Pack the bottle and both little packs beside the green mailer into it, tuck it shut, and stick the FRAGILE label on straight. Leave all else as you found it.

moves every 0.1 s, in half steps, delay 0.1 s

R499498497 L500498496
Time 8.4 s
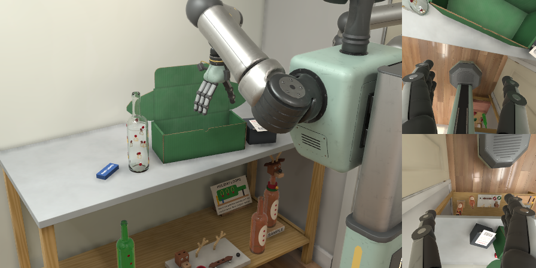C525 R626656660500600500423500436126t500425645i523574647m500574647r477574647e693562638 L517648641500600501577500564126t500576645i523426647m500426647r477426647e504556568

L498500490500498500500
L493504483500494500500
L487508469500488500500
L480514452500482500500
L474520433500476500500
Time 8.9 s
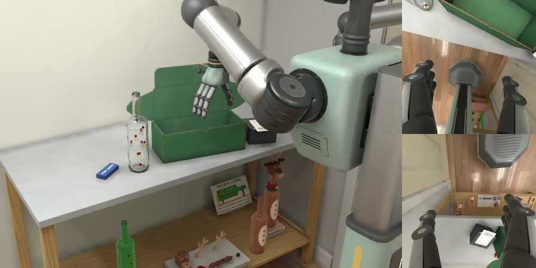C525 R626656660500600500423500436126t500425645i523574647m500574647r477574647e693561638 L515650636500600500572500569126t500576645i523426647m500426647r477426647e500556565

L467524418500470500500
L463526409500464500500
R502498496 L461528404500462500500
L459532400500462500500
L460530401500464500500
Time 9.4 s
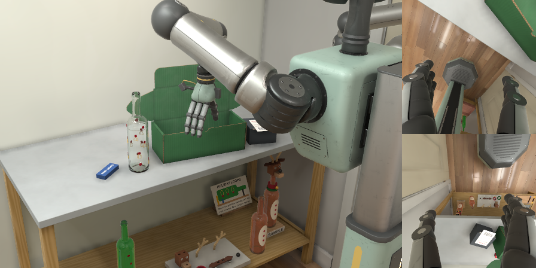C525 R626656660500600500423500436126t500425645i523574647m500574647r477574647e693562638 L504658611500600501544499590126t500576645i523426647m500426647r477426647e479560545

L459530403500464500500e454516423
L460530406498462499500
L459530403498462499500
L460530401500462500500
L460530401500462500500
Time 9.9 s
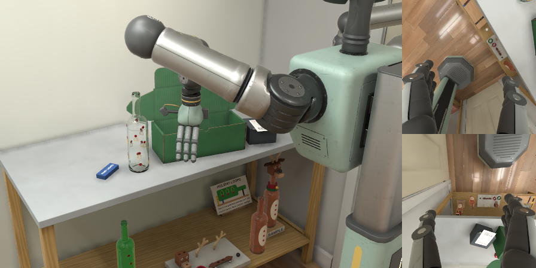C525 R626656660500600500423500436126t500425645i523574647m500574647r477574647e693562638 L494666587500600501513499599126t500576645i523426647m500426647r477426647e469565526

L459530403500462500500
L459530403497464501500e484526407
L462528407497464501500
L467526418500468500500
L473522430500474500500
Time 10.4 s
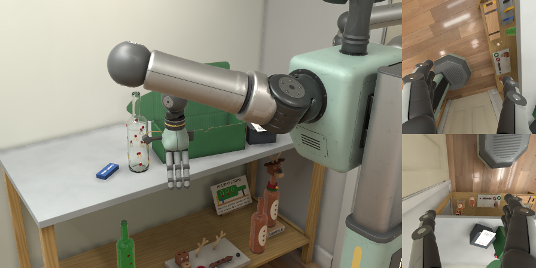C525 R626656660500600500423500436126t500425645i523574647m500574647r477574647e693562638 L482675560500600501476499597126t500576645i523426647m500426647r477426647e464576494

L479516444499480502500
L485510463499486502500
L490506479498492499500
L497502492498496499500
hold
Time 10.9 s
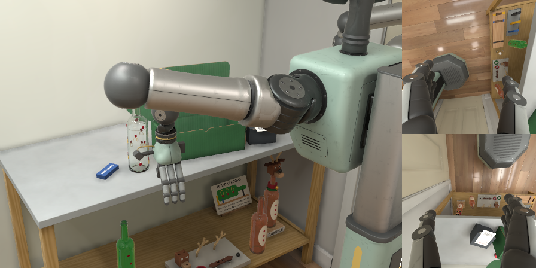C525 R626655660500600500423500436126t500425645i523574647m500574647r477574647e693562638 L478678551500600500464500593126t500576645i523426647m500426647r477426647e464580484

hold
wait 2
L501498498
L501496498
hold
hold
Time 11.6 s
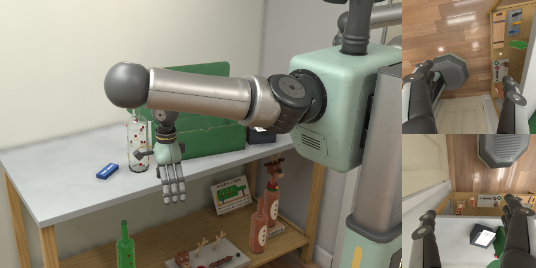C525 R626655660500600500423500436126t500425645i523574647m500574647r477574647e693562638 L478678551500600500464500593126t500576645i523426647m500426647r477426647e464580485

hold
B503500500
B510501502
B520501503
L497502501 B530501505
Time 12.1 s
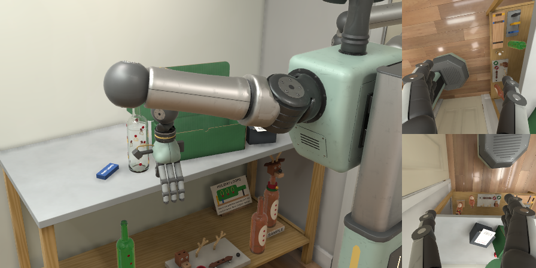C525 R624655661500600500424500435126t500425645i523574647m500574647r477574647e692562639 L477677552500600500464500593126t500576645i523426647m500426647r477426647e463580486

L496502503500500500500 B538502506
B546503507
B551503507
B555503508
B557503509
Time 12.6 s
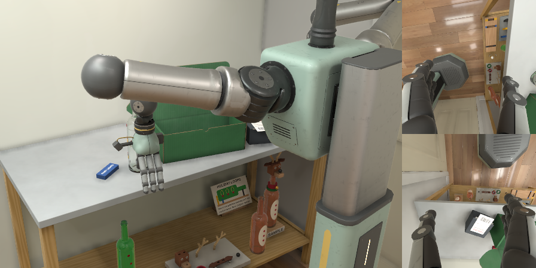C525 R602655682500600500425500433126t500425645i523574647m500574647r477574647e669562662 L457678568500600500461500592126t500576645i523426647m500426647r477426647e445580502

B556503509
B555503509
B552503508
B548503508
B541503507
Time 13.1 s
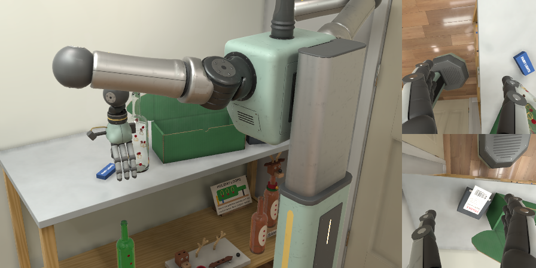C525 R579656701500600500427500431126t500425645i523574647m500574647r477574647e649562682 L438678584500600500458500591126t500576645i523426647m500426647r477426647e430580515

B534502505
B525501503
B515501502
hold
hold
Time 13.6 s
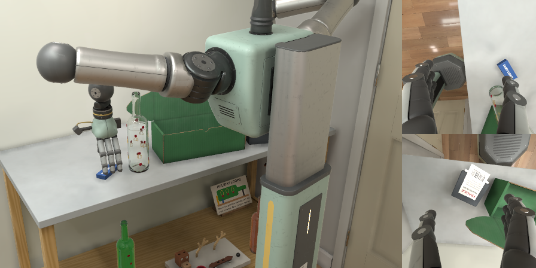C525 R566656711500600500429500430126t500425645i523574647m500574647r477574647e635562694 L427678592500600500457500590126t500576645i523426647m500426647r477426647e419580523

hold
hold
hold
hold
hold
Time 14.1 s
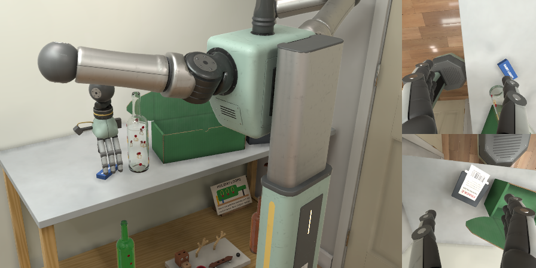C525 R566656711500600500429500430126t500425645i523574647m500574647r477574647e634562694 L427678591500600500457500590126t500576645i523426647m500426647r477426647e418580524

hold
hold
hold
R501500498
R499502497499500502500
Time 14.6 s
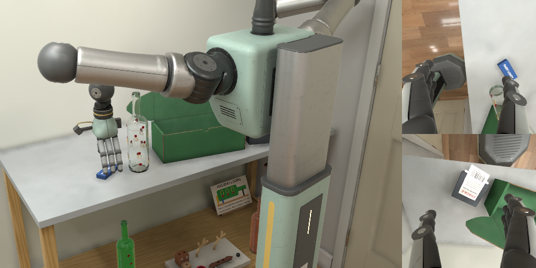C525 R566656711500600500429500430126t500425645i523574647m500574647r477574647e635562694 L427678591500600500457500590126t500576645i523426647m500426647r477426647e418580524

R498504495497502505500
R499504493496502507500
R497506492495502509500
R492510489495502509500
R488512487495502511500
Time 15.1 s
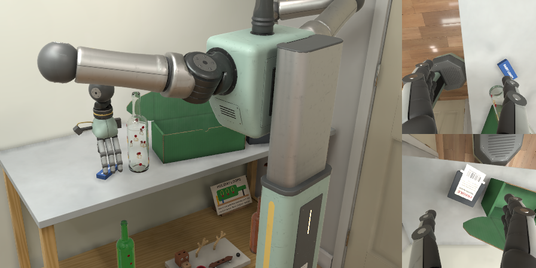C525 R565658709493600496428493431126t500425645i523574647m500574647r477574647e638568694 L427678591500600500457500590126t500576645i523426647m500426647r477426647e418580524

R485512486494500512500
R480512483493500514500e521552504
R473514477492498516500e520558505
R464516473491496518500e512560508
R459514470490494520500e504566509
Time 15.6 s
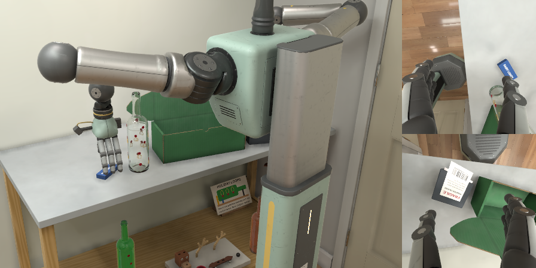C525 R557662704479597489431478432126t500425645i523574647m500574647r477574647e643581695 L427678591500600500457500590126t500576645i523426647m500426647r477426647e418580524

R452512467490492520500e498568513
R443510462490490520500e490570520
R437508457490488520500e482574522
R430502453492484521500e471570526
R423498448492480521500e461566527
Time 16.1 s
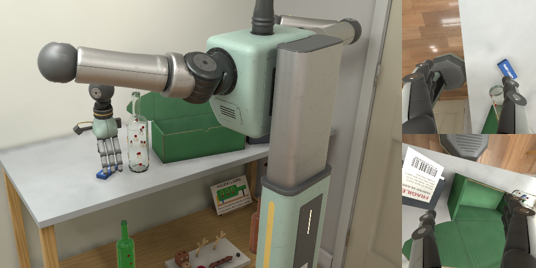C525 R540664693464590477444459428126t500425645i523574647m500574647r477574647e639600700 L427678591500600500457500590126t500576645i523426647m500426647r477426647e418580524

R422492442494476521500e451558531
R422488438495474520500e440550535
R422482433497472519500e430542536
R427480432501470516500e421534536
R432478427502468514500e417520536
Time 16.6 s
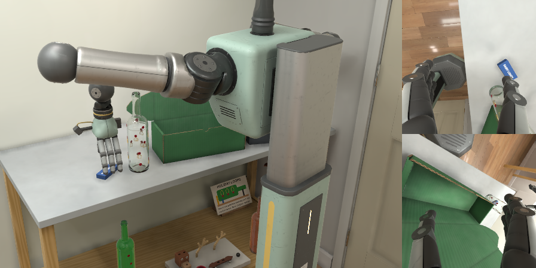C525 R521661678457583465469449420126t500425645i523574647m500574647r477574647e627611707 L427678591500600500457500590126t500576645i523426647m500426647r477426647e418580524

R438478428504466513500e413506534
R445478427508464511500e405498533
R454480427511464510500e405488528
R463482432512464506500e405476524
R471486438515466505500e408464518
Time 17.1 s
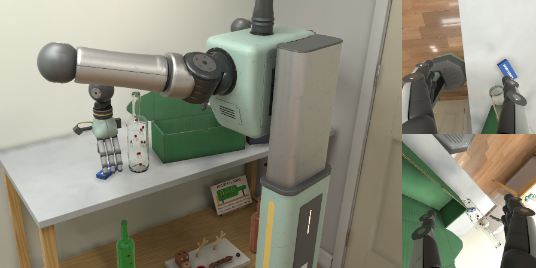C525 R505656659462582457502454411126t500425645i523574647m500574647r477574647e602612716 L427678591500600500457500590126t500576645i523426647m500426647r477426647e418580524

R478490442518466505500e406456513
R488494449520466501500e411452507
R493498461522470500500e419444501
R496502469522472500500e428440497
R499504475523474498500e430436492
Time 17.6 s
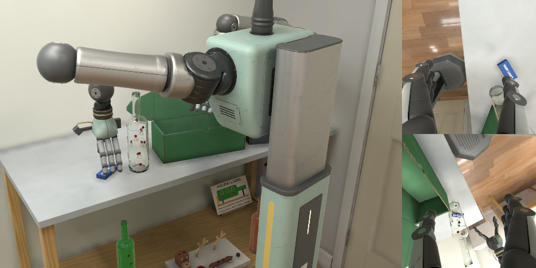C525 R500655645474590464533473410126t500425645i523574647m500574647r477574647e574596719 L427678591500600500457500590126t500576645i523426647m500426647r477426647e418580524

R504506484524476497500e437438488
R506506492524478497500e446440486
R508508497521482497500e455442479
R508506502521484497500e461444480
R508506506520486497500e467450481
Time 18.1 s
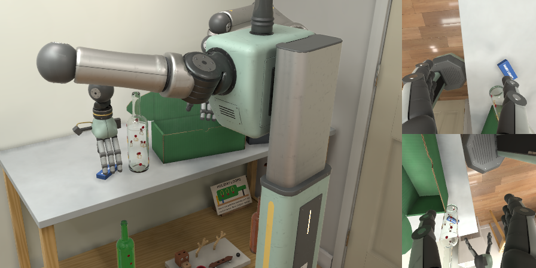C525 R501657643483596480550491414126t500425645i523574647m500574647r477574647e559580714 L427678591500600500457500590126t500576645i523426647m500426647r477426647e418580524

R509506509518488496500e470456480
R508504511517490497500e476462481
R506502510514492498500e481468484
R505502507510494498500e487476487
R505502507507496499500e491484491
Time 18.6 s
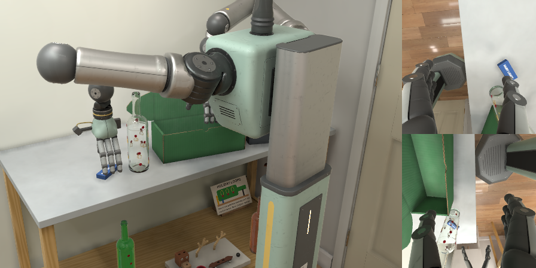C525 R502659646487599492557501418126t500425645i523574647m500574647r477574647e554571710 L427678591500600500457500590126t500576645i523426647m500426647r477426647e418580524

R504500504504498500500
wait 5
R504498500
hold
R504498500
hold
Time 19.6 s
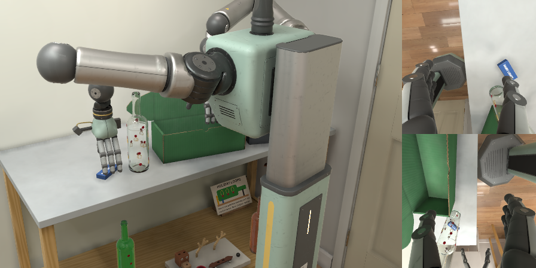C525 R503659647487599494558503419126t500425645i523574647m500574647r477574647e553569709 L427678591500600500457500590126t500576645i523426647m500426647r477426647e418580524

hold
R502490505t500502500i500498500m500498500r500498500 L498502495500498500500t500497500i500503500m500503500r500503500
R501480512t500506500i500494500m500494500r500494500 L490504488500494500500t500494500i500506500m500506500r500506500
R500464522t500509500i500491500m500491500r500491500 L483508480500488500500t500491500i500509500m500509500r500509500
R499452533501500498500t500510500i500490500m500490500r500490500e541460498 L475510474500484500500t500490500i500510500m500510500r500510500
R496436547t500509499i500490499m500490499r500490499e556442492 L464516464499478502500t500490500i500510500m500510500r500510500
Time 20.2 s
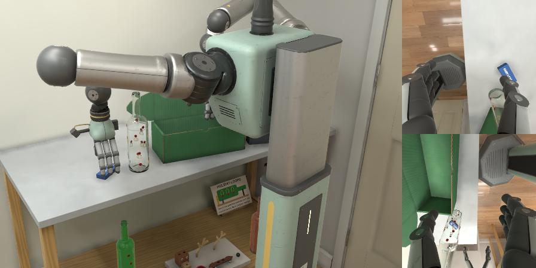C525 R502653651487599494558503419116t500432646i523566647m500566647r477566647e559563709 L424680588500600500451500587116t500568645i523434647m500434647r477434647e420583519

R493424555t500508499i500490499m500490499r500490499e559452494 L458518459499476502500t500492500i500510500m500510500r500510500
R492418561t500506500i500490500m500490500r500490500e561454491 L455522452500472500500t500494500i500510500m500510500r500510500
R491418567500498500500t500506500i500490500m500490500r500490500e558450482 L449524450500470500500t500494500i500511500m500511500r500511500
R490422573t500507500i500489500m500489500r500489500e550448476 L447524446499470502500t500493500i500504500m500504500r500504500
R489428575503500499500t500508500i500495500m500495500r500495500e537454476 L448524449499470502500t500492499i500504500m500504500r500504500e516532468
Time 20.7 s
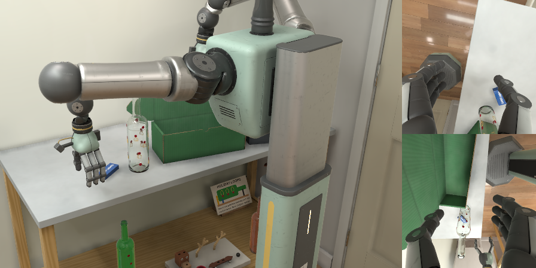C525 R500635665488599494558502419092t500441645i523551647m500551647r477551647e573552706 L412685577501600500433500574092t500558646i523449647m500449647r477449647e423589510

R485436582t500509500i500496500m500496500r500496500e525456472 L450522452499470502500t500492499i500503500m500503500r500503500e514532471
R482446588t500509500e514462473 L456522455500472500500t500497500i500504500m500504500r500504500e513520480
R482458594t500504500i500495500m500495500r500495500e500476482 L463516463499478502500t500502500i500501500m500501500r500501500
R482472598t500499499i500499500m500499500r500499500e487490491 L472512472499482502500t500499500i500501500m500501500r500501500
R482490601t500501499e477500497 L481508479499488502500
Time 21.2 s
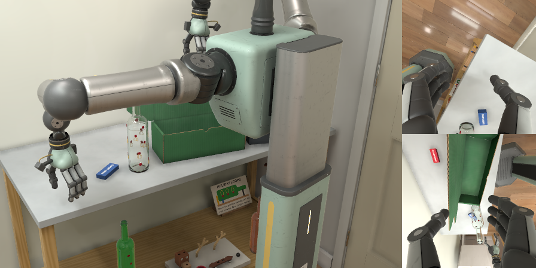C525 R495618690488599494559503419073t500452645i523543646m500543646r477543646e578542700 L398692564500600500415500553081t500552645i523453647m500453647r477453647e427595502

R482504601t500502500i500499500m500499500r500499500e470506501 L488504485500492500500t500487500i500507500m500507500r500507500
R485520596t500512500i500494500m500494500r500494500 L495502493t500498500i500500499m500500499r500500499
R488536590t500501500i500501500m500501500r500501500 Lt500499500i500499500m500499500r500499500
R491552583t500501500i500502500m500502500r500502500 Lt500503500i500497500m500497500r500497500
R497566577t500498500 L504496500
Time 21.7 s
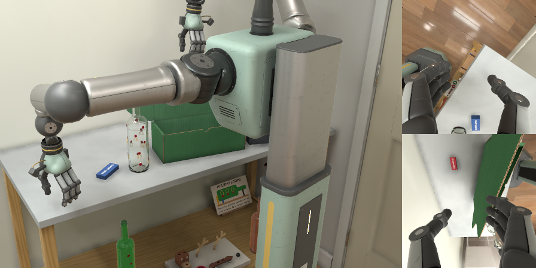C525 R490623717488599494559502419067t500456645i523541647m500541647r477541647e571546702 L395693561501600500413501549074t500547645i523455647m500455647r477455647e428596501

R501578565
R504588554
R509594545
R511596537e494568533
R511602530e496576534
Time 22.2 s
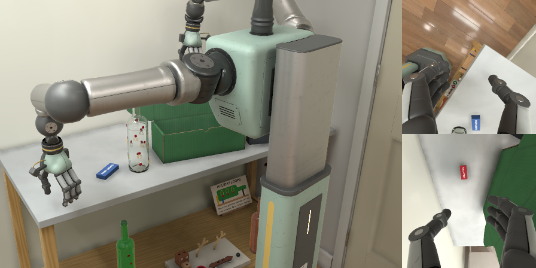C525 R490643732488599495559502419070t500455645i523543646m500543646r477543646e567557708 L395693561500600500413500549076t500548645i523454647m500454647r477454647e428596501

R512604524e494574529
R511600522e495570522
R511602519
R512602517
R511594514
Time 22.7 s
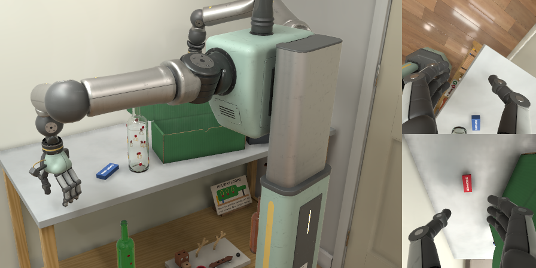C525 R492675739489599495559502419070t500455645i523543646m500543646r477543646e566579716 L395693561500600500413500549076t500548645i523454647m500454647r477454647e428596501

R509580513501502503500
R508562511
R508544506
R505528503e495528502
R504512502e497520501
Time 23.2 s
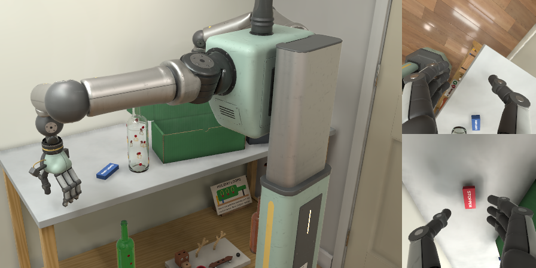C525 R494692742488599495558503419070t500455645i523543646m500543646r477543646e564588717 L395693561500600500413500549076t500548645i523454647m500454647r477454647e428596501

Re497508501
Le496498503
hold
hold
hold
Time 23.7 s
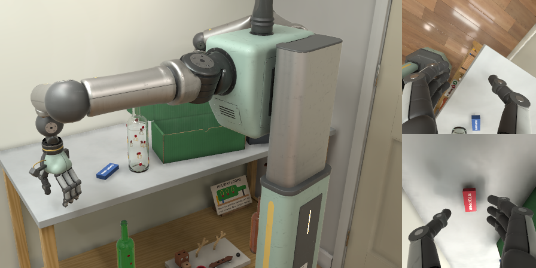C525 R494694743488599495558503419070t500455645i523543646m500543646r477543646e565590717 L395693561500600500413501549076t500548645i523454647m500454647r477454647e428596501

hold
hold
L504498502
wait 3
R501506498t500503500i500496500m500496500r500496500
R500514496t500505500i500495500m500495500r500495500
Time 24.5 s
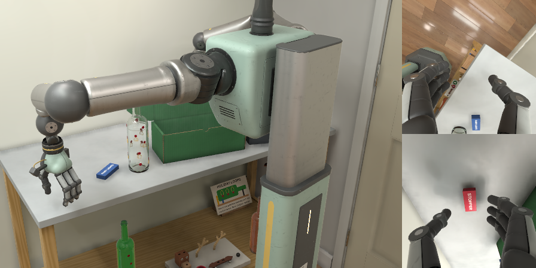C525 R494694743487599495558503419070t500455645i523543646m500543646r477543646e565591717 L395693561500600500413500549076t500548645i523454647m500454647r477454647e428596501

R500526496i500495500m500495500r500495500
R500536496t500505500i500495500m500495500r500495500
R498542495t500505500i500495500m500495500r500495500
R497540496t500505500i500495500m500495500r500495500
R497534496t500505500i500495500m500495500r500495500
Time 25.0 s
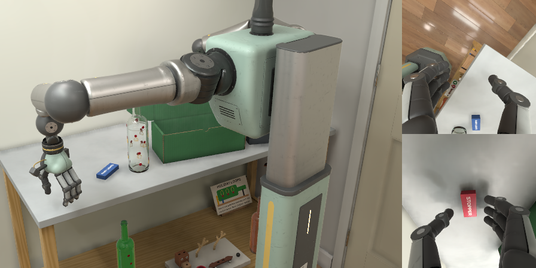C525 R493702742488599495558503419057t500461645i523536647m500536647r477536647e563595717 L395693561500600500413500549076t500548645i523454647m500454647r477454647e428596501

R499526497t500505500i500495500m500495500r500495500
R501516498t500505500i500495500m500495500r500495500
R503508499t500505500i500495500m500495500r500495500
Rt500505500i500495500m500495500r500495500
Rt500505500m500495500r500495500
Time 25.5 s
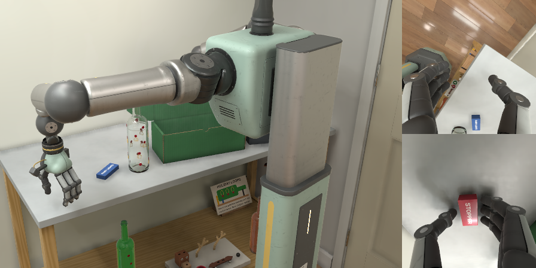C525 R492708741488599495558503418042t500468645i523530646m500528647r477528647e560599716 L396693561500600500413500549076t500548645i523454647m500454647r477454647e428596501

Rt500505500i500495500m500495500r500495500
Rt500506500m500495500r500495500
Rt500506500i500495500m500495500r500495500
Rt500505500m500495500r500495500
Rt500500499i500495500m500500499r500499500
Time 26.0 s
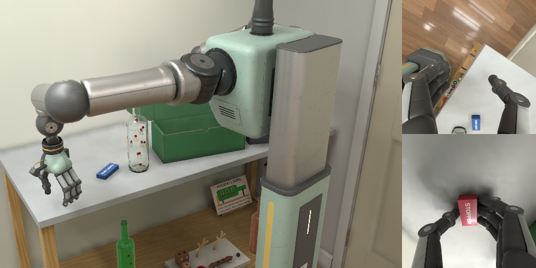C525 R492708741488599495558503418030t500475645i523527646m500523647r477522647e560599716 L395693561500600500413500549076t500548645i523454647m500454647r477454647e428596501

Rm500500499
Ri500496501
Ri500496500
Ri500495500m500501500
R502498501t500499500i500495500
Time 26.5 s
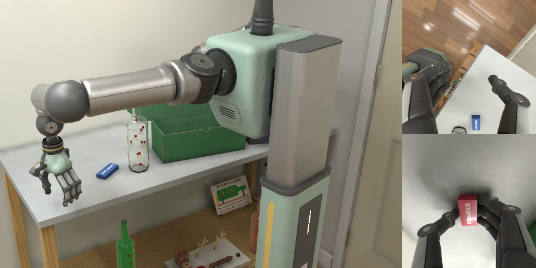C525 R492708741488599495558503418031t500474645i523523647m500523646r477522647e560599716 L395693561500600500413500549076t500548645i523454647m500454647r477454647e428596501

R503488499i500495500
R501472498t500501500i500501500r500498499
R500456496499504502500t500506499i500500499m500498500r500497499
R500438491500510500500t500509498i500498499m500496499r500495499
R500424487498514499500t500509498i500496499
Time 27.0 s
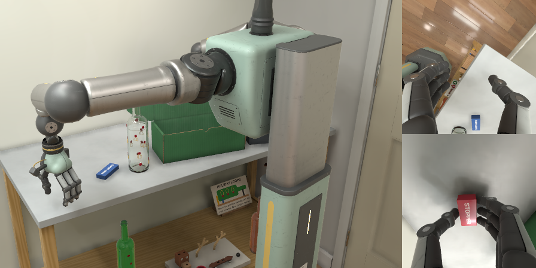C525 R492701741487599495556503417031t500474645i523522647m500523646r477521646e563594717 L395693561500600500413501549076t500548645i523454647m500454647r477454647e428596501

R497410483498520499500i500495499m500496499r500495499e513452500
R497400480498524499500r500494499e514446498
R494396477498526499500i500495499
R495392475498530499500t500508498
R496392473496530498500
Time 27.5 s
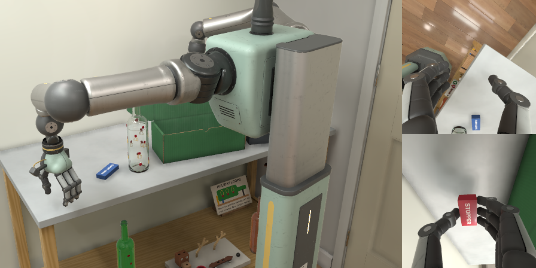C525 R491678736487599497540502408028t500475645i523522647m500521646r477520647e568583717 L395693561500600500413500549076t500548645i523454647m500454647r477454647e428596501

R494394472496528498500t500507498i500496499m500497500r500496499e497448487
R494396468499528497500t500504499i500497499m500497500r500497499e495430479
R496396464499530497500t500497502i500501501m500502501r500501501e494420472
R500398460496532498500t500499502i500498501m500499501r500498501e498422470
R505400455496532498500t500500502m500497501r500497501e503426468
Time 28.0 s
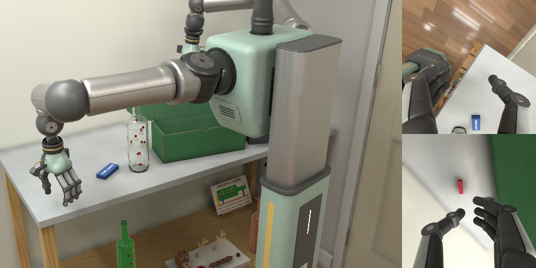C525 R489650728488599499513501401017t500483643i523517645m500518646r477515646e569566713 L395693561500600500413501549076t500548645i523454647m500454647r477454647e428596501

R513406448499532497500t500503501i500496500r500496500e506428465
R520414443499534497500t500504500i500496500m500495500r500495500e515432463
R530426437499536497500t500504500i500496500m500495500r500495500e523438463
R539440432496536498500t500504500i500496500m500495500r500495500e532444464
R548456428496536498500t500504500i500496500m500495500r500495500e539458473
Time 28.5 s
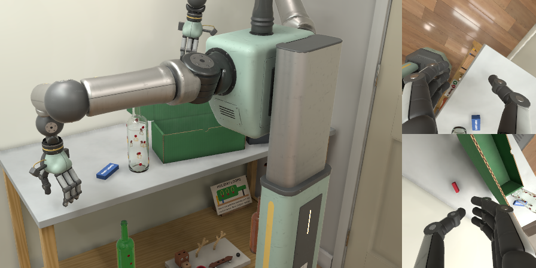C525 R492625713489599502481500402011t500485645i523512646m500513647r477510647e574547703 L395693561501600500413501549076t500548645i523454647m500454647r477454647e428596501

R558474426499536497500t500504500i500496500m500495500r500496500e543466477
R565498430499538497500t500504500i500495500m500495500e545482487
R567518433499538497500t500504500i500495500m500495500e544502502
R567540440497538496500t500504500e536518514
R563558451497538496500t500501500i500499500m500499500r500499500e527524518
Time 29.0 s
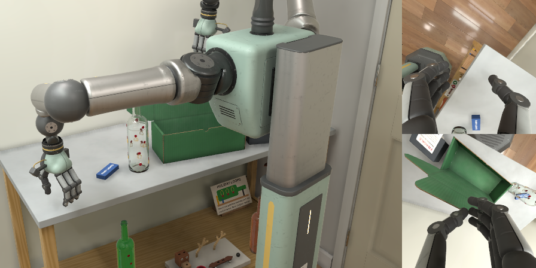C525 R507621694492600505448500415000t500490645i523506647m500506647r477505647e587540698 L395693561500600500413500549076t500548645i523454647m500454647r477454647e428595501

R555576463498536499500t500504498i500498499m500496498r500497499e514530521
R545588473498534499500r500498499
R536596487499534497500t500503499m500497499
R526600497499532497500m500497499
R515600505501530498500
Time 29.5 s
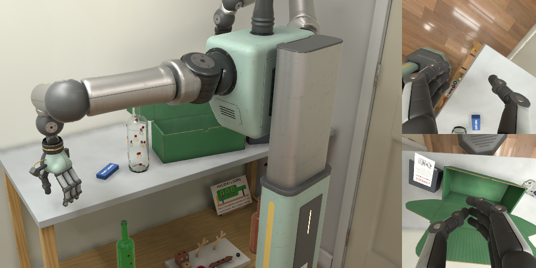C525 R520643685496600506423501437000t500492644i523503646m500506647r477502646e590549705 L395693561500600500413500549076t500548645i523454647m500454647r477454647e428596501

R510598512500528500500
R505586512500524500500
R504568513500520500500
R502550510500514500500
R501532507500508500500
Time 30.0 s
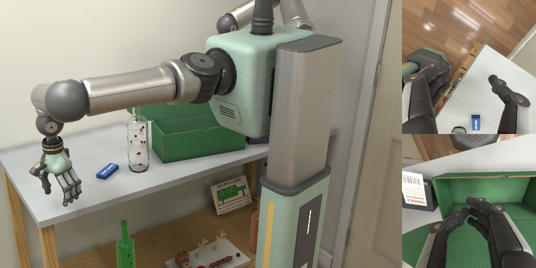C525 R522669688499600507409502459000t500492645i523503646m500506647r477502646e581563713 L395693561500600500413500549076t500548645i523454647m500454647r477454647e428596501

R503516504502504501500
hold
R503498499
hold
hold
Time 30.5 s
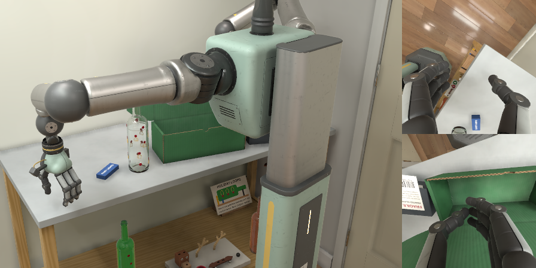C525 R522672689499600507408502461000t500492645i523503646m500506647r477502646e580565713 L395693561500600500413500549076t500548645i523454647m500454647r477454647e428596501

hold
R503488499500498500500t500499500i500503501m500500499r500503501
R501476498500496500500t500487501i500516502m500512500r500516502
R499458497497492501500t500476501i500529502m500521500r500528502
R498442499497488501500t500473500i500523500m500524500r500530500e521468486
R496424500497484501500t500479499i500518499m500519499e523458480
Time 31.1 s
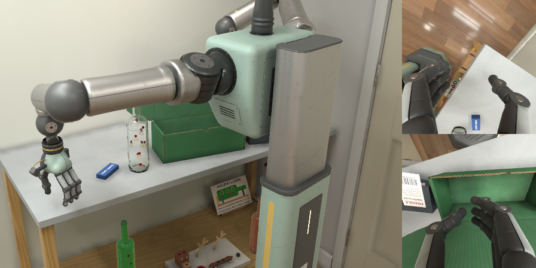C525 R522665688498600506410501457025t500477646i523522648m500520647r477521648e583560712 L395693561500600500413501549076t500548645i523454647m500454647r477454647e428596501

R493410501498480499500i500511499m500513499r500511499e524456479
R490402506498478499500e525458477
R486398511497476501500m500504500e524458474
R481402520497474501500e515462474
R477406528497472501500e505454469
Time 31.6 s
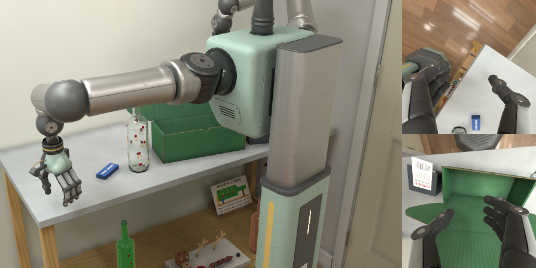C525 R519643689497600504419500441057t500461645i523536647m500536646r477537647e590551706 L395693561500600500413501549076t500548645i523454647m500454647r477454647e428596501

R468418542496470500500e493450465
R461432554497470501500e479460471
R455452567498466504500e468478484
R454474573498466504500e456490493
R452500577498466504500
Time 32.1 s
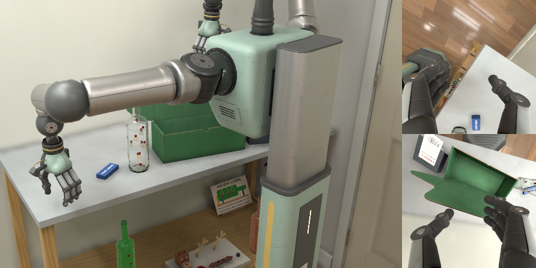C525 R509622702495600500439497421058t500461645i523537647m500537646r477537647e587540699 L395693561500600500413500549076t500548645i523454647m500454647r477454647e428596501

R452522577498466504500
R455546571500466504500
R459562562502470505500
R466574554502472505500e455554531
R471584548502474505500e462570539
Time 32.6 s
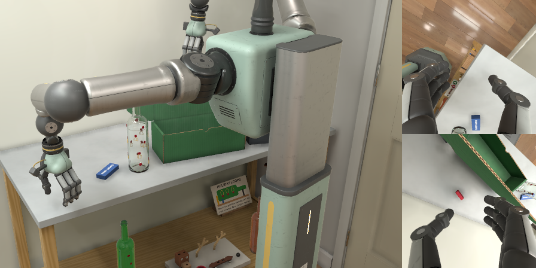C525 R495630721493600496466494406058t500461645i523537647m500537646r477537647e572545702 L395693561500600500413501549076t500548645i523454647m500454647r477454647e428596501

R476592539502476505500e468576537
R478596534502476505500e471574530
R483598529502478505500e470576528
R485598526502480505500e475574523
R488600523502482505500
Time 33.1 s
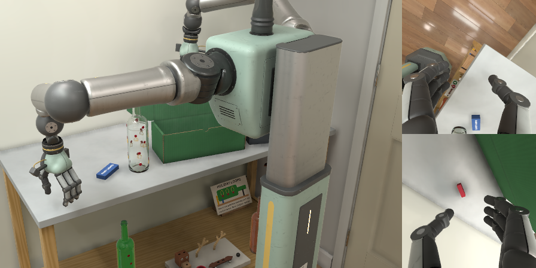C525 R488655732490599495489494401058t500461645i523537647m500537646r477537647e563565711 L395693561500600500413500549076t500548645i523454647m500454647r477454647e428596501

R489602521502482505500
R490596520503484504500e475568510
R491592518503484504500
R493578514503486504500
R495562511503490504500
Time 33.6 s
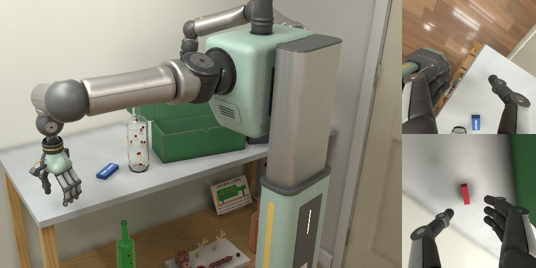C525 R484683738488599494506495400058t500461645i523537647m500537646r477537647e557582714 L395693561500600500413500549076t500548645i523454647m500454647r477454647e428596501

R499542506501494503500
R500526504501496503500
R501512503502498501500
hold
hold
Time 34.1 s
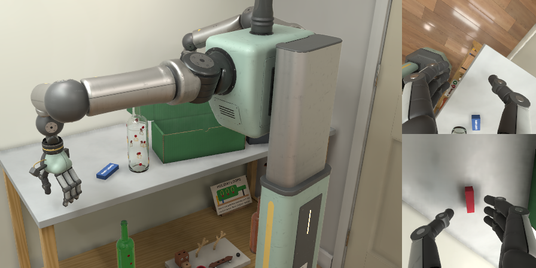C525 R483694741487599494512496401058t500461645i523537647m500537646r477537647e553589714 L395693561500600500413500549076t500548645i523454647m500454647r477454647e428596501

hold
hold
R503504499t500502500i500498500m500498500r500498500
R501514498t500505500i500495500m500495500r500495500
R499524497e491530500
R497532496t500505500i500495500m500495500r500495500e488538496
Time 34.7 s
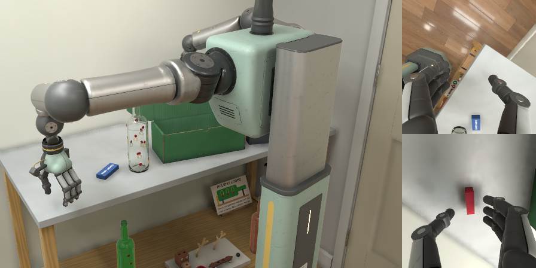C525 R482697740487599495512496401052t500464645i523533647m500533647r477533647e553592714 L395693561500600500413500549076t500548645i523454647m500454647r477454647e428596501

R498538495t500505500i500495500m500495500r500495500
R498538495t500505500i500495500m500495500r500494500
R499532497t500505500i500495500m500495500r500494500
R499524497t500505500i500495500m500495500r500494500
R501514498t500505500i500495500m500495500r500494500
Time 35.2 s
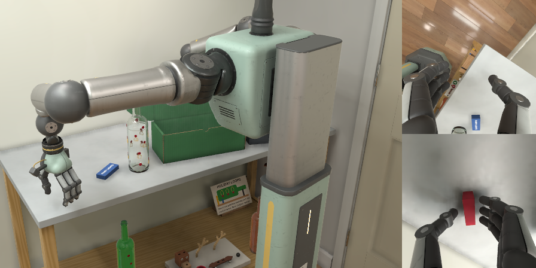C525 R481705740487599494512496401040t500470645i523527647m500527647r477526647e550598713 L395693561500600500413500549076t500548645i523454647m500454647r477454647e428596501

R503508499t500505500i500495500m500495500r500494500
Rt500505500i500495500m500495500r500494500
Rt500505500i500495500m500495500r500494500
Rt500505500i500495500m500495500r500494500
Rt500505500i500495500m500495500r500494500
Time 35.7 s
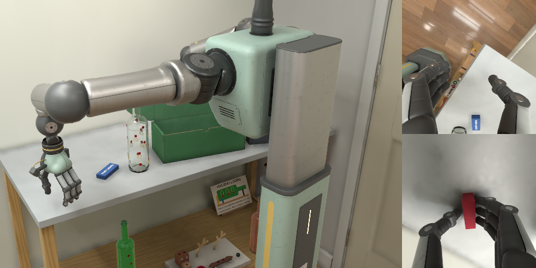C525 R481707739487599495512496401025t500477645i523520647m500520647r477518647e550600712 L395693561500600500413500549076t500548645i523454647m500454647r477454647e428596501

Rt500505500i500495500m500495500r500494500
Rt500505500i500495500m500495500r500494500
R503498499t500499500i500499500m500495500r500499499
Rt500502499i500498499m500499500r500497499
Rt500506498i500497498m500499499r500496498
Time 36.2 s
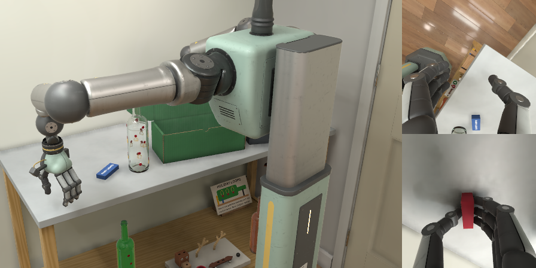C525 R481707739487599495512496401018t500479645i523516647m500514647r477513647e550600712 L395693561500600500413500549076t500548645i523454647m500454647r477454647e428596501

Rt500510496i500496498m500498498r500495498
R503498499t500511496i500495498m500497498r500494498
R503492499t500510497i500495499
R503486499m500496499
R504474497500502500500
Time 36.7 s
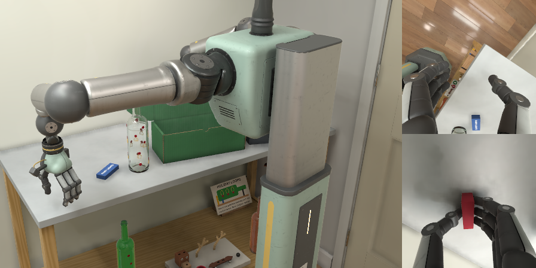C525 R481706739487599495512496401016t500481645i523515647m500514646r477513647e550600712 L395693561500600500413501549076t500548645i523454647m500454647r477454647e428596501

R504460496
R505442494500504500500
R508428488500508500500
R508416484500510500500
R512406481501510498500
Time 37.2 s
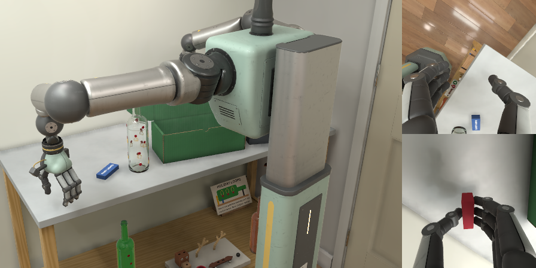C525 R482692737487599496508497400016t500481645i523515647m500514646r477513647e554592714 L395693561500600500413501549076t500548645i523454647m500454647r477454647e428596501

R514400478501512498500e521440499
R513396475501514498500
R514396473501516498500
R514396471501516498500
R516396472501516498500e523446489
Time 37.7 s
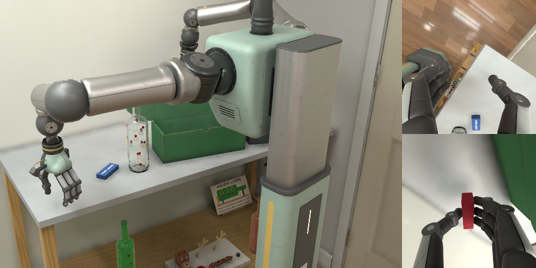C525 R485662730488599499493498400016t500481645i523515647m500514646r477513647e564574714 L395693561501600500413501549076t500548645i523454647m500454647r477454647e428596501

R517400471500516500500e518434482
R522402466501518498500e519426476
R525404463501520498500e519426471
R529408456501522498500e523426467
R532412451501524498500e527430464
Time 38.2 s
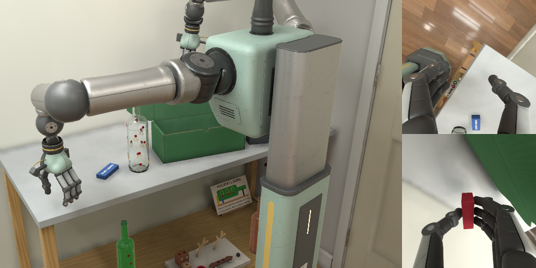C525 R490635720488599503475500403016t500481645i523515647m500514646r477513647e572554708 L395693561501600500413501549076t500548645i523454647m500454647r477454647e428596501

R537422445500528500500e532436464
R542434439498530499500e537442463
R551452431498532499500e541458472
R556470430498532499500e543468477
R557494432498534499500e540480482
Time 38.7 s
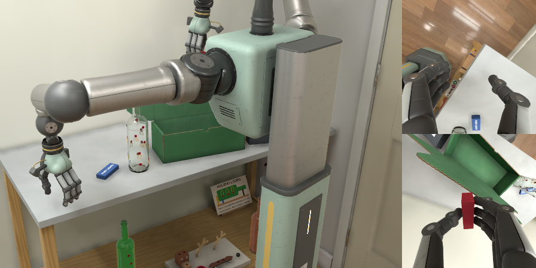C525 R500620705490599506451500413016t500481645i523515647m500514646r477513647e581542700 L395693561501600500413500549076t500548645i523454647m500454647r477454647e428596501

R556518434496536498500e534496495
R553544444496536498500
R547562456496534498500
R540578469496532500500
R538590479496530500500
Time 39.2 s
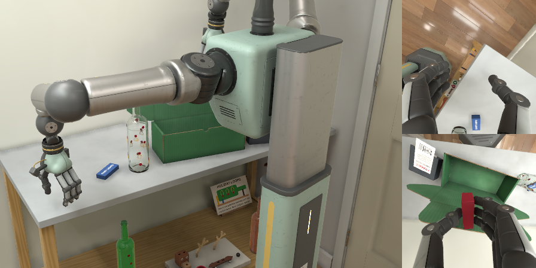C525 R514631690493600507426499433016t500481645i523515647m500514646r477513647e590542700 L395693561500600500413500549076t500548645i523454647m500454647r477454647e428596501

R531596487496526500500
R526600493498524499500
R522600500498522499500
R519592503497520501500
R516578504497518501500
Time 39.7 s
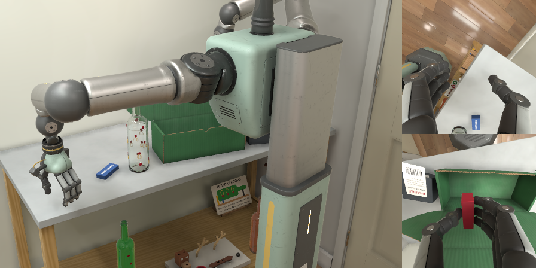C525 R520658688495600506412498452016t500481645i523515647m500514646r477513647e588556709 L395693561500600500413501549076t500548645i523454647m500454647r477454647e428596501

R513562505500514500500
R509542505500508500500e492536516
R506526501500504500500e498530513
R504512500e499518506
hold
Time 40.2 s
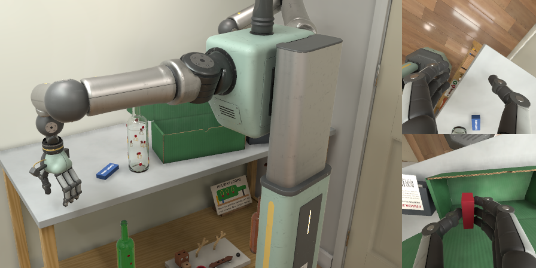C525 R523671689496600505408498461016t500481645i523515647m500514646r477513647e585567714 L395693561500600500413501549076t500548645i523454647m500454647r477454647e428596501

hold
hold
R502510501
R504526502
R504548500499502502500
R506566501e490556515
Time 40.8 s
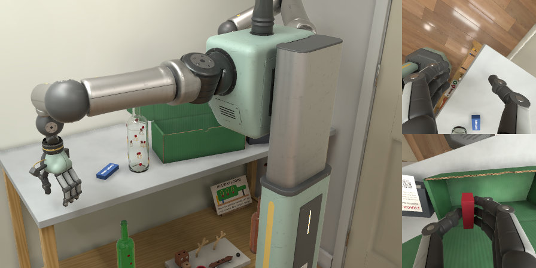C525 R523675689496600505408498460016t500481645i523515647m500514646r477513647e584571716 L395693561500600500413500549076t500548645i523454647m500454647r477454647e428596501

R508582502e486574518
R508590502e492586516
R506588501e490578511 L503498499
R507578499
R504554500
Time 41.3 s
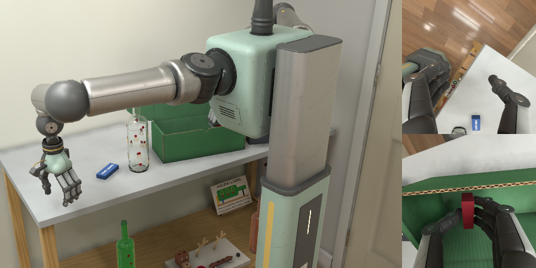C525 R524696690496600505408498461016t500481645i523515647m500514646r477513647e582588719 L395693561501600500413501549076t500548645i523454647m500454647r477454647e428596501

R504540500
R503524499
R503512499
hold
hold
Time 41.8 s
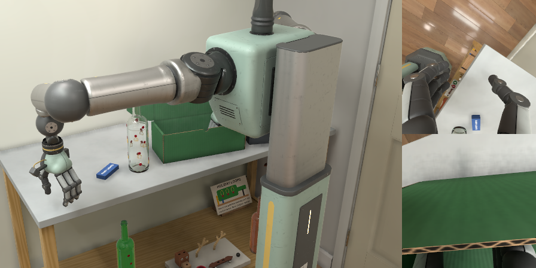C525 R524706690495600505408498461016t500481645i523515647m500514646r477513647e580595719 L395693561500600500413500549076t500548645i523454647m500454647r477454647e428595501

hold
Rt500505498i500497499m500498499r500497499
Rt500499500i500499500m500499500r500499500
Ri500501500m500501500r500501500
hold
Rt500500499i500502500m500502500r500501500
Rt500499500r500502500
Rt500495500i500505500m500505500r500505500
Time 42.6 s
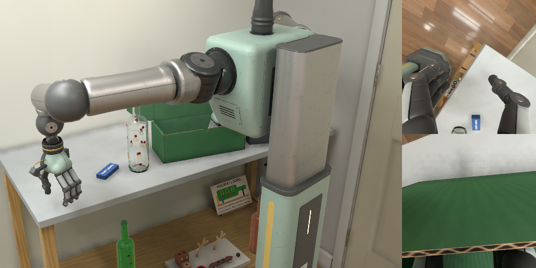C525 R524706690495600505408498461020t500479645i523517647m500516647r477514647e580594719 L395693561500600500413500549076t500548645i523454647m500454647r477454647e428595501

Rt500492500i500508499m500509500r500511499
Rt500494500
Rt500497500
Rt500501500i500502500
Rt500501500
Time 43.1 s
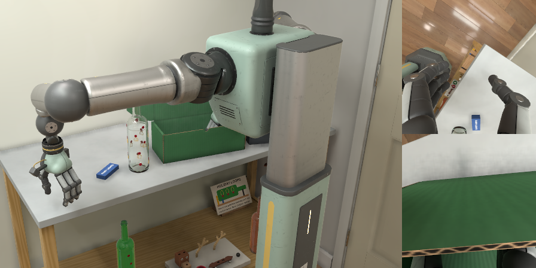C525 R524706690495600505408498461035t500473645i523525646m500525647r477525646e580594719 L395693561500600500413500549076t500548645i523454647m500454647r477454647e428595501

hold
R503494499
R500480500
R500462500
R500438500
R499414497e512446495
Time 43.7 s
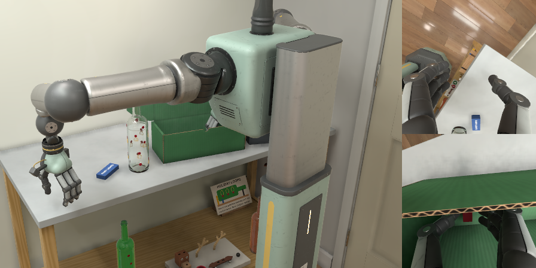C525 R524700690495600505408497461035t500473645i523525646m500525647r477526646e581592719 L395693561500600500413501549076t500548645i523454647m500454647r477454647e428595501

R499406497e511440492
R500408500e512446490
R500424500
R500448500
R500468500
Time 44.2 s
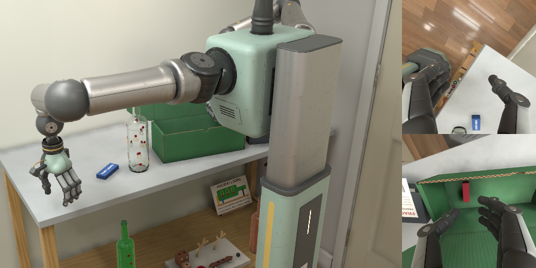C525 R523678689495600505408497461035t500473645i523525646m500525647r477526646e586578718 L395693561500600500413501549076t500548645i523454647m500454647r477454647e428595501

hold
hold
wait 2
R503498499
R503494499 L503492499
R503484499e496482500 L503482499e499488502
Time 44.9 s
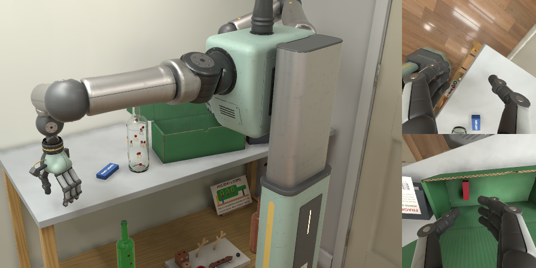C525 R523675689495600505408498461035t500473645i523525646m500525647r477526646e587576717 L395693561500600500413501549076t500548645i523454647m500454647r477454647e428595501

R502472501e494468499 L503470499e498472504
R502460501e496460500 L503462499e498458504
R503454499e497456501 L502452501e498454504
R503444499e498450499 L502442501e499450502
R503442499e501450498 L502440501e499452502
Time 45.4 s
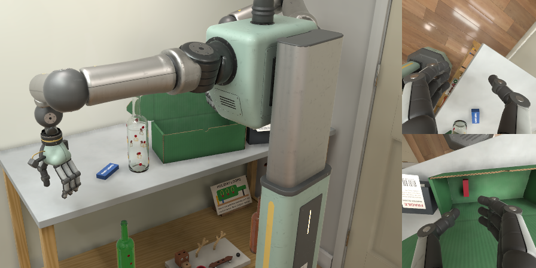C525 R523666689495600505408498461035t500473645i523525646m500525647r477526646e586568717 L395685561500600500413500549076t500548645i523454647m500454647r477454647e428588501

R503448499e498454499 L502448501e499454502
R503454499e498456499 L503452499e498456504
R502458501e496458500 L503456499e498456504
R502460501e496460500 L503458499e498456504
R504458500e497458501 L503456499e498454504
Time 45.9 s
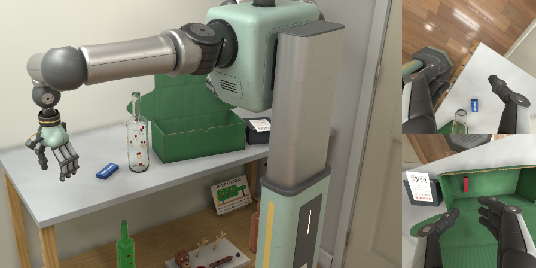C525 R523653689495600505408498461035t500473645i523525646m500525647r477526646e587555717 L395671561500600500413500549076t500548645i523454647m500454647r477454647e428576501

R504454500e498456499 L502452501e498454504
R503454499e497456501 L502452501e498454504
R503454499e496458500 L503454499e498454504
R503454499e496458500 L503456499e498454504
R503454499e497456501 L503454499e498454504
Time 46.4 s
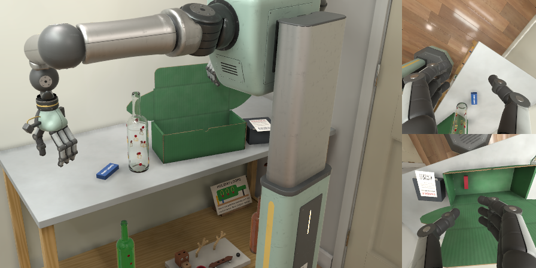C525 R523639689495600505408498461035t500473645i523525646m500525647r477526646e587540717 L395657561500600500413500549076t500548645i523454647m500454647r477454647e428561501

R503456499e496456500 L503452499e498452504
R504456500e496456500 L504454500e498454504
R504458500e496458500 L504458500e497454505
R503466499e495462502 L503466499e496454507
R503480499e494474499 L502478501e497470505
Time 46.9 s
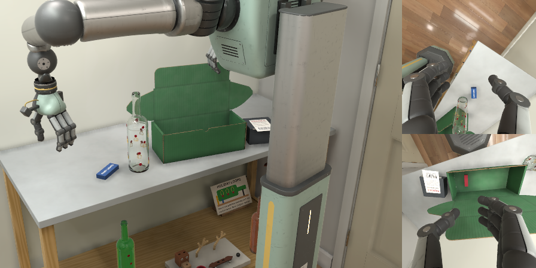C525 R523628689495600505408498461035t500473645i523525646m500525647r477526646e587530717 L396647561501600500413501549076t500548645i523454647m500454647r477454647e428551501

Re496492500 L502490501e498488504
hold
hold
hold
hold
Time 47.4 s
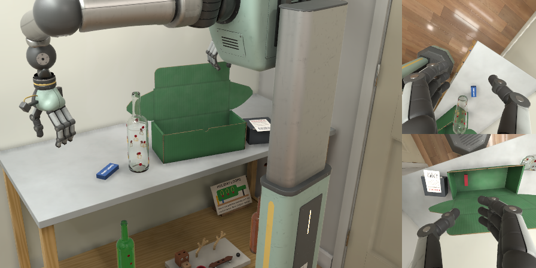C525 R523626689495600505408498461035t500473645i523525646m500525647r477526646e586527717 L395644561500600500413500549076t500548645i523454647m500454647r477454647e428547501

B499500497
B498502488
B495505474
B493508460
B491510448
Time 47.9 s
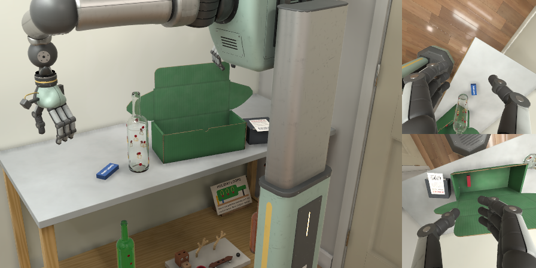C525 R529626689496600505406498466035t500473645i523525646m500525647r477526646e592527714 L395644568500600500416500554076t500548645i523454647m500454647r477454647e425547505

B489511438
B488512432
B487513428
B487513429
B488513431
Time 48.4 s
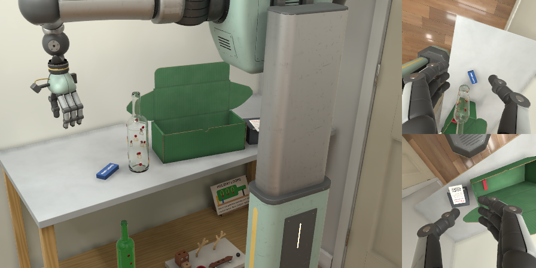C525 R556626683497600506401497490035t500473645i523525646m500525647r477526646e622527693 L396644598500600500431500573076t500548645i523454647m500454647r477454647e410547528

B489512437
B490510445
B492508457
B495505470
B498502485
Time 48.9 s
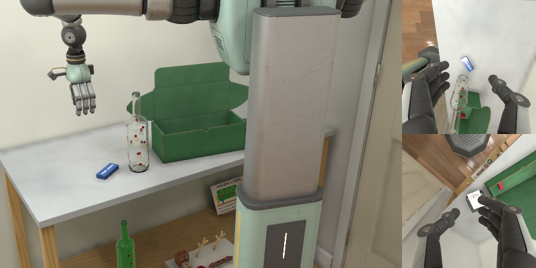C525 R577626672498600507401497512035t500473645i523525646m500525647r477526646e646527665 L403644624500600500448500586076t500548645i523454647m500454647r477454647e402547556

hold
hold
hold
hold
R502498496 L504498497
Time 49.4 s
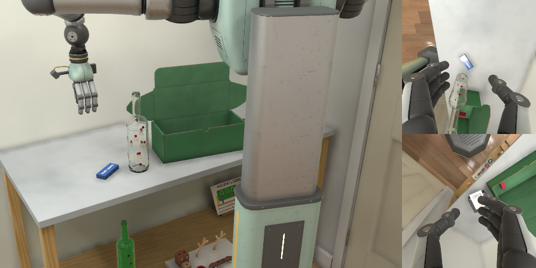C525 R578626672498600507401498513035t500473645i523525646m500525647r477526646e647527664 L404644625500600500449501586076t500548645i523454647m500454647r477454647e402547557

R500500500500496500500t500496500i500504500m500504500r500504500 L505508498500496500500
R497502505500492500500i500505500m500505500 L509520500500492500500
R495504511500486500500t500496500 L514536503500486500500
R492506516500480500500r500502500 L521550504500480500500
R487508520500472500500 L527570505500474500500
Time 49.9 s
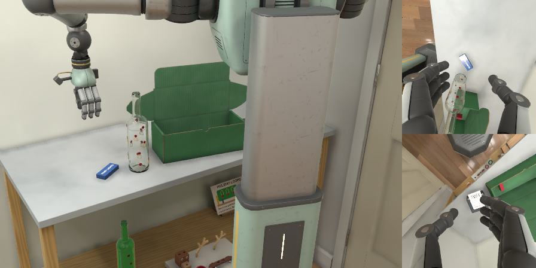C525 R576627674498600506400498502043t500469645i523530646m500530647r477529647e645528665 L406652626501600499440501580076t500548645i523454647m500454647r477454647e401548560

R484510523501466498500 L531584505502468501500
R482512527501464498500 L532592507502466501500e504532549
R481512529500462500500 L533598506502464501500e506542555
R481512529500464500500 L531594505502464501500
R481512529501462498500 L530588506502466501500
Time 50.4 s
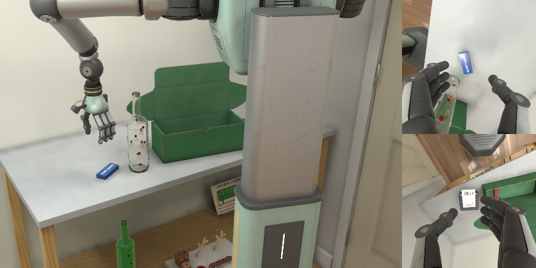C525 R571631682497600505405499469044t500469645i523530646m500530647r477530647e640529669 L414678628500600500418500557076t500548645i523454647m500454647r477454647e402556574

R482510527501462498500e469498513 L525576504502472501500
R482510527501462498500e471496512 L520562501500478500500
R481510529500462500500e467500512 L513542500500484500500
R481512529500464500500 L509524500502490501500
R481512529501462498500 L505510498
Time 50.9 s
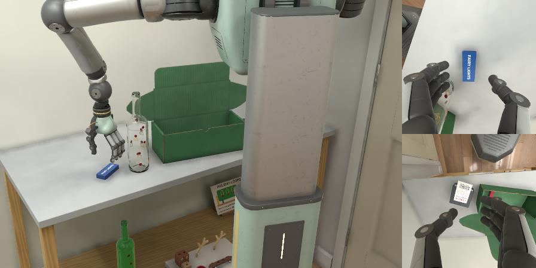C525 R565634690497600504422500437044t500469645i523530646m500530647r477530647e632529672 L419694629500600500408500540076t500548645i523454647m500454647r477454647e405564582

R482512527501462498500
R482510527500462500500
R481510529500462500500
R481512529501464498500
R484512528501464498500
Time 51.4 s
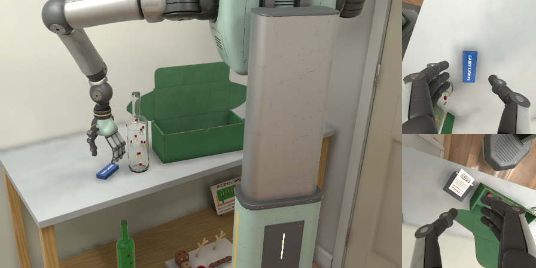C525 R559637698498600503449501414044t500469645i523530646m500530647r477530647e623530675 L419694629500600500408500540076t500548645i523454647m500454647r477454647e405564582

R482512527501462498500
R482510527500462500500e461498507
R481510529500462500500
R481510529501462498500
R481512529501462498500e467520508 L503498499
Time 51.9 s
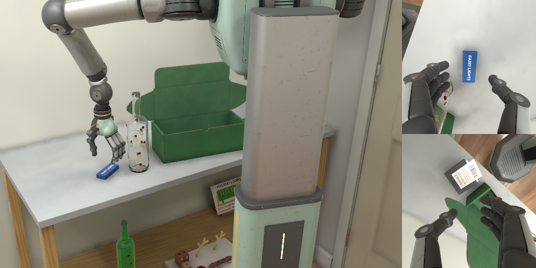C525 R554641706498600502483501401044t500469645i523530646m500530647r477530647e612530677 L419694629500600500408500540076t500548645i523454647m500454647r477454647e405564582

R481512529500464500500e467526508
R484512528500464500500
R481510529501462498500
R482512527501462498500e458516503
R483510525500464500500e467524503
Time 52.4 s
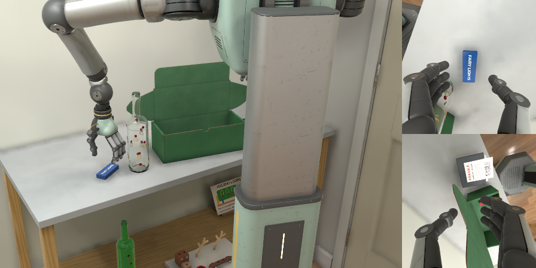C525 R549644714499600501515501401044t500469645i523530646m500530647r477530647e605533678 L419694629500600500408500540076t500548645i523454647m500454647r477454647e405564582

R486508522500470500500e470524502
R489508517501476498500e470514501
R494504512503482499500e473512500
R496502507502488501500e482510500
Re491506500
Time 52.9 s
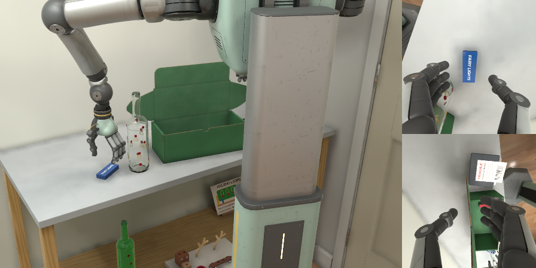C525 R544646720500600501538501408044t500469645i523530646m500530647r477530647e597538678 L419694629500600500408500540076t500548645i523454647m500454647r477454647e405564582

R503500499500498500500
hold
hold
L503506499500498500500t500498500i500502500m500502500r500502500
L503514499t500495500i500505500m500505500r500505500
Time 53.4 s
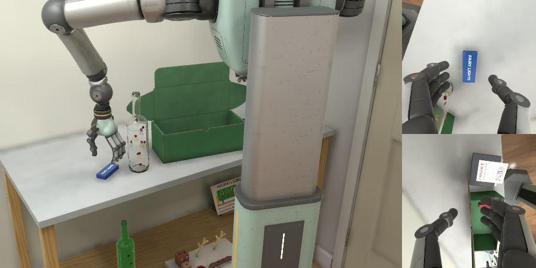C525 R544647720500600501539501408044t500469645i523530646m500530647r477530647e597538678 L419694629500600500408500540076t500548645i523454647m500454647r477454647e405564582

L504528500500498500500
L504536502500496500500i500505500m500505500r500505500
L504544502t500496500i500505500m500505500r500505500
L504544502500498500500t500496500i500505500m500505500r500505500
L503536499t500496500i500505500m500505500r500505500
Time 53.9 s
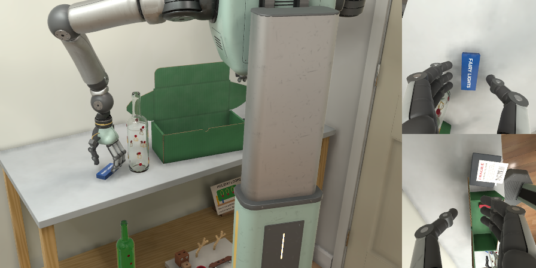C525 R544647720500600501539501408044t500469645i523530646m500530647r477530647e597538678 L419705630500600500407500538063t500542645i523462647m500462647r477462647e408571588

L503526499t500495500i500505500m500505500r500505500
L504516497t500495500i500505500m500505500r500505500
L502508496t500495500i500505500m500505500r500505500
L503504499t500495500i500505500m500505500r500505500
Lt500495500i500505500m500505500r500505500
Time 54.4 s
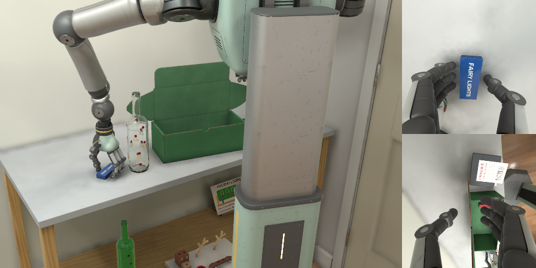C525 R545646720500600501539501408044t500469645i523530646m500530647r477530647e597538678 L419709630500600500407500537052t500538645i523468647m500468647r477467647e410574589

Lt500494500i500505500m500505500r500505500
R501498498 Li500505500m500505500r500505500
Lt500494500i500505500m500505500r500505500
Li500505500m500505500r500505500
Lt500494499i500505500m500505500r500505500
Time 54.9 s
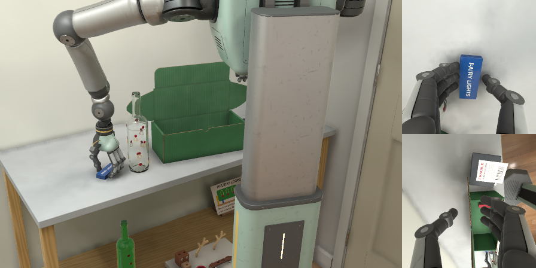C525 R544646720500600501539501408044t500469645i523530646m500530647r477530647e597538678 L419709630500600500407500537041t500534646i523476647m500475647r477473647e410574589

Lt500494499i500505500m500505500r500505500
Lt500494500i500505500m500505500r500505500
Lt500495500i500505500m500505500r500505500
Lt500500499i500501500m500501500r500505500
L501502498t500498500i500501500m500501500r500501500
Lt500495499i500503499m500502499r500501499
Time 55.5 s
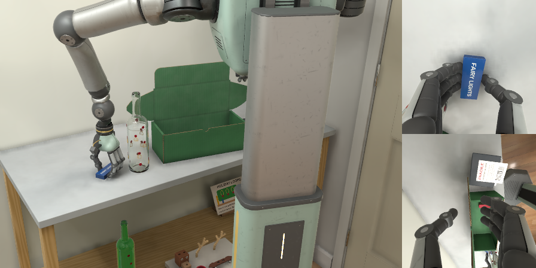C525 R545646720500600501539501408044t500469645i523530646m500530647r477530647e597538678 L419709630500600500407500537035t500532645i523480647m500479647r477479647e410574589

L501500498t500491498i500504499m500504499r500503499
L501498498t500489498i500505499m500505499r500504499
L502494496t500490498
L502488496i500505498r500504499
L504480496502498501500i500506498m500505498r500505499
L508472493502496501500
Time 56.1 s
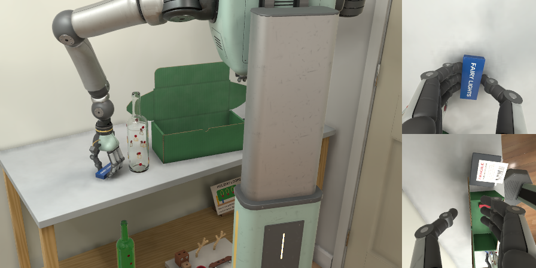C525 R544646720500600501539501408044t500469645i523530646m500530647r477530647e597538678 L419708630500600500407500537033t500530645i523481647m500480647r477479647e409573588

L514462480500494500500
L524456470499490497500
L534450459500486496500e483468462
L547446452500482496500
L563446447500478496500
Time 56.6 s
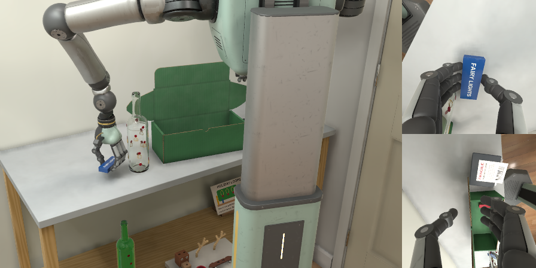C525 R544646720500600501539501408044t500469645i523530646m500530647r477530647e597538678 L424698624502600500405502530032t500530645i523481647m500480647r477479647e405567580

L575450449500474496500
L583458459500474496500
L592462473498474495500
L596468493497474496500
L597472511499476497500e510514555
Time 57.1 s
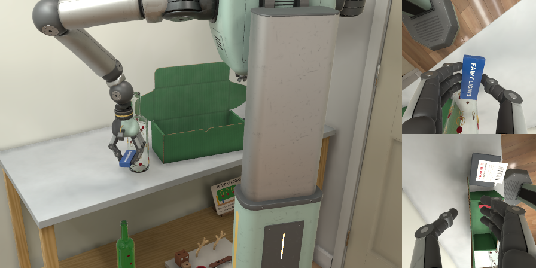C525 R544646719500600501539501408044t500469645i523530646m500530647r477530647e597538678 L444686612506600502400506507032t500530645i523481647m500480647r477479647e403563570

R503500499 L595474530499478497500
L590474543498480499500
L584474556498482499500
L579474565498482499500
L573474573497484501500e549508608
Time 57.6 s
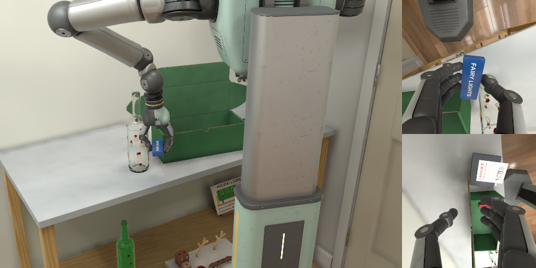C525 R544647720500600501539501408044t500469645i523530646m500530647r477530647e597538678 L469679621507600502401508487032t500530645i523481647m500480646r477479647e408568590

L569474580498486504500
L562478585498488504500
L559482586499488502500
L557486587501488503500
L556490589500490504500
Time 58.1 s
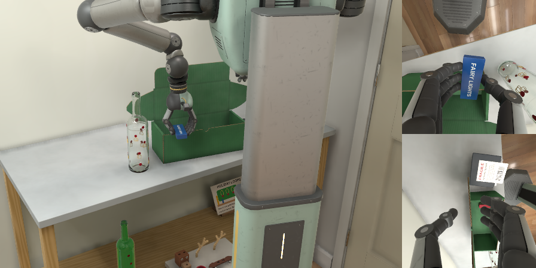C525 R545647720500600501539501408044t500469645i523530646m500530647r477530647e597538678 L487673644506600501404506474032t500530645i523481647m500480646r477479647e423569616

L557494592500490504500e579500574
L557496592500490504500e584496569
L555500586500492504500
L551504580501494503500
L543504569501494503500
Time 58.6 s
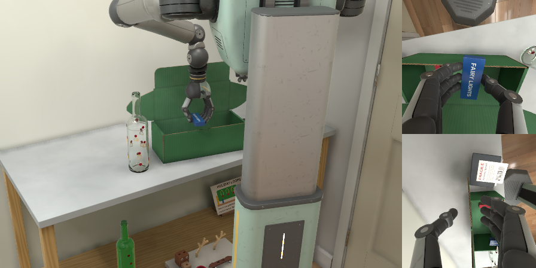C525 R545647720500600501539501408044t500469645i523530646m500530647r477530647e597538678 L502672669502600500406502465032t500530645i523481647m500480646r477479647e444570634

L533502555501494503500
L524502537
L514502521
L506500510
L502498501500498500500
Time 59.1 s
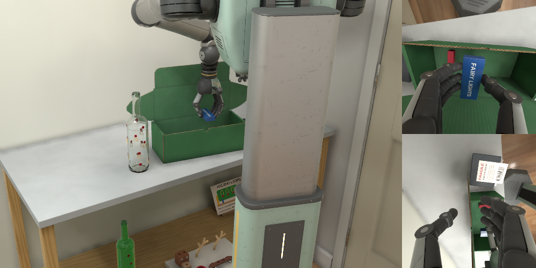C525 R545647720500600501539501408044t500469645i523530646m500530647r477530647e597538678 L511673682500600500408500462032t500530645i523481647m500480646r477479647e458571641

hold
L499498497
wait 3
L496498498
hold
hold
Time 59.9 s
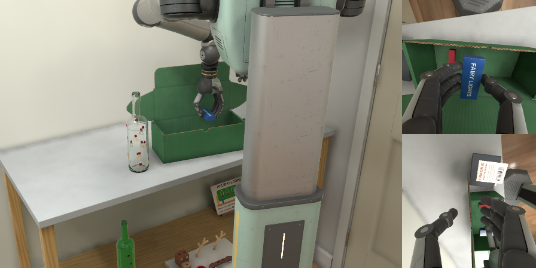C525 R545646720500600501539501408044t500469645i523530646m500530647r477530647e597538678 L510673683500600500408500461032t500530645i523481647m500480646r477479647e458571641

hold
L500510496
L499524497
L499544497
L501560498
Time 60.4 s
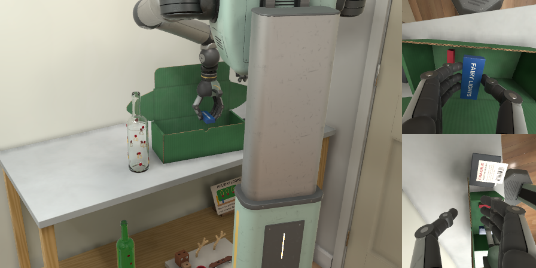C525 R545646720500600501539501408044t500469645i523530646m500530647r477530647e597538678 L510679683500600500408500461032t500530645i523481647m500480646r477479647e460574641

L502578496
L499586497
L501582498e543542495
L503568499
L506550501
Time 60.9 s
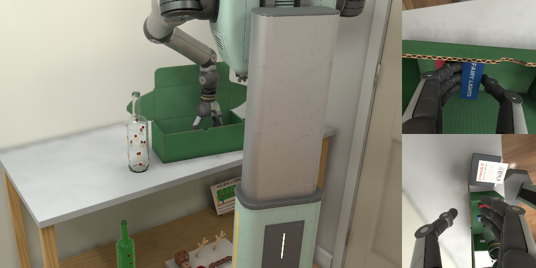C525 R545647720500600501539501408044t500469645i523530646m500530647r477530647e597538678 L510701683500600500408500461032t500530645i523481647m500480646r477479647e469585639

L511536501
L518522505
L524510510
L530504511
L531500509
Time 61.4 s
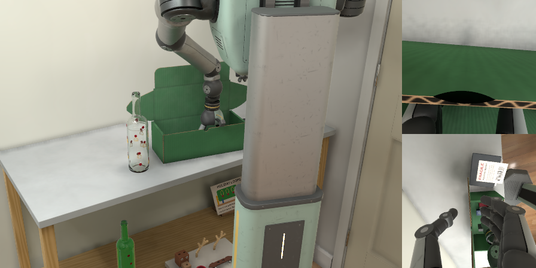C525 R545646720500600501539501408044t500469645i523530646m500530647r477530647e597538678 L516707686500600500408500461032t500530645i523481647m500480646r477479647e480590639

L527498509
L522500509
L516500504
L509502500
hold
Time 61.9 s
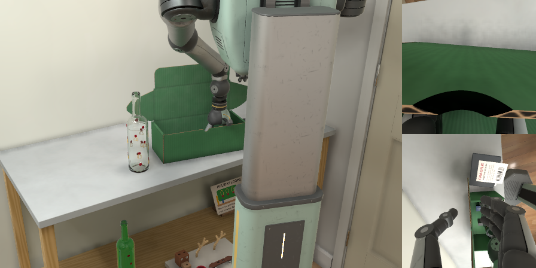C525 R545646720500600501539501408044t500469645i523530646m500530647r477530647e597538678 L521707688500600500408500461032t500530645i523481647m500480646r477479647e488591639

hold
L500500496
hold
Lt500494499i500504499m500503500r500504499
Lt500498500i500501500m500501500r500501500
Lt500501500i500499500m500499500r500499500
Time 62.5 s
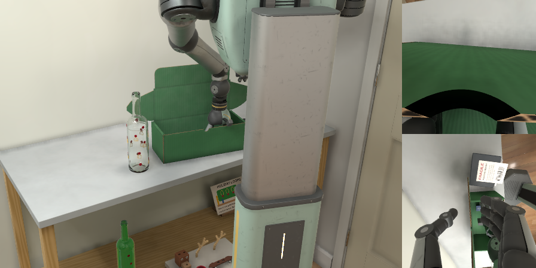C525 R545647720500600501539501408044t500469645i523530646m500530647r477530647e597538678 L521707688500600500408500461033t500530645i523481647m500480647r477479647e488591639

hold
Li500499500m500499500r500498500
Lt500500499i500498500m500498500
Lt500502500i500496500m500496500r500496500
Lt500506500i500489500m500489500r500489500
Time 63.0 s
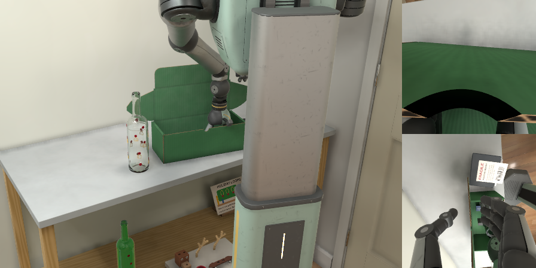C525 R545646720500600501539501408044t500469645i523530646m500530647r477530647e597538678 L521707688500600500408500461036t500533645i523480647m500479647r477478647e488591639

Lt500510500i500481500m500482500r500483500
Lt500511500i500478499m500479499r500479499
Lt500512499i500485499m500485499r500485499
Lt500512500i500490500m500490500r500488500
Lt500512500i500492500m500492500r500488500
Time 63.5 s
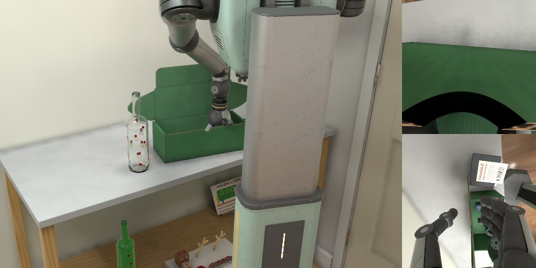C525 R545647720500600501539501408044t500469645i523530646m500530647r477530647e597538678 L521708688500600500408500461071t500545645i523457646m500457646r477457646e488591638

Lt500512500i500491500m500491500r500485499
Lt500513500i500490500m500490500r500483499
Lt500512500i500489500m500489500r500482498
Lt500512500i500489500m500489500r500482497
Lt500509500i500491500m500491500r500485497
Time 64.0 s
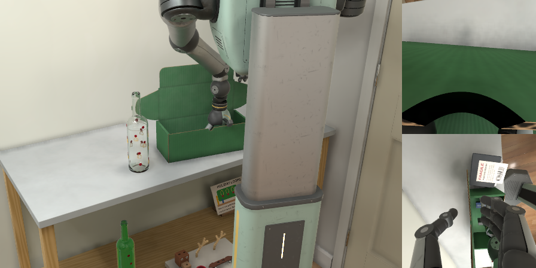C525 R545646720500600501539501408044t500469645i523530646m500530647r477530647e597538678 L521708688500600500408500461103t500563645i523442647m500442646r477436646e488591638

hold
Lt500502500r500495499
Lt500499500r500499501
Lt500497500r500502501
Lr500505502
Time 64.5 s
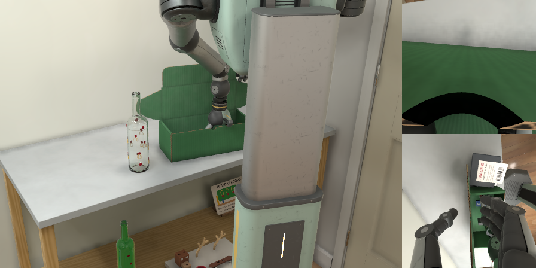C525 R545646720500600501539501408044t500469645i523530646m500530647r477530647e597538678 L521708688500600500408500461115t500568645i523435647m500435647r477425644e488591638

L499494497r500508502
L497490496r500508502
L497476496
L497460496
L497440496r500501500
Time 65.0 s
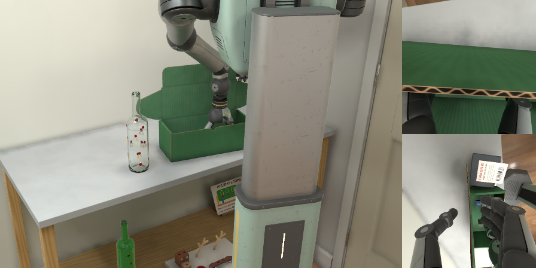C525 R545647720500600501539501408044t500469645i523530646m500530647r477530647e597538678 L522704688500600500408500461113t500566645i523435647m500435647r477434647e486590639

L497426496
L494412495502502501500e452448516
L490408488503504499500e444448512
L481416479506506496500e428454501
L474432471510510494500e414464488
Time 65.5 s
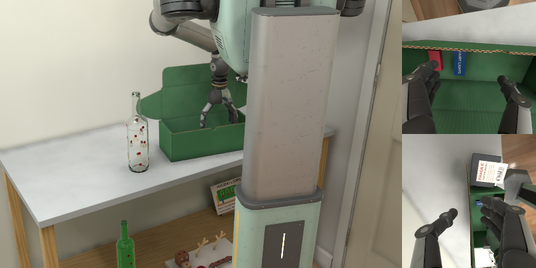C525 R545646720500600501539501408044t500469645i523530646m500530647r477530647e597538678 L520683687501600503407502463113t500566645i523435647m500435647r477435647e472578643

L463446459515516492500e399472473
L455458448521520490500e389480457
L449468436524522488500e380480441
L449476429524524488500e382486427
L449480420524526488500
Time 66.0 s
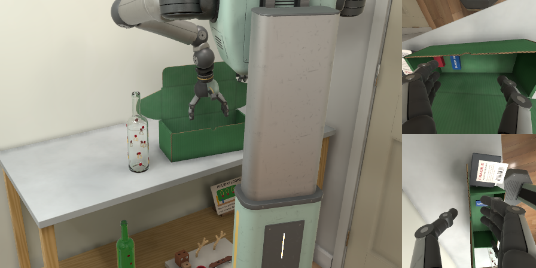C525 R545647720500600501539501408044t500469645i523530646m500530647r477530647e597538678 L509671674511597520403515480113t500566645i523435647m500435647r477435647e443570634

L450482414524524488500
L450486412524524488500
L450490409524524488500
L447494406524524488500
L444496407526522489500e437484336
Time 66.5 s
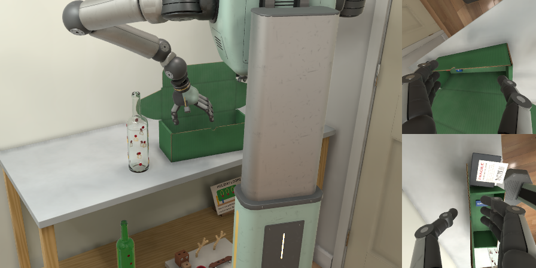C525 R545646720500600501539501408044t500469645i523530646m500530647r477530647e597538678 L495667651528589537404527508113t500566645i523435647m500435647r477435647e413569602

L443500408526522489500
L440504411527522487500
L436508418528522489500
L432512423528524489500
L427516432528524489500
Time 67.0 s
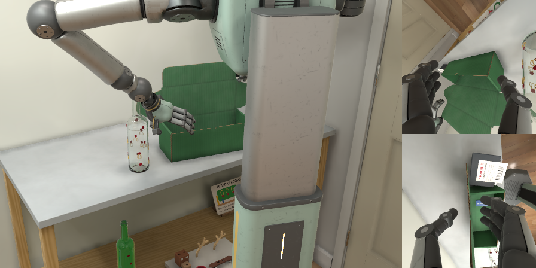C525 R544646719500600501539501408044t500469645i523530646m500530647r477530647e597538678 L476668626547573550413532537113t500566645i523435647m500435647r477435647e403560555

L422520438528524489500
L422520451528524489500
L422522463528524489500
L425522480526522489500
L425522493526524489500
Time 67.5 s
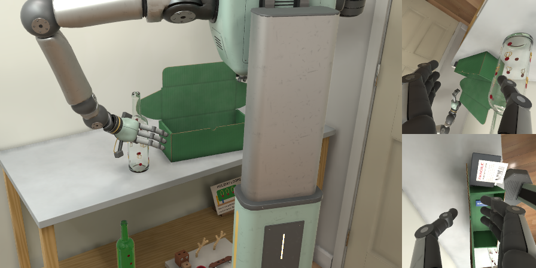C525 R544646720500600501539501408044t500469645i523530646m500530647r477530647e597538678 L456673614563556553425527560113t500566645i523435647m500435647r477435647e403558549

L431518508527524491500
L435516521527522491500
L444512535527522491500
L452510541527524491500
L459506549527524491500
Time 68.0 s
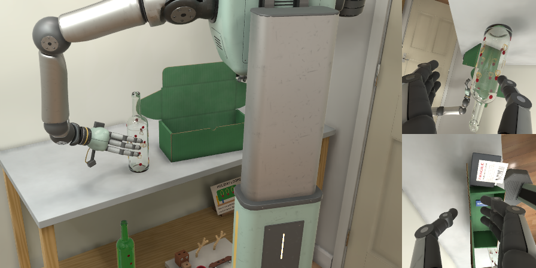C525 R544646720500600501539501408044t500469645i523530646m500530647r477530647e597538678 L438678620579536549443515581113t500566645i523435647m500435647r477435647e405573560

L467504548524522492500
L474502543521518495500
L482502536516512495500
L488498528511508496500
L495496518508506497500
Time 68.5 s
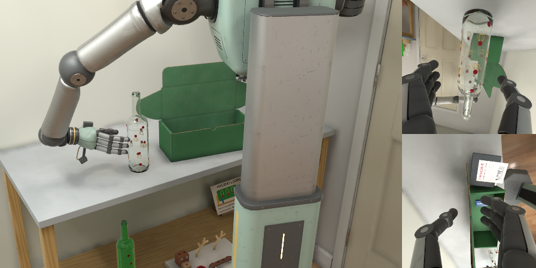C525 R544646720500600501539501408044t500469645i523530646m500530647r477530647e597538678 L431679631589522540459502591113t500566645i523435647m500435647r477435647e417597568

L498496508
hold
hold
hold
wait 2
L506496501
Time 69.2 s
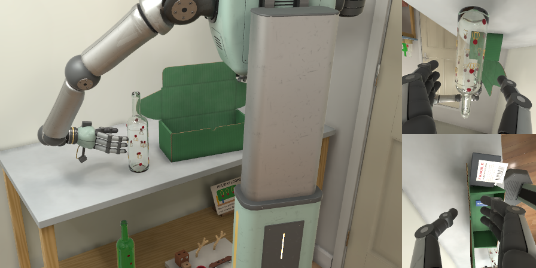C525 R544646720500600501539501408044t500469645i523530646m500530647r477530647e597538678 L430679633590521538461500592113t500566645i523435647m500435647r477435647e420601571

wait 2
L503496499
hold
Lt500499500i500501500m500502500r500501500
L509498500t500496500i500505500m500505500r500505500
L518500505m500505500
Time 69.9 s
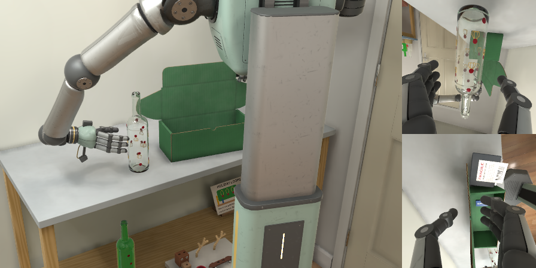C525 R544646720500600501539501408044t500469645i523530646m500530647r477530647e597538678 L430678633590521538461500592113t500566645i523435647m500436647r477435647e420600571

L529504510i500505500m500505500r500504500
L538506513t500498499i500505500m500505500r500505500
L546508515t500498499i500505500m500505500
L547508517t500497500i500505500m500505500r500505500
L543506517t500497500i500505500m500505500r500505500
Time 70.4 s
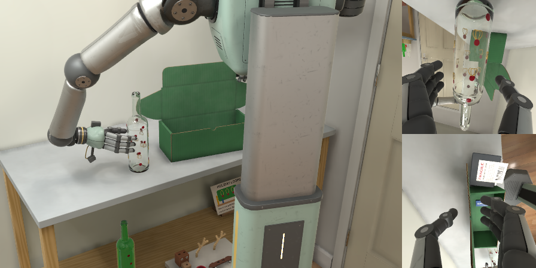C525 R544646720500600501539501408044t500469645i523530646m500530647r477530647e597538678 L439681637590521538461500592099t500561645i523444647m500444646r477443647e420600573

L537506512t500496500i500505500m500506500r500505500
L528504507t500496500i500505500m500506500r500505500
L521502504t500496500i500505500m500506500r500505500
Lt500495500i500505500m500506500r500505500
L504498500t500495500i500505500m500505500r500505500
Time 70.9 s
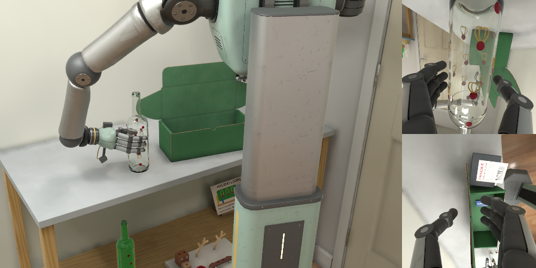C525 R544646720500600501539501408044t500469645i523530646m500530647r477530647e597538678 L447682640590521538461500592086t500556645i523451647m500453646r477451647e420600575

Lt500495500i500505500m500505500r500505500
L503496499t500495500i500505500m500505500r500505500
Lt500495500i500505500m500505500r500505500
Lt500495500i500505500m500499500r500505500
Lt500495500i500505500m500498500r500505500
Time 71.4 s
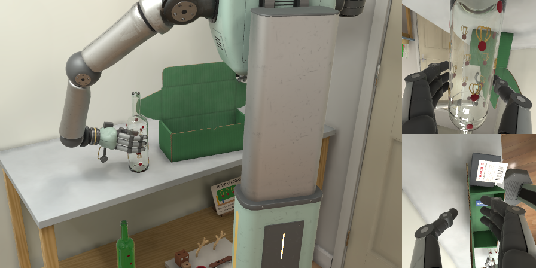C525 R544646720500600501539501408044t500469645i523530646m500530647r477530647e597538678 L447682640590521538461500592074t500550645i523458647m500459646r477457647e420600575

Lt500501500i500501500r500505500
Lt500501500r500505500
Lt500489500i500505500m500505500
Lt500475498i500511499m500511499r500509499
Lt500465494i500516498m500517498r500514498
Lt500468494i500517497m500515498r500515497
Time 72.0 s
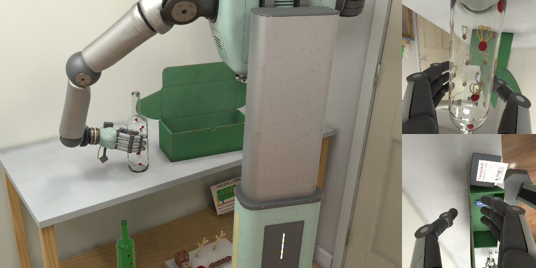C525 R544646720500600501539501408044t500469645i523530646m500530647r477530647e597538678 L447682640590521538461500592070t500548645i523460647m500459646r477461647e420600575

Lt500468494i500519497m500517498r500517497
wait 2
L503492499
L503486499
L504480500500500504500
L504478500498500508500
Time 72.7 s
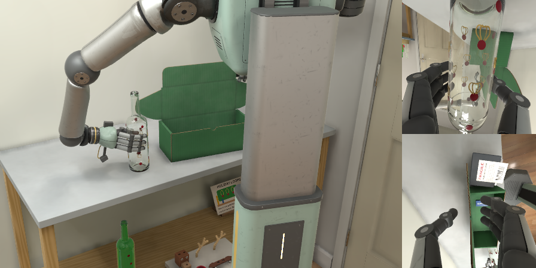C525 R544646720500600501539501408044t500469645i523530646m500530647r477530647e597538678 L447681640590521538461500592069t500546645i523460647m500460646r477462647e419598575

L505472503496500512500
L508470502495498515500
L509472505494498521500e460406522
L509474505492498525500e465404516
L514474507490498529500e471404512
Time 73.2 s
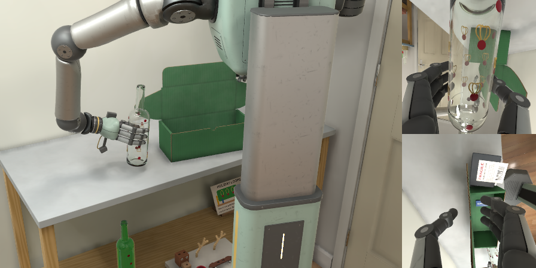C525 R544646720500600501539501408044t500469645i523530646m500530647r477530647e597538678 L448676641586533539459499591069t500546645i523460647m500460646r477462647e409580580

L520476510488498532500e478412504
L528476516486498536500e483428489
L534472522486498536500e488444487
L541470525486500536500e494462495
L545468530485500535500e497474501
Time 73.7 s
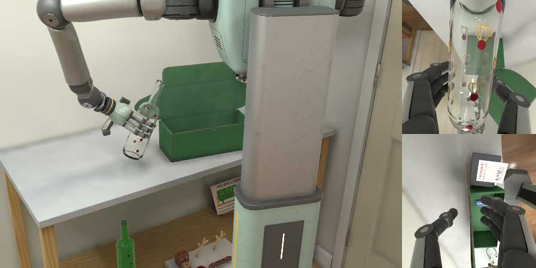C525 R544647720500600501539501408044t500469645i523530646m500530647r477530647e597538678 L454671646568564535457496590069t500546645i523460647m500460646r477462647e403556578

L553464533485500535500e503484521
L557466533485498535500e508490542
L564466537483498534500e516496566
L568468539483500534500e527500592
L571472541483500534500e544490621
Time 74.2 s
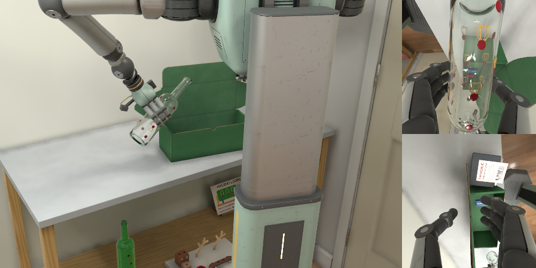C525 R544646720500600501539501408044t500469645i523530646m500530647r477530647e597538678 L469663655544587524458496590069t500546645i523460647m500460646r477462647e406553590

L573476542485500535500e564482640
L574484544485500535500e586478649
L574490544483500534500
L572500543483500534500
L572512543483500534500
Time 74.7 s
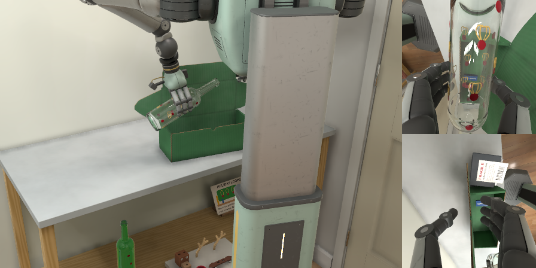C525 R544647720500600501539501408044t500469645i523530646m500530647r477530647e597538678 L487660667514599509459497591069t500546645i523460647m500460646r477462647e430549627

L569518542484502532500
L559520539486502529500
L549520532487502525500
L539518524490500520500
L528512516493500514500e588516525
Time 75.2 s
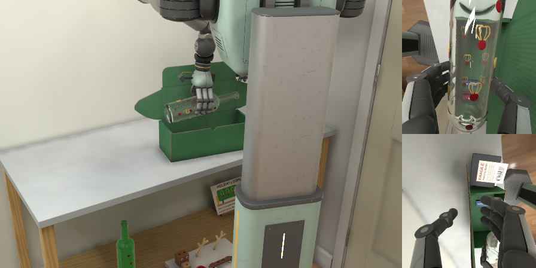C525 R545647720500600501539501408044t500469645i523530646m500530647r477530647e597538678 L502666677489599496460500592069t500546645i523460647m500460646r477462647e460553645

L518508509495502509500e566502516
L507502504499502506500
hold
L499496497
hold
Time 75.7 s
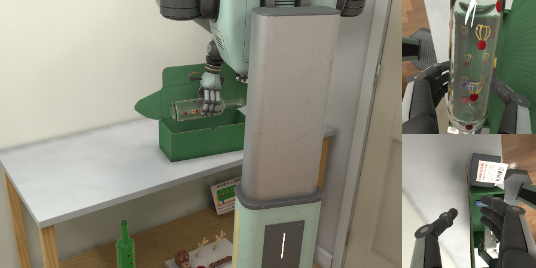C525 R545647720500600501539501408044t500469645i523530646m500530647r477530647e597538678 L506668680481598492461500592069t500546645i523460647m500460646r477462647e474554649

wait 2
L499496497
L497496496
L496496494
L498496495
hold
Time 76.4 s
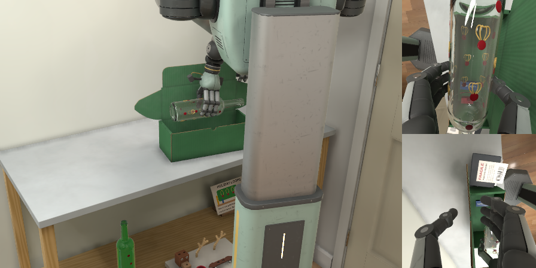C525 R545647720500600501539501408044t500469645i523530646m500530647r477530647e597538678 L506668680481598492461500592069t500546645i523460647m500460646r477462647e473554648

hold
L501502498
L498512499
L497524501
L496536503
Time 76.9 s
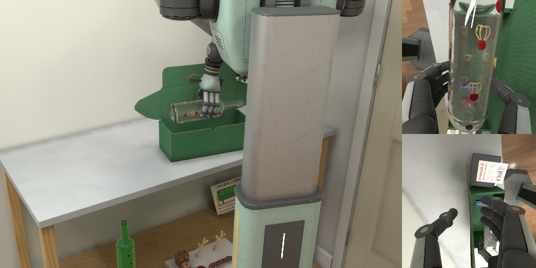C525 R545646720500600501539501408044t500469645i523530646m500530647r477530647e597538678 L505672680481598492461500592069t500546645i523460647m500460646r477462647e474557648

L495546502
L495554502
L496556503
L496552503
L496546503
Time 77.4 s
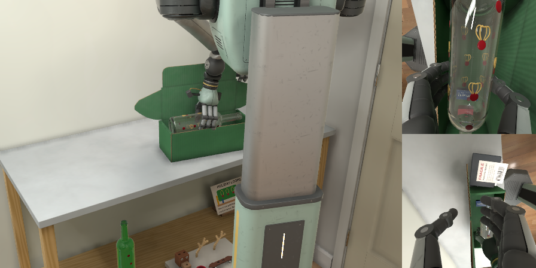C525 R545647720500600501539501408044t500469645i523530646m500530647r477530647e597538678 L504686682481598492461500592069t500546645i523460647m500460646r477462647e478566647

L497544501e520550488
L497538501
L496534498
L498528499e518536487
L499520497
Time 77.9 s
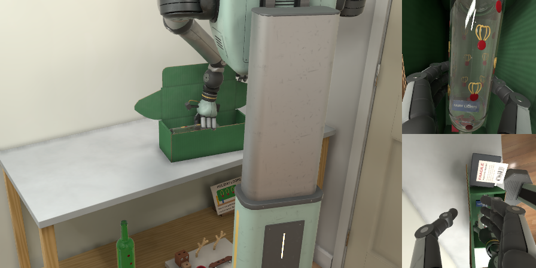C525 R545646720500600501539501408044t500469645i523530646m500530647r477530647e597538678 L504698683481598492461500592069t500546645i523460647m500460646r477462647e484579644

L497514496
L499506497
L499500497
hold
hold
L499498497t500484498i500510499m500508499r500508499
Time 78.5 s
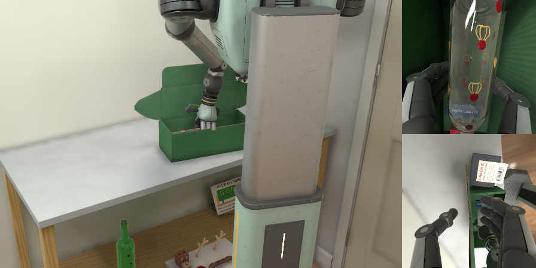C525 R545647720500600501539501408044t500469645i523530646m500530647r477530647e597538678 L503701682481598492461500592069t500546645i523460647m500460646r477462647e485581643

L499500497t500499500i500501500m500500501r500501500
Lt500501500i500499500m500499500r500499500
hold
Lt500500501i500499500m500499500r500499500
Lt500501500i500499500
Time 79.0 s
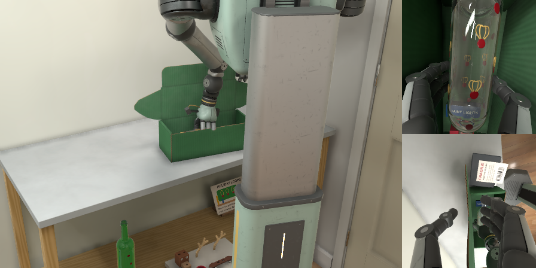C525 R545647720500600501539501408044t500469645i523530646m500530647r477530647e597538678 L503702683481598492461500592073t500549645i523458647m500458647r477460647e485582643

Lt500504500i500495500m500495500r500495500
Lt500506500i500492500m500490500r500490500
Lt500506499m500490499r500489499
Lt500505499m500492499r500490499
Lt500504499m500494499r500493499
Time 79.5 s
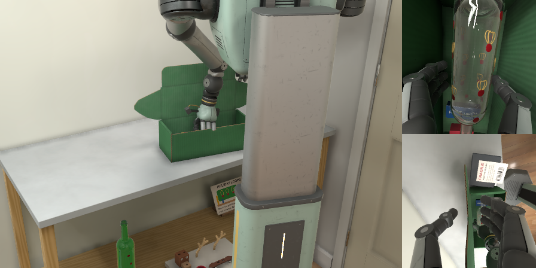C525 R545647720500600501539501408044t500469645i523530646m500530647r477530647e597538678 L503701683480598492461500592086t500554645i523450647m500450647r477450647e485582643

hold
hold
hold
L500490496m500497499
L500478496t500501499
L501458494r500496499
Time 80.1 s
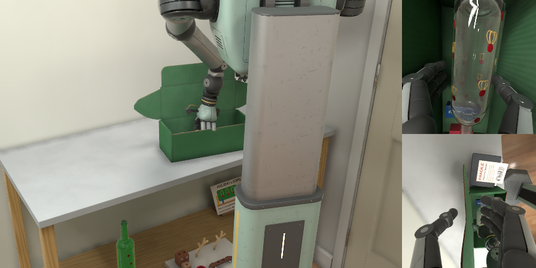C525 R545647720500600501539501408044t500469645i523530646m500530647r477530647e597538678 L503701683480598492461499592089t500555645i523450647m500449646r477449647e484580643

L501438494t500498500m500499500r500499500
L503422490t500495501i500501500m500502501r500501500
L506410488t500491501i500503500m500505501r500504501
L507408486t500488500i500505500m500506500r500505500
L505412487t500501500i500499500m500499500r500501500
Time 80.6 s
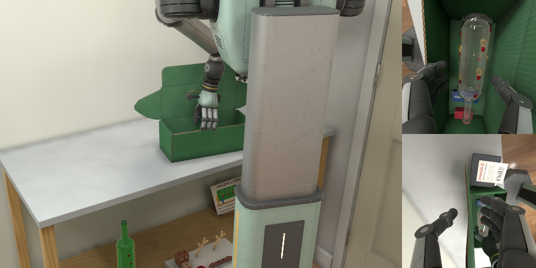C525 R545647720500600501539501408044t500469645i523530646m500530647r477530647e597538678 L504684681480598492461499592083t500551645i523451647m500451647r477450647e476569646

L504432488t500504500m500498500r500499500
L502454492e494466504
L503474495e503474504
hold
hold
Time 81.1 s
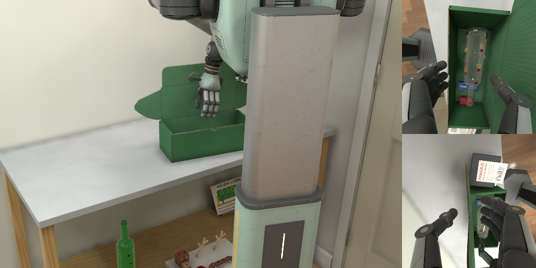C525 R545647720500600501539501408044t500469645i523530646m500530647r477530647e597538678 L506668679481598492461499592083t500551645i523450647m500451647r477451647e471558648

L499498497
hold
R504496497 L494496495t500495500i500503500m500503500r500503500
R510490498 L488490489501500498500t500492500i500506500m500506500r500506500
R517488502501500498500 L476482481502500496500t500489500i500510500m500510500r500509500
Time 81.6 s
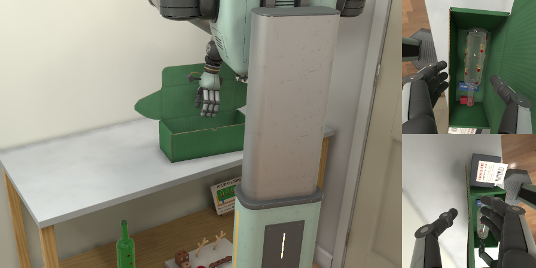C525 R546646720500600501539501408044t500469645i523530646m500530647r477530647e598537678 L504667678481598492461500592077t500548645i523453647m500453647r477453647e469557647

R520492505 L462472474503498495500t500491500i500511500m500511500r500511500
R521496506501498498500 L446464466503498495500t500493500i500511500m500511500r500511500
R521496508 L431456458502498492500t500494500i500511500m500510500r500511500
R516500508498500499500 L419450457503498490500i500505500m500505500r500505500
R508508506497502501500e496522503 L413448460504500488500t500495500i500504500m500504500r500504500
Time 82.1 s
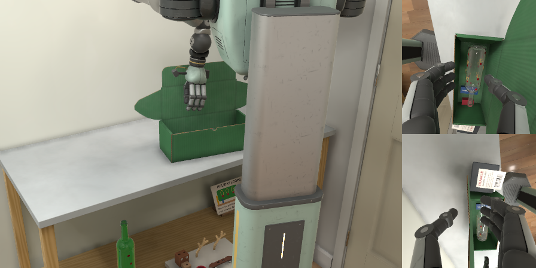C525 R551645723501600500540500408044t500469645i523530646m500530647r477530647e600537678 L489657669487599495459500591052t500538645i523468647m500468647r477468647e445549638

R503510504497502501500e492528503 L410450470504500488500t500495500
Re495516502 L410456488504498488500t500499500i500501500m500501500
L411464508503500490500t500494499i500504499m500504499r500504499
L414470528503502490500t500498500i500501500m500501500r500501500
L426480543502502492500t500497500i500502500m500502500r500501500e480484477
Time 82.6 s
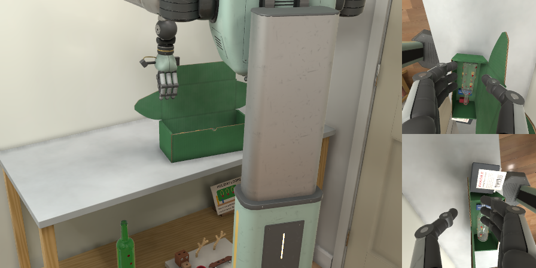C525 R551646723500600499539499408044t500469645i523530646m500530647r477530647e601540679 L467647668497600498460500592044t500533645i523470646m500471647r477471647e425543623

L439490550t500499500i500499500m500499500r500499500
L456496547501502498500
L472500537
R502498496 L481500524
hold
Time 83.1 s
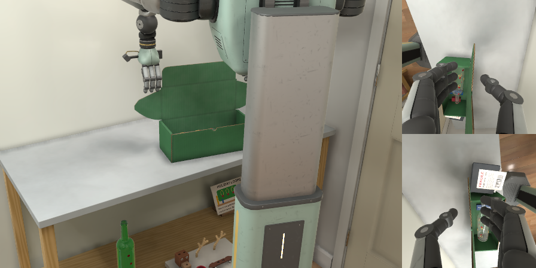C525 R551647723501600499539499408044t500469645i523530646m500530647r477530647e600540679 L453646680501600499461501592044t500532645i523470647m500470647r477470647e423541620

L500498500
hold
hold
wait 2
L504498497
hold
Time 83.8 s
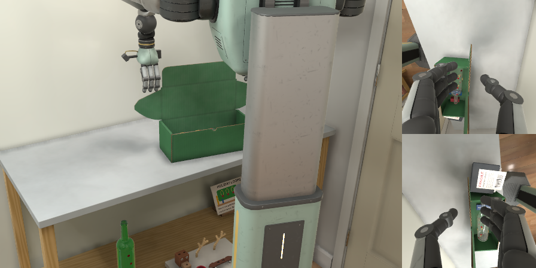C525 R551647723501600499539499408044t500469645i523530646m500530647r477530647e600539679 L453646681500600499461501592044t500532645i523470647m500470647r477470647e424541621

L504498497
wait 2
R504502497t500502500i500499500m500498500r500498500 L503502499t500498500i500502500m500502500r500502500
R503508495t500505500i500495500m500495500r500495500 L503510499t500495500i500505500m500505500r500505500
R503518495500502500500t500505500m500495500 L504518497r500505500
R504526496t500505500i500495500m500495500r500495500 L504526497t500495500i500505500m500505500r500505500
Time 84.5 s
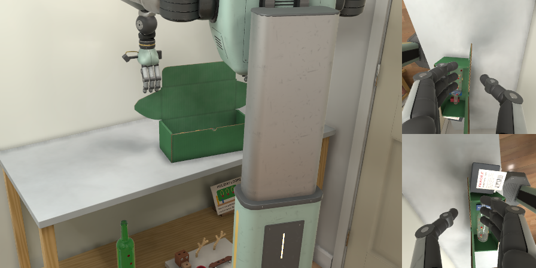C525 R551647723500600499539499408041t500470645i523529646m500528647r477528647e601540679 L453647681500600499461501592040t500530645i523472647m500472647r477472647e424542622

R505534494t500505500i500495500m500495500r500495500 L503534499t500495500i500505500m500505500r500505500
R503538495498502499500t500505500i500496500m500495500r500495500 L504540497t500495500i500505500m500505500r500505500
R502534496t500505500i500496500m500495500r500495500 L504536497t500495500i500505500m500505500r500505500
R502530496t500505500i500496500m500495500r500495500 L501530498500500500500t500495500i500505500m500505500r500505500
R502522496t500505500i500496500m500495500r500495500 L500520496t500495500i500505500m500505500r500505500
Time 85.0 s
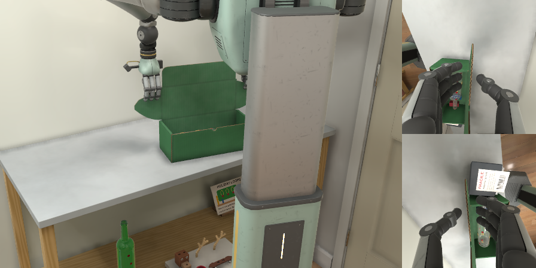C525 R552657723501600498538498407026t500477645i523522646m500521647r477521647e598546679 L454656681500600499461501592026t500523645i523479647m500479647r477480647e426547623

R503512495t500505500i500496500m500495500r500495500 L502512496500498500500t500495500i500505500m500505500r500505500
R503502495500504500500t500505500i500496500m500495500r500495500e498518499 L504504496500494500500t500495500i500505500m500505500r500505500
R504500493500510500500t500505500i500496500m500495500r500495500e503520499 L505498494498490499500t500495500i500505500m500505500r500505500
R505498491497518501500t500505500i500496500m500495500r500495500 L505496491496484498500t500495500i500505500m500505500r500505500
R505498489496524500500t500505500i500496500m500495500r500495500 L507498490496476498500t500495500i500505500m500505500r500505500
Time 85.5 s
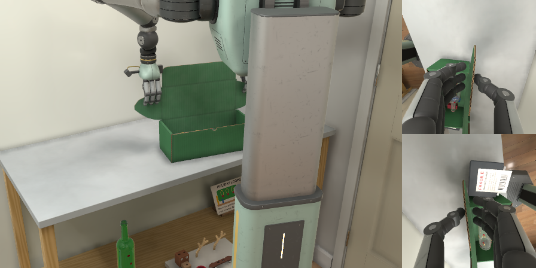C525 R552660722501600498534498406012t500484645i523516646m500513647r477513647e599550679 L454660680501600498457502590012t500516645i523486647m500487647r477487647e426550624

R505500485495530497500t500505500i500495500m500495500r500495500 L509500487495468497500t500495500i500505500m500505500r500505500
R505498482493534496500t500505500i500495500m500495500r500495500 L510498485495464497500t500501500i500505500m500505500r500505500
R503498481492538498500t500499500i500495500m500495500r500500499 L510498485496464496500i500505500m500505500r500502500
R502498483493538501500t500499499i500495500r500500499 L512498486496464496500t500496498i500501499m500501499r500502499
R500498482493536501500i500495500 L513498487494462495500t500490496i500501498m500501498r500503498
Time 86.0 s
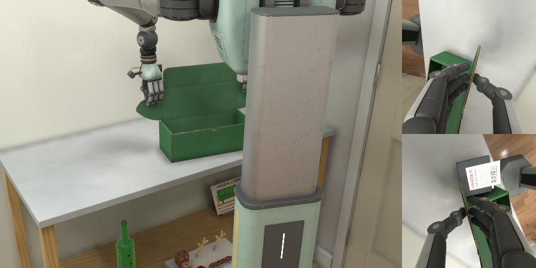C525 R553660718501600492506492400001t500488646i523509647m500507647r477510647e600553679 L456660677505600495433507574003t500515645i523494647m500494647r477492647e425552622

R499498479493536501500t500505498i500500499m500498499r500497499 L515498488494462495500t500487495i500502498m500502498r500505497e500508500
R497498480493538501500t500510497i500500499m500497499r500495499e503508499 L516498490496464496500e501504498
R497498480493538501500t500514495i500498498m500496498r500494498e500504500 L517496493496464494500t500490496
R494498481492536503500m500495498r500494498 L518496491497462492500m500503499r500506498
R494498481494536504500m500494497 L518496491499462493500
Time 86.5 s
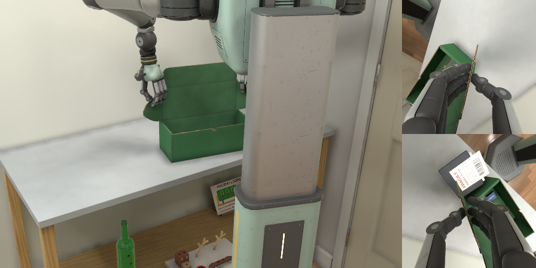C525 R553660714497599486471486405000t500488645i523506645m500505647r477510647e604555679 L459660675512599492412514546000t500511644i523496645m500494645r477492646e423554620

R492498480494536504500t500510496 L517496493498464495500r500504499
R493498483494538504500 L516496495498464495500
R492498485494538504500 L519498494499464493500
R492498485496536504500 L518498496499464493500
R490498484495536506500 L518498496499462493500
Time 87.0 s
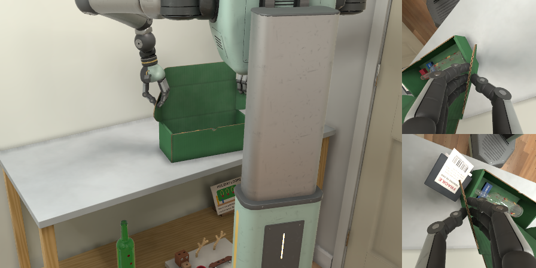C525 R551660710489598483441479422000t500489645i523504645m500505647r477508647e610558678 L463660673520598496403521513000t500511644i523495645m500494646r477494646e419557615

R491498487495536506500 L517498497501464494500t500492497i500503499r500502499
R489498486495538506500 L519498498501464494500
R488498487497538505500 L519498498502464492500
R489498490497536505500 L518498500502464492500
R488498489496536507500t500509496i500498499m500492496 L518498500503464495500
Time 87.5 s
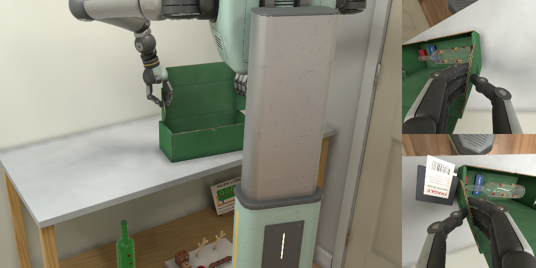C525 R547660707478596484419473448000t500489645i523505645m500505647r477508646e618563676 L468660673527596505406527479000t500511644i523494646m500494646r477494646e416561609

R488498489498536508500 L518498500503464495500
R490498488500534509500 L518500500505466494500i500505498m500504498e491508482
R495504484505526512500 L517506493513474497500
R500510478512520513500r500498499 L517510484518480500500
R509516473519510516500 L516518477526490502500
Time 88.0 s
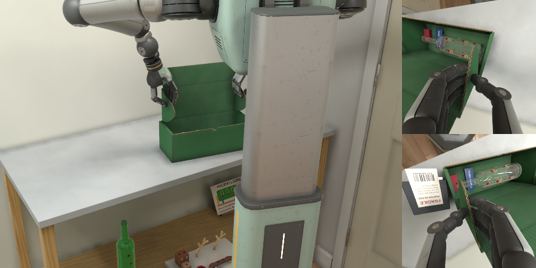C525 R544661704467594493409466475000t500489645i523505645m500505647r477508646e628568673 L472660674528594518419533452000t500511644i523494646m500494646r477494646e413564603

R514522469525502517500 L517524471531498505500
R517528466530498520500 L515532465534504508500
R516534468532496521500 L515536467536506509500i500506497r500501500
R515538470531494518500t500508497i500496498 L514540469538508510500
R514540473531494518500 L511542470537508512500t500493498i500508496m500505498r500500501
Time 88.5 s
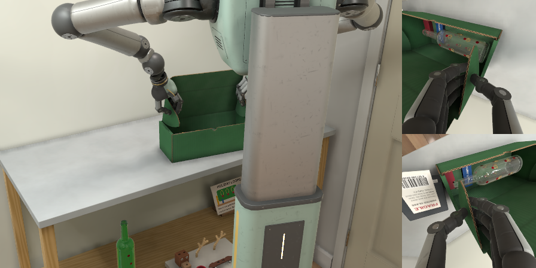C525 R547667698452586516414459469000t500490644i523506645m500506647r477508646e647576662 L475666667522587545418542460000t500510644i523493646m500494646r477494646e408570589

R512538477529494517500 L508542475532506512500
R512534481525494513500 L505538480527506509500e507534481
R508526488518494509500 L505528487519506507500t500494498r500501499
R505518491511496505500 L503520490512504504500
R503510495505498503500 L504514493505504503500
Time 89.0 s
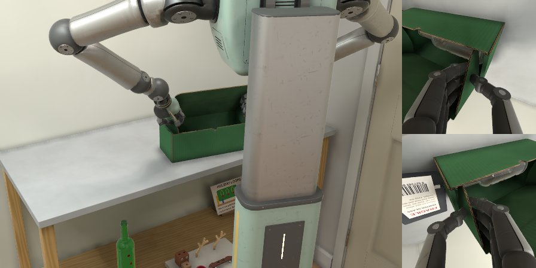C525 R549676693440573534422457454000t500489645i523506645m500506647r477508646e656584650 L476675663517573566413543475000t500510644i523493646m500493646r477493647e409580580

R500506496 L503508495
hold
Lt500495499i500509495m500506498r500502499
Rt500506498m500493497r500498500 Lt500497499i500507496m500505498
Rt500502499i500499499m500498499r500499500 Lt500499500i500502499m500502500r500501500
Rt500499500i500501500m500501500r500501500 Lt500500499i500499500m500499500r500499500
Lt500501500
Rt500499500i500501500m500501500r500501500 Li500499500m500499500r500499500
Rt500499500i500501500r500501500 Lt500502500m500499500r500498500
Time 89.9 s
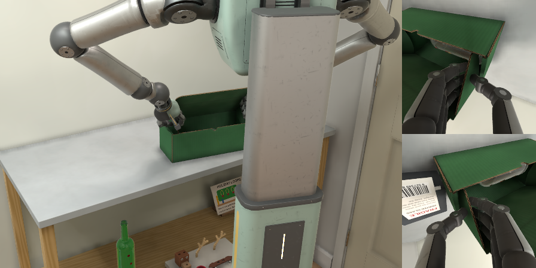C525 R549676693440572535422457453002t500488645i523507645m500508647r477509647e656584650 L477676662517572568413542477001t500510644i523491647m500491646r477492647e409580579

Rt500496500i500503500m500503500r500503500 Lt500504501i500497500m500497500r500496500
Rt500492500i500507501m500508500r500507500 Lt500509501i500493500m500493500r500490500
Rt500487500i500511501m500512500r500510500 Lt500514501i500489500m500490500r500489500
Rt500484500i500513501m500513500r500512500 Lt500518500i500488500m500488500r500488500
Rt500481499i500513500m500513499r500512500 Lt500520500i500488500m500487501r500488500
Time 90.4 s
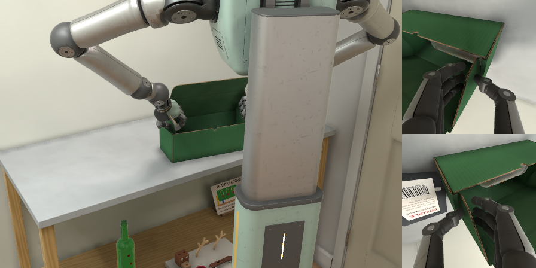C525 R549677693440572534423457453020t500479645i523516646m500517647r477517647e656584650 L477676662517572567412542477019t500521645i523483647m500484646r477482647e409580580

Rt500488500i500510500 Lt500517499i500491500
Rt500497500m500506500r500505500 Lt500504500
Rt500503500 Lt500496500
hold
hold
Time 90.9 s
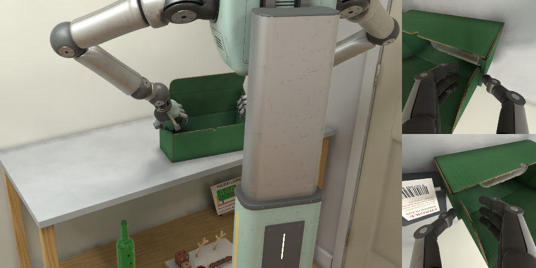C525 R549677693440572534423457453041t500469644i523527646m500528647r477528647e656584650 L477676662517572567412542477042t500532645i523472647m500473647r477472647e409580580

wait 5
R502498496 L502498496
R503496495 L503496495
R505492489496500498500 L504494488498500499500
R507488481495500497500 L506488483496500498500
R510482476495500497500 L510482476493500496500
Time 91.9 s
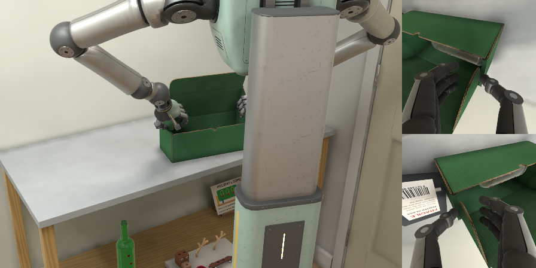C525 R550676691440573533422457454040t500470644i523528646m500528647r477528647e657583650 L477676660518573566413542477040t500531645i523472647m500473647r477472647e409579579

R514478469493500496500 L512478468491500495500
R517474466488500496500 L512476463489500495500
R523474467485500495500 L508474462485500495500
R529478474481500493500 L498476463481500493500
R534482486478500491500 L486480466478500491500
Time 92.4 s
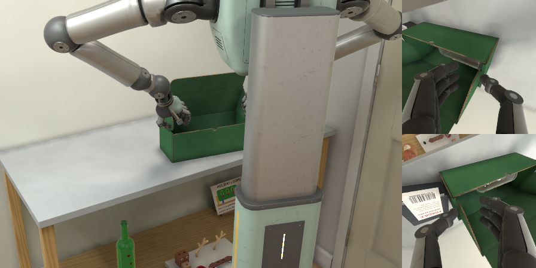C525 R555670683444578526420456459040t500470644i523528646m500528647r477528647e662577648 L480670652521579558415544472040t500531645i523472647m500473647r477472647e406573574

R541484498474500489500e503466513 L473486469476502490500
R546484507471502490500e499466515 L463490472473504491500
R541482512473508495500 L459494479476508494500
R535478511476512499500 L463496485482514500500
R526468506480518503500 L471496490489520504500
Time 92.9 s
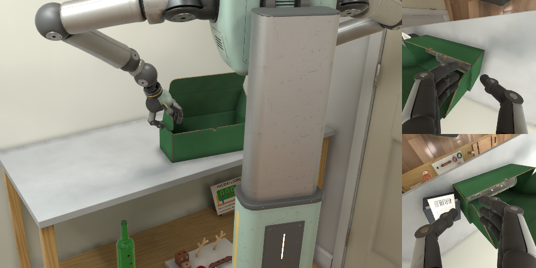C525 R565666684449586509416454471040t500470644i523528646m500528647r477528647e663570650 L472667645528587541417543466040t500531645i523472647m500473647r477472647e403565570

R513458502484524510500 L476498494495526509500
R500450496487528513500 L479498501501530512500
R490444493487530516500 L484500505504534513500
R479440492489532517500 L481502511506536514500
R471442490491532518500 L479502514508534515500e503496521
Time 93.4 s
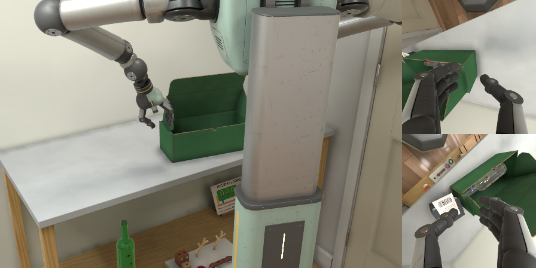C525 R567655684443582508418443498040t500470644i523528646m500528647r477528647e669566645 L466667644530591530407535486040t500531645i523472647m500473647r477472647e403563572

R465446489489532517500 L477502520508534515500e502494523
R462446492488532519500 L476502521506534514500e502496523
R455450491488532519500 L474504525506534514500e504500527
R454456490489532517500 L474504529508534515500e505498530
R448460492489532517500 L474506534508534515500
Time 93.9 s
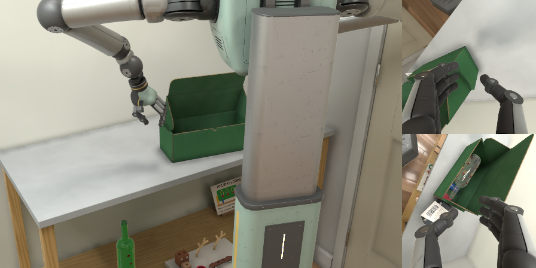C525 R556639682434572520434431531040t500470644i523528646m500528647r477528647e671565643 L459668650526593527405520523040t500531645i523472647m500473647r477472647e404562579

R445464493488530519500 L475506537508534515500
R443466493488530519500 L476506539506534514500
R440470494489532517500 L478506543508534515500
R441476497489532517500e460524534 L481506546508532515500
R439478496489530517500 L483506547508532515500
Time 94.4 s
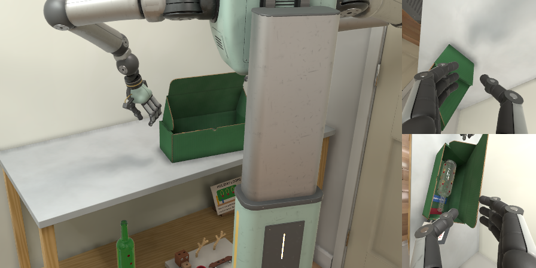C525 R540630681431564533459427555040t500470644i523528646m500528647r477528647e664570649 L452670662521594526416504553040t500531645i523472647m500473647r477472647e406562588

R440480499489530517500 L486506549508532515500
R440482499490530515500 L490508551507534517500
R449484499493526514500 L493508555507534517500
R459488497495520511500 L495508558508534515500
R472492497496514507500 L499508555508532515500
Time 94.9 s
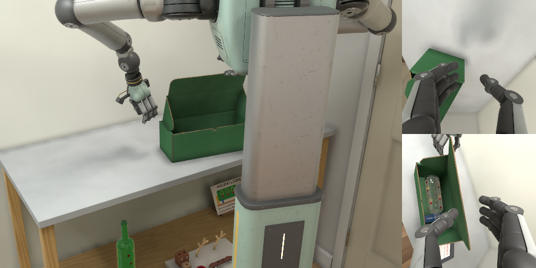C525 R525625682432559545484429568040t500470644i523528646m500528647r477528647e653578656 L448672675516595526434491575040t500531645i523472647m500473647r477472647e410563598

R483494498497508505500 L500508554508530515500
R495496497498504504500 L500506545507526513500e527498548
R501498498 L500504536504520509500
L501502525504514506500
L502502514502508505500
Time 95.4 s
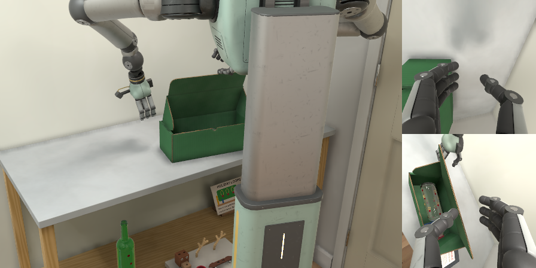C525 R521624682433557548492430571040t500470644i523528646m500528647r477528647e648581658 L447675689512595528458479588040t500531645i523472647m500473647r477472647e417563610

L502500505503504504500
L502498501
L499498497500500500500
hold
Ri500499500m500498500r500498500 L503498499t500499500i500502500m500502500r500502500
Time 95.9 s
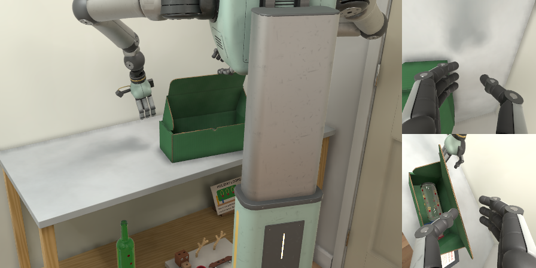C525 R521624682433557548492430571040t500470644i523528646m500528647r477528647e648581658 L447675691510595529462477590040t500531645i523472647m500473647r477472647e418563612

R499504497t500504500i500495500m500495500r500495500 L512500504t500495501i500505500m500506500r500505500
R498510495m500495500r500495500 L521504511t500492500i500509500m500509500r500509500
R496520494t500504500i500495500m500495500r500495500e496508500 L538510522t500490500i500511500m500506500r500511500
R492528494502498501500t500504500i500495500m500495500r500495500 L556516531t500490500i500505500m500506500r500505500
R488534496t500504501i500495500m500495500r500495500 L571522541t500495500i500505500m500505500r500505500
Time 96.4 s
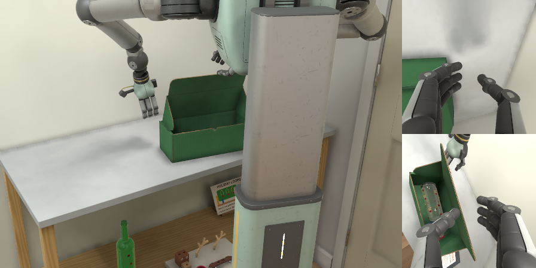C525 R520627681433557548492430571032t500473644i523523646m500523647r477523647e648582657 L452677694511595528462477590027t500524645i523480647m500480647r477480647e421565616

R486538497500498500500t500504501i500495500m500495500r500495500 L581524548t500495500
R486536502t500504500i500495500m500495500r500495500 L583522549t500495498i500504499m500504499r500504499
R485528503t500505500i500495500m500495500r500495500 L584522547t500499500i500501500m500501500r500501500
R488520501t500505500i500495500m500495500r500495500 L584522547502498501500t500499500
R494512499t500505500i500495500m500495500r500495500 L584524547t500500501
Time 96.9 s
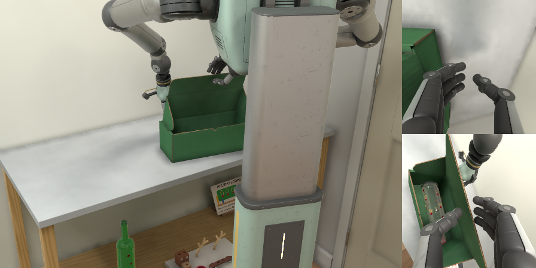C525 R516636682433557547491430571019t500479645i523516647m500516647r477516647e644588656 L473683707511595528462478590013t500516644i523485646m500485647r477485646e439573630

R496504498t500505500i500495500m500495500r500495500 L578524544
R499502497502500501500t500505500i500495500m500495500r500495500 L575522538
R500500496505502503500t500505500i500495500m500494500r500494500 L563518525
R501502494511504505500t500505500i500495500m500494500r500497500 L545516509
R500506491517506511500t500505500i500495500r500500499 L530512495
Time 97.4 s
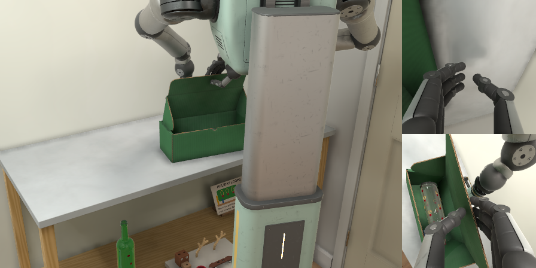C525 R515638682432554549492428569004t500486645i523508647m500508647r477508647e643592655 L495691719510595528461477589014t500517645i523485647m500485647r477485647e464581639

R501508489522506514500t500503500m500499500 L517508484
R501510489528508516500t500509495i500495497m500493496r500493497e485552468 L508504484
R502514492531510518500t500519490i500489494m500487494r500486495e475558465 L502502487
R503516490533510519500t500525485i500484492m500483492r500483493e473558461
R505516491535510520500i500484492m500483492e469556460
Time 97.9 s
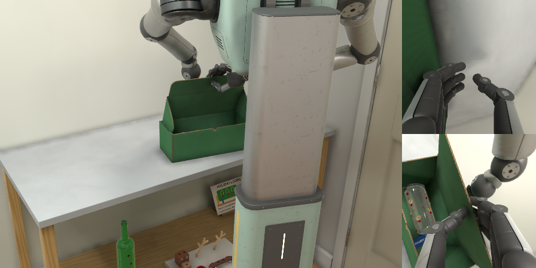C525 R515640680429535562506416554000t500490644i523507647m500507647r477507646e641602648 L499693716510595529461477589014t500517645i523485647m500485647r477485647e464582639

R505518489536508518500
R506520492536506518500m500483491
R506522492536504518500t500522487r500483492
R506524492535504515500
R506526492535502511500 Lr500498500
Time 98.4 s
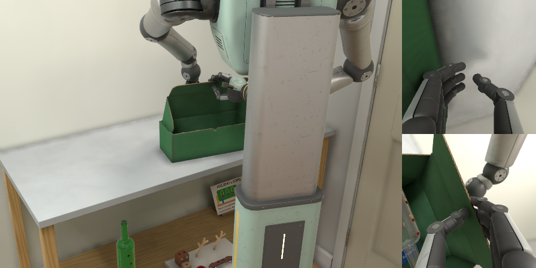C525 R517643677429502571523406525000t500491643i523507647m500507647r477508647e634614638 L499693716510595529461477589014t500517645i523485647m500485647r477486646e464582639

R506530492533498506500
R508534493531496496500e484522474 Lr500497501
R508540493527496487500t500521488i500483491m500482491 Lr500496501
R508546493522496478500
R506546496520498470500 Lr500496500
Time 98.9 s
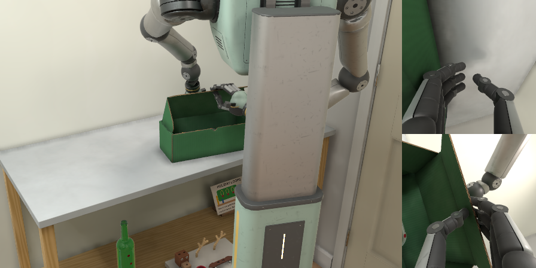C525 R518650673427482565523403498000t500491643i523506646m500506647r477507646e630620631 L498693716510595529461477589014t500517645i523485647m500485647r477487647e465582639

R504546500519502467500
R502546501520506470500t500522488i500486494m500484493r500486494 Lr500495500
R502544501518508473500
R502536501514508476500 Lr500495501
R501526503511506483500t500525485i500489495m500486493
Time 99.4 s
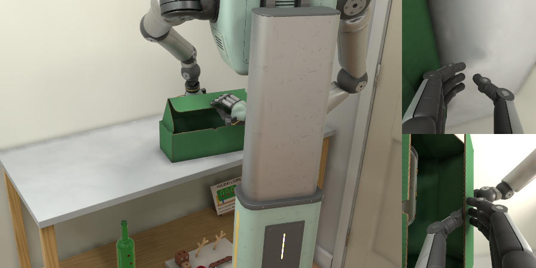C525 R519661672424489564497402480000t500489644i523504645m500505646r477505646e628621630 L498693717510595529461477589014t500517645i523485647m500485647r477486646e464582639

R500520504506504488500
R500516504502504492500
hold
hold
hold
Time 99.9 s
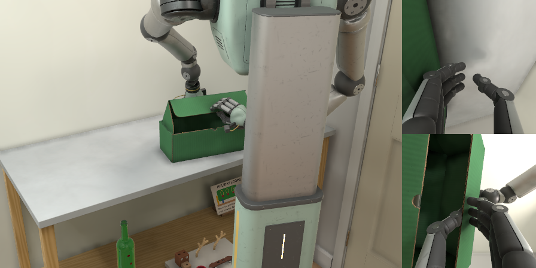C525 R519664672426489566490404473000t500488645i523505645m500505646r477505646e626623629 L498693717510595529461477589014t500517645i523485647m500485647r477485647e465582639

R500502504491500495500t500514493i500493497m500492497r500494497
R503494504485498495500t500499500i500499500m500499500r500499500
R504480502475496496500i500501500m500501500r500501500e536468534
R505468498466496496500
R504460497462496499500t500500499i500502500m500501500r500501500
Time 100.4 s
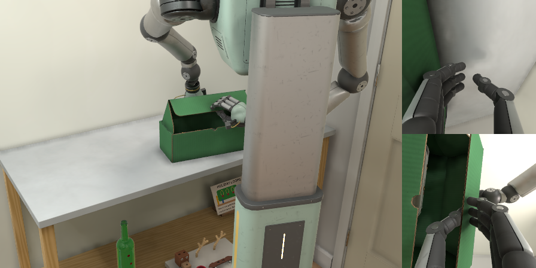C525 R519662672424496565489402482002t500486646i523505645m500506646r477506646e630620632 L498693716510595529461477589014t500517645i523485647m500485647r477484647e465582639

R504456496462496501500m500501500
R504456497462498499500t500495500i500505500m500505500r500504500
R504456500462498496500t500492500i500511501m500512500r500511500 Lr500499501
R513458493463498493500t500489500i500514501m500514500r500515500e542446532
R519458485466498487500t500488500i500513500m500513500r500514500
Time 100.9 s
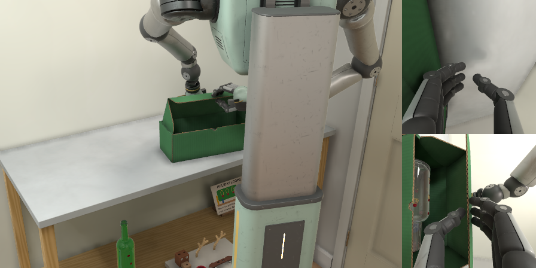C525 R521651671423522560487403520015t500482645i523515646m500515646r477514646e645605641 L499693716510595528461477589014t500517645i523485647m500485647r477483647e464582639

R513456484468500484500t500488500i500512500m500512500r500512500 Lr500501500
R502452487468500484500t500488500i500512500m500511500r500511500
R483450498470502485500t500488500i500512501m500512501r500511501 Lr500501499
R469450509471504487500i500508500m500508500
R464458518471506490500t500496500r500505500e465440570
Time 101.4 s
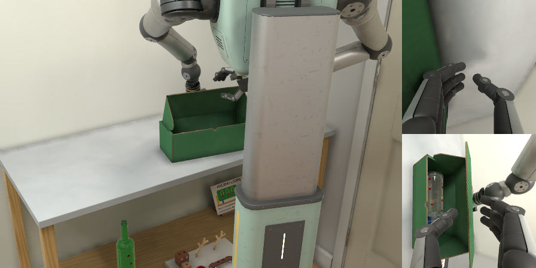C525 R522641669428547551476414545047t500467645i523531647m500531647r477531646e650595648 L499693716510595529461477589014t500517645i523485647m500485647r477484647e464582639

R471472521474504489500i500502500e458434570
R477484524474502489500e451444561
R481494529471502487500
R485502530469502486500
R489506526475502487500 Lr500501500
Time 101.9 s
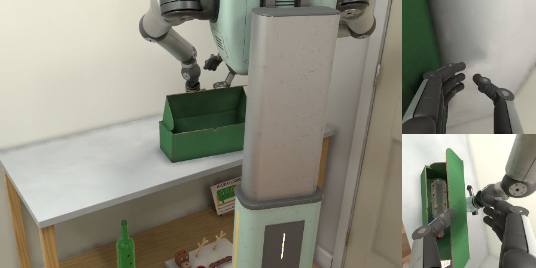C525 R514634677436567538470433568055t500463645i523536647m500536646r477536646e636579666 L499693716510595529461477589014t500517645i523485647m500485647r477485647e464582639

R493506514482502491500
hold
R501500498496500498500
hold
hold
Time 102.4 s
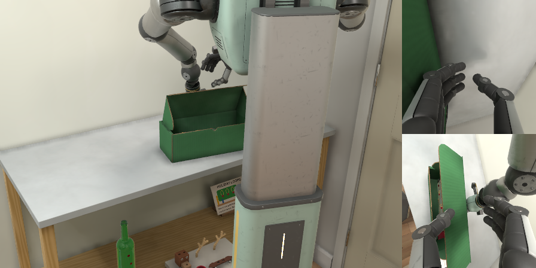C525 R513635680440574531468443575055t500463645i523536647m500536646r477536646e632577668 L499693716510595529461477589014t500517645i523485647m500485647r477485647e463582639

Lr500499500
hold
R497500496
hold
R497498496
hold
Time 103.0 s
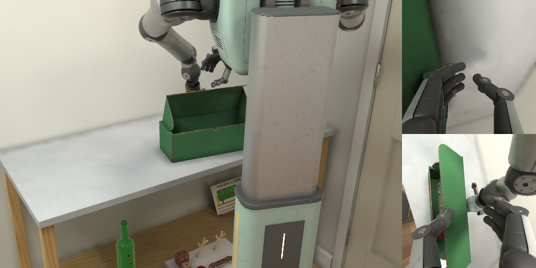C525 R513635680440574531467443575055t500463645i523536647m500536646r477536646e632577669 L499693716510595529461477589014t500517645i523485647m500485647r477485647e464582639

hold
hold
R501506498
R501516498
R503528495
R504538488
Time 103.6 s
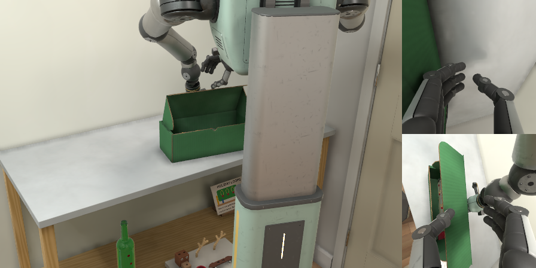C525 R513638680440574531468443575055t500463645i523536647m500536646r477536646e632578668 L499693716510595529461477589014t500517645i523485647m500485647r477485647e464582639

R508546479t500499500
R511548474e510522485
R510550476
R507552481501500498500t500498500
R503554490499500497500 Lr500501500
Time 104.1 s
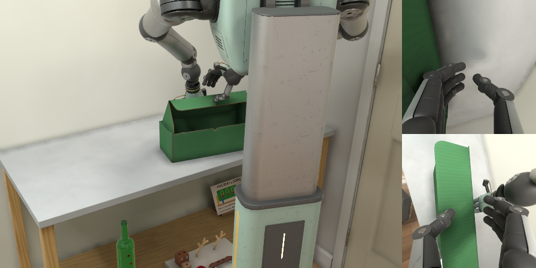C525 R515650675440574530467443575055t500463645i523536647m500536646r477536646e634584664 L499693716510595529461477589014t500517645i523485647m500485647r477485647e464582639

R500552500496500498500
R495554511494500499500t500498500
R491550522493500496500
R487544525491500495500e469506509 Lr500499501
R489538526491500495500e468502511
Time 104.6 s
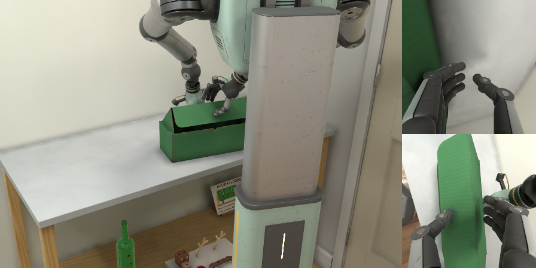C525 R514664677442578526466448578057t500461645i523536647m500536646r477536646e632590662 L499693716510595529461477589014t500517645i523485647m500485647r477486646e464582639

R491534518493500496500 Lr500499500
R495532509495502497500t500502501
R500530500496502498500
R503524495496500498500t500503501
R503518490489500495500t500504500
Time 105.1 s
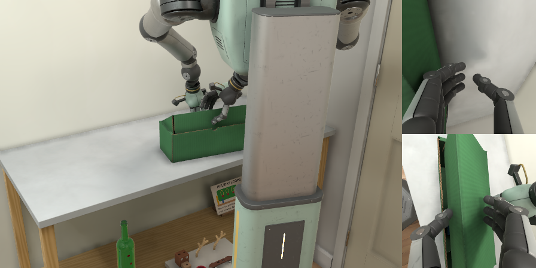C525 R514674678445581519464456582058t500460645i523536647m500536646r477536646e627592662 L499693716510595529461477589014t500517645i523485647m500485647r477486647e464582639

R504516488482500491500t500504500
R503516490475500487500i500498500m500499500r500496500
R503520490467500485500t500507499i500497500m500497500r500493500 Lr500498500
R502524492467500485500t500505499e452492516
R502526492469500486500t500505499i500497499m500497500r500492500e451494513
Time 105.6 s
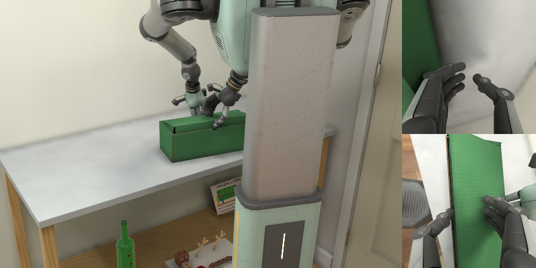C525 R514677676453588501461478589054t500462645i523534647m500534646r477541645e619591665 L499693716510595529461477589014t500517645i523485647m500485647r477485647e464582639

R505530491472500488500t500506499i500497499m500497500r500490501e457498510
R505534489478500491500e467506503
R507536490481500493500t500504499i500499500m500499500r500489503e474512498
Rt500503500
Rt500502500i500501501m500501500r500490504
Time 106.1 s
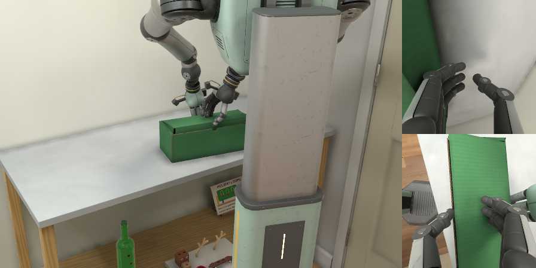C525 R514677676457590495461486591051t500463645i523531646m500532647r477543643e615589667 L499693716510595529461477589014t500517645i523485647m500485647r477486646e465582639

Rt500501500
Rt500501500i500501500 Lt500501500i500499500m500499500r500496501
R507532490488500496500i500501500m500501500 L493492501t500505500i500495500m500495500r500492501
R507528490492500498500t500500499 L487482503500500500500t500508500i500492500m500492500r500487500
R506520492499500502500m500501500 L479466501501498498500t500511500i500490500m500490500r500483499
R505512494508498506500r500491503 L472452493504496497500t500512500i500489500m500489500r500482499e446464495
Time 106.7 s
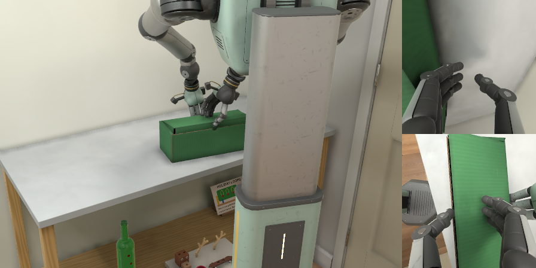C525 R514677676456590499461482590052t500463645i523533647m500533647r477543644e616590667 L497690716510595529461477589025t500522645i523479647m500479647r477477647e463581639

R504502497515500510500 L464438482504494497500t500512500i500489500m500488500r500490500
R499494502522500514500t500500501 L463426468504492497500t500511500i500490500m500489500r500495501
R495488506524500514500 L468422448505492498500
R495488509523500512500i500503500m500503500r500499500 L473422430505490498500
R495492509518502509500r500501500 L481432418505490498500
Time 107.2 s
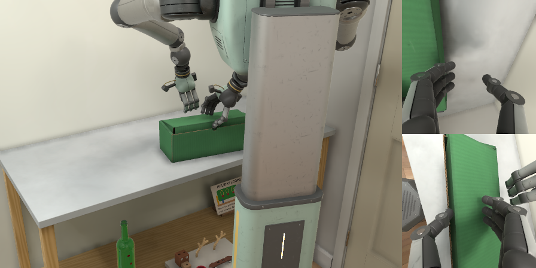C525 R514675677446583517463458583056t500460645i523533647m500533646r477535647e626593662 L487670706509594534453474584054t500537645i523465647m500464647r477464647e437568630

R496498507512502506500t500503500 L486442412504492500500
L490452405504492502500i500499500
Rt500504500 L494460401503492504500e457476460
L501472397504490506500
Rt500504500 L504488399504488511500
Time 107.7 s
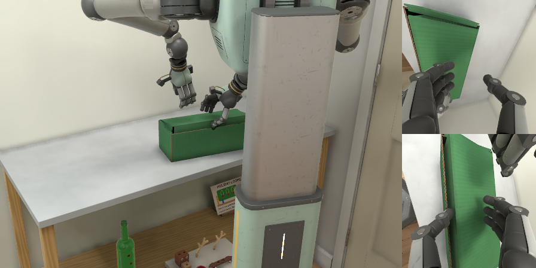C525 R513675678444580522464453581057t500461645i523535646m500536646r477536647e627594661 L484657680504592539447469579056t500537645i523464647m500464647r477464647e422561617

L509506412504488513500
Rt500504500 L512522428505488516500
L516536447504488518500
L515538465503488515500
Rt500503499 L513532484503490513500
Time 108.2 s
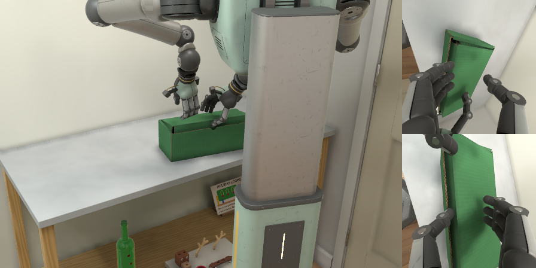C525 R513675678444580522465453581055t500463645i523535646m500536646r477536647e627594661 L487664663487589543443458571056t500537645i523464647m500464647r477464647e429569623

L509524496503494508500
L505512498
hold
hold
hold
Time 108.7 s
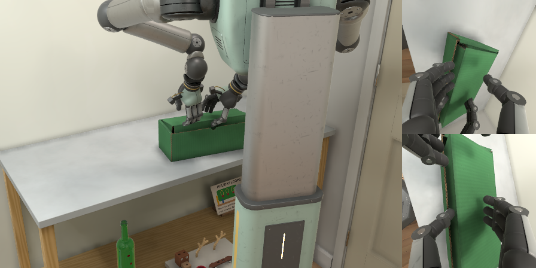C525 R513675678444580522465453581055t500463645i523535646m500536646r477536647e627594661 L488667663482588543443455569056t500537645i523464647m500464647r477464647e433572626

R504492497t500502500e502490505 L505502498501502503500t500498500i500502500m500502500r500502500
R509484491 L511506496502506505500t500494500i500505500m500506500r500506500
R521478486499500497500 L516512495503514508500t500491500i500509500m500509500r500509500
R531472480497500492500t500499500 L522518496504518509500t500494500i500505500m500506500r500506500
R541468481496502487500 L527522496506520510500t500494500i500505500m500506500r500506500e526512515
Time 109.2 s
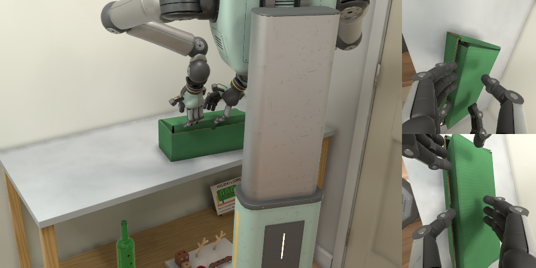C525 R517671676446582522464455582054t500464645i523535646m500536646r477536647e631591662 L491670662482586547452451572042t500531645i523471647m500471647r477471647e437574628

R549470482492504480500 L526524497506520510500t500496499m500503499r500503499
R556472486489506472500 L520522501504518509500t500489497i500506499m500506498r500507498
R562476489488506467500t500499500 L512520504501514507500t500498500i500502500m500502500r500502500
R564476492487506464500e466458532 L504516504t500495499i500503500m500503500r500503500
R564478492488508462500e459458533 L498510504t500503501i500499500m500499501r500499500
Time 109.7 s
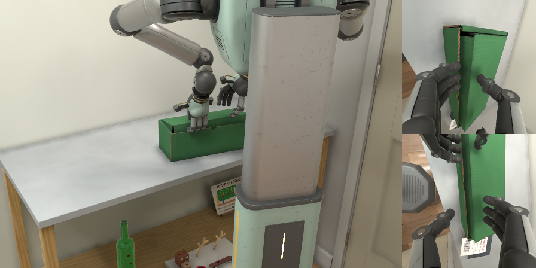C525 R534664673469594516459472587055t500463645i523535646m500536646r477536647e629582667 L495676664482584552466446577031t500524644i523475647m500476646r477476647e442576631

R560478492489508463500e457458532 L497506501r500499500
R554482491489506468500e458448530 L500502500i500499500
R544484493490504475500e464444527 L501500498
R531488496494504481500e474454520
R519494498496502489500e481474511
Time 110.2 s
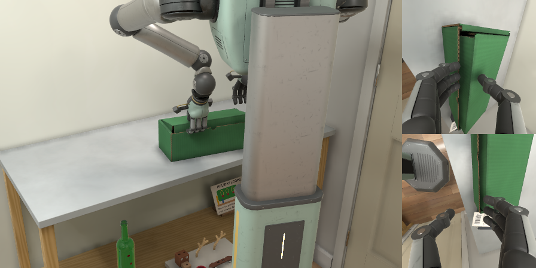C525 R547660671493599509459489591055t500463644i523535646m500536646r477536647e622571673 L495677664482584552466446577033t500526645i523475647m500475647r477475646e442576631

L501498498
hold
R500500496
hold
hold
hold
L499498497
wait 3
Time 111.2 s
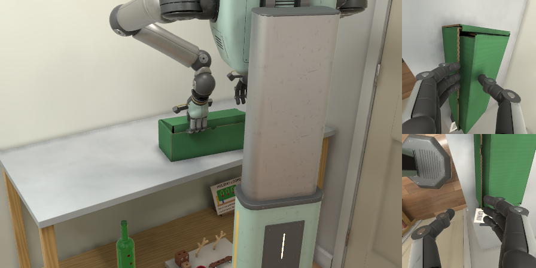C525 R548660671496600508459491591055t500463644i523535646m500536646r477536647e620568675 L495677664483584551466446577033t500526645i523475647m500475647r477475646e442576631

Lt500497500i500503500m500504500r500503500
Lt500493500i500507500m500508500r500507500
Lt500490500i500510500m500501500r500510500
Lt500497499i500501499m500503499r500501500
Lt500497498i500501498
Lt500494498i500505498m500506499r500501499
Lr500503499
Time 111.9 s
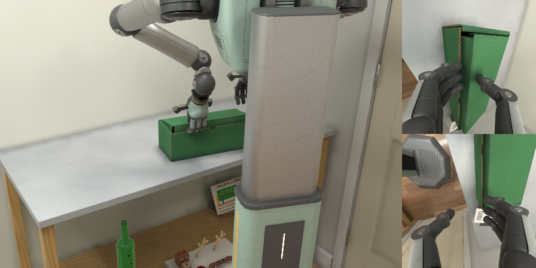C525 R548660671496600508459491591055t500463644i523535646m500536646r477536647e620568675 L495677664483584551466446577024t500521645i523477646m500479647r477481647e442576631

L501496498
hold
hold
L500496500i500502500m500501500r500501500
L499496502
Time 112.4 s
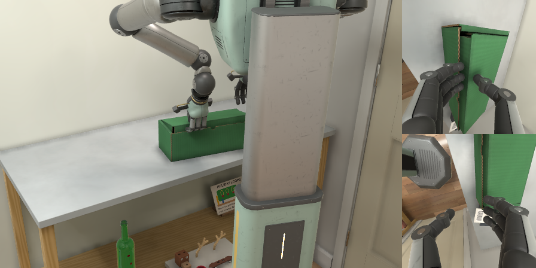C525 R548660671496600508459491591055t500463644i523535646m500536646r477536647e620568675 L495677664482584551466446577016t500517644i523482646m500484646r477483646e442576631

L498492504r500501500
L496486507t500498500i500502500m500502500r500501500
L495480509
L495476509502500501500m500503499r500501500
L495474509t500498500i500502500r500502500
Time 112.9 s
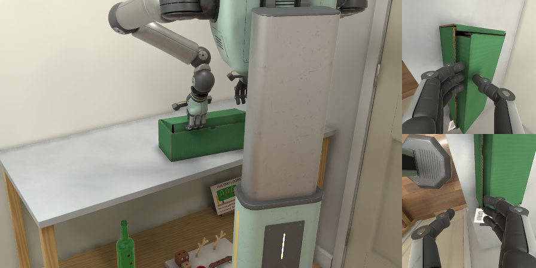C525 R548660671496600508459491591055t500463644i523535646m500536646r477536647e620568675 L494674666483584551466446577014t500515644i523483646m500484647r477484646e441574631

L495474509m500503499
L495474509
L495476509
L495480509
L497486505
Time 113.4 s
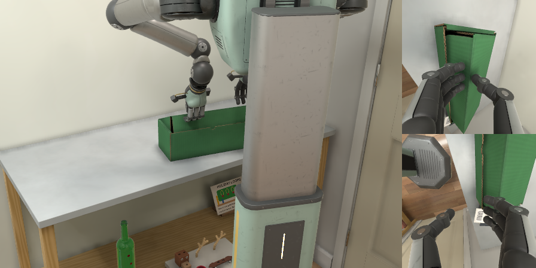C525 R548660671496600508459491591055t500463644i523535646m500536646r477536647e620568675 L493668669482584552466445577011t500513644i523484646m500485646r477486646e439570631

L499492502
hold
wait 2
Lt500503500i500499500m500499500r500498500
L500500500498500499500t500514502i500488501m500488502r500487502
L500504500t500527502i500482501m500476501r500475501
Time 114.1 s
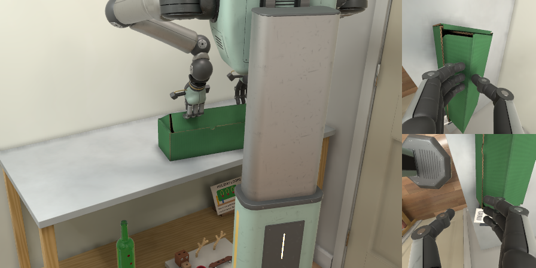C525 R548660671496600508459491591055t500463644i523535646m500536646r477536647e620568675 L492666670482584552466446577013t500515644i523483646m500484646r477485646e439569631

L500506500498502499500t500529501i500475500m500478501r500474501
L500506500496502498500m500482499r500482499
L500504500495500497500
L498504499496500498500
L498504499496502498500
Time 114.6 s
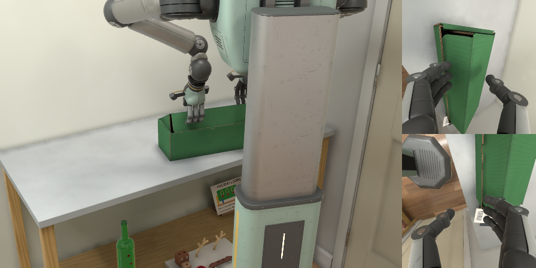C525 R548660671496600508459491591055t500463644i523535646m500536646r477536647e620568675 L492668670484586549465449579069t500544645i523457647m500458647r477457647e437569630

L501506498496502498500r500499500
L500506500496500498500
L500506500496500498500
L500506500496502498500
L498506499496502498500
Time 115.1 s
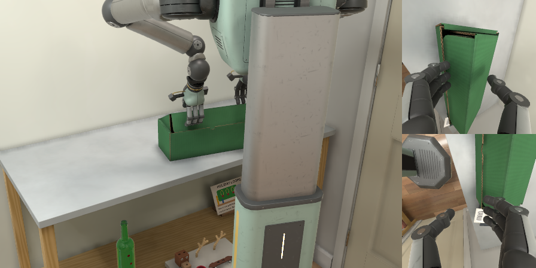C525 R548660671496600508459491591055t500463644i523535646m500536646r477536647e620568675 L492670671486587546465452580071t500545645i523456647m500456647r477456646e437569629

L498504499496500498500
L498504499496500498500
L499506502496500498500
L499506502495500497500
L500506500
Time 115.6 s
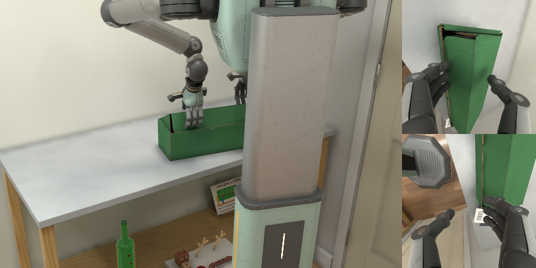C525 R548660671496600508459491591055t500463644i523535646m500536646r477536647e620568675 L491672671487589543465455582071t500546645i523456647m500456647r477456646e436569629

L500504500496502498500
L499504497496502498500
L498502499
L501502498498500499500
L501500498
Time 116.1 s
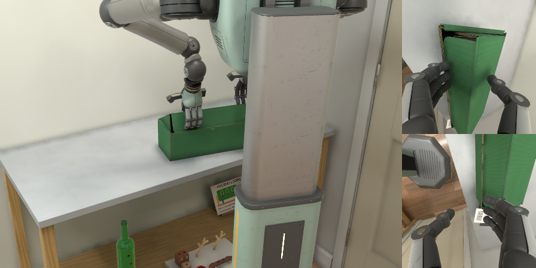C525 R548660671496600508459491591055t500463644i523535646m500536646r477536647e620568675 L491673672489591540465458584071t500546645i523456647m500456647r477456646e435569628

hold
hold
L500500500502500501500t500497500i500504500m500504500r500504500
L500500500503500504500t500493500i500507500m500507500r500507500
L500502500506498505500t500490500i500505500m500510500r500510500
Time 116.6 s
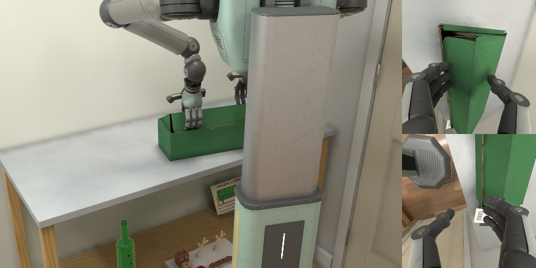C525 R548660671496600508459491591055t500463644i523535646m500536646r477536647e620568675 L491674672489591540465459584069t500544645i523457647m500458647r477458646e435569628

L498502504509498505500t500488500i500499500m500499500r500511500
L497500505507500504500t500497500i500502500m500501500r500501500e512500506
L497500505507500504500t500497500i500504500m500503500r500501500
L496498507507498504500t500498499m500505500
L496496507507498504500r500503500
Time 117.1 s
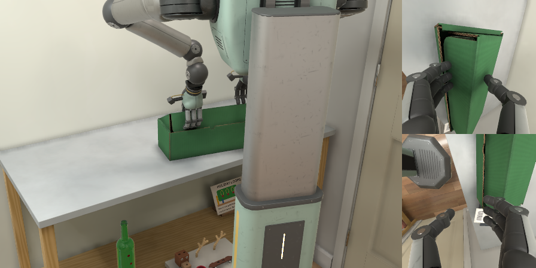C525 R548660671496600508459491591055t500463644i523535646m500536646r477536647e620568675 L490674673485587546466452581060t500538645i523459647m500460647r477461647e437570630

L496494507507500504500
L496494507505500503500r500503500
L496496507505500503500
L497496505t500496499i500505499m500506499r500506499
Lt500496500m500504500r500504500
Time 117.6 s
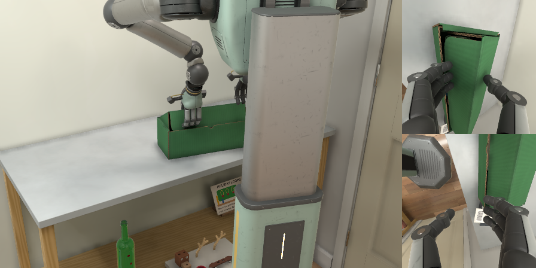C525 R548660671496600508459491591055t500463644i523535646m500536646r477536647e620568675 L490673675483585550467448579057t500537645i523461647m500462647r477463647e437570630

L499498502502500501500t500496500
Li500502500m500503500
hold
L500498500
L499494502496500498500
L498490504491500495500
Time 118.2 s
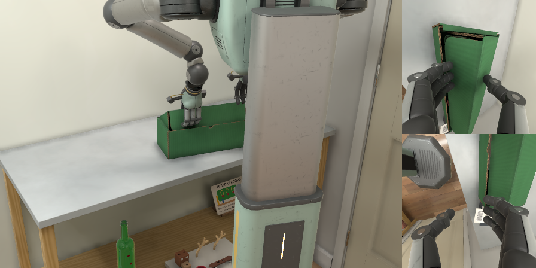C525 R548660671496600508459491591055t500463644i523535646m500536646r477536647e620568675 L489673675483585550468447579056t500536645i523462646m500463647r477464647e437570630

L497482510483500494500
L495474513475500492500
L494470517470498489500r500504499
L492472521468498488500
L490474524466500487500
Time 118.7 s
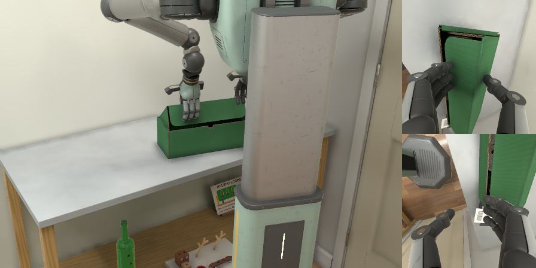C525 R548660671496600508459491591055t500463644i523535646m500536646r477536647e620568675 L488667678490595531464468588056t500536645i523462646m500463647r477464647e436563630

L490478524467500485500t500495499i500503500m500505499
L490482524469500486500
L490488524471500487500
L494494517476498490500t500497500i500504500r500506500
L495498509485498495500
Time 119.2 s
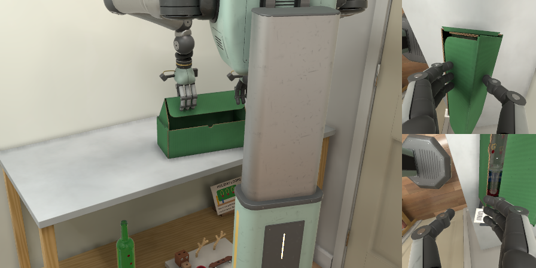C525 R548660671496600508459491591055t500463644i523535646m500536646r477536647e620568675 L486663684502600503462498592053t500534644i523462647m500463647r477463646e440559634

L498500504492500498500
hold
hold
Lr500506499
Rt500500501
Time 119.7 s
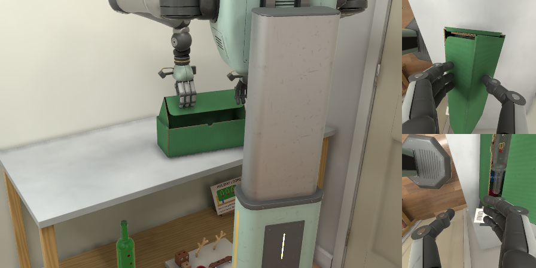C525 R548660671496600508459491591055t500463644i523535646m500536646r477536647e620568675 L486662685503600498462503592053t500534644i523463647m500464646r477464647e441559635

Rt500514502i500496502m500496502r500496502
Rt500533504i500489506m500489506r500489507
Rt500553497i500479508m500479508r500482508
Rt500564483i500478506m500478506r500477506
Rt500551480i500484503m500484503r500482502
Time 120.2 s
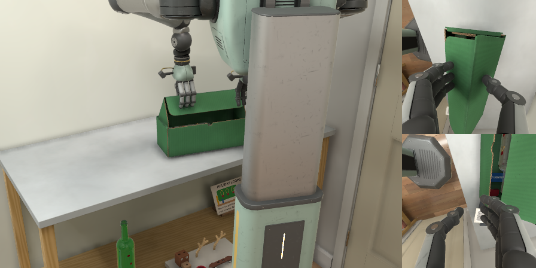C525 R548660671496600508459491591008t500498648i523524654m500524654r477525655e620568675 L486662685503600498462503592053t500534644i523463647m500464646r477464647e441559635

Rt500532483
Rt500522486i500494499m500486499r500494499
Rt500516488i500496499m500485499
Rt500504496m500480499r500498500
Rt500492503
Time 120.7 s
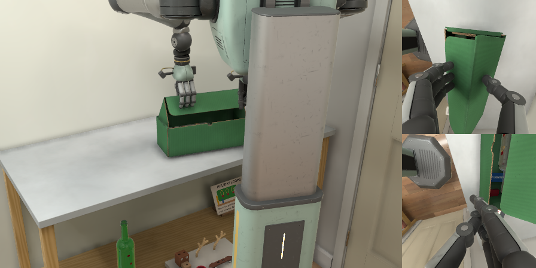C525 R548660671496600508459491591000t500521643i523510655m500533658r477510656e620568675 L486662685503600498462503592053t500534644i523463647m500464646r477464647e441559635

Rt500488505
Rt500487505m500483498
Rt500487504
Rt500487503
Rt500487503
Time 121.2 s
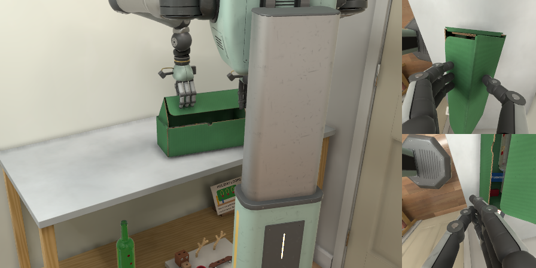C525 R548660671496600508459491591000t500502650i523510655m500516657r477509656e620568675 L486662685503600498462503592053t500534644i523463647m500464646r477464647e441559635

Rt500487502m500496499
Rt500487502
Rt500487501
Rt500487500
Rt500489499
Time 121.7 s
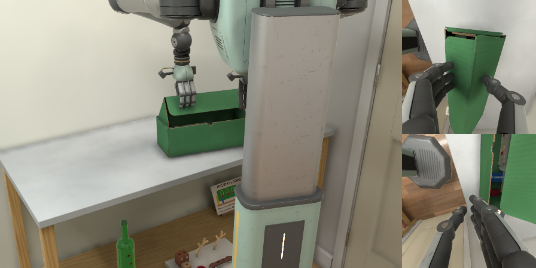C525 R548660671496600508459491591009t500484653i523510655m500511656r477509656e620568675 L486662685503600498462503592053t500534644i523463647m500464646r477464647e441559635

Rt500488499
Rt500487499
R499502502t500487498 L502500496496500498500
R496506504502502501500t500487498e491488504 L502496496495500497500
R494512508504502502500t500488497e487488504 L500490500489500495500
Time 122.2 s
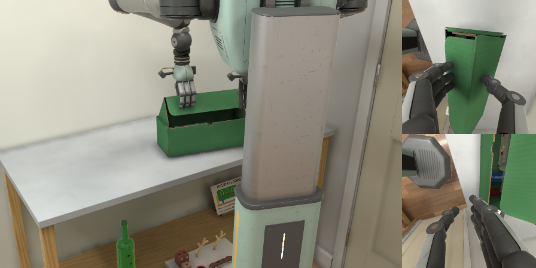C525 R548660672496600508459491591024t500469652i523510655m500511656r477509656e620568675 L486662685503600498462504592053t500535644i523463647m500464646r477464647e441559635

R493514514506502501500t500488497e489494504 L498486504483500494500e529482522
R490520520506502501500t500488497e491504500 L496484507479500494500e543474531
R487524520507502504500t500489496e492512498 L494484512479500492500e548484529
R487526520507502504500t500493497 L495488511485500495500e541494521
R487524520507504504500t500497498e496526494 L497492505490500497500t500495499m500503500e532496516
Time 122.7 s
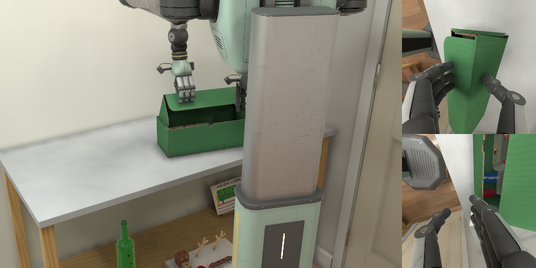C525 R545665676495599513461486591041t500453648i523510655m500511656r477509656e617568675 L485659686509598483463520591054t500536645i523463647m500464646r477464647e448555640

R488520519507502504500t500501498 Le521496511
R490516515507502504500t500503499 L501496498498500499500
R494512508t500504499
R497508505t500505499
R498502504502500501500t500505498 Lm500504500
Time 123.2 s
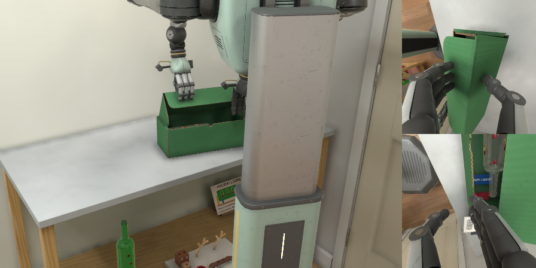C525 R542671681492598518464480591041t500452645i523510655m500511656r477509656e616572674 L485658687511597478463525590054t500536645i523464647m500464647r477464647e452554642

Rt500505498
hold
hold
hold
hold
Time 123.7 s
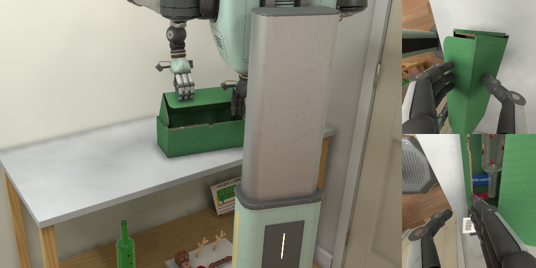C525 R542671682492598519464479591035t500459643i523510655m500511656r477509656e616573674 L485658687511597478463525590054t500536645i523464647m500464647r477464647e452554642

R501498498
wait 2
R502502501506500501500
R501508503512500504500
R502516505519500507500
R502522510526502511500
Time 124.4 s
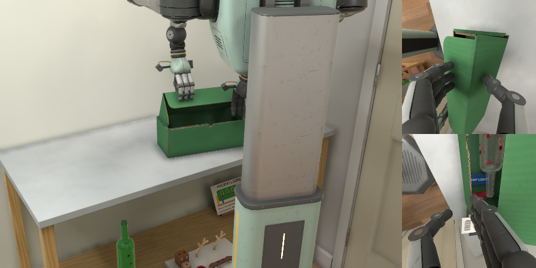C525 R542672683490596525464473589035t500459643i523510655m500511656r477509656e618574673 L485658687511597478463525590054t500536645i523464647m500464647r477464647e452554642

R501528512528500512500
R498532513526500511500
R500538513517500506500
R498542513
R495546511e485514499
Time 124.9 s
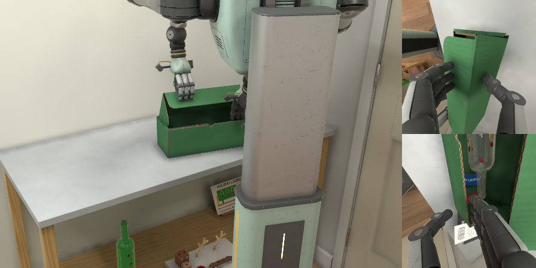C525 R542680687483589543467454583035t500459643i523510655m500511656r477509656e622580670 L485658687511597478463525590054t500536645i523464647m500464647r477464647e452554642

R495546509497500501500e479514498
R497546510494500499500e479516496
R495546509495500497500e476520494
R496542507493500496500e475520496
R496538504492500498500e477516497
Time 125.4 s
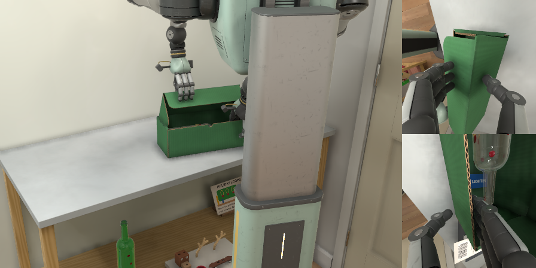C525 R541695690485590540467457584035t500459643i523510655m500511656r477509656e615586669 L485658687511597478463525590054t500535645i523464647m500464647r477464647e452554642

R497530505494500499500
R499526502495500497500
R500520500
R501516498
R501510498
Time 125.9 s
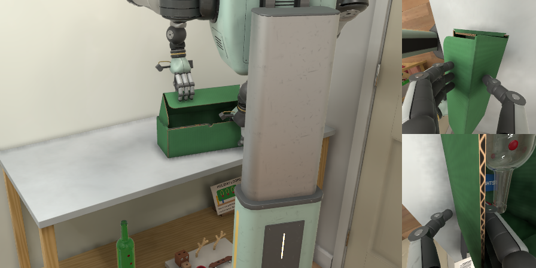C525 R540702691486593535466462586035t500459643i523510655m500511656r477509656e612588668 L485658687511597478463525590054t500535645i523464647m500464647r477465647e452554642

R501506498
hold
Li500503500
hold
hold
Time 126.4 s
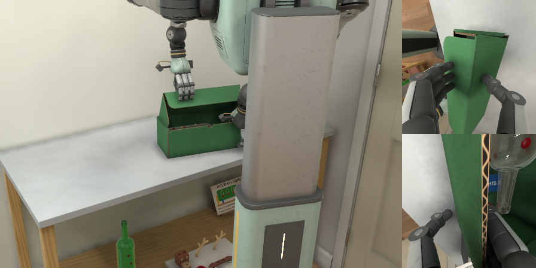C525 R540703692486592536466462586035t500459643i523510655m500511656r477509656e612589668 L485658687511597478463525590053t500535645i523464647m500464647r477465647e452554642

R499502497
R497502496497500501500
R494502495
R491502495
R489502495
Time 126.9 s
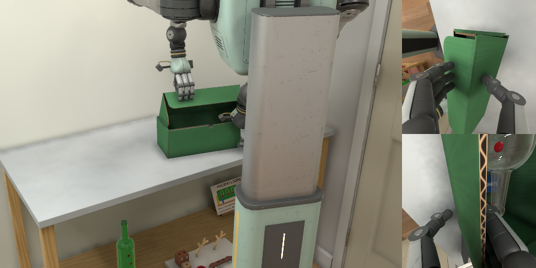C525 R539703691486593535466462586035t500459643i523510655m500511656r477510656e611590668 L485658687511597478463525590053t500535645i523464647m500464647r477465647e452554642

R490502493
R490502493
R490502493
hold
hold
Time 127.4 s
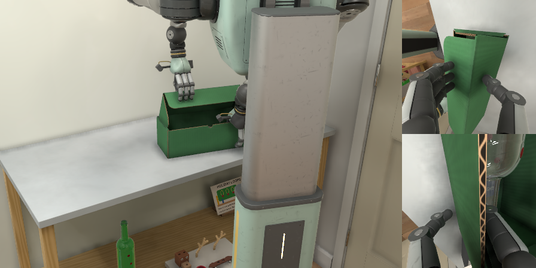C525 R537703691487593535466462586035t500459643i523510655m500511656r477511656e609590667 L485658687511597478463525590053t500535645i523464647m500464647r477465647e452554642

hold
R499496497
R500488496
R500472496504500502500e508484506
R504458493507500504500e515478510
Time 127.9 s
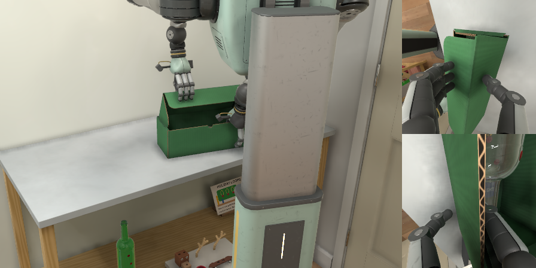C525 R537702690486593535466463586035t500459643i523510655m500511656r477510656e610590668 L485658687511597478463525590053t500535645i523464647m500464647r477465647e452554642

R505446489510500503500e524476510
R506438488510500503500e527476509
R505432485509500505500e528474507
R506434483507500504500e526476506
R507438481500500500500e517478506
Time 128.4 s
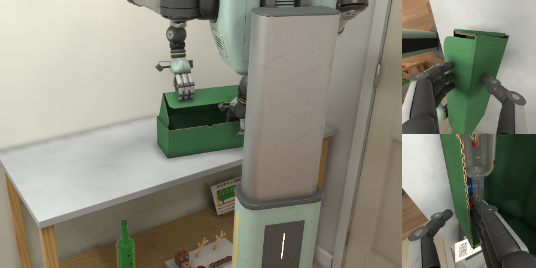C525 R538688688483589542467455583035t500459643i523510655m500511656r477509656e616583670 L485658687511597478463525590053t500535644i523464647m500464647r477465647e452554642

R508444484493500496500e507480508
R508454484484500492500
R507464486474500489500
R506472488472500488500
R506478488478500491500
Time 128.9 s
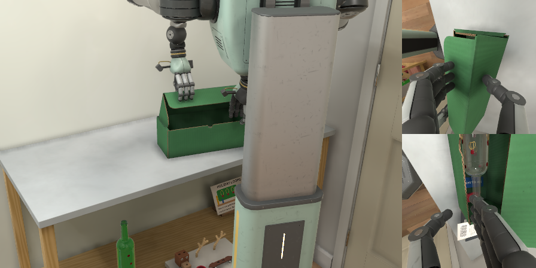C525 R541673683487594530465467588035t500459643i523510655m500511656r477509656e618577672 L485658687511597478463525590053t500535644i523464647m500464647r477465647e452554642

R504486493488500494500
hold
R501500498
hold
Li500503499
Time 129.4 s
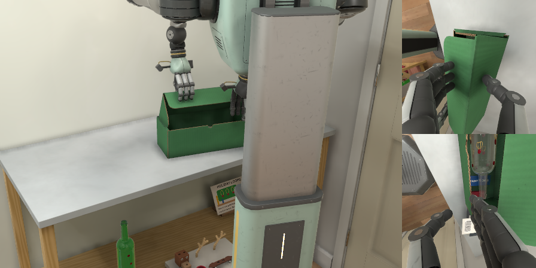C525 R541671682491597523464476590035t500459643i523510655m500511656r477509656e616576673 L485658687511597478463525590053t500535644i523464647m500464647r477465647e452554642

hold
R501498494
R503496486
R506490474 L498496499
R509484460501500503500 L498494499
R507476450502498505500e516494499 L497486501
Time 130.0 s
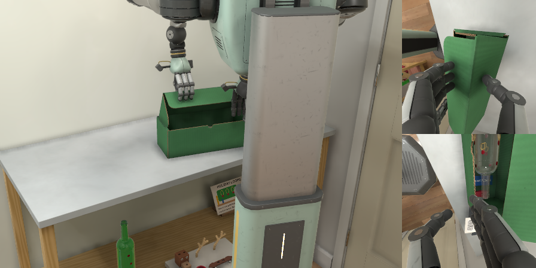C525 R543670677490597523465475590035t500459643i523510655m500511656r477509656e618576673 L485657687511597478463525590053t500535644i523465646m500464647r477465647e452554642

R504466444504496511500e523490498 L498476504
R492452449506494514500 L496464507503500499500t500496500m500504500e502472505
R479442458508494520500 L495458513t500497500i500503500m500504499r500505500e507466504
R462434474509492522500e515486501 L494460524507500499500t500496500i500503500m500505499r500504500e509470505
R451430491508492524500e514478498 L498468535510498498500t500495500i500504500m500504500r500504500
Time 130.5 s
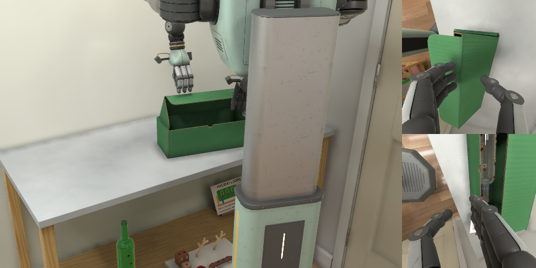C525 R539659665476593527464466587035t500459643i523510655m500511656r477509656e622574673 L484650690511597479463523590045t500531644i523467646m500468646r477470646e452548642

R442432504509492522500 L500486545514498498500t500500501i500500501m500500501r500500501
R462462503506494514500 L503504526t500498501i500503501m500503501r500503501
Lt500495500i500506500m500506500r500506500
Lt500491500i500509500m500510500r500510500
L499498497t500490500i500511500m500511500r500511500
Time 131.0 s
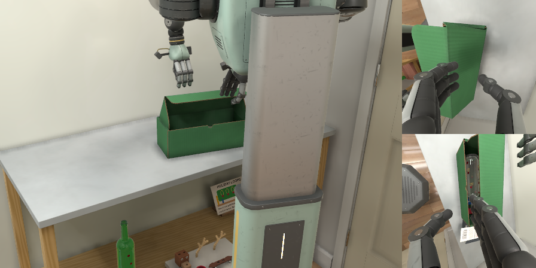C525 R530647666463588530465457583035t500459643i523510655m500511656r477509656e624570673 L484647698512598486463517591034t500526645i523473647m500474647r477475647e453546643

Lt500496500i500511500m500506500r500506500
L500498496t500495500i500505500m500506500r500505500
Lt500499499m500502499r500502499
Lt500490497i500504498m500506498r500506498
Lt500499500i500502500m500502500r500501500
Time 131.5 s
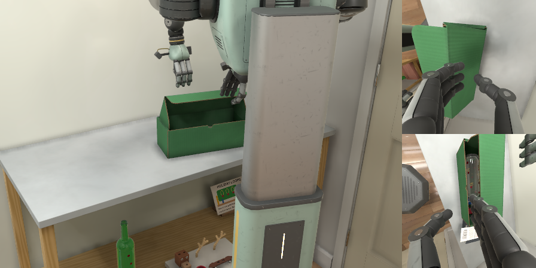C525 R530647666463588530465457583035t500459643i523510655m500511656r477509656e624571673 L484647698512598486463517591017t500518644i523483647m500484646r477484646e453546643

Rt500496502i500507501m500507501r500507501 Lt500497499i500503499m500502499r500502499
Rt500486504i500524502m500526501r500523501 Lt500491496i500506498m500505498r500506498
Rt500478504i500545498m500547497r500544498 Lt500483493i500510497m500510497r500510497
Rt500471500i500552492m500553491r500551493 Lm500508498
Rt500479499i500537492m500537491r500544490 Lr500504498
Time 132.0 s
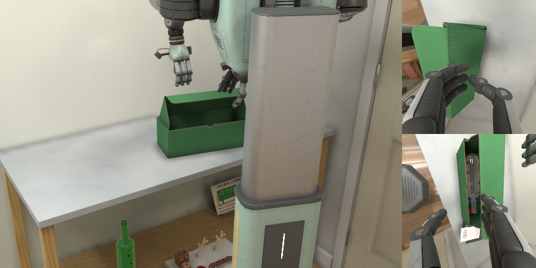C525 R530647666463588530465457583097t500437647i523549655m500552655r477548655e624571673 L484647698512598486463517591000t500504639i523493644m500491644r477494644e453546643

Rt500487498i500521493m500521492 Lr500501499
Ri500512495 Lm500505498
Rm500505498
Rt500500499i500504498m500501499r500501499 Lt500512506i500492504m500496502r500492504
R496496498t500504499i500498499m500497499r500496499 L501504503t500514506i500490504m500494502r500490504
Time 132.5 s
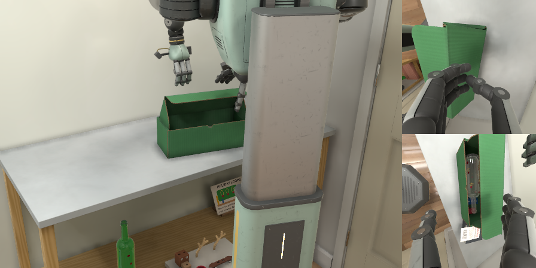C525 R530647666463588530465457583126t500425645i523572647m500573647r477573647e624571673 L484647698512598486463517591000t500503639i523495643m500490645r477495643e453546643

R493494501501500503500t500507500i500493500m500493500r500493500 L502510510i500492502m500495501
R486490506502498505500t500509500i500491500m500491500r500491500 L503522521
R479486510504498506500t500510500i500490500m500490500r500490500 L502534535
R470482514503496508500t500509500i500490500m500489500r500490500 L504548545504500500500
R465480516504496511500t500507499i500489499m500489499r500490499 L506556550511500501500
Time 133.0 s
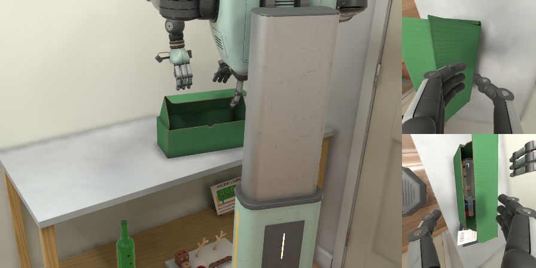C525 R526645668459586531466454582107t500437645i523561647m500561647r477561647e624571673 L484654705513598486463517591014t500516645i523485646m500485646r477486646e461551646

R463480515504496511500t500506500i500489500m500489500r500490500 L506564546518500500500
R464480513504496511500t500506500i500489500m500489500r500490500 L508568542524502501500
R464478513504496511500t500507500i500489500m500489500r500490500 L508570538529502501500
R463478515505496512500t500508500i500489500m500489500r500489500 L509572536533500501500
R463480515505496512500t500509500i500495500m500495500r500489500 L508570533533500501500
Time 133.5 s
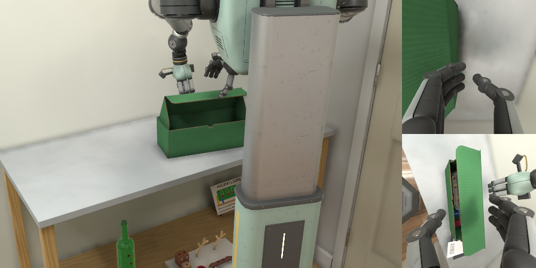C525 R515639674449580532468447579078t500447645i523542647m500542647r477544647e624571673 L486674719512599508464496593014t500517645i523485646m500485646r477486647e470567646

R465482516504496511500t500510500i500495500m500495500r500495500e497498501 L511566528531500500500
R469484513502498510500t500510500i500495500m500496500r500496500 L508558520524500501500
R474488511503498508500t500510500i500496500m500496500 L509548509520500501500
R483496507502498505500t500500499i500499500m500499500 L510534498513500500500
R490502506503498504500t500509499i500493499m500493499r500493499 L506524488
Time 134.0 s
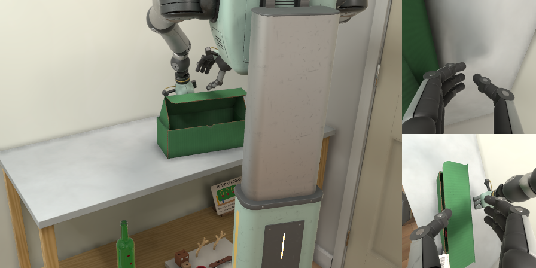C525 R508636678443575533470443577061t500458645i523537647m500537647r477537647e623572673 L489688725511596527464479591014t500517645i523485646m500485646r477486647e470576643

R494506504t500502500i500499500m500499500r500499500 L505516485
R496508503t500503500i500499500m500499500r500499500 L505512485
R497510501t500501500i500502500m500502500r500502500 L503508486
R499512502 L501506489
R499512502
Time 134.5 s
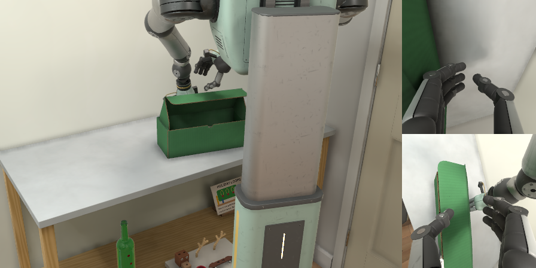C525 R506639679442574533470442576056t500462645i523535646m500535646r477535647e623574672 L490693722511595528464478591014t500517645i523485646m500485646r477486647e468579641

R499512502r500501500 Lr500499500
R497510501
R497508501
R499506502
R500504500
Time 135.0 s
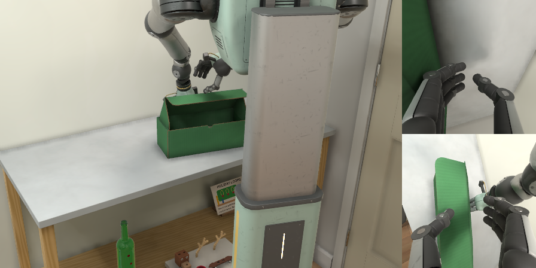C525 R506642681442574533470442576056t500462645i523536646m500536646r477536647e623576672 L490693722511595528464478591014t500517645i523485646m500485646r477486646e468580641

R500502500 Lr500498500
hold
hold
R501506494
R502518492 Lr500499501
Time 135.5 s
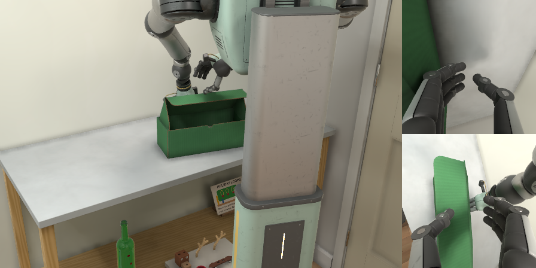C525 R506643681441574533470442576056t500462645i523536646m500536646r477536647e623576672 L490693722511595528464478591014t500517645i523485646m500485646r477485646e468580641

R504532488e500514496
R504542484e502520492
R505550480e504526488
R509554478498500499500e503530486
R506554483e499528488
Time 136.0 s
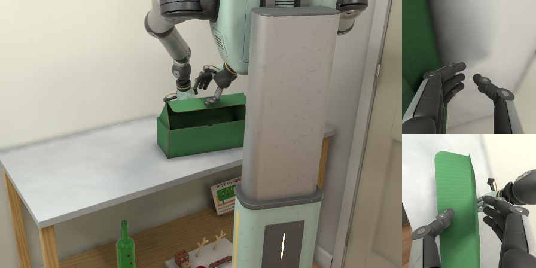C525 R507655677442575532470443576056t500462645i523536646m500536646r477536647e624582669 L490693722511595528464478591014t500517645i523485646m500485646r477484647e468580641

R505554491498500499500e496522491
R497546505496500498500
R492536521496500498500t500501500 Lr500500499
R485518535496500500500
R483504543494500499500
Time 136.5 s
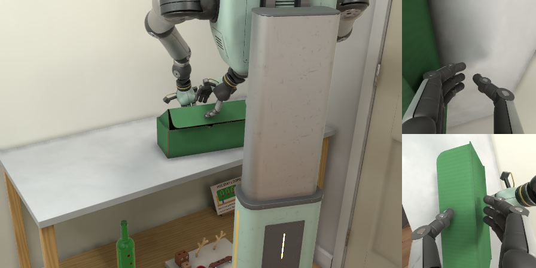C525 R506666680443576529469446578057t500461645i523536646m500536646r477536647e621586668 L490693722511595528464478591014t500517645i523485646m500485646r477485646e468580641

R484502541493502496500
R486506531491502495500t500504500
R492516516493500496500t500505500 Lr500498501
R497524505495500497500t500506500e483502503
R502528496496500498500
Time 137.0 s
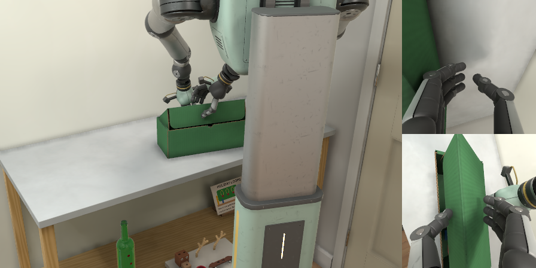C525 R504669685445580523467454582059t500459645i523536646m500536646r477536647e616586669 L490693722511595528464478591014t500517645i523485646m500485646r477486646e468580641

R502524492496500498500t500507500
R504522488489500495500 Lr500498501
R505518487481502493500t500507500 Lm500500501
R504516488474502489500 Lr500498500
R504518488471500487500t500507499r500496500 Lr500498500
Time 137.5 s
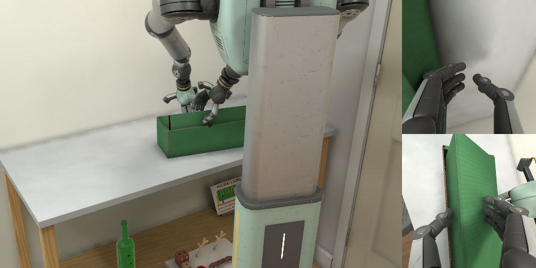C525 R505675682449585514466465587057t500461645i523536646m500536646r477541646e613587669 L490693722511595528464478591014t500517645i523485646m500485647r477485647e468580641

R505518491474500489500t500504499i500499500m500499500r500498500
R504512493481500493500t500505499i500497500m500497500r500496500
R503508495488500496500 Lr500498500
Ri500497500m500497500r500494500
Rt500503499
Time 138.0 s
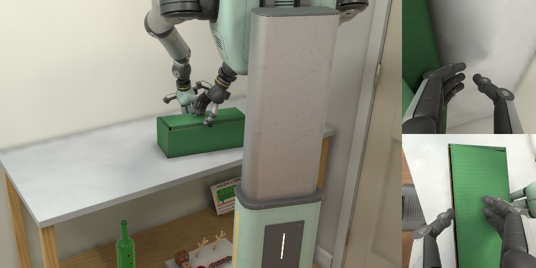C525 R505678681454589501464480591051t500464645i523533646m500533646r477542646e608587669 L490693722511595528464478591014t500517645i523485646m500485647r477484647e468580641

hold
R502504496496500498500t500501500r500495501 Lr500499500
R502506496495500497500i500501500m500501500
R502508496490500497500 Lr500500499
R503510495487500495500t500499500i500503500m500503500 Lr500501500
R501512494487500495500t500498500i500503500m500503500r500495500e474494503 Lm500500499
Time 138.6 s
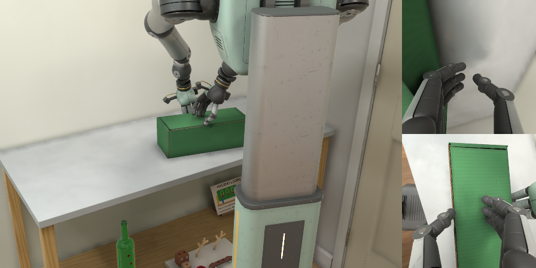C525 R505678681455589498464483592050t500465645i523533646m500533646r477540647e607587669 L490693722511595528464478591014t500517645i523485646m500485647r477484647e468580641

R502512492488500494500r500494500e472496502 Lr500501500
R504516493489500495500r500493500e478502500
R505516491r500492501
R505516489492498498500r500492501
Rr500491501
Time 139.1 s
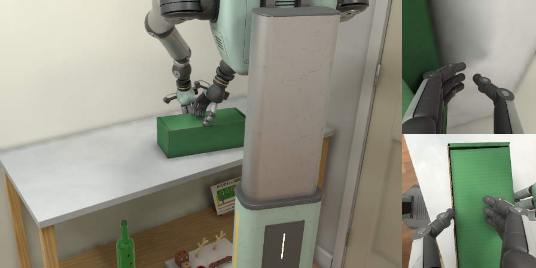C525 R505679682457590494464489593055t500463645i523535646m500535646r477540645e603586670 L490693722511595528464478591014t500517645i523485646m500485646r477485647e468580641

Rr500490501
Rt500502500i500499500m500499500r500495501
R508508488t500505500i500495500m500495500r500494501 L497490501
R512496486r500491501 L495482506500498500500
R521482486498500499500t500501500i500500501m500500501r500498501 L492474512498494499500
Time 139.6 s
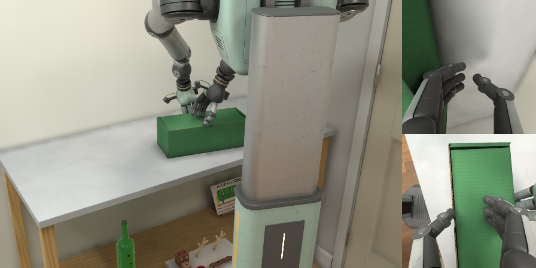C525 R505678681457590493464490593052t500464645i523534646m500534646r477541646e604585670 L490692722511595528464478591014t500517645i523485646m500485646r477485646e468579641

R531468487504500502500t500508499i500496500m500497500r500495500 L490466511499488497500
R547458488511502505500t500517496i500491498m500491498r500493499 L489458508497480496500
R561462486519502507500t500501500i500498500m500498500r500499500 L484456505495474497500
R575476484525502508500r500497500 L484456501493470496500
R585494487530504511500i500503501m500502501r500497501e610496468 L483462494494466495500
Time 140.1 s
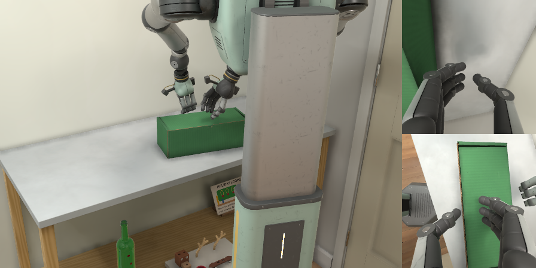C525 R515671679455589501465482592034t500476643i523527646m500527646r477533646e619583670 L486684726509596527451481585014t500517645i523485646m500485646r477485646e466575643

R590506490534504513500m500501500r500497500 L482466486494462495500
R589512492534506513500i500501500 L483466480491462495500
R588520495534508513500 L481468475491464495500
R586524499535510511500 L481470470493464496500
R580526502537512512500e564516436 L480470465493462496500
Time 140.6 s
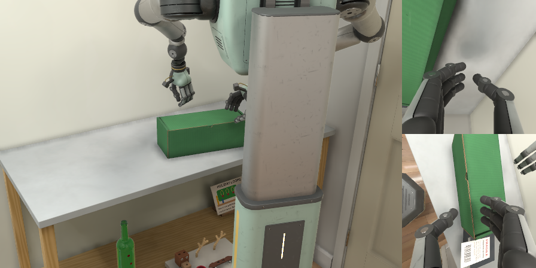C525 R539673677447580529472452583043t500469645i523530647m500529647r477530647e649584656 L482674723506597523424489565014t500517645i523485646m500485646r477485646e459570642

R570526504535512511500 L480470461491464495500
R564526506537514507500 L477472457491464495500e466484487
R554524505537516507500 L479474453491464495500
R544524502536518505500 L481474450492462498500
R534522499534520504500 L482476448492462498500
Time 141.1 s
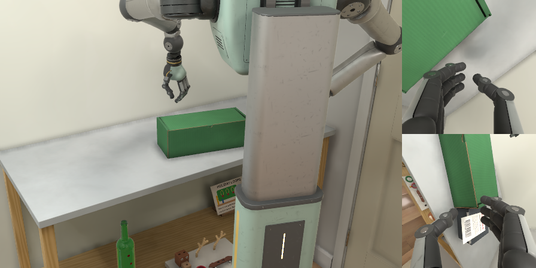C525 R560680679447559561488424563043t500469645i523530647m500530647r477530647e659594639 L476666711502599516405497532014t500517645i523485646m500485646r477485646e445565636

R526520497535520502500 L481478445493464496500
R521520497536520500500 L482478442493464496500
R517522497534522499500 L484480438492464498500
R515524497532522498500e443578444 L483482435492464498500
R515526497531522496500e441574430 L484484434492462498500
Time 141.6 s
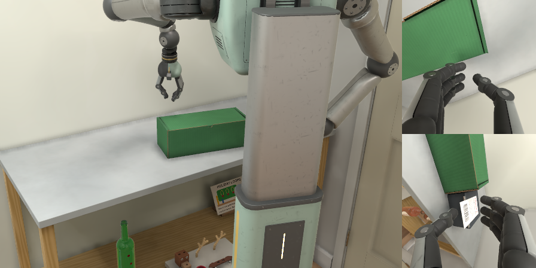C525 R567685680459539582496409541043t500469645i523530647m500530647r477530647e651609630 L472661697500599511400499501014t500517645i523485646m500485646r477485646e436565630

R515526497530522495500e438568428 L485486436492464498500e472488479
R515524497527518496500e441556434 L489488443492468498500e477478484
R513522497522514496500e448542444 L492490449494474499500e480476487
R509516500513510496500e460528460 L495492462496480500500e485480490
R506508501508508497500e475516474 L496496473496486498500e492488494
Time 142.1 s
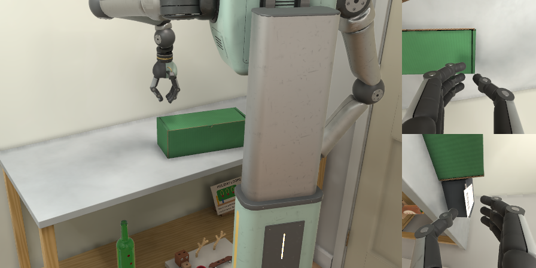C525 R572692679475517595497402517043t500469645i523530647m500530647r477530647e636625613 L468658681499600504405500470014t500517645i523485646m500485646r477485646e428561624

R504504500 L499498484498492499500e496494498
hold
hold
hold
R498500504t500501500i500498500m500498500r500498500
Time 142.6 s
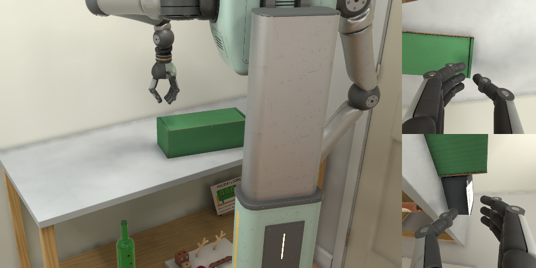C525 R573693680478514597497401514043t500469645i523530647m500530647r477530647e633627609 L468657678499600503407500464014t500517645i523485646m500485646r477485646e426559623

R495500511t500505500i500495500m500495500r500495500e496502496
R492500521i500495500e493504492
R491502527t500505500i500495500m500495500r500495500e490504493
R491504531t500505500i500495500m500495500r500495500e487506495
R492504529t500504500i500495500m500495500r500495500
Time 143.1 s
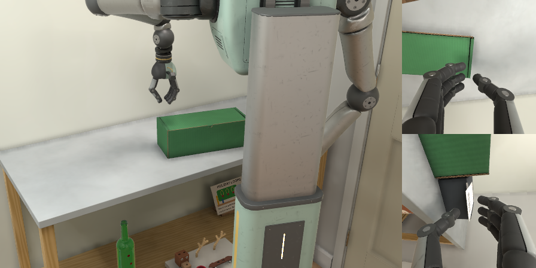C525 R570694686479514597497401514031t500474645i523524647m500523647r477524646e631628607 L468657678499600503407500464014t500517645i523485646m500485646r477485646e426559623

R494502526500502500500t500504500i500495500m500495500r500495500
R495500518t500504500i500495500m500495500r500495500
R498500508t500504500i500495500m500495500r500495500
R501500503t500504500i500495500m500495500r500495500
Rt500504500i500495500m500495500r500495500
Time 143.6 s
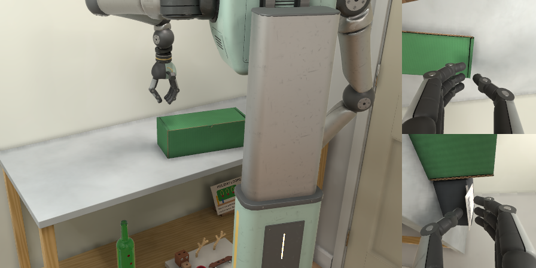C525 R569695690479514597497401514020t500479645i523517647m500517647r477517647e629628609 L468658678499600503407500464014t500517645i523485646m500485646r477485646e426559623

Rt500504500i500495500m500495500r500495500
R499498497t500504500i500495500m500495500r500495500
Rt500504500i500494500m500495500r500495500
Rt500504500i500494500m500495500r500495500
Rt500504500i500494500m500495500r500495500
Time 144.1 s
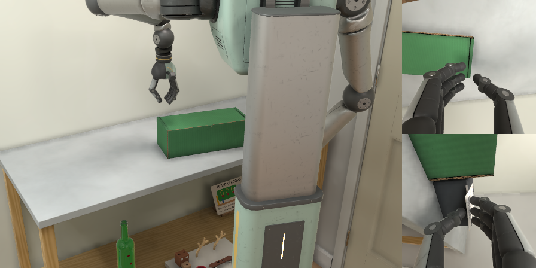C525 R569695690479514597497401514007t500485645i523509647m500510647r477510647e629628609 L468657678499600503407500464014t500517645i523485646m500485646r477485646e426559623

Rt500504500m500495500r500495500
Rt500504501i500499500r500496500
Rt500504500i500499499m500499499r500499499
Rt500505500m500500499r500500499
Rt500502499i500497499m500497499r500498499
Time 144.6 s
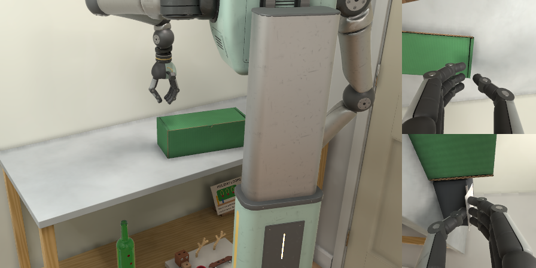C525 R569695690479514597497401514000t500489645i523506647m500506647r477507647e629628609 L468657678499600503407500464014t500517645i523485646m500485646r477485646e426559623

R501494498t500504498i500495499m500495499r500495499
R501490498t500507497i500493498m500493498r500493498
R500482500t500509496
R500470500i500495498
R501456503m500494498r500495498e535488502
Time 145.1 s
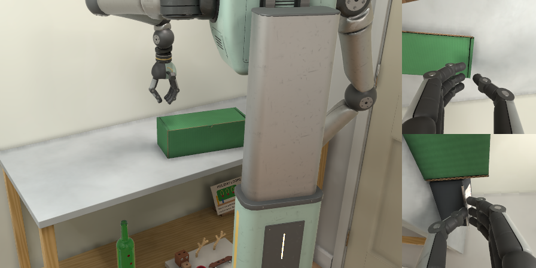C525 R569691691479514597497401514000t500491645i523502646m500505647r477503646e632627610 L468657678499600503407500464014t500517645i523485646m500485646r477485646e426559623

R500442504500498500500i500497498m500493497r500497499e542484501
R499428511502496501500i500498499r500498499e549476514
R499420515502492501500e552468526
R497418519501486498500e559458534
R494418521501480498500e563448539 L500498500
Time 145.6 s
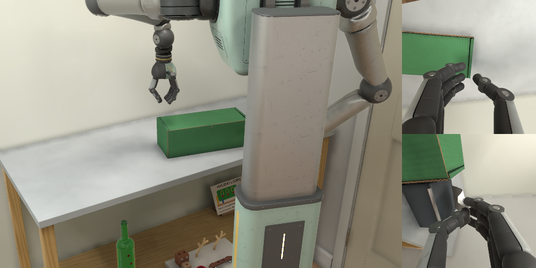C525 R568672694474514595496401514000t500492644i523499645m500505647r477500645e646620614 L468657678499600503407500464014t500517645i523485646m500485646r477485646e426559622

R494426521501474498500
R492432521502468496500
R486442518502464496500
R481448515502462496500
R474456511500462496500
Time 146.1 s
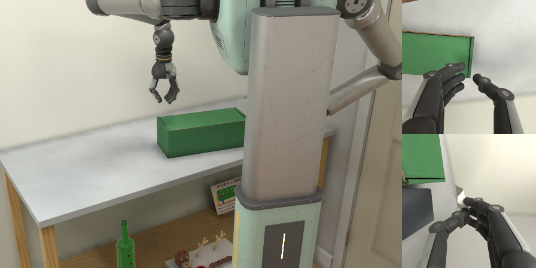C525 R564655699448515584489401510000t500492644i523499645m500505647r477500645e662602624 L468657678499600503407500464014t500517645i523485646m500485646r477485646e426559623

R469462509500462496500
R462468505500462496500
R456474502497464496500
R453478499497464496500
R450482497499462497500e492476538
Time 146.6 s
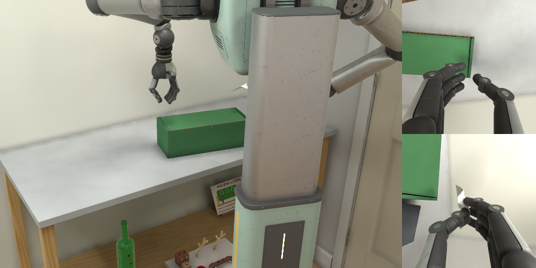C525 R555647701425518564482402507000t500492644i523499645m500505647r477500645e667592630 L468657678499600503407500464014t500517645i523485646m500485646r477485646e426559622

R444486496500462496500
R439490496498462495500 L499498497
R438494493497462496500
R439496492497462496500t500506498m500491496r500499500
R442500491497464496500
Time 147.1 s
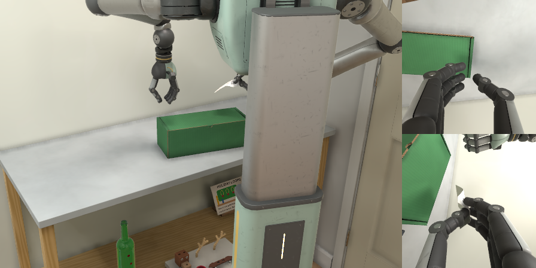C525 R537645699407522530477403501000t500492644i523499645m500505647r477500645e660589643 L468657678499600503407500464014t500517645i523485646m500485646r477485646e426559622

R443502493497464496500
R441508492496462498500
R445512493496462498500
R448518492497464496500
R449520494497464496500
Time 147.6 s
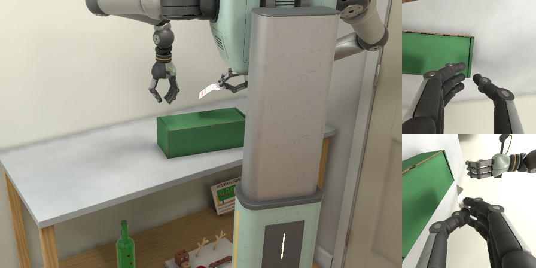C525 R522648697403525497476403495000t500492645i523499645m500505647r477500645e645590655 L468657678499600503407500464014t500517645i523485646m500485646r477485646e426559622

R454524494496464498500
R458524494496466498500
R465522494497472496500
R473518495499478497500
R482514495498484499500
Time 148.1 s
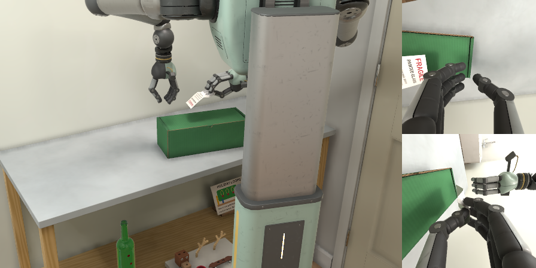C525 R511655695409526469476403491000t500492645i523499645m500505647r477500645e622589666 L467657678499600503407500464014t500517645i523485646m500485646r477485646e426559622

R488508496500490500500
hold
R501500498
hold
hold
R502504496 L506502501
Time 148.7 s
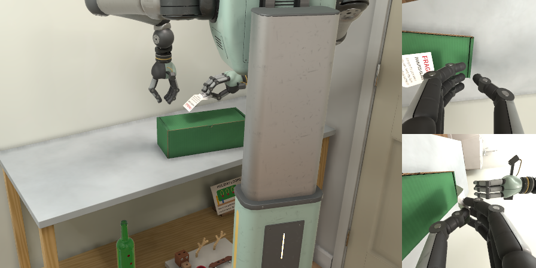C525 R510656695410526465476403490000t500492645i523499645m500505647r477500645e617589667 L468657678499600503407500464014t500517645i523485646m500485646r477485646e426559622

R502512496 L512508504
R503522499501500498500 L521514506
R504530500500500496500 L530520511
R513536502502500492500 L537526515
R519540503506500488500i500499500m500490496r500499500 L542530519500500500500
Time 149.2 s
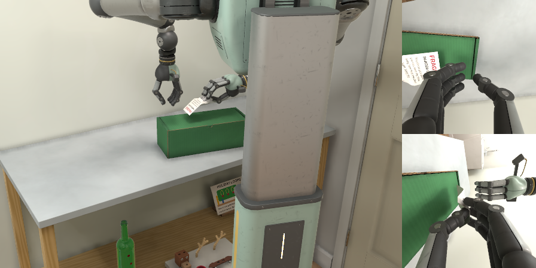C525 R510661696410527465475404490000t500492645i523499645m500505647r477500645e615591666 L472661680499600503407500464014t500517645i523485646m500485646r477485646e429561625

R521538506508500484500 L544530520
R523534507508500479500 L546530519
R520528505508500479500 L545532518
R515524501507500481500 L541532516
R509518500505500485500 L537530516
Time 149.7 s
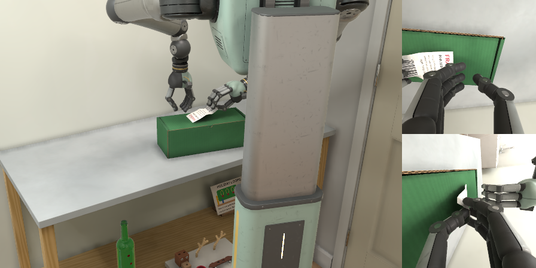C525 R516672698416543467460410484000t500492645i523499645m500505647r477500645e613589667 L484670685499600502407500464014t500517645i523485646m500485646r477485646e441568633

R504510500505500491500 L531528514
R503504499 L525526508
R502502496501500498500m500489495r500499499 L518524505
L511520501
R499498497 L506516501
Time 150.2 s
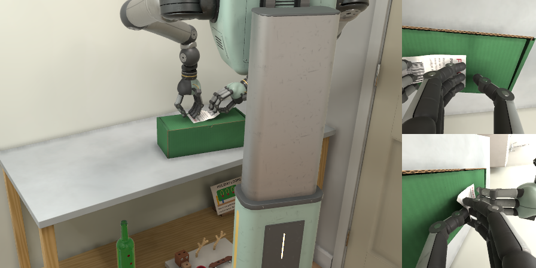C525 R517675698419550468454413481000t500492645i523498645m500505648r477500645e613588668 L492678689499600502407500464014t500517645i523485646m500485646r477485646e451574637

L503510499
L501508498
Lm500499501r500499501
hold
L499508497
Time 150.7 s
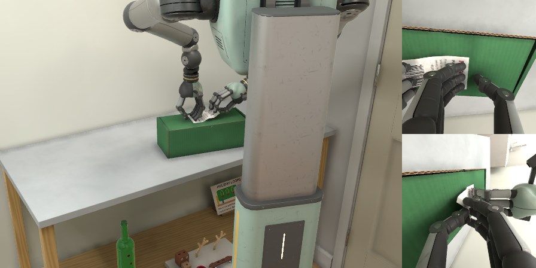C525 R517675698419550468454413481000t500492645i523498645m500506648r477499645e613588668 L492679690499600503407500464014t500517645i523485646m500486646r477486646e452574637

hold
Rt500504498m500491496r500499500
Rt500501500m500497499r500499500 Lr500498501
Rt500499500m500501500r500501500 Lr500498502
Ri500501500 Lm500498501
Rt500498500i500502500r500502500
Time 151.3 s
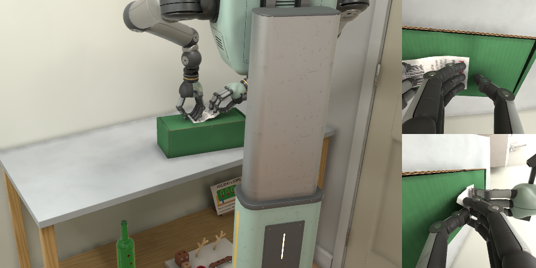C525 R517675698419550468454413481000t500492645i523498645m500507648r477500645e613588668 L493679690499600503407500464014t500517645i523485646m500486646r477486646e451574637

Rm500501500r500502500 Lt500499500
Rt500495500i500504500m500503499r500504500 Lr500497502
Rt500491500i500510501m500508499r500510501
Rt500486500i500514501m500509499r500513501
Rt500483500i500516502m500510500r500515502 Lm500498502r500496502
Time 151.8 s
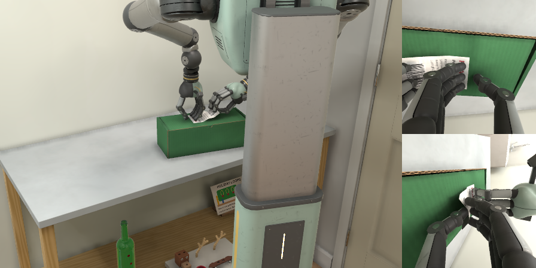C525 R517675698419550468454413481008t500487645i523506645m500512647r477507645e613588668 L493679690499600503407500464014t500517645i523485646m500486646r477487646e451574637

Rt500483499i500513501m500508500r500512501
Rt500487499 Lr500495502
Rt500491499r500504500 Lm500497501
Rt500495500i500502500
R503500499t500497500 Lr500494502
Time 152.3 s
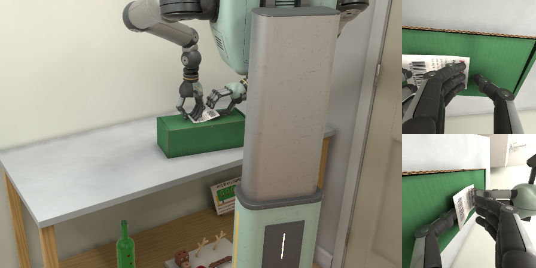C525 R517675698419550468454413481033t500470644i523520646m500521647r477520646e613588668 L493679690499600503407501464013t500517645i523485646m500486647r477487646e451574637

R503498499t500498501 Lm500497501
Rt500499501 Lr500494502
R501496498t500500501 Lm500496501
Rt500501501 Lr500493502
R498496499t500502501 Li500500501
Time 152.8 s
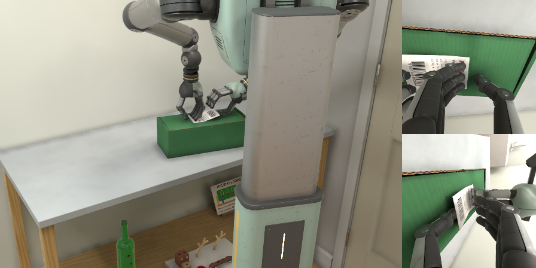C525 R517674698419550469454413481034t500470644i523521646m500522647r477521647e613587668 L493679690499600503407500464013t500516645i523485646m500485646r477486646e451574637

R500496500t500503501
R504496500t500504501
R506496501
R510498503t500504500
R513498505 Lm500497502r500493503
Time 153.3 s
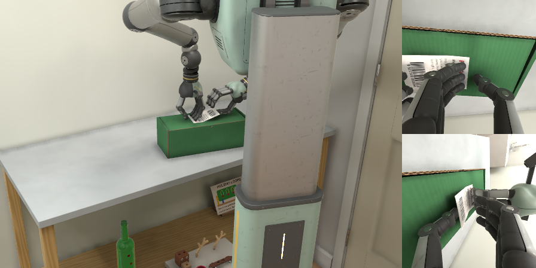C525 R517674698419550468454413481030t500474646i523521646m500522647r477521647e614587669 L492679690499600503407500464014t500516645i523485647m500485646r477486646e451574637

R521496508501500498500t500503499 Lt500501500
R529492510500500496500 Lr500493502
R542486515501500494500
R556482522504502493500t500502498e530468511 Lm500501500r500497501
R560478524503500495500 Lm500501500r500499501
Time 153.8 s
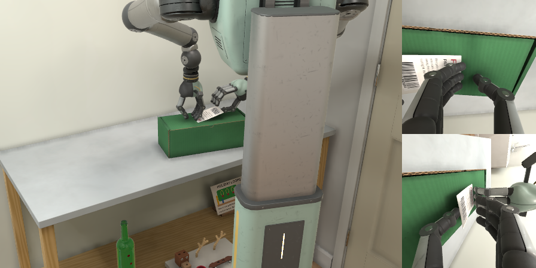C525 R526672701421553469451415481028t500476645i523521646m500522647r477521647e619583670 L493679690500600504407501464017t500517645i523485647m500482648r477481647e451574637

R553476520502500496500 Li500500499m500502500r500500501
R538480513 Lr500500501
R525484508 Lm500501500r500500501
R512490504t500499500 Lr500500501
Lm500501500r500501501
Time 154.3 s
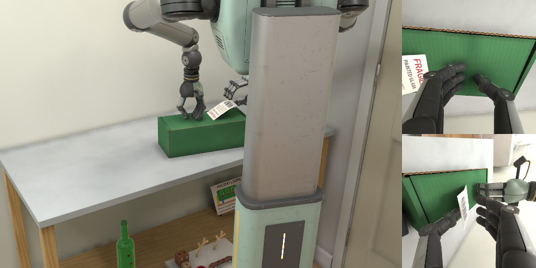C525 R535667705422554470450416480027t500477644i523521646m500522647r477521647e625578670 L493679690500600504407501464015t500517645i523485646m500484647r477482647e451574637

Rt500499500
Rt500499500 Lm500502499r500502500
hold
Lt500499500r500502500
R497498496t500499501 Lm500499500r500503500
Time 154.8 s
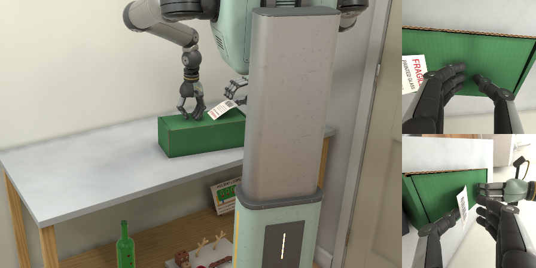C525 R535667705422554470450416480028t500475644i523521646m500522647r477521647e625578670 L493679690500600504407501464014t500517645i523485646m500486646r477482647e451574637

R496498496 Lm500499500r500504500
hold
Lr500505500
hold
hold
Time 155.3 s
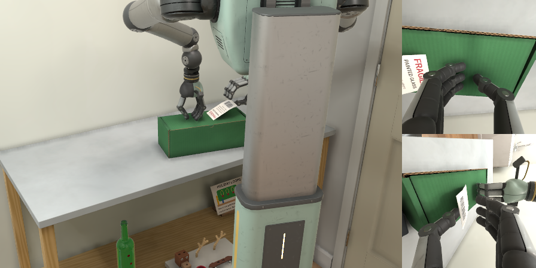C525 R535667705422554470450416480029t500474645i523521646m500522647r477521647e625578670 L493679690500600504407501464014t500516645i523485646m500485646r477483647e451574637

R497494496t500501500i500497500m500497500r500497500 L492504494r500506499
R494486495499500502500t500505499i500499500r500498500 L490496493
R487478491t500513496i500495499m500493498r500494498 L488484492
R480474486498500504500t500522491i500491497m500490496r500490496 L486472493t500501500r500501500
R470476480t500521491i500490496m500490496r500490496 L477466488r500498500e478474495
R460482477499500502500t500513495i500492498m500492498r500492498 L469466482r500497500
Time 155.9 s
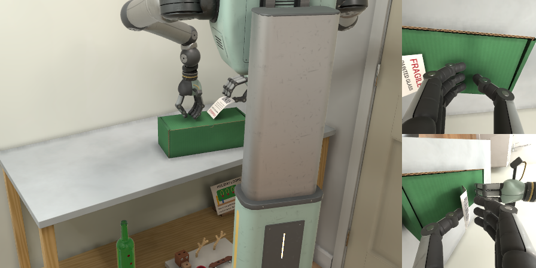C525 R532663704421553469451415481011t500486642i523516645m500515645r477515645e627577670 L491677689499600503407500464014t500516645i523485646m500485646r477488646e449572636

R449492476t500486507i500506503m500507503r500507503 L466472483
R446504475t500479509m500510504 L470480485
R453514478t500478508 L480488490
R463522484502500496500t500484505m500503501 L491494495
R477526488505500491500t500490502i500501500
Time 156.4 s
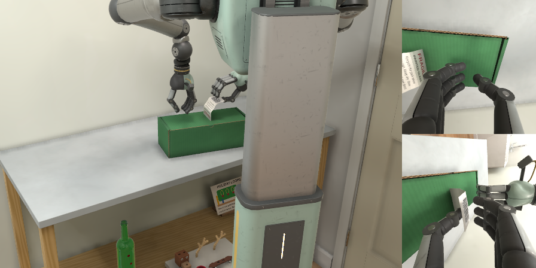C525 R520663698420552469452415481021t500479646i523517646m500518647r477517646e622579671 L484670686499600503407500464015t500517645i523485646m500485646r477485646e441568633

R488530492506500488500t500495501 L503500499
R496530496507500481500t500499500 L507500499
R497528496509500478500t500502499 L509502500
R499522497509500478500t500504498 L513506502
R500520496509500478500t500506498 L520510505
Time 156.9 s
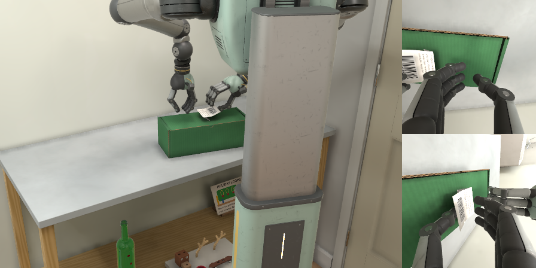C525 R516672697430566472439425476029t500472647i523518646m500519647r477518646e614578672 L485671686499600503407500463015t500517645i523485646m500485646r477485646e443568634

R501514498506500483500t500506498 L529512508
R501508498505500489500t500506499 L533512510
Rt500505499 L529512508
L521508506
Rt500503499 L513504502
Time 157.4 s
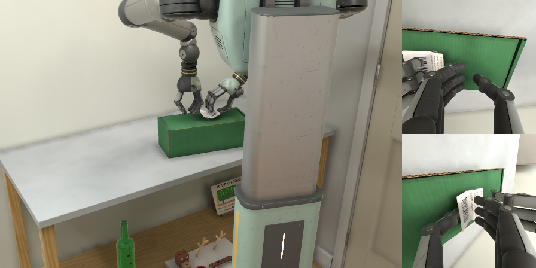C525 R517675697438574476431433473022t500479645i523518646m500519647r477518646e611577673 L492674689499600502407500464015t500517645i523485646m500485646r477485646e449571637

hold
Rt500501500
hold
hold
Rt500499500
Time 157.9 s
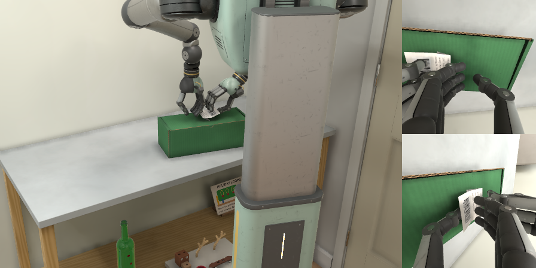C525 R517675697438574476431433473019t500482644i523518646m500519647r477518646e611577673 L493675690499600503407500464015t500517645i523485646m500485646r477485646e450571637

hold
R502498496
hold
Rt500499501
R501498498
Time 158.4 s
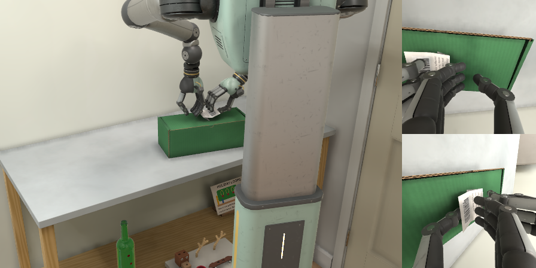C525 R517675697438574476431433473020t500481644i523518646m500519647r477518646e612577673 L493675690499600503407500464015t500517645i523485646m500485646r477485646e450571637

hold
hold
hold
hold
R504496500499500502500t500501499i500497500m500495499r500498500 L496496496
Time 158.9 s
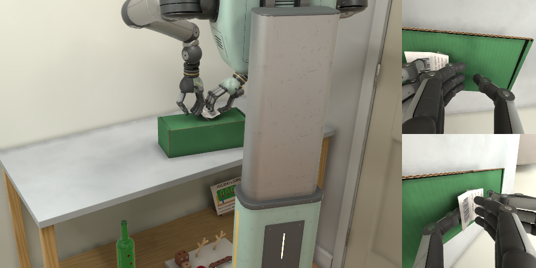C525 R517675697438574476431433473021t500480645i523518646m500519647r477518646e612577673 L493675690499600503407500464015t500517645i523485646m500485646r477485646e450571637

R511492501497500505500i500495500m500494499r500496500 L490492493
R521486504495500509500t500501500m500494500e513496500 L484486492
R526482506495500513500i500495500m500495500r500496500 L479482489
R530476511494500517500i500495500m500495500r500496500 L470478485
R535472511492500521500t500499500i500495500m500495500r500496500 L464478482
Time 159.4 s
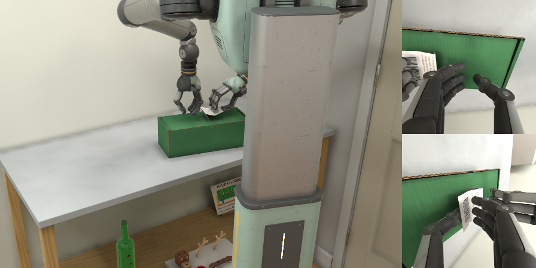C525 R522672699432568473437427475013t500481645i523512647m500512647r477514646e618576673 L489672688499600503407500464015t500517645i523485646m500485646r477485646e445569635

R533468510491500522500i500495500m500495500r500496500 L464482482
R528464507490500524500i500495500m500495500r500496500 L467484481
R515456505491500527500i500495500m500496500r500496500 L471486483
R506454501490500529500r500496500 L474490485
R491460495489500526500r500496500 L481494488
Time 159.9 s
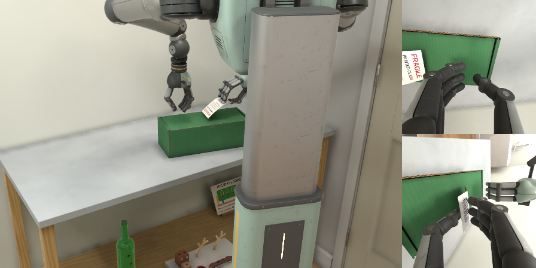C525 R528662701419548468455413482007t500480645i523505647m500505647r477508646e626579669 L480668684499600503407500464015t500517645i523485646m500485646r477485646e436567630

R476468490491500522500t500503499i500499499m500499499r500500499 L488494494
R455478482493500519500t500506498i500498499m500497499r500500499
R443488476495500515500t500509497i500497498m500496498r500499499 L499498497
R442492477496500512500
R450496479495500509500i500497499m500497499r500498499
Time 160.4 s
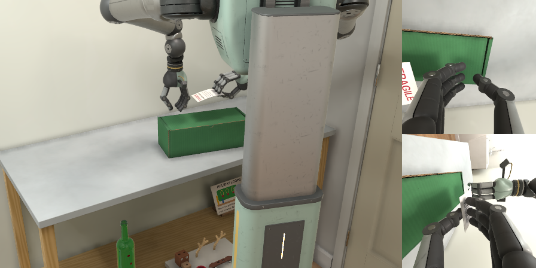C525 R519656698412532465471405488000t500485643i523503646m500502646r477506645e623584668 L478667683499600503407500464015t500517645i523485646m500485646r477485646e435566629

R465496485496502507500
R477498488m500497499r500498500
R489498495501500503500m500496498
R497498496
hold
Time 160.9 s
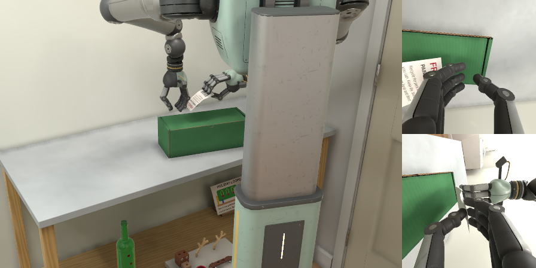C525 R510655695410526465476403490000t500487643i523500645m500502646r477503645e619589667 L478667683499600503407500464015t500517645i523485646m500485646r477485646e435566629

Rt500503499m500496499
Lt500502500i500498500m500498500r500497500
R502504496 Lt500505500i500494500m500495500r500494500
R502510496i500499500 Lt500509500i500491500m500491500r500491500
R501518498 Lt500511500i500489500m500489500r500489500
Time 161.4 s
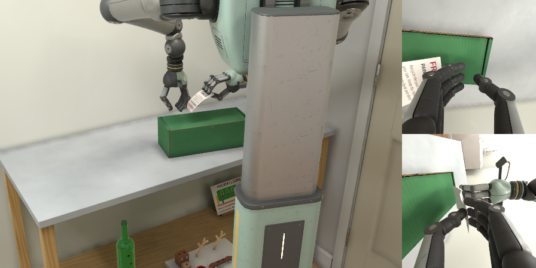C525 R510656695410526465476403490000t500487643i523500645m500502646r477503645e618589667 L478667683499600503407500464020t500520645i523482646m500482646r477482646e435566629

R501526498501500498500r500499500 L501500498t500512500i500489500m500489500r500489500
R505534498502500496500t500504499 L500500500499500502500t500512500i500488500m500489500r500489500
R511538501504500493500m500495498 L502500501t500512500i500488500m500489500r500488500
R516538504504500488500 L503500499t500511500i500489500m500489500r500489500e509494509
R520534505505500485500i500499500 L503502499t500508500
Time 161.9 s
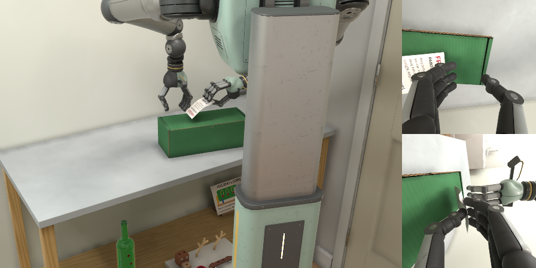C525 R512665696411530465472405489000t500487643i523499645m500502646r477502645e614591666 L478668683498600502407499464053t500536645i523465646m500465647r477465647e436566630

R521530506507500481500 L504504500
R520526505507500481500 L508508502499500502500
R516524504506500483500m500494498r500499500 L513512505
R513522502505500485500 L520516505
R509514500505500489500t500504499 L521518506
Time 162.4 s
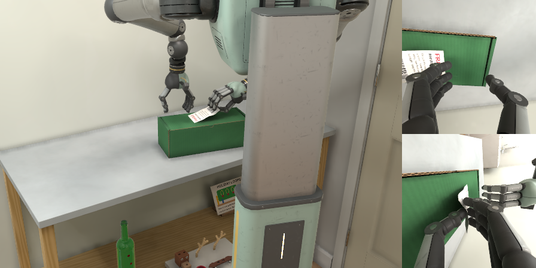C525 R517673698416544467459410484000t500487643i523498645m500502646r477502645e613589668 L480670684498600502407498464065t500542645i523459646m500460646r477460647e439567632

R505506498504500493500m500494497 L521518506
R505502498t500505499i500499500 L517516506
R501498498501500498500 L516514504
Rm500493497r500499500 L513510502
R499498497i500499500 L509506500
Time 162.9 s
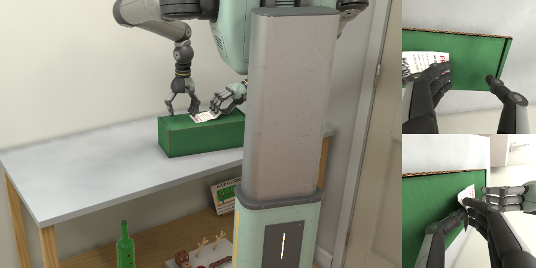C525 R518675698419550468454413482000t500488644i523498645m500502647r477501645e613588668 L485675686497600502407498464065t500542645i523459646m500459646r477459647e444570635

Rm500492497
hold
Rt500505498
Ri500499500r500499500
Rm500492496 L501500498
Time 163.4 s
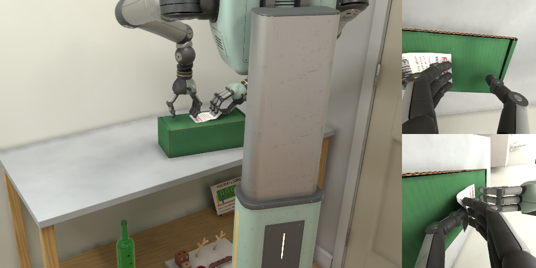C525 R518675698419550468454413482000t500488644i523497645m500502647r477501645e613588668 L486676687497600502407498464065t500542645i523459646m500459646r477459647e446571635

L504506500
L507514499
L508518497
L505518498
L504512497
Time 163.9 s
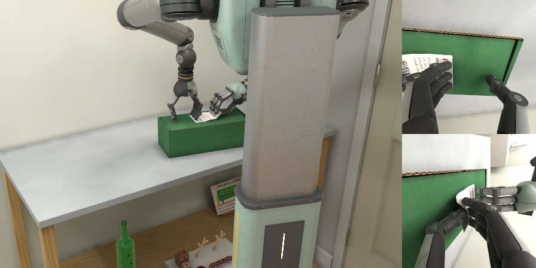C525 R518675698419550468454413482000t500488644i523496645m500502647r477500645e613588668 L487678687497600502407498463065t500542645i523459646m500459646r477459647e447572636

L499506497
L501496498
L509488500r500498501
L528486507
L540494514
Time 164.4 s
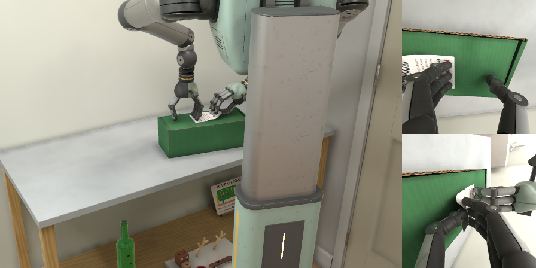C525 R518676698419550468454413482000t500488644i523496645m500502647r477500645e613588668 L488678687498600502407499464065t500542645i523459646m500459646r477459647e448573636

L529506508
L511514501r500501500
L499512497
L497510496
hold
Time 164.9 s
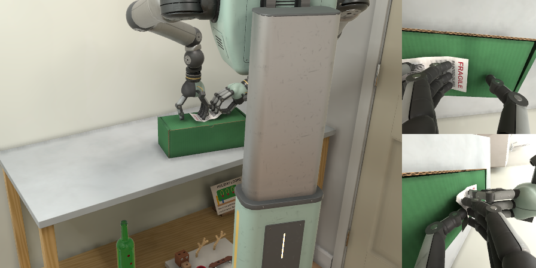C525 R518675698419550468454413482000t500488644i523496645m500501647r477500645e613588668 L494679690498600503407499464064t500542645i523459646m500460646r477460646e453574638

Lr500499501
hold
Lr500498501
Rt500504499m500493497 Lm500498501
R501496498501500498500t500501500m500498499 Li500499501
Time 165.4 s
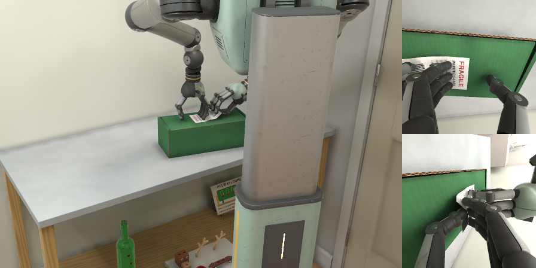C525 R518675698419550468454413482000t500488644i523496645m500501647r477500645e613588668 L494679690499600503407500464064t500542645i523460646m500460646r477460646e453574638

R501496498503500495500t500499500m500501500
R499496497505500491500i500501500r500501500 Lr500497501
R499494497504500488500t500499500i500502500m500501500r500502500
R501496498505500485500t500499500m500501500 Lm500498501
R501496498507500481500t500497500i500504500m500503500r500504500e495468515
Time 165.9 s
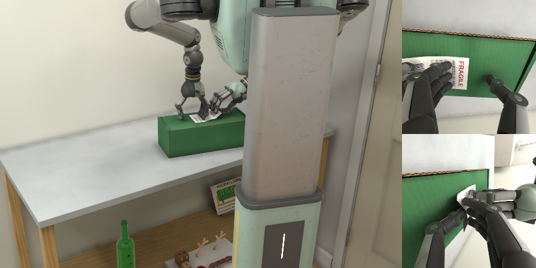C525 R518675698423557470447418479000t500486644i523497645m500503647r477501645e614584670 L494679690499600503407500464065t500542645i523459647m500460647r477460646e453574638

R501498498509500478500t500492500i500510501m500508500r500510501 Lm500497500
R501498498510500476500t500488500i500516502m500513500r500514501 Li500499500r500497501
R503500499508500475500t500488500i500515502
R504500500507500477500t500491500r500507501
R508500502507500481500t500494499i500505500
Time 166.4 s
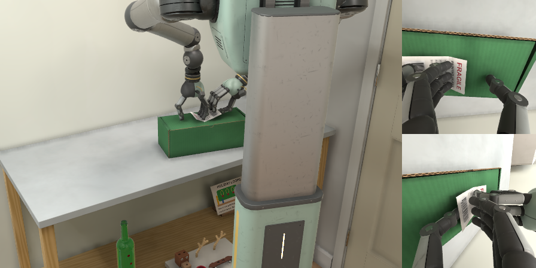C525 R518675698435572475433430474020t500476645i523511646m500514647r477513646e612577673 L494679690499600503407500464066t500542645i523459647m500459647r477459646e453574638

R512498504507500486500i500503500
R513500505504500488500r500501500 Li500501500m500500501
R513498505503500490500t500498500 Li500503500r500501501
R510498503505500491500t500501500 Lm500503501r500502501
R506500501504500493500t500504501 Li500503500m500503500r500503501
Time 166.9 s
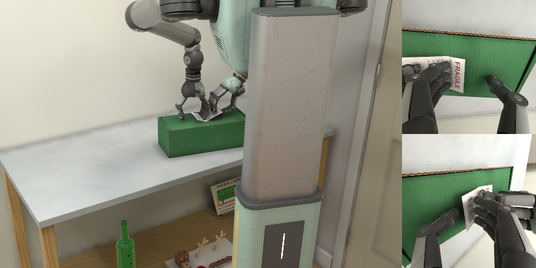C525 R521676699446581479424442470028t500471644i523517647m500516647r477517647e610572675 L495679690499600503407500464068t500542645i523457647m500457647r477456647e453574638

R503500499501500494500t500505501 Li500503500m500503500
R503500499502500496500t500505501 Lm500503500r500503500
Rt500505500 Lm500504500
R500498500501500498500t500504500 Li500500499r500504500
R498498499t500504500 Li500499500
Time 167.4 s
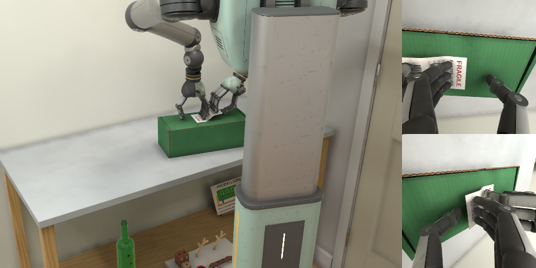C525 R522676699449584480422445469022t500477645i523517647m500517647r477517647e609571675 L495679690499600503407500464067t500542645i523460647m500457647r477457647e453574638

Rt500503500 Lm500504500r500504500
L492508494m500504500r500505500
Lm500505500
Rt500501500
R497498496
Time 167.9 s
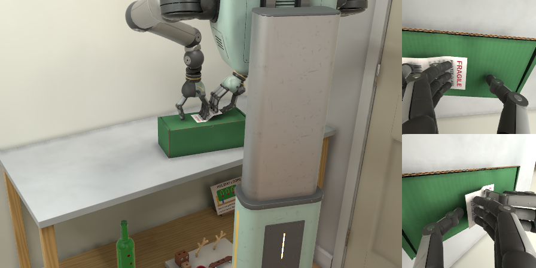C525 R522676700449584480422446469018t500481645i523517647m500517647r477517647e609571675 L495679690499600503407500464066t500542645i523459647m500458647r477457647e453574638

Lr500506500
Lm500505500
hold
Lr500507500
R502498501t500497500i500503500m500504499r500503500 L492504494
R510494503t500494500i500507500m500507499r500507500 L492498494m500503500
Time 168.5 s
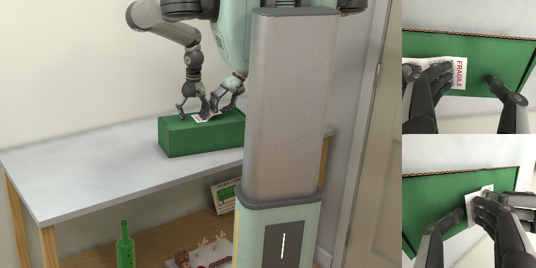C525 R522676699449584480422446469018t500481645i523517647m500517647r477517647e609571675 L495679690499600503407500464064t500542645i523459647m500460647r477457647e453574638

R523486507499500502500t500490500i500510500m500510500r500510500 L494492495r500508500
R538476513497500505500t500489500i500511500m500511500r500511500 L502488496m500499500
R555464519496500512500t500488500i500511500m500512500r500512500 L519486503m500497500r500499500
R572454525493500519500t500488500i500511500m500512500r500512500 L538492508r500496500
R582448528489500526500t500488500i500512500m500512500r500512500 L538502508r500495500
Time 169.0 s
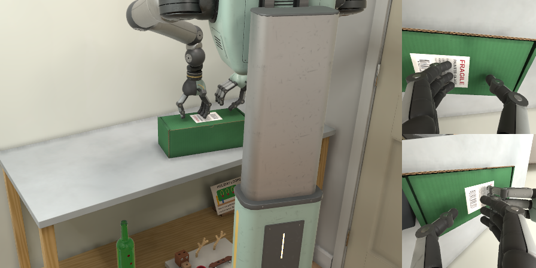C525 R531670703444580478425440471046t500468645i523531647m500531647r477531647e617569675 L496677691498600502407499463063t500542645i523459647m500461647r477463647e454573639

R587444531488500532500t500489500i500510500m500510500r500510500e566490484 L521514502
R579446529488500532500r500506500 L504516497m500499500
R568450525488500528500 L497508496
R552462517491500522500 L496500498
R532474512494500517500 L500490500r500498501
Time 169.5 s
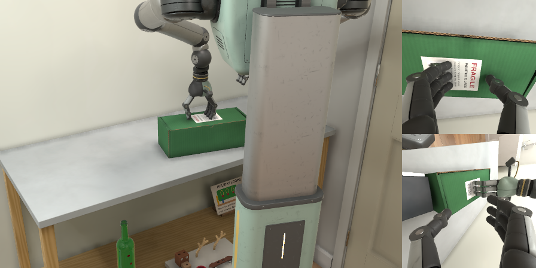C525 R552656711425560471444420478069t500456645i523542647m500543647r477542647e635566671 L501679692498600502407499464065t500542645i523459647m500460646r477460646e459575640

R521486508495500509500 L512486508
L526488515
L526500515
L512512506
L501516498
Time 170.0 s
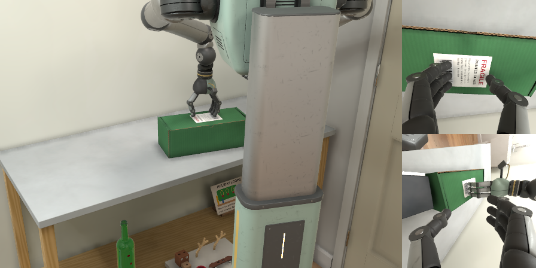C525 R556653713422555470449416480070t500456645i523543647m500543647r477543647e637567670 L506678695497600501407498464065t500542645i523459647m500459646r477458647e465574642

hold
L496502496
R498498499 L499490497e510488507
L513486500r500501500
L534488504
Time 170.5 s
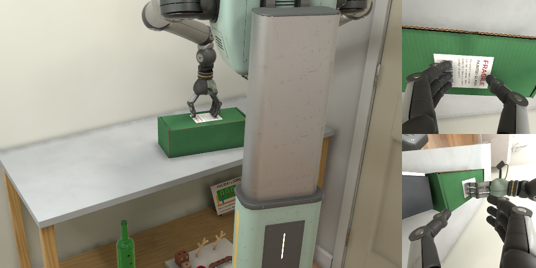C525 R556653713422555470449416480070t500456645i523543647m500543647r477543647e637567670 L506678695498600502407499464065t500542645i523459647m500459646r477458647e466574643

L533502501
L517512497
L502516496
hold
L491500495
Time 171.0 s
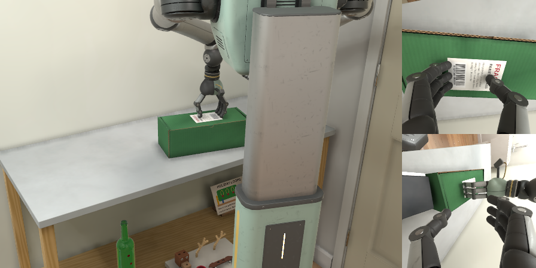C525 R556653713422555470449416480070t500456645i523543647m500543647r477543647e637567670 L512679696498600502407499464065t500542645i523459647m500460646r477460646e472575644

L489490495r500499501
L479482492
L464480486
L445486476
L428494470
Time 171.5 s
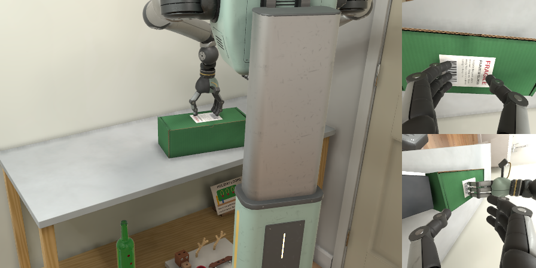C525 R556653713422555470449416480070t500456645i523543647m500543647r477543647e637567670 L505676694497600502407498464065t500542645i523459647m500459646r477459647e462573642

L426500469
L435506474
L455512482
L478518491
L496516496
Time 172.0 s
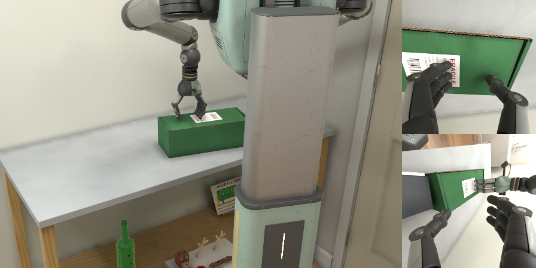C525 R556653713422555470449416480070t500456645i523543647m500543647r477543647e637567670 L490678689498600502407498464065t500542645i523459647m500459646r477459647e450573637

L499508497
L497500496r500499500
L497488496
L499484497
hold
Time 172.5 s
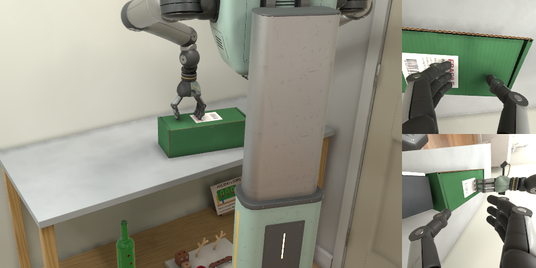C525 R556653713422555470449416480070t500456645i523543647m500543647r477543647e637567670 L490678689498600502407498464065t500542645i523459647m500459646r477459647e450573637

hold
L500496496
hold
hold
hold
hold
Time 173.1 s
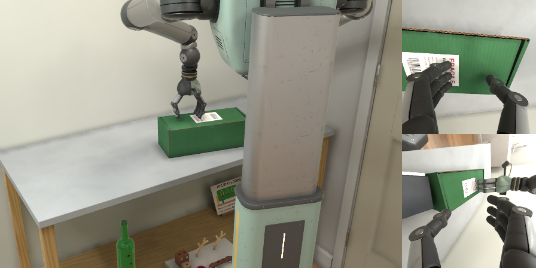C525 R556653713422555470449416480070t500456645i523543647m500543647r477543647e637567670 L490677688497600502407498464065t500542645i523459647m500459646r477459647e450573637

L497500496
hold
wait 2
L497488496
L494478495
L481466488e479476496
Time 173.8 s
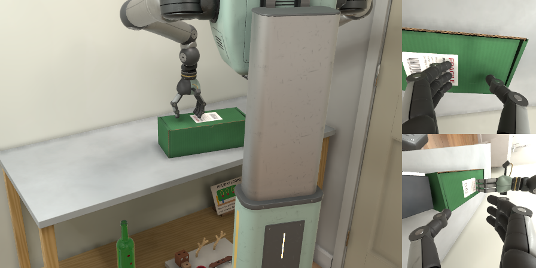C525 R556653713422555470449416480070t500456645i523543647m500543647r477543647e637567670 L490676688497600502407498464065t500542645i523459647m500459646r477459647e449572637

L467458481
L453450474
L439448465
L427446458
L425448458e439456458
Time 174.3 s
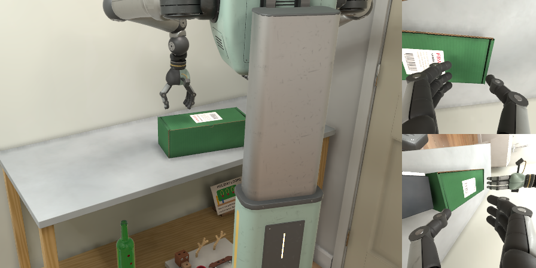C525 R556653713422555470449416480070t500456645i523543647m500543647r477543647e637567670 L476662681497600502407498464065t500542645i523459647m500459646r477459647e433563628

L425450458e442446455
L425452458e445454450
L435460460e455470452
L447466468e466470460
L462474478e480470474
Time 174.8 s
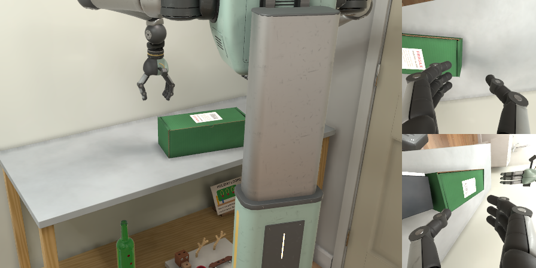C525 R556653713422555470449416480070t500456645i523543647m500543647r477543647e637567670 L459652671498600502407499464065t500542645i523459647m500459646r477459647e420553617

L476482486e491476491
L491492491
hold
hold
hold
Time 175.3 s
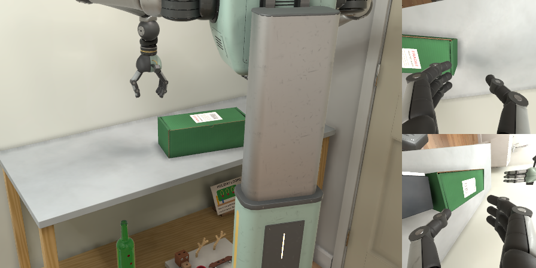C525 R556653713422555470449416480070t500456645i523543647m500543647r477543647e637567670 L455649669497600502407498464065t500542645i523459647m500459646r477459647e417548613

hold
hold
hold
hold
hold
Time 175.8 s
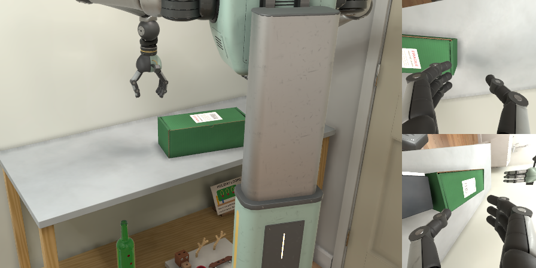C525 R556653713422555470449416480070t500456645i523543647m500543647r477543647e637567670 L455649669497600502407498464065t500542645i523459647m500459646r477459647e417548613

hold
hold
hold
hold
hold
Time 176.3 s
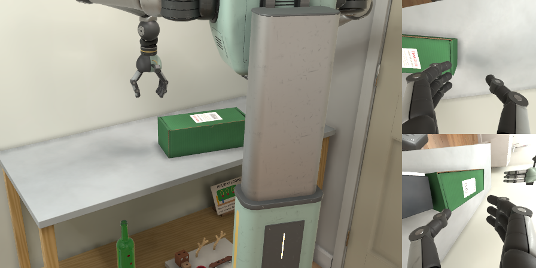C525 R556653713422555470449416480070t500456645i523543647m500543647r477543647e637567670 L455649669497600502407498464065t500542645i523459647m500459646r477459647e417548613

done
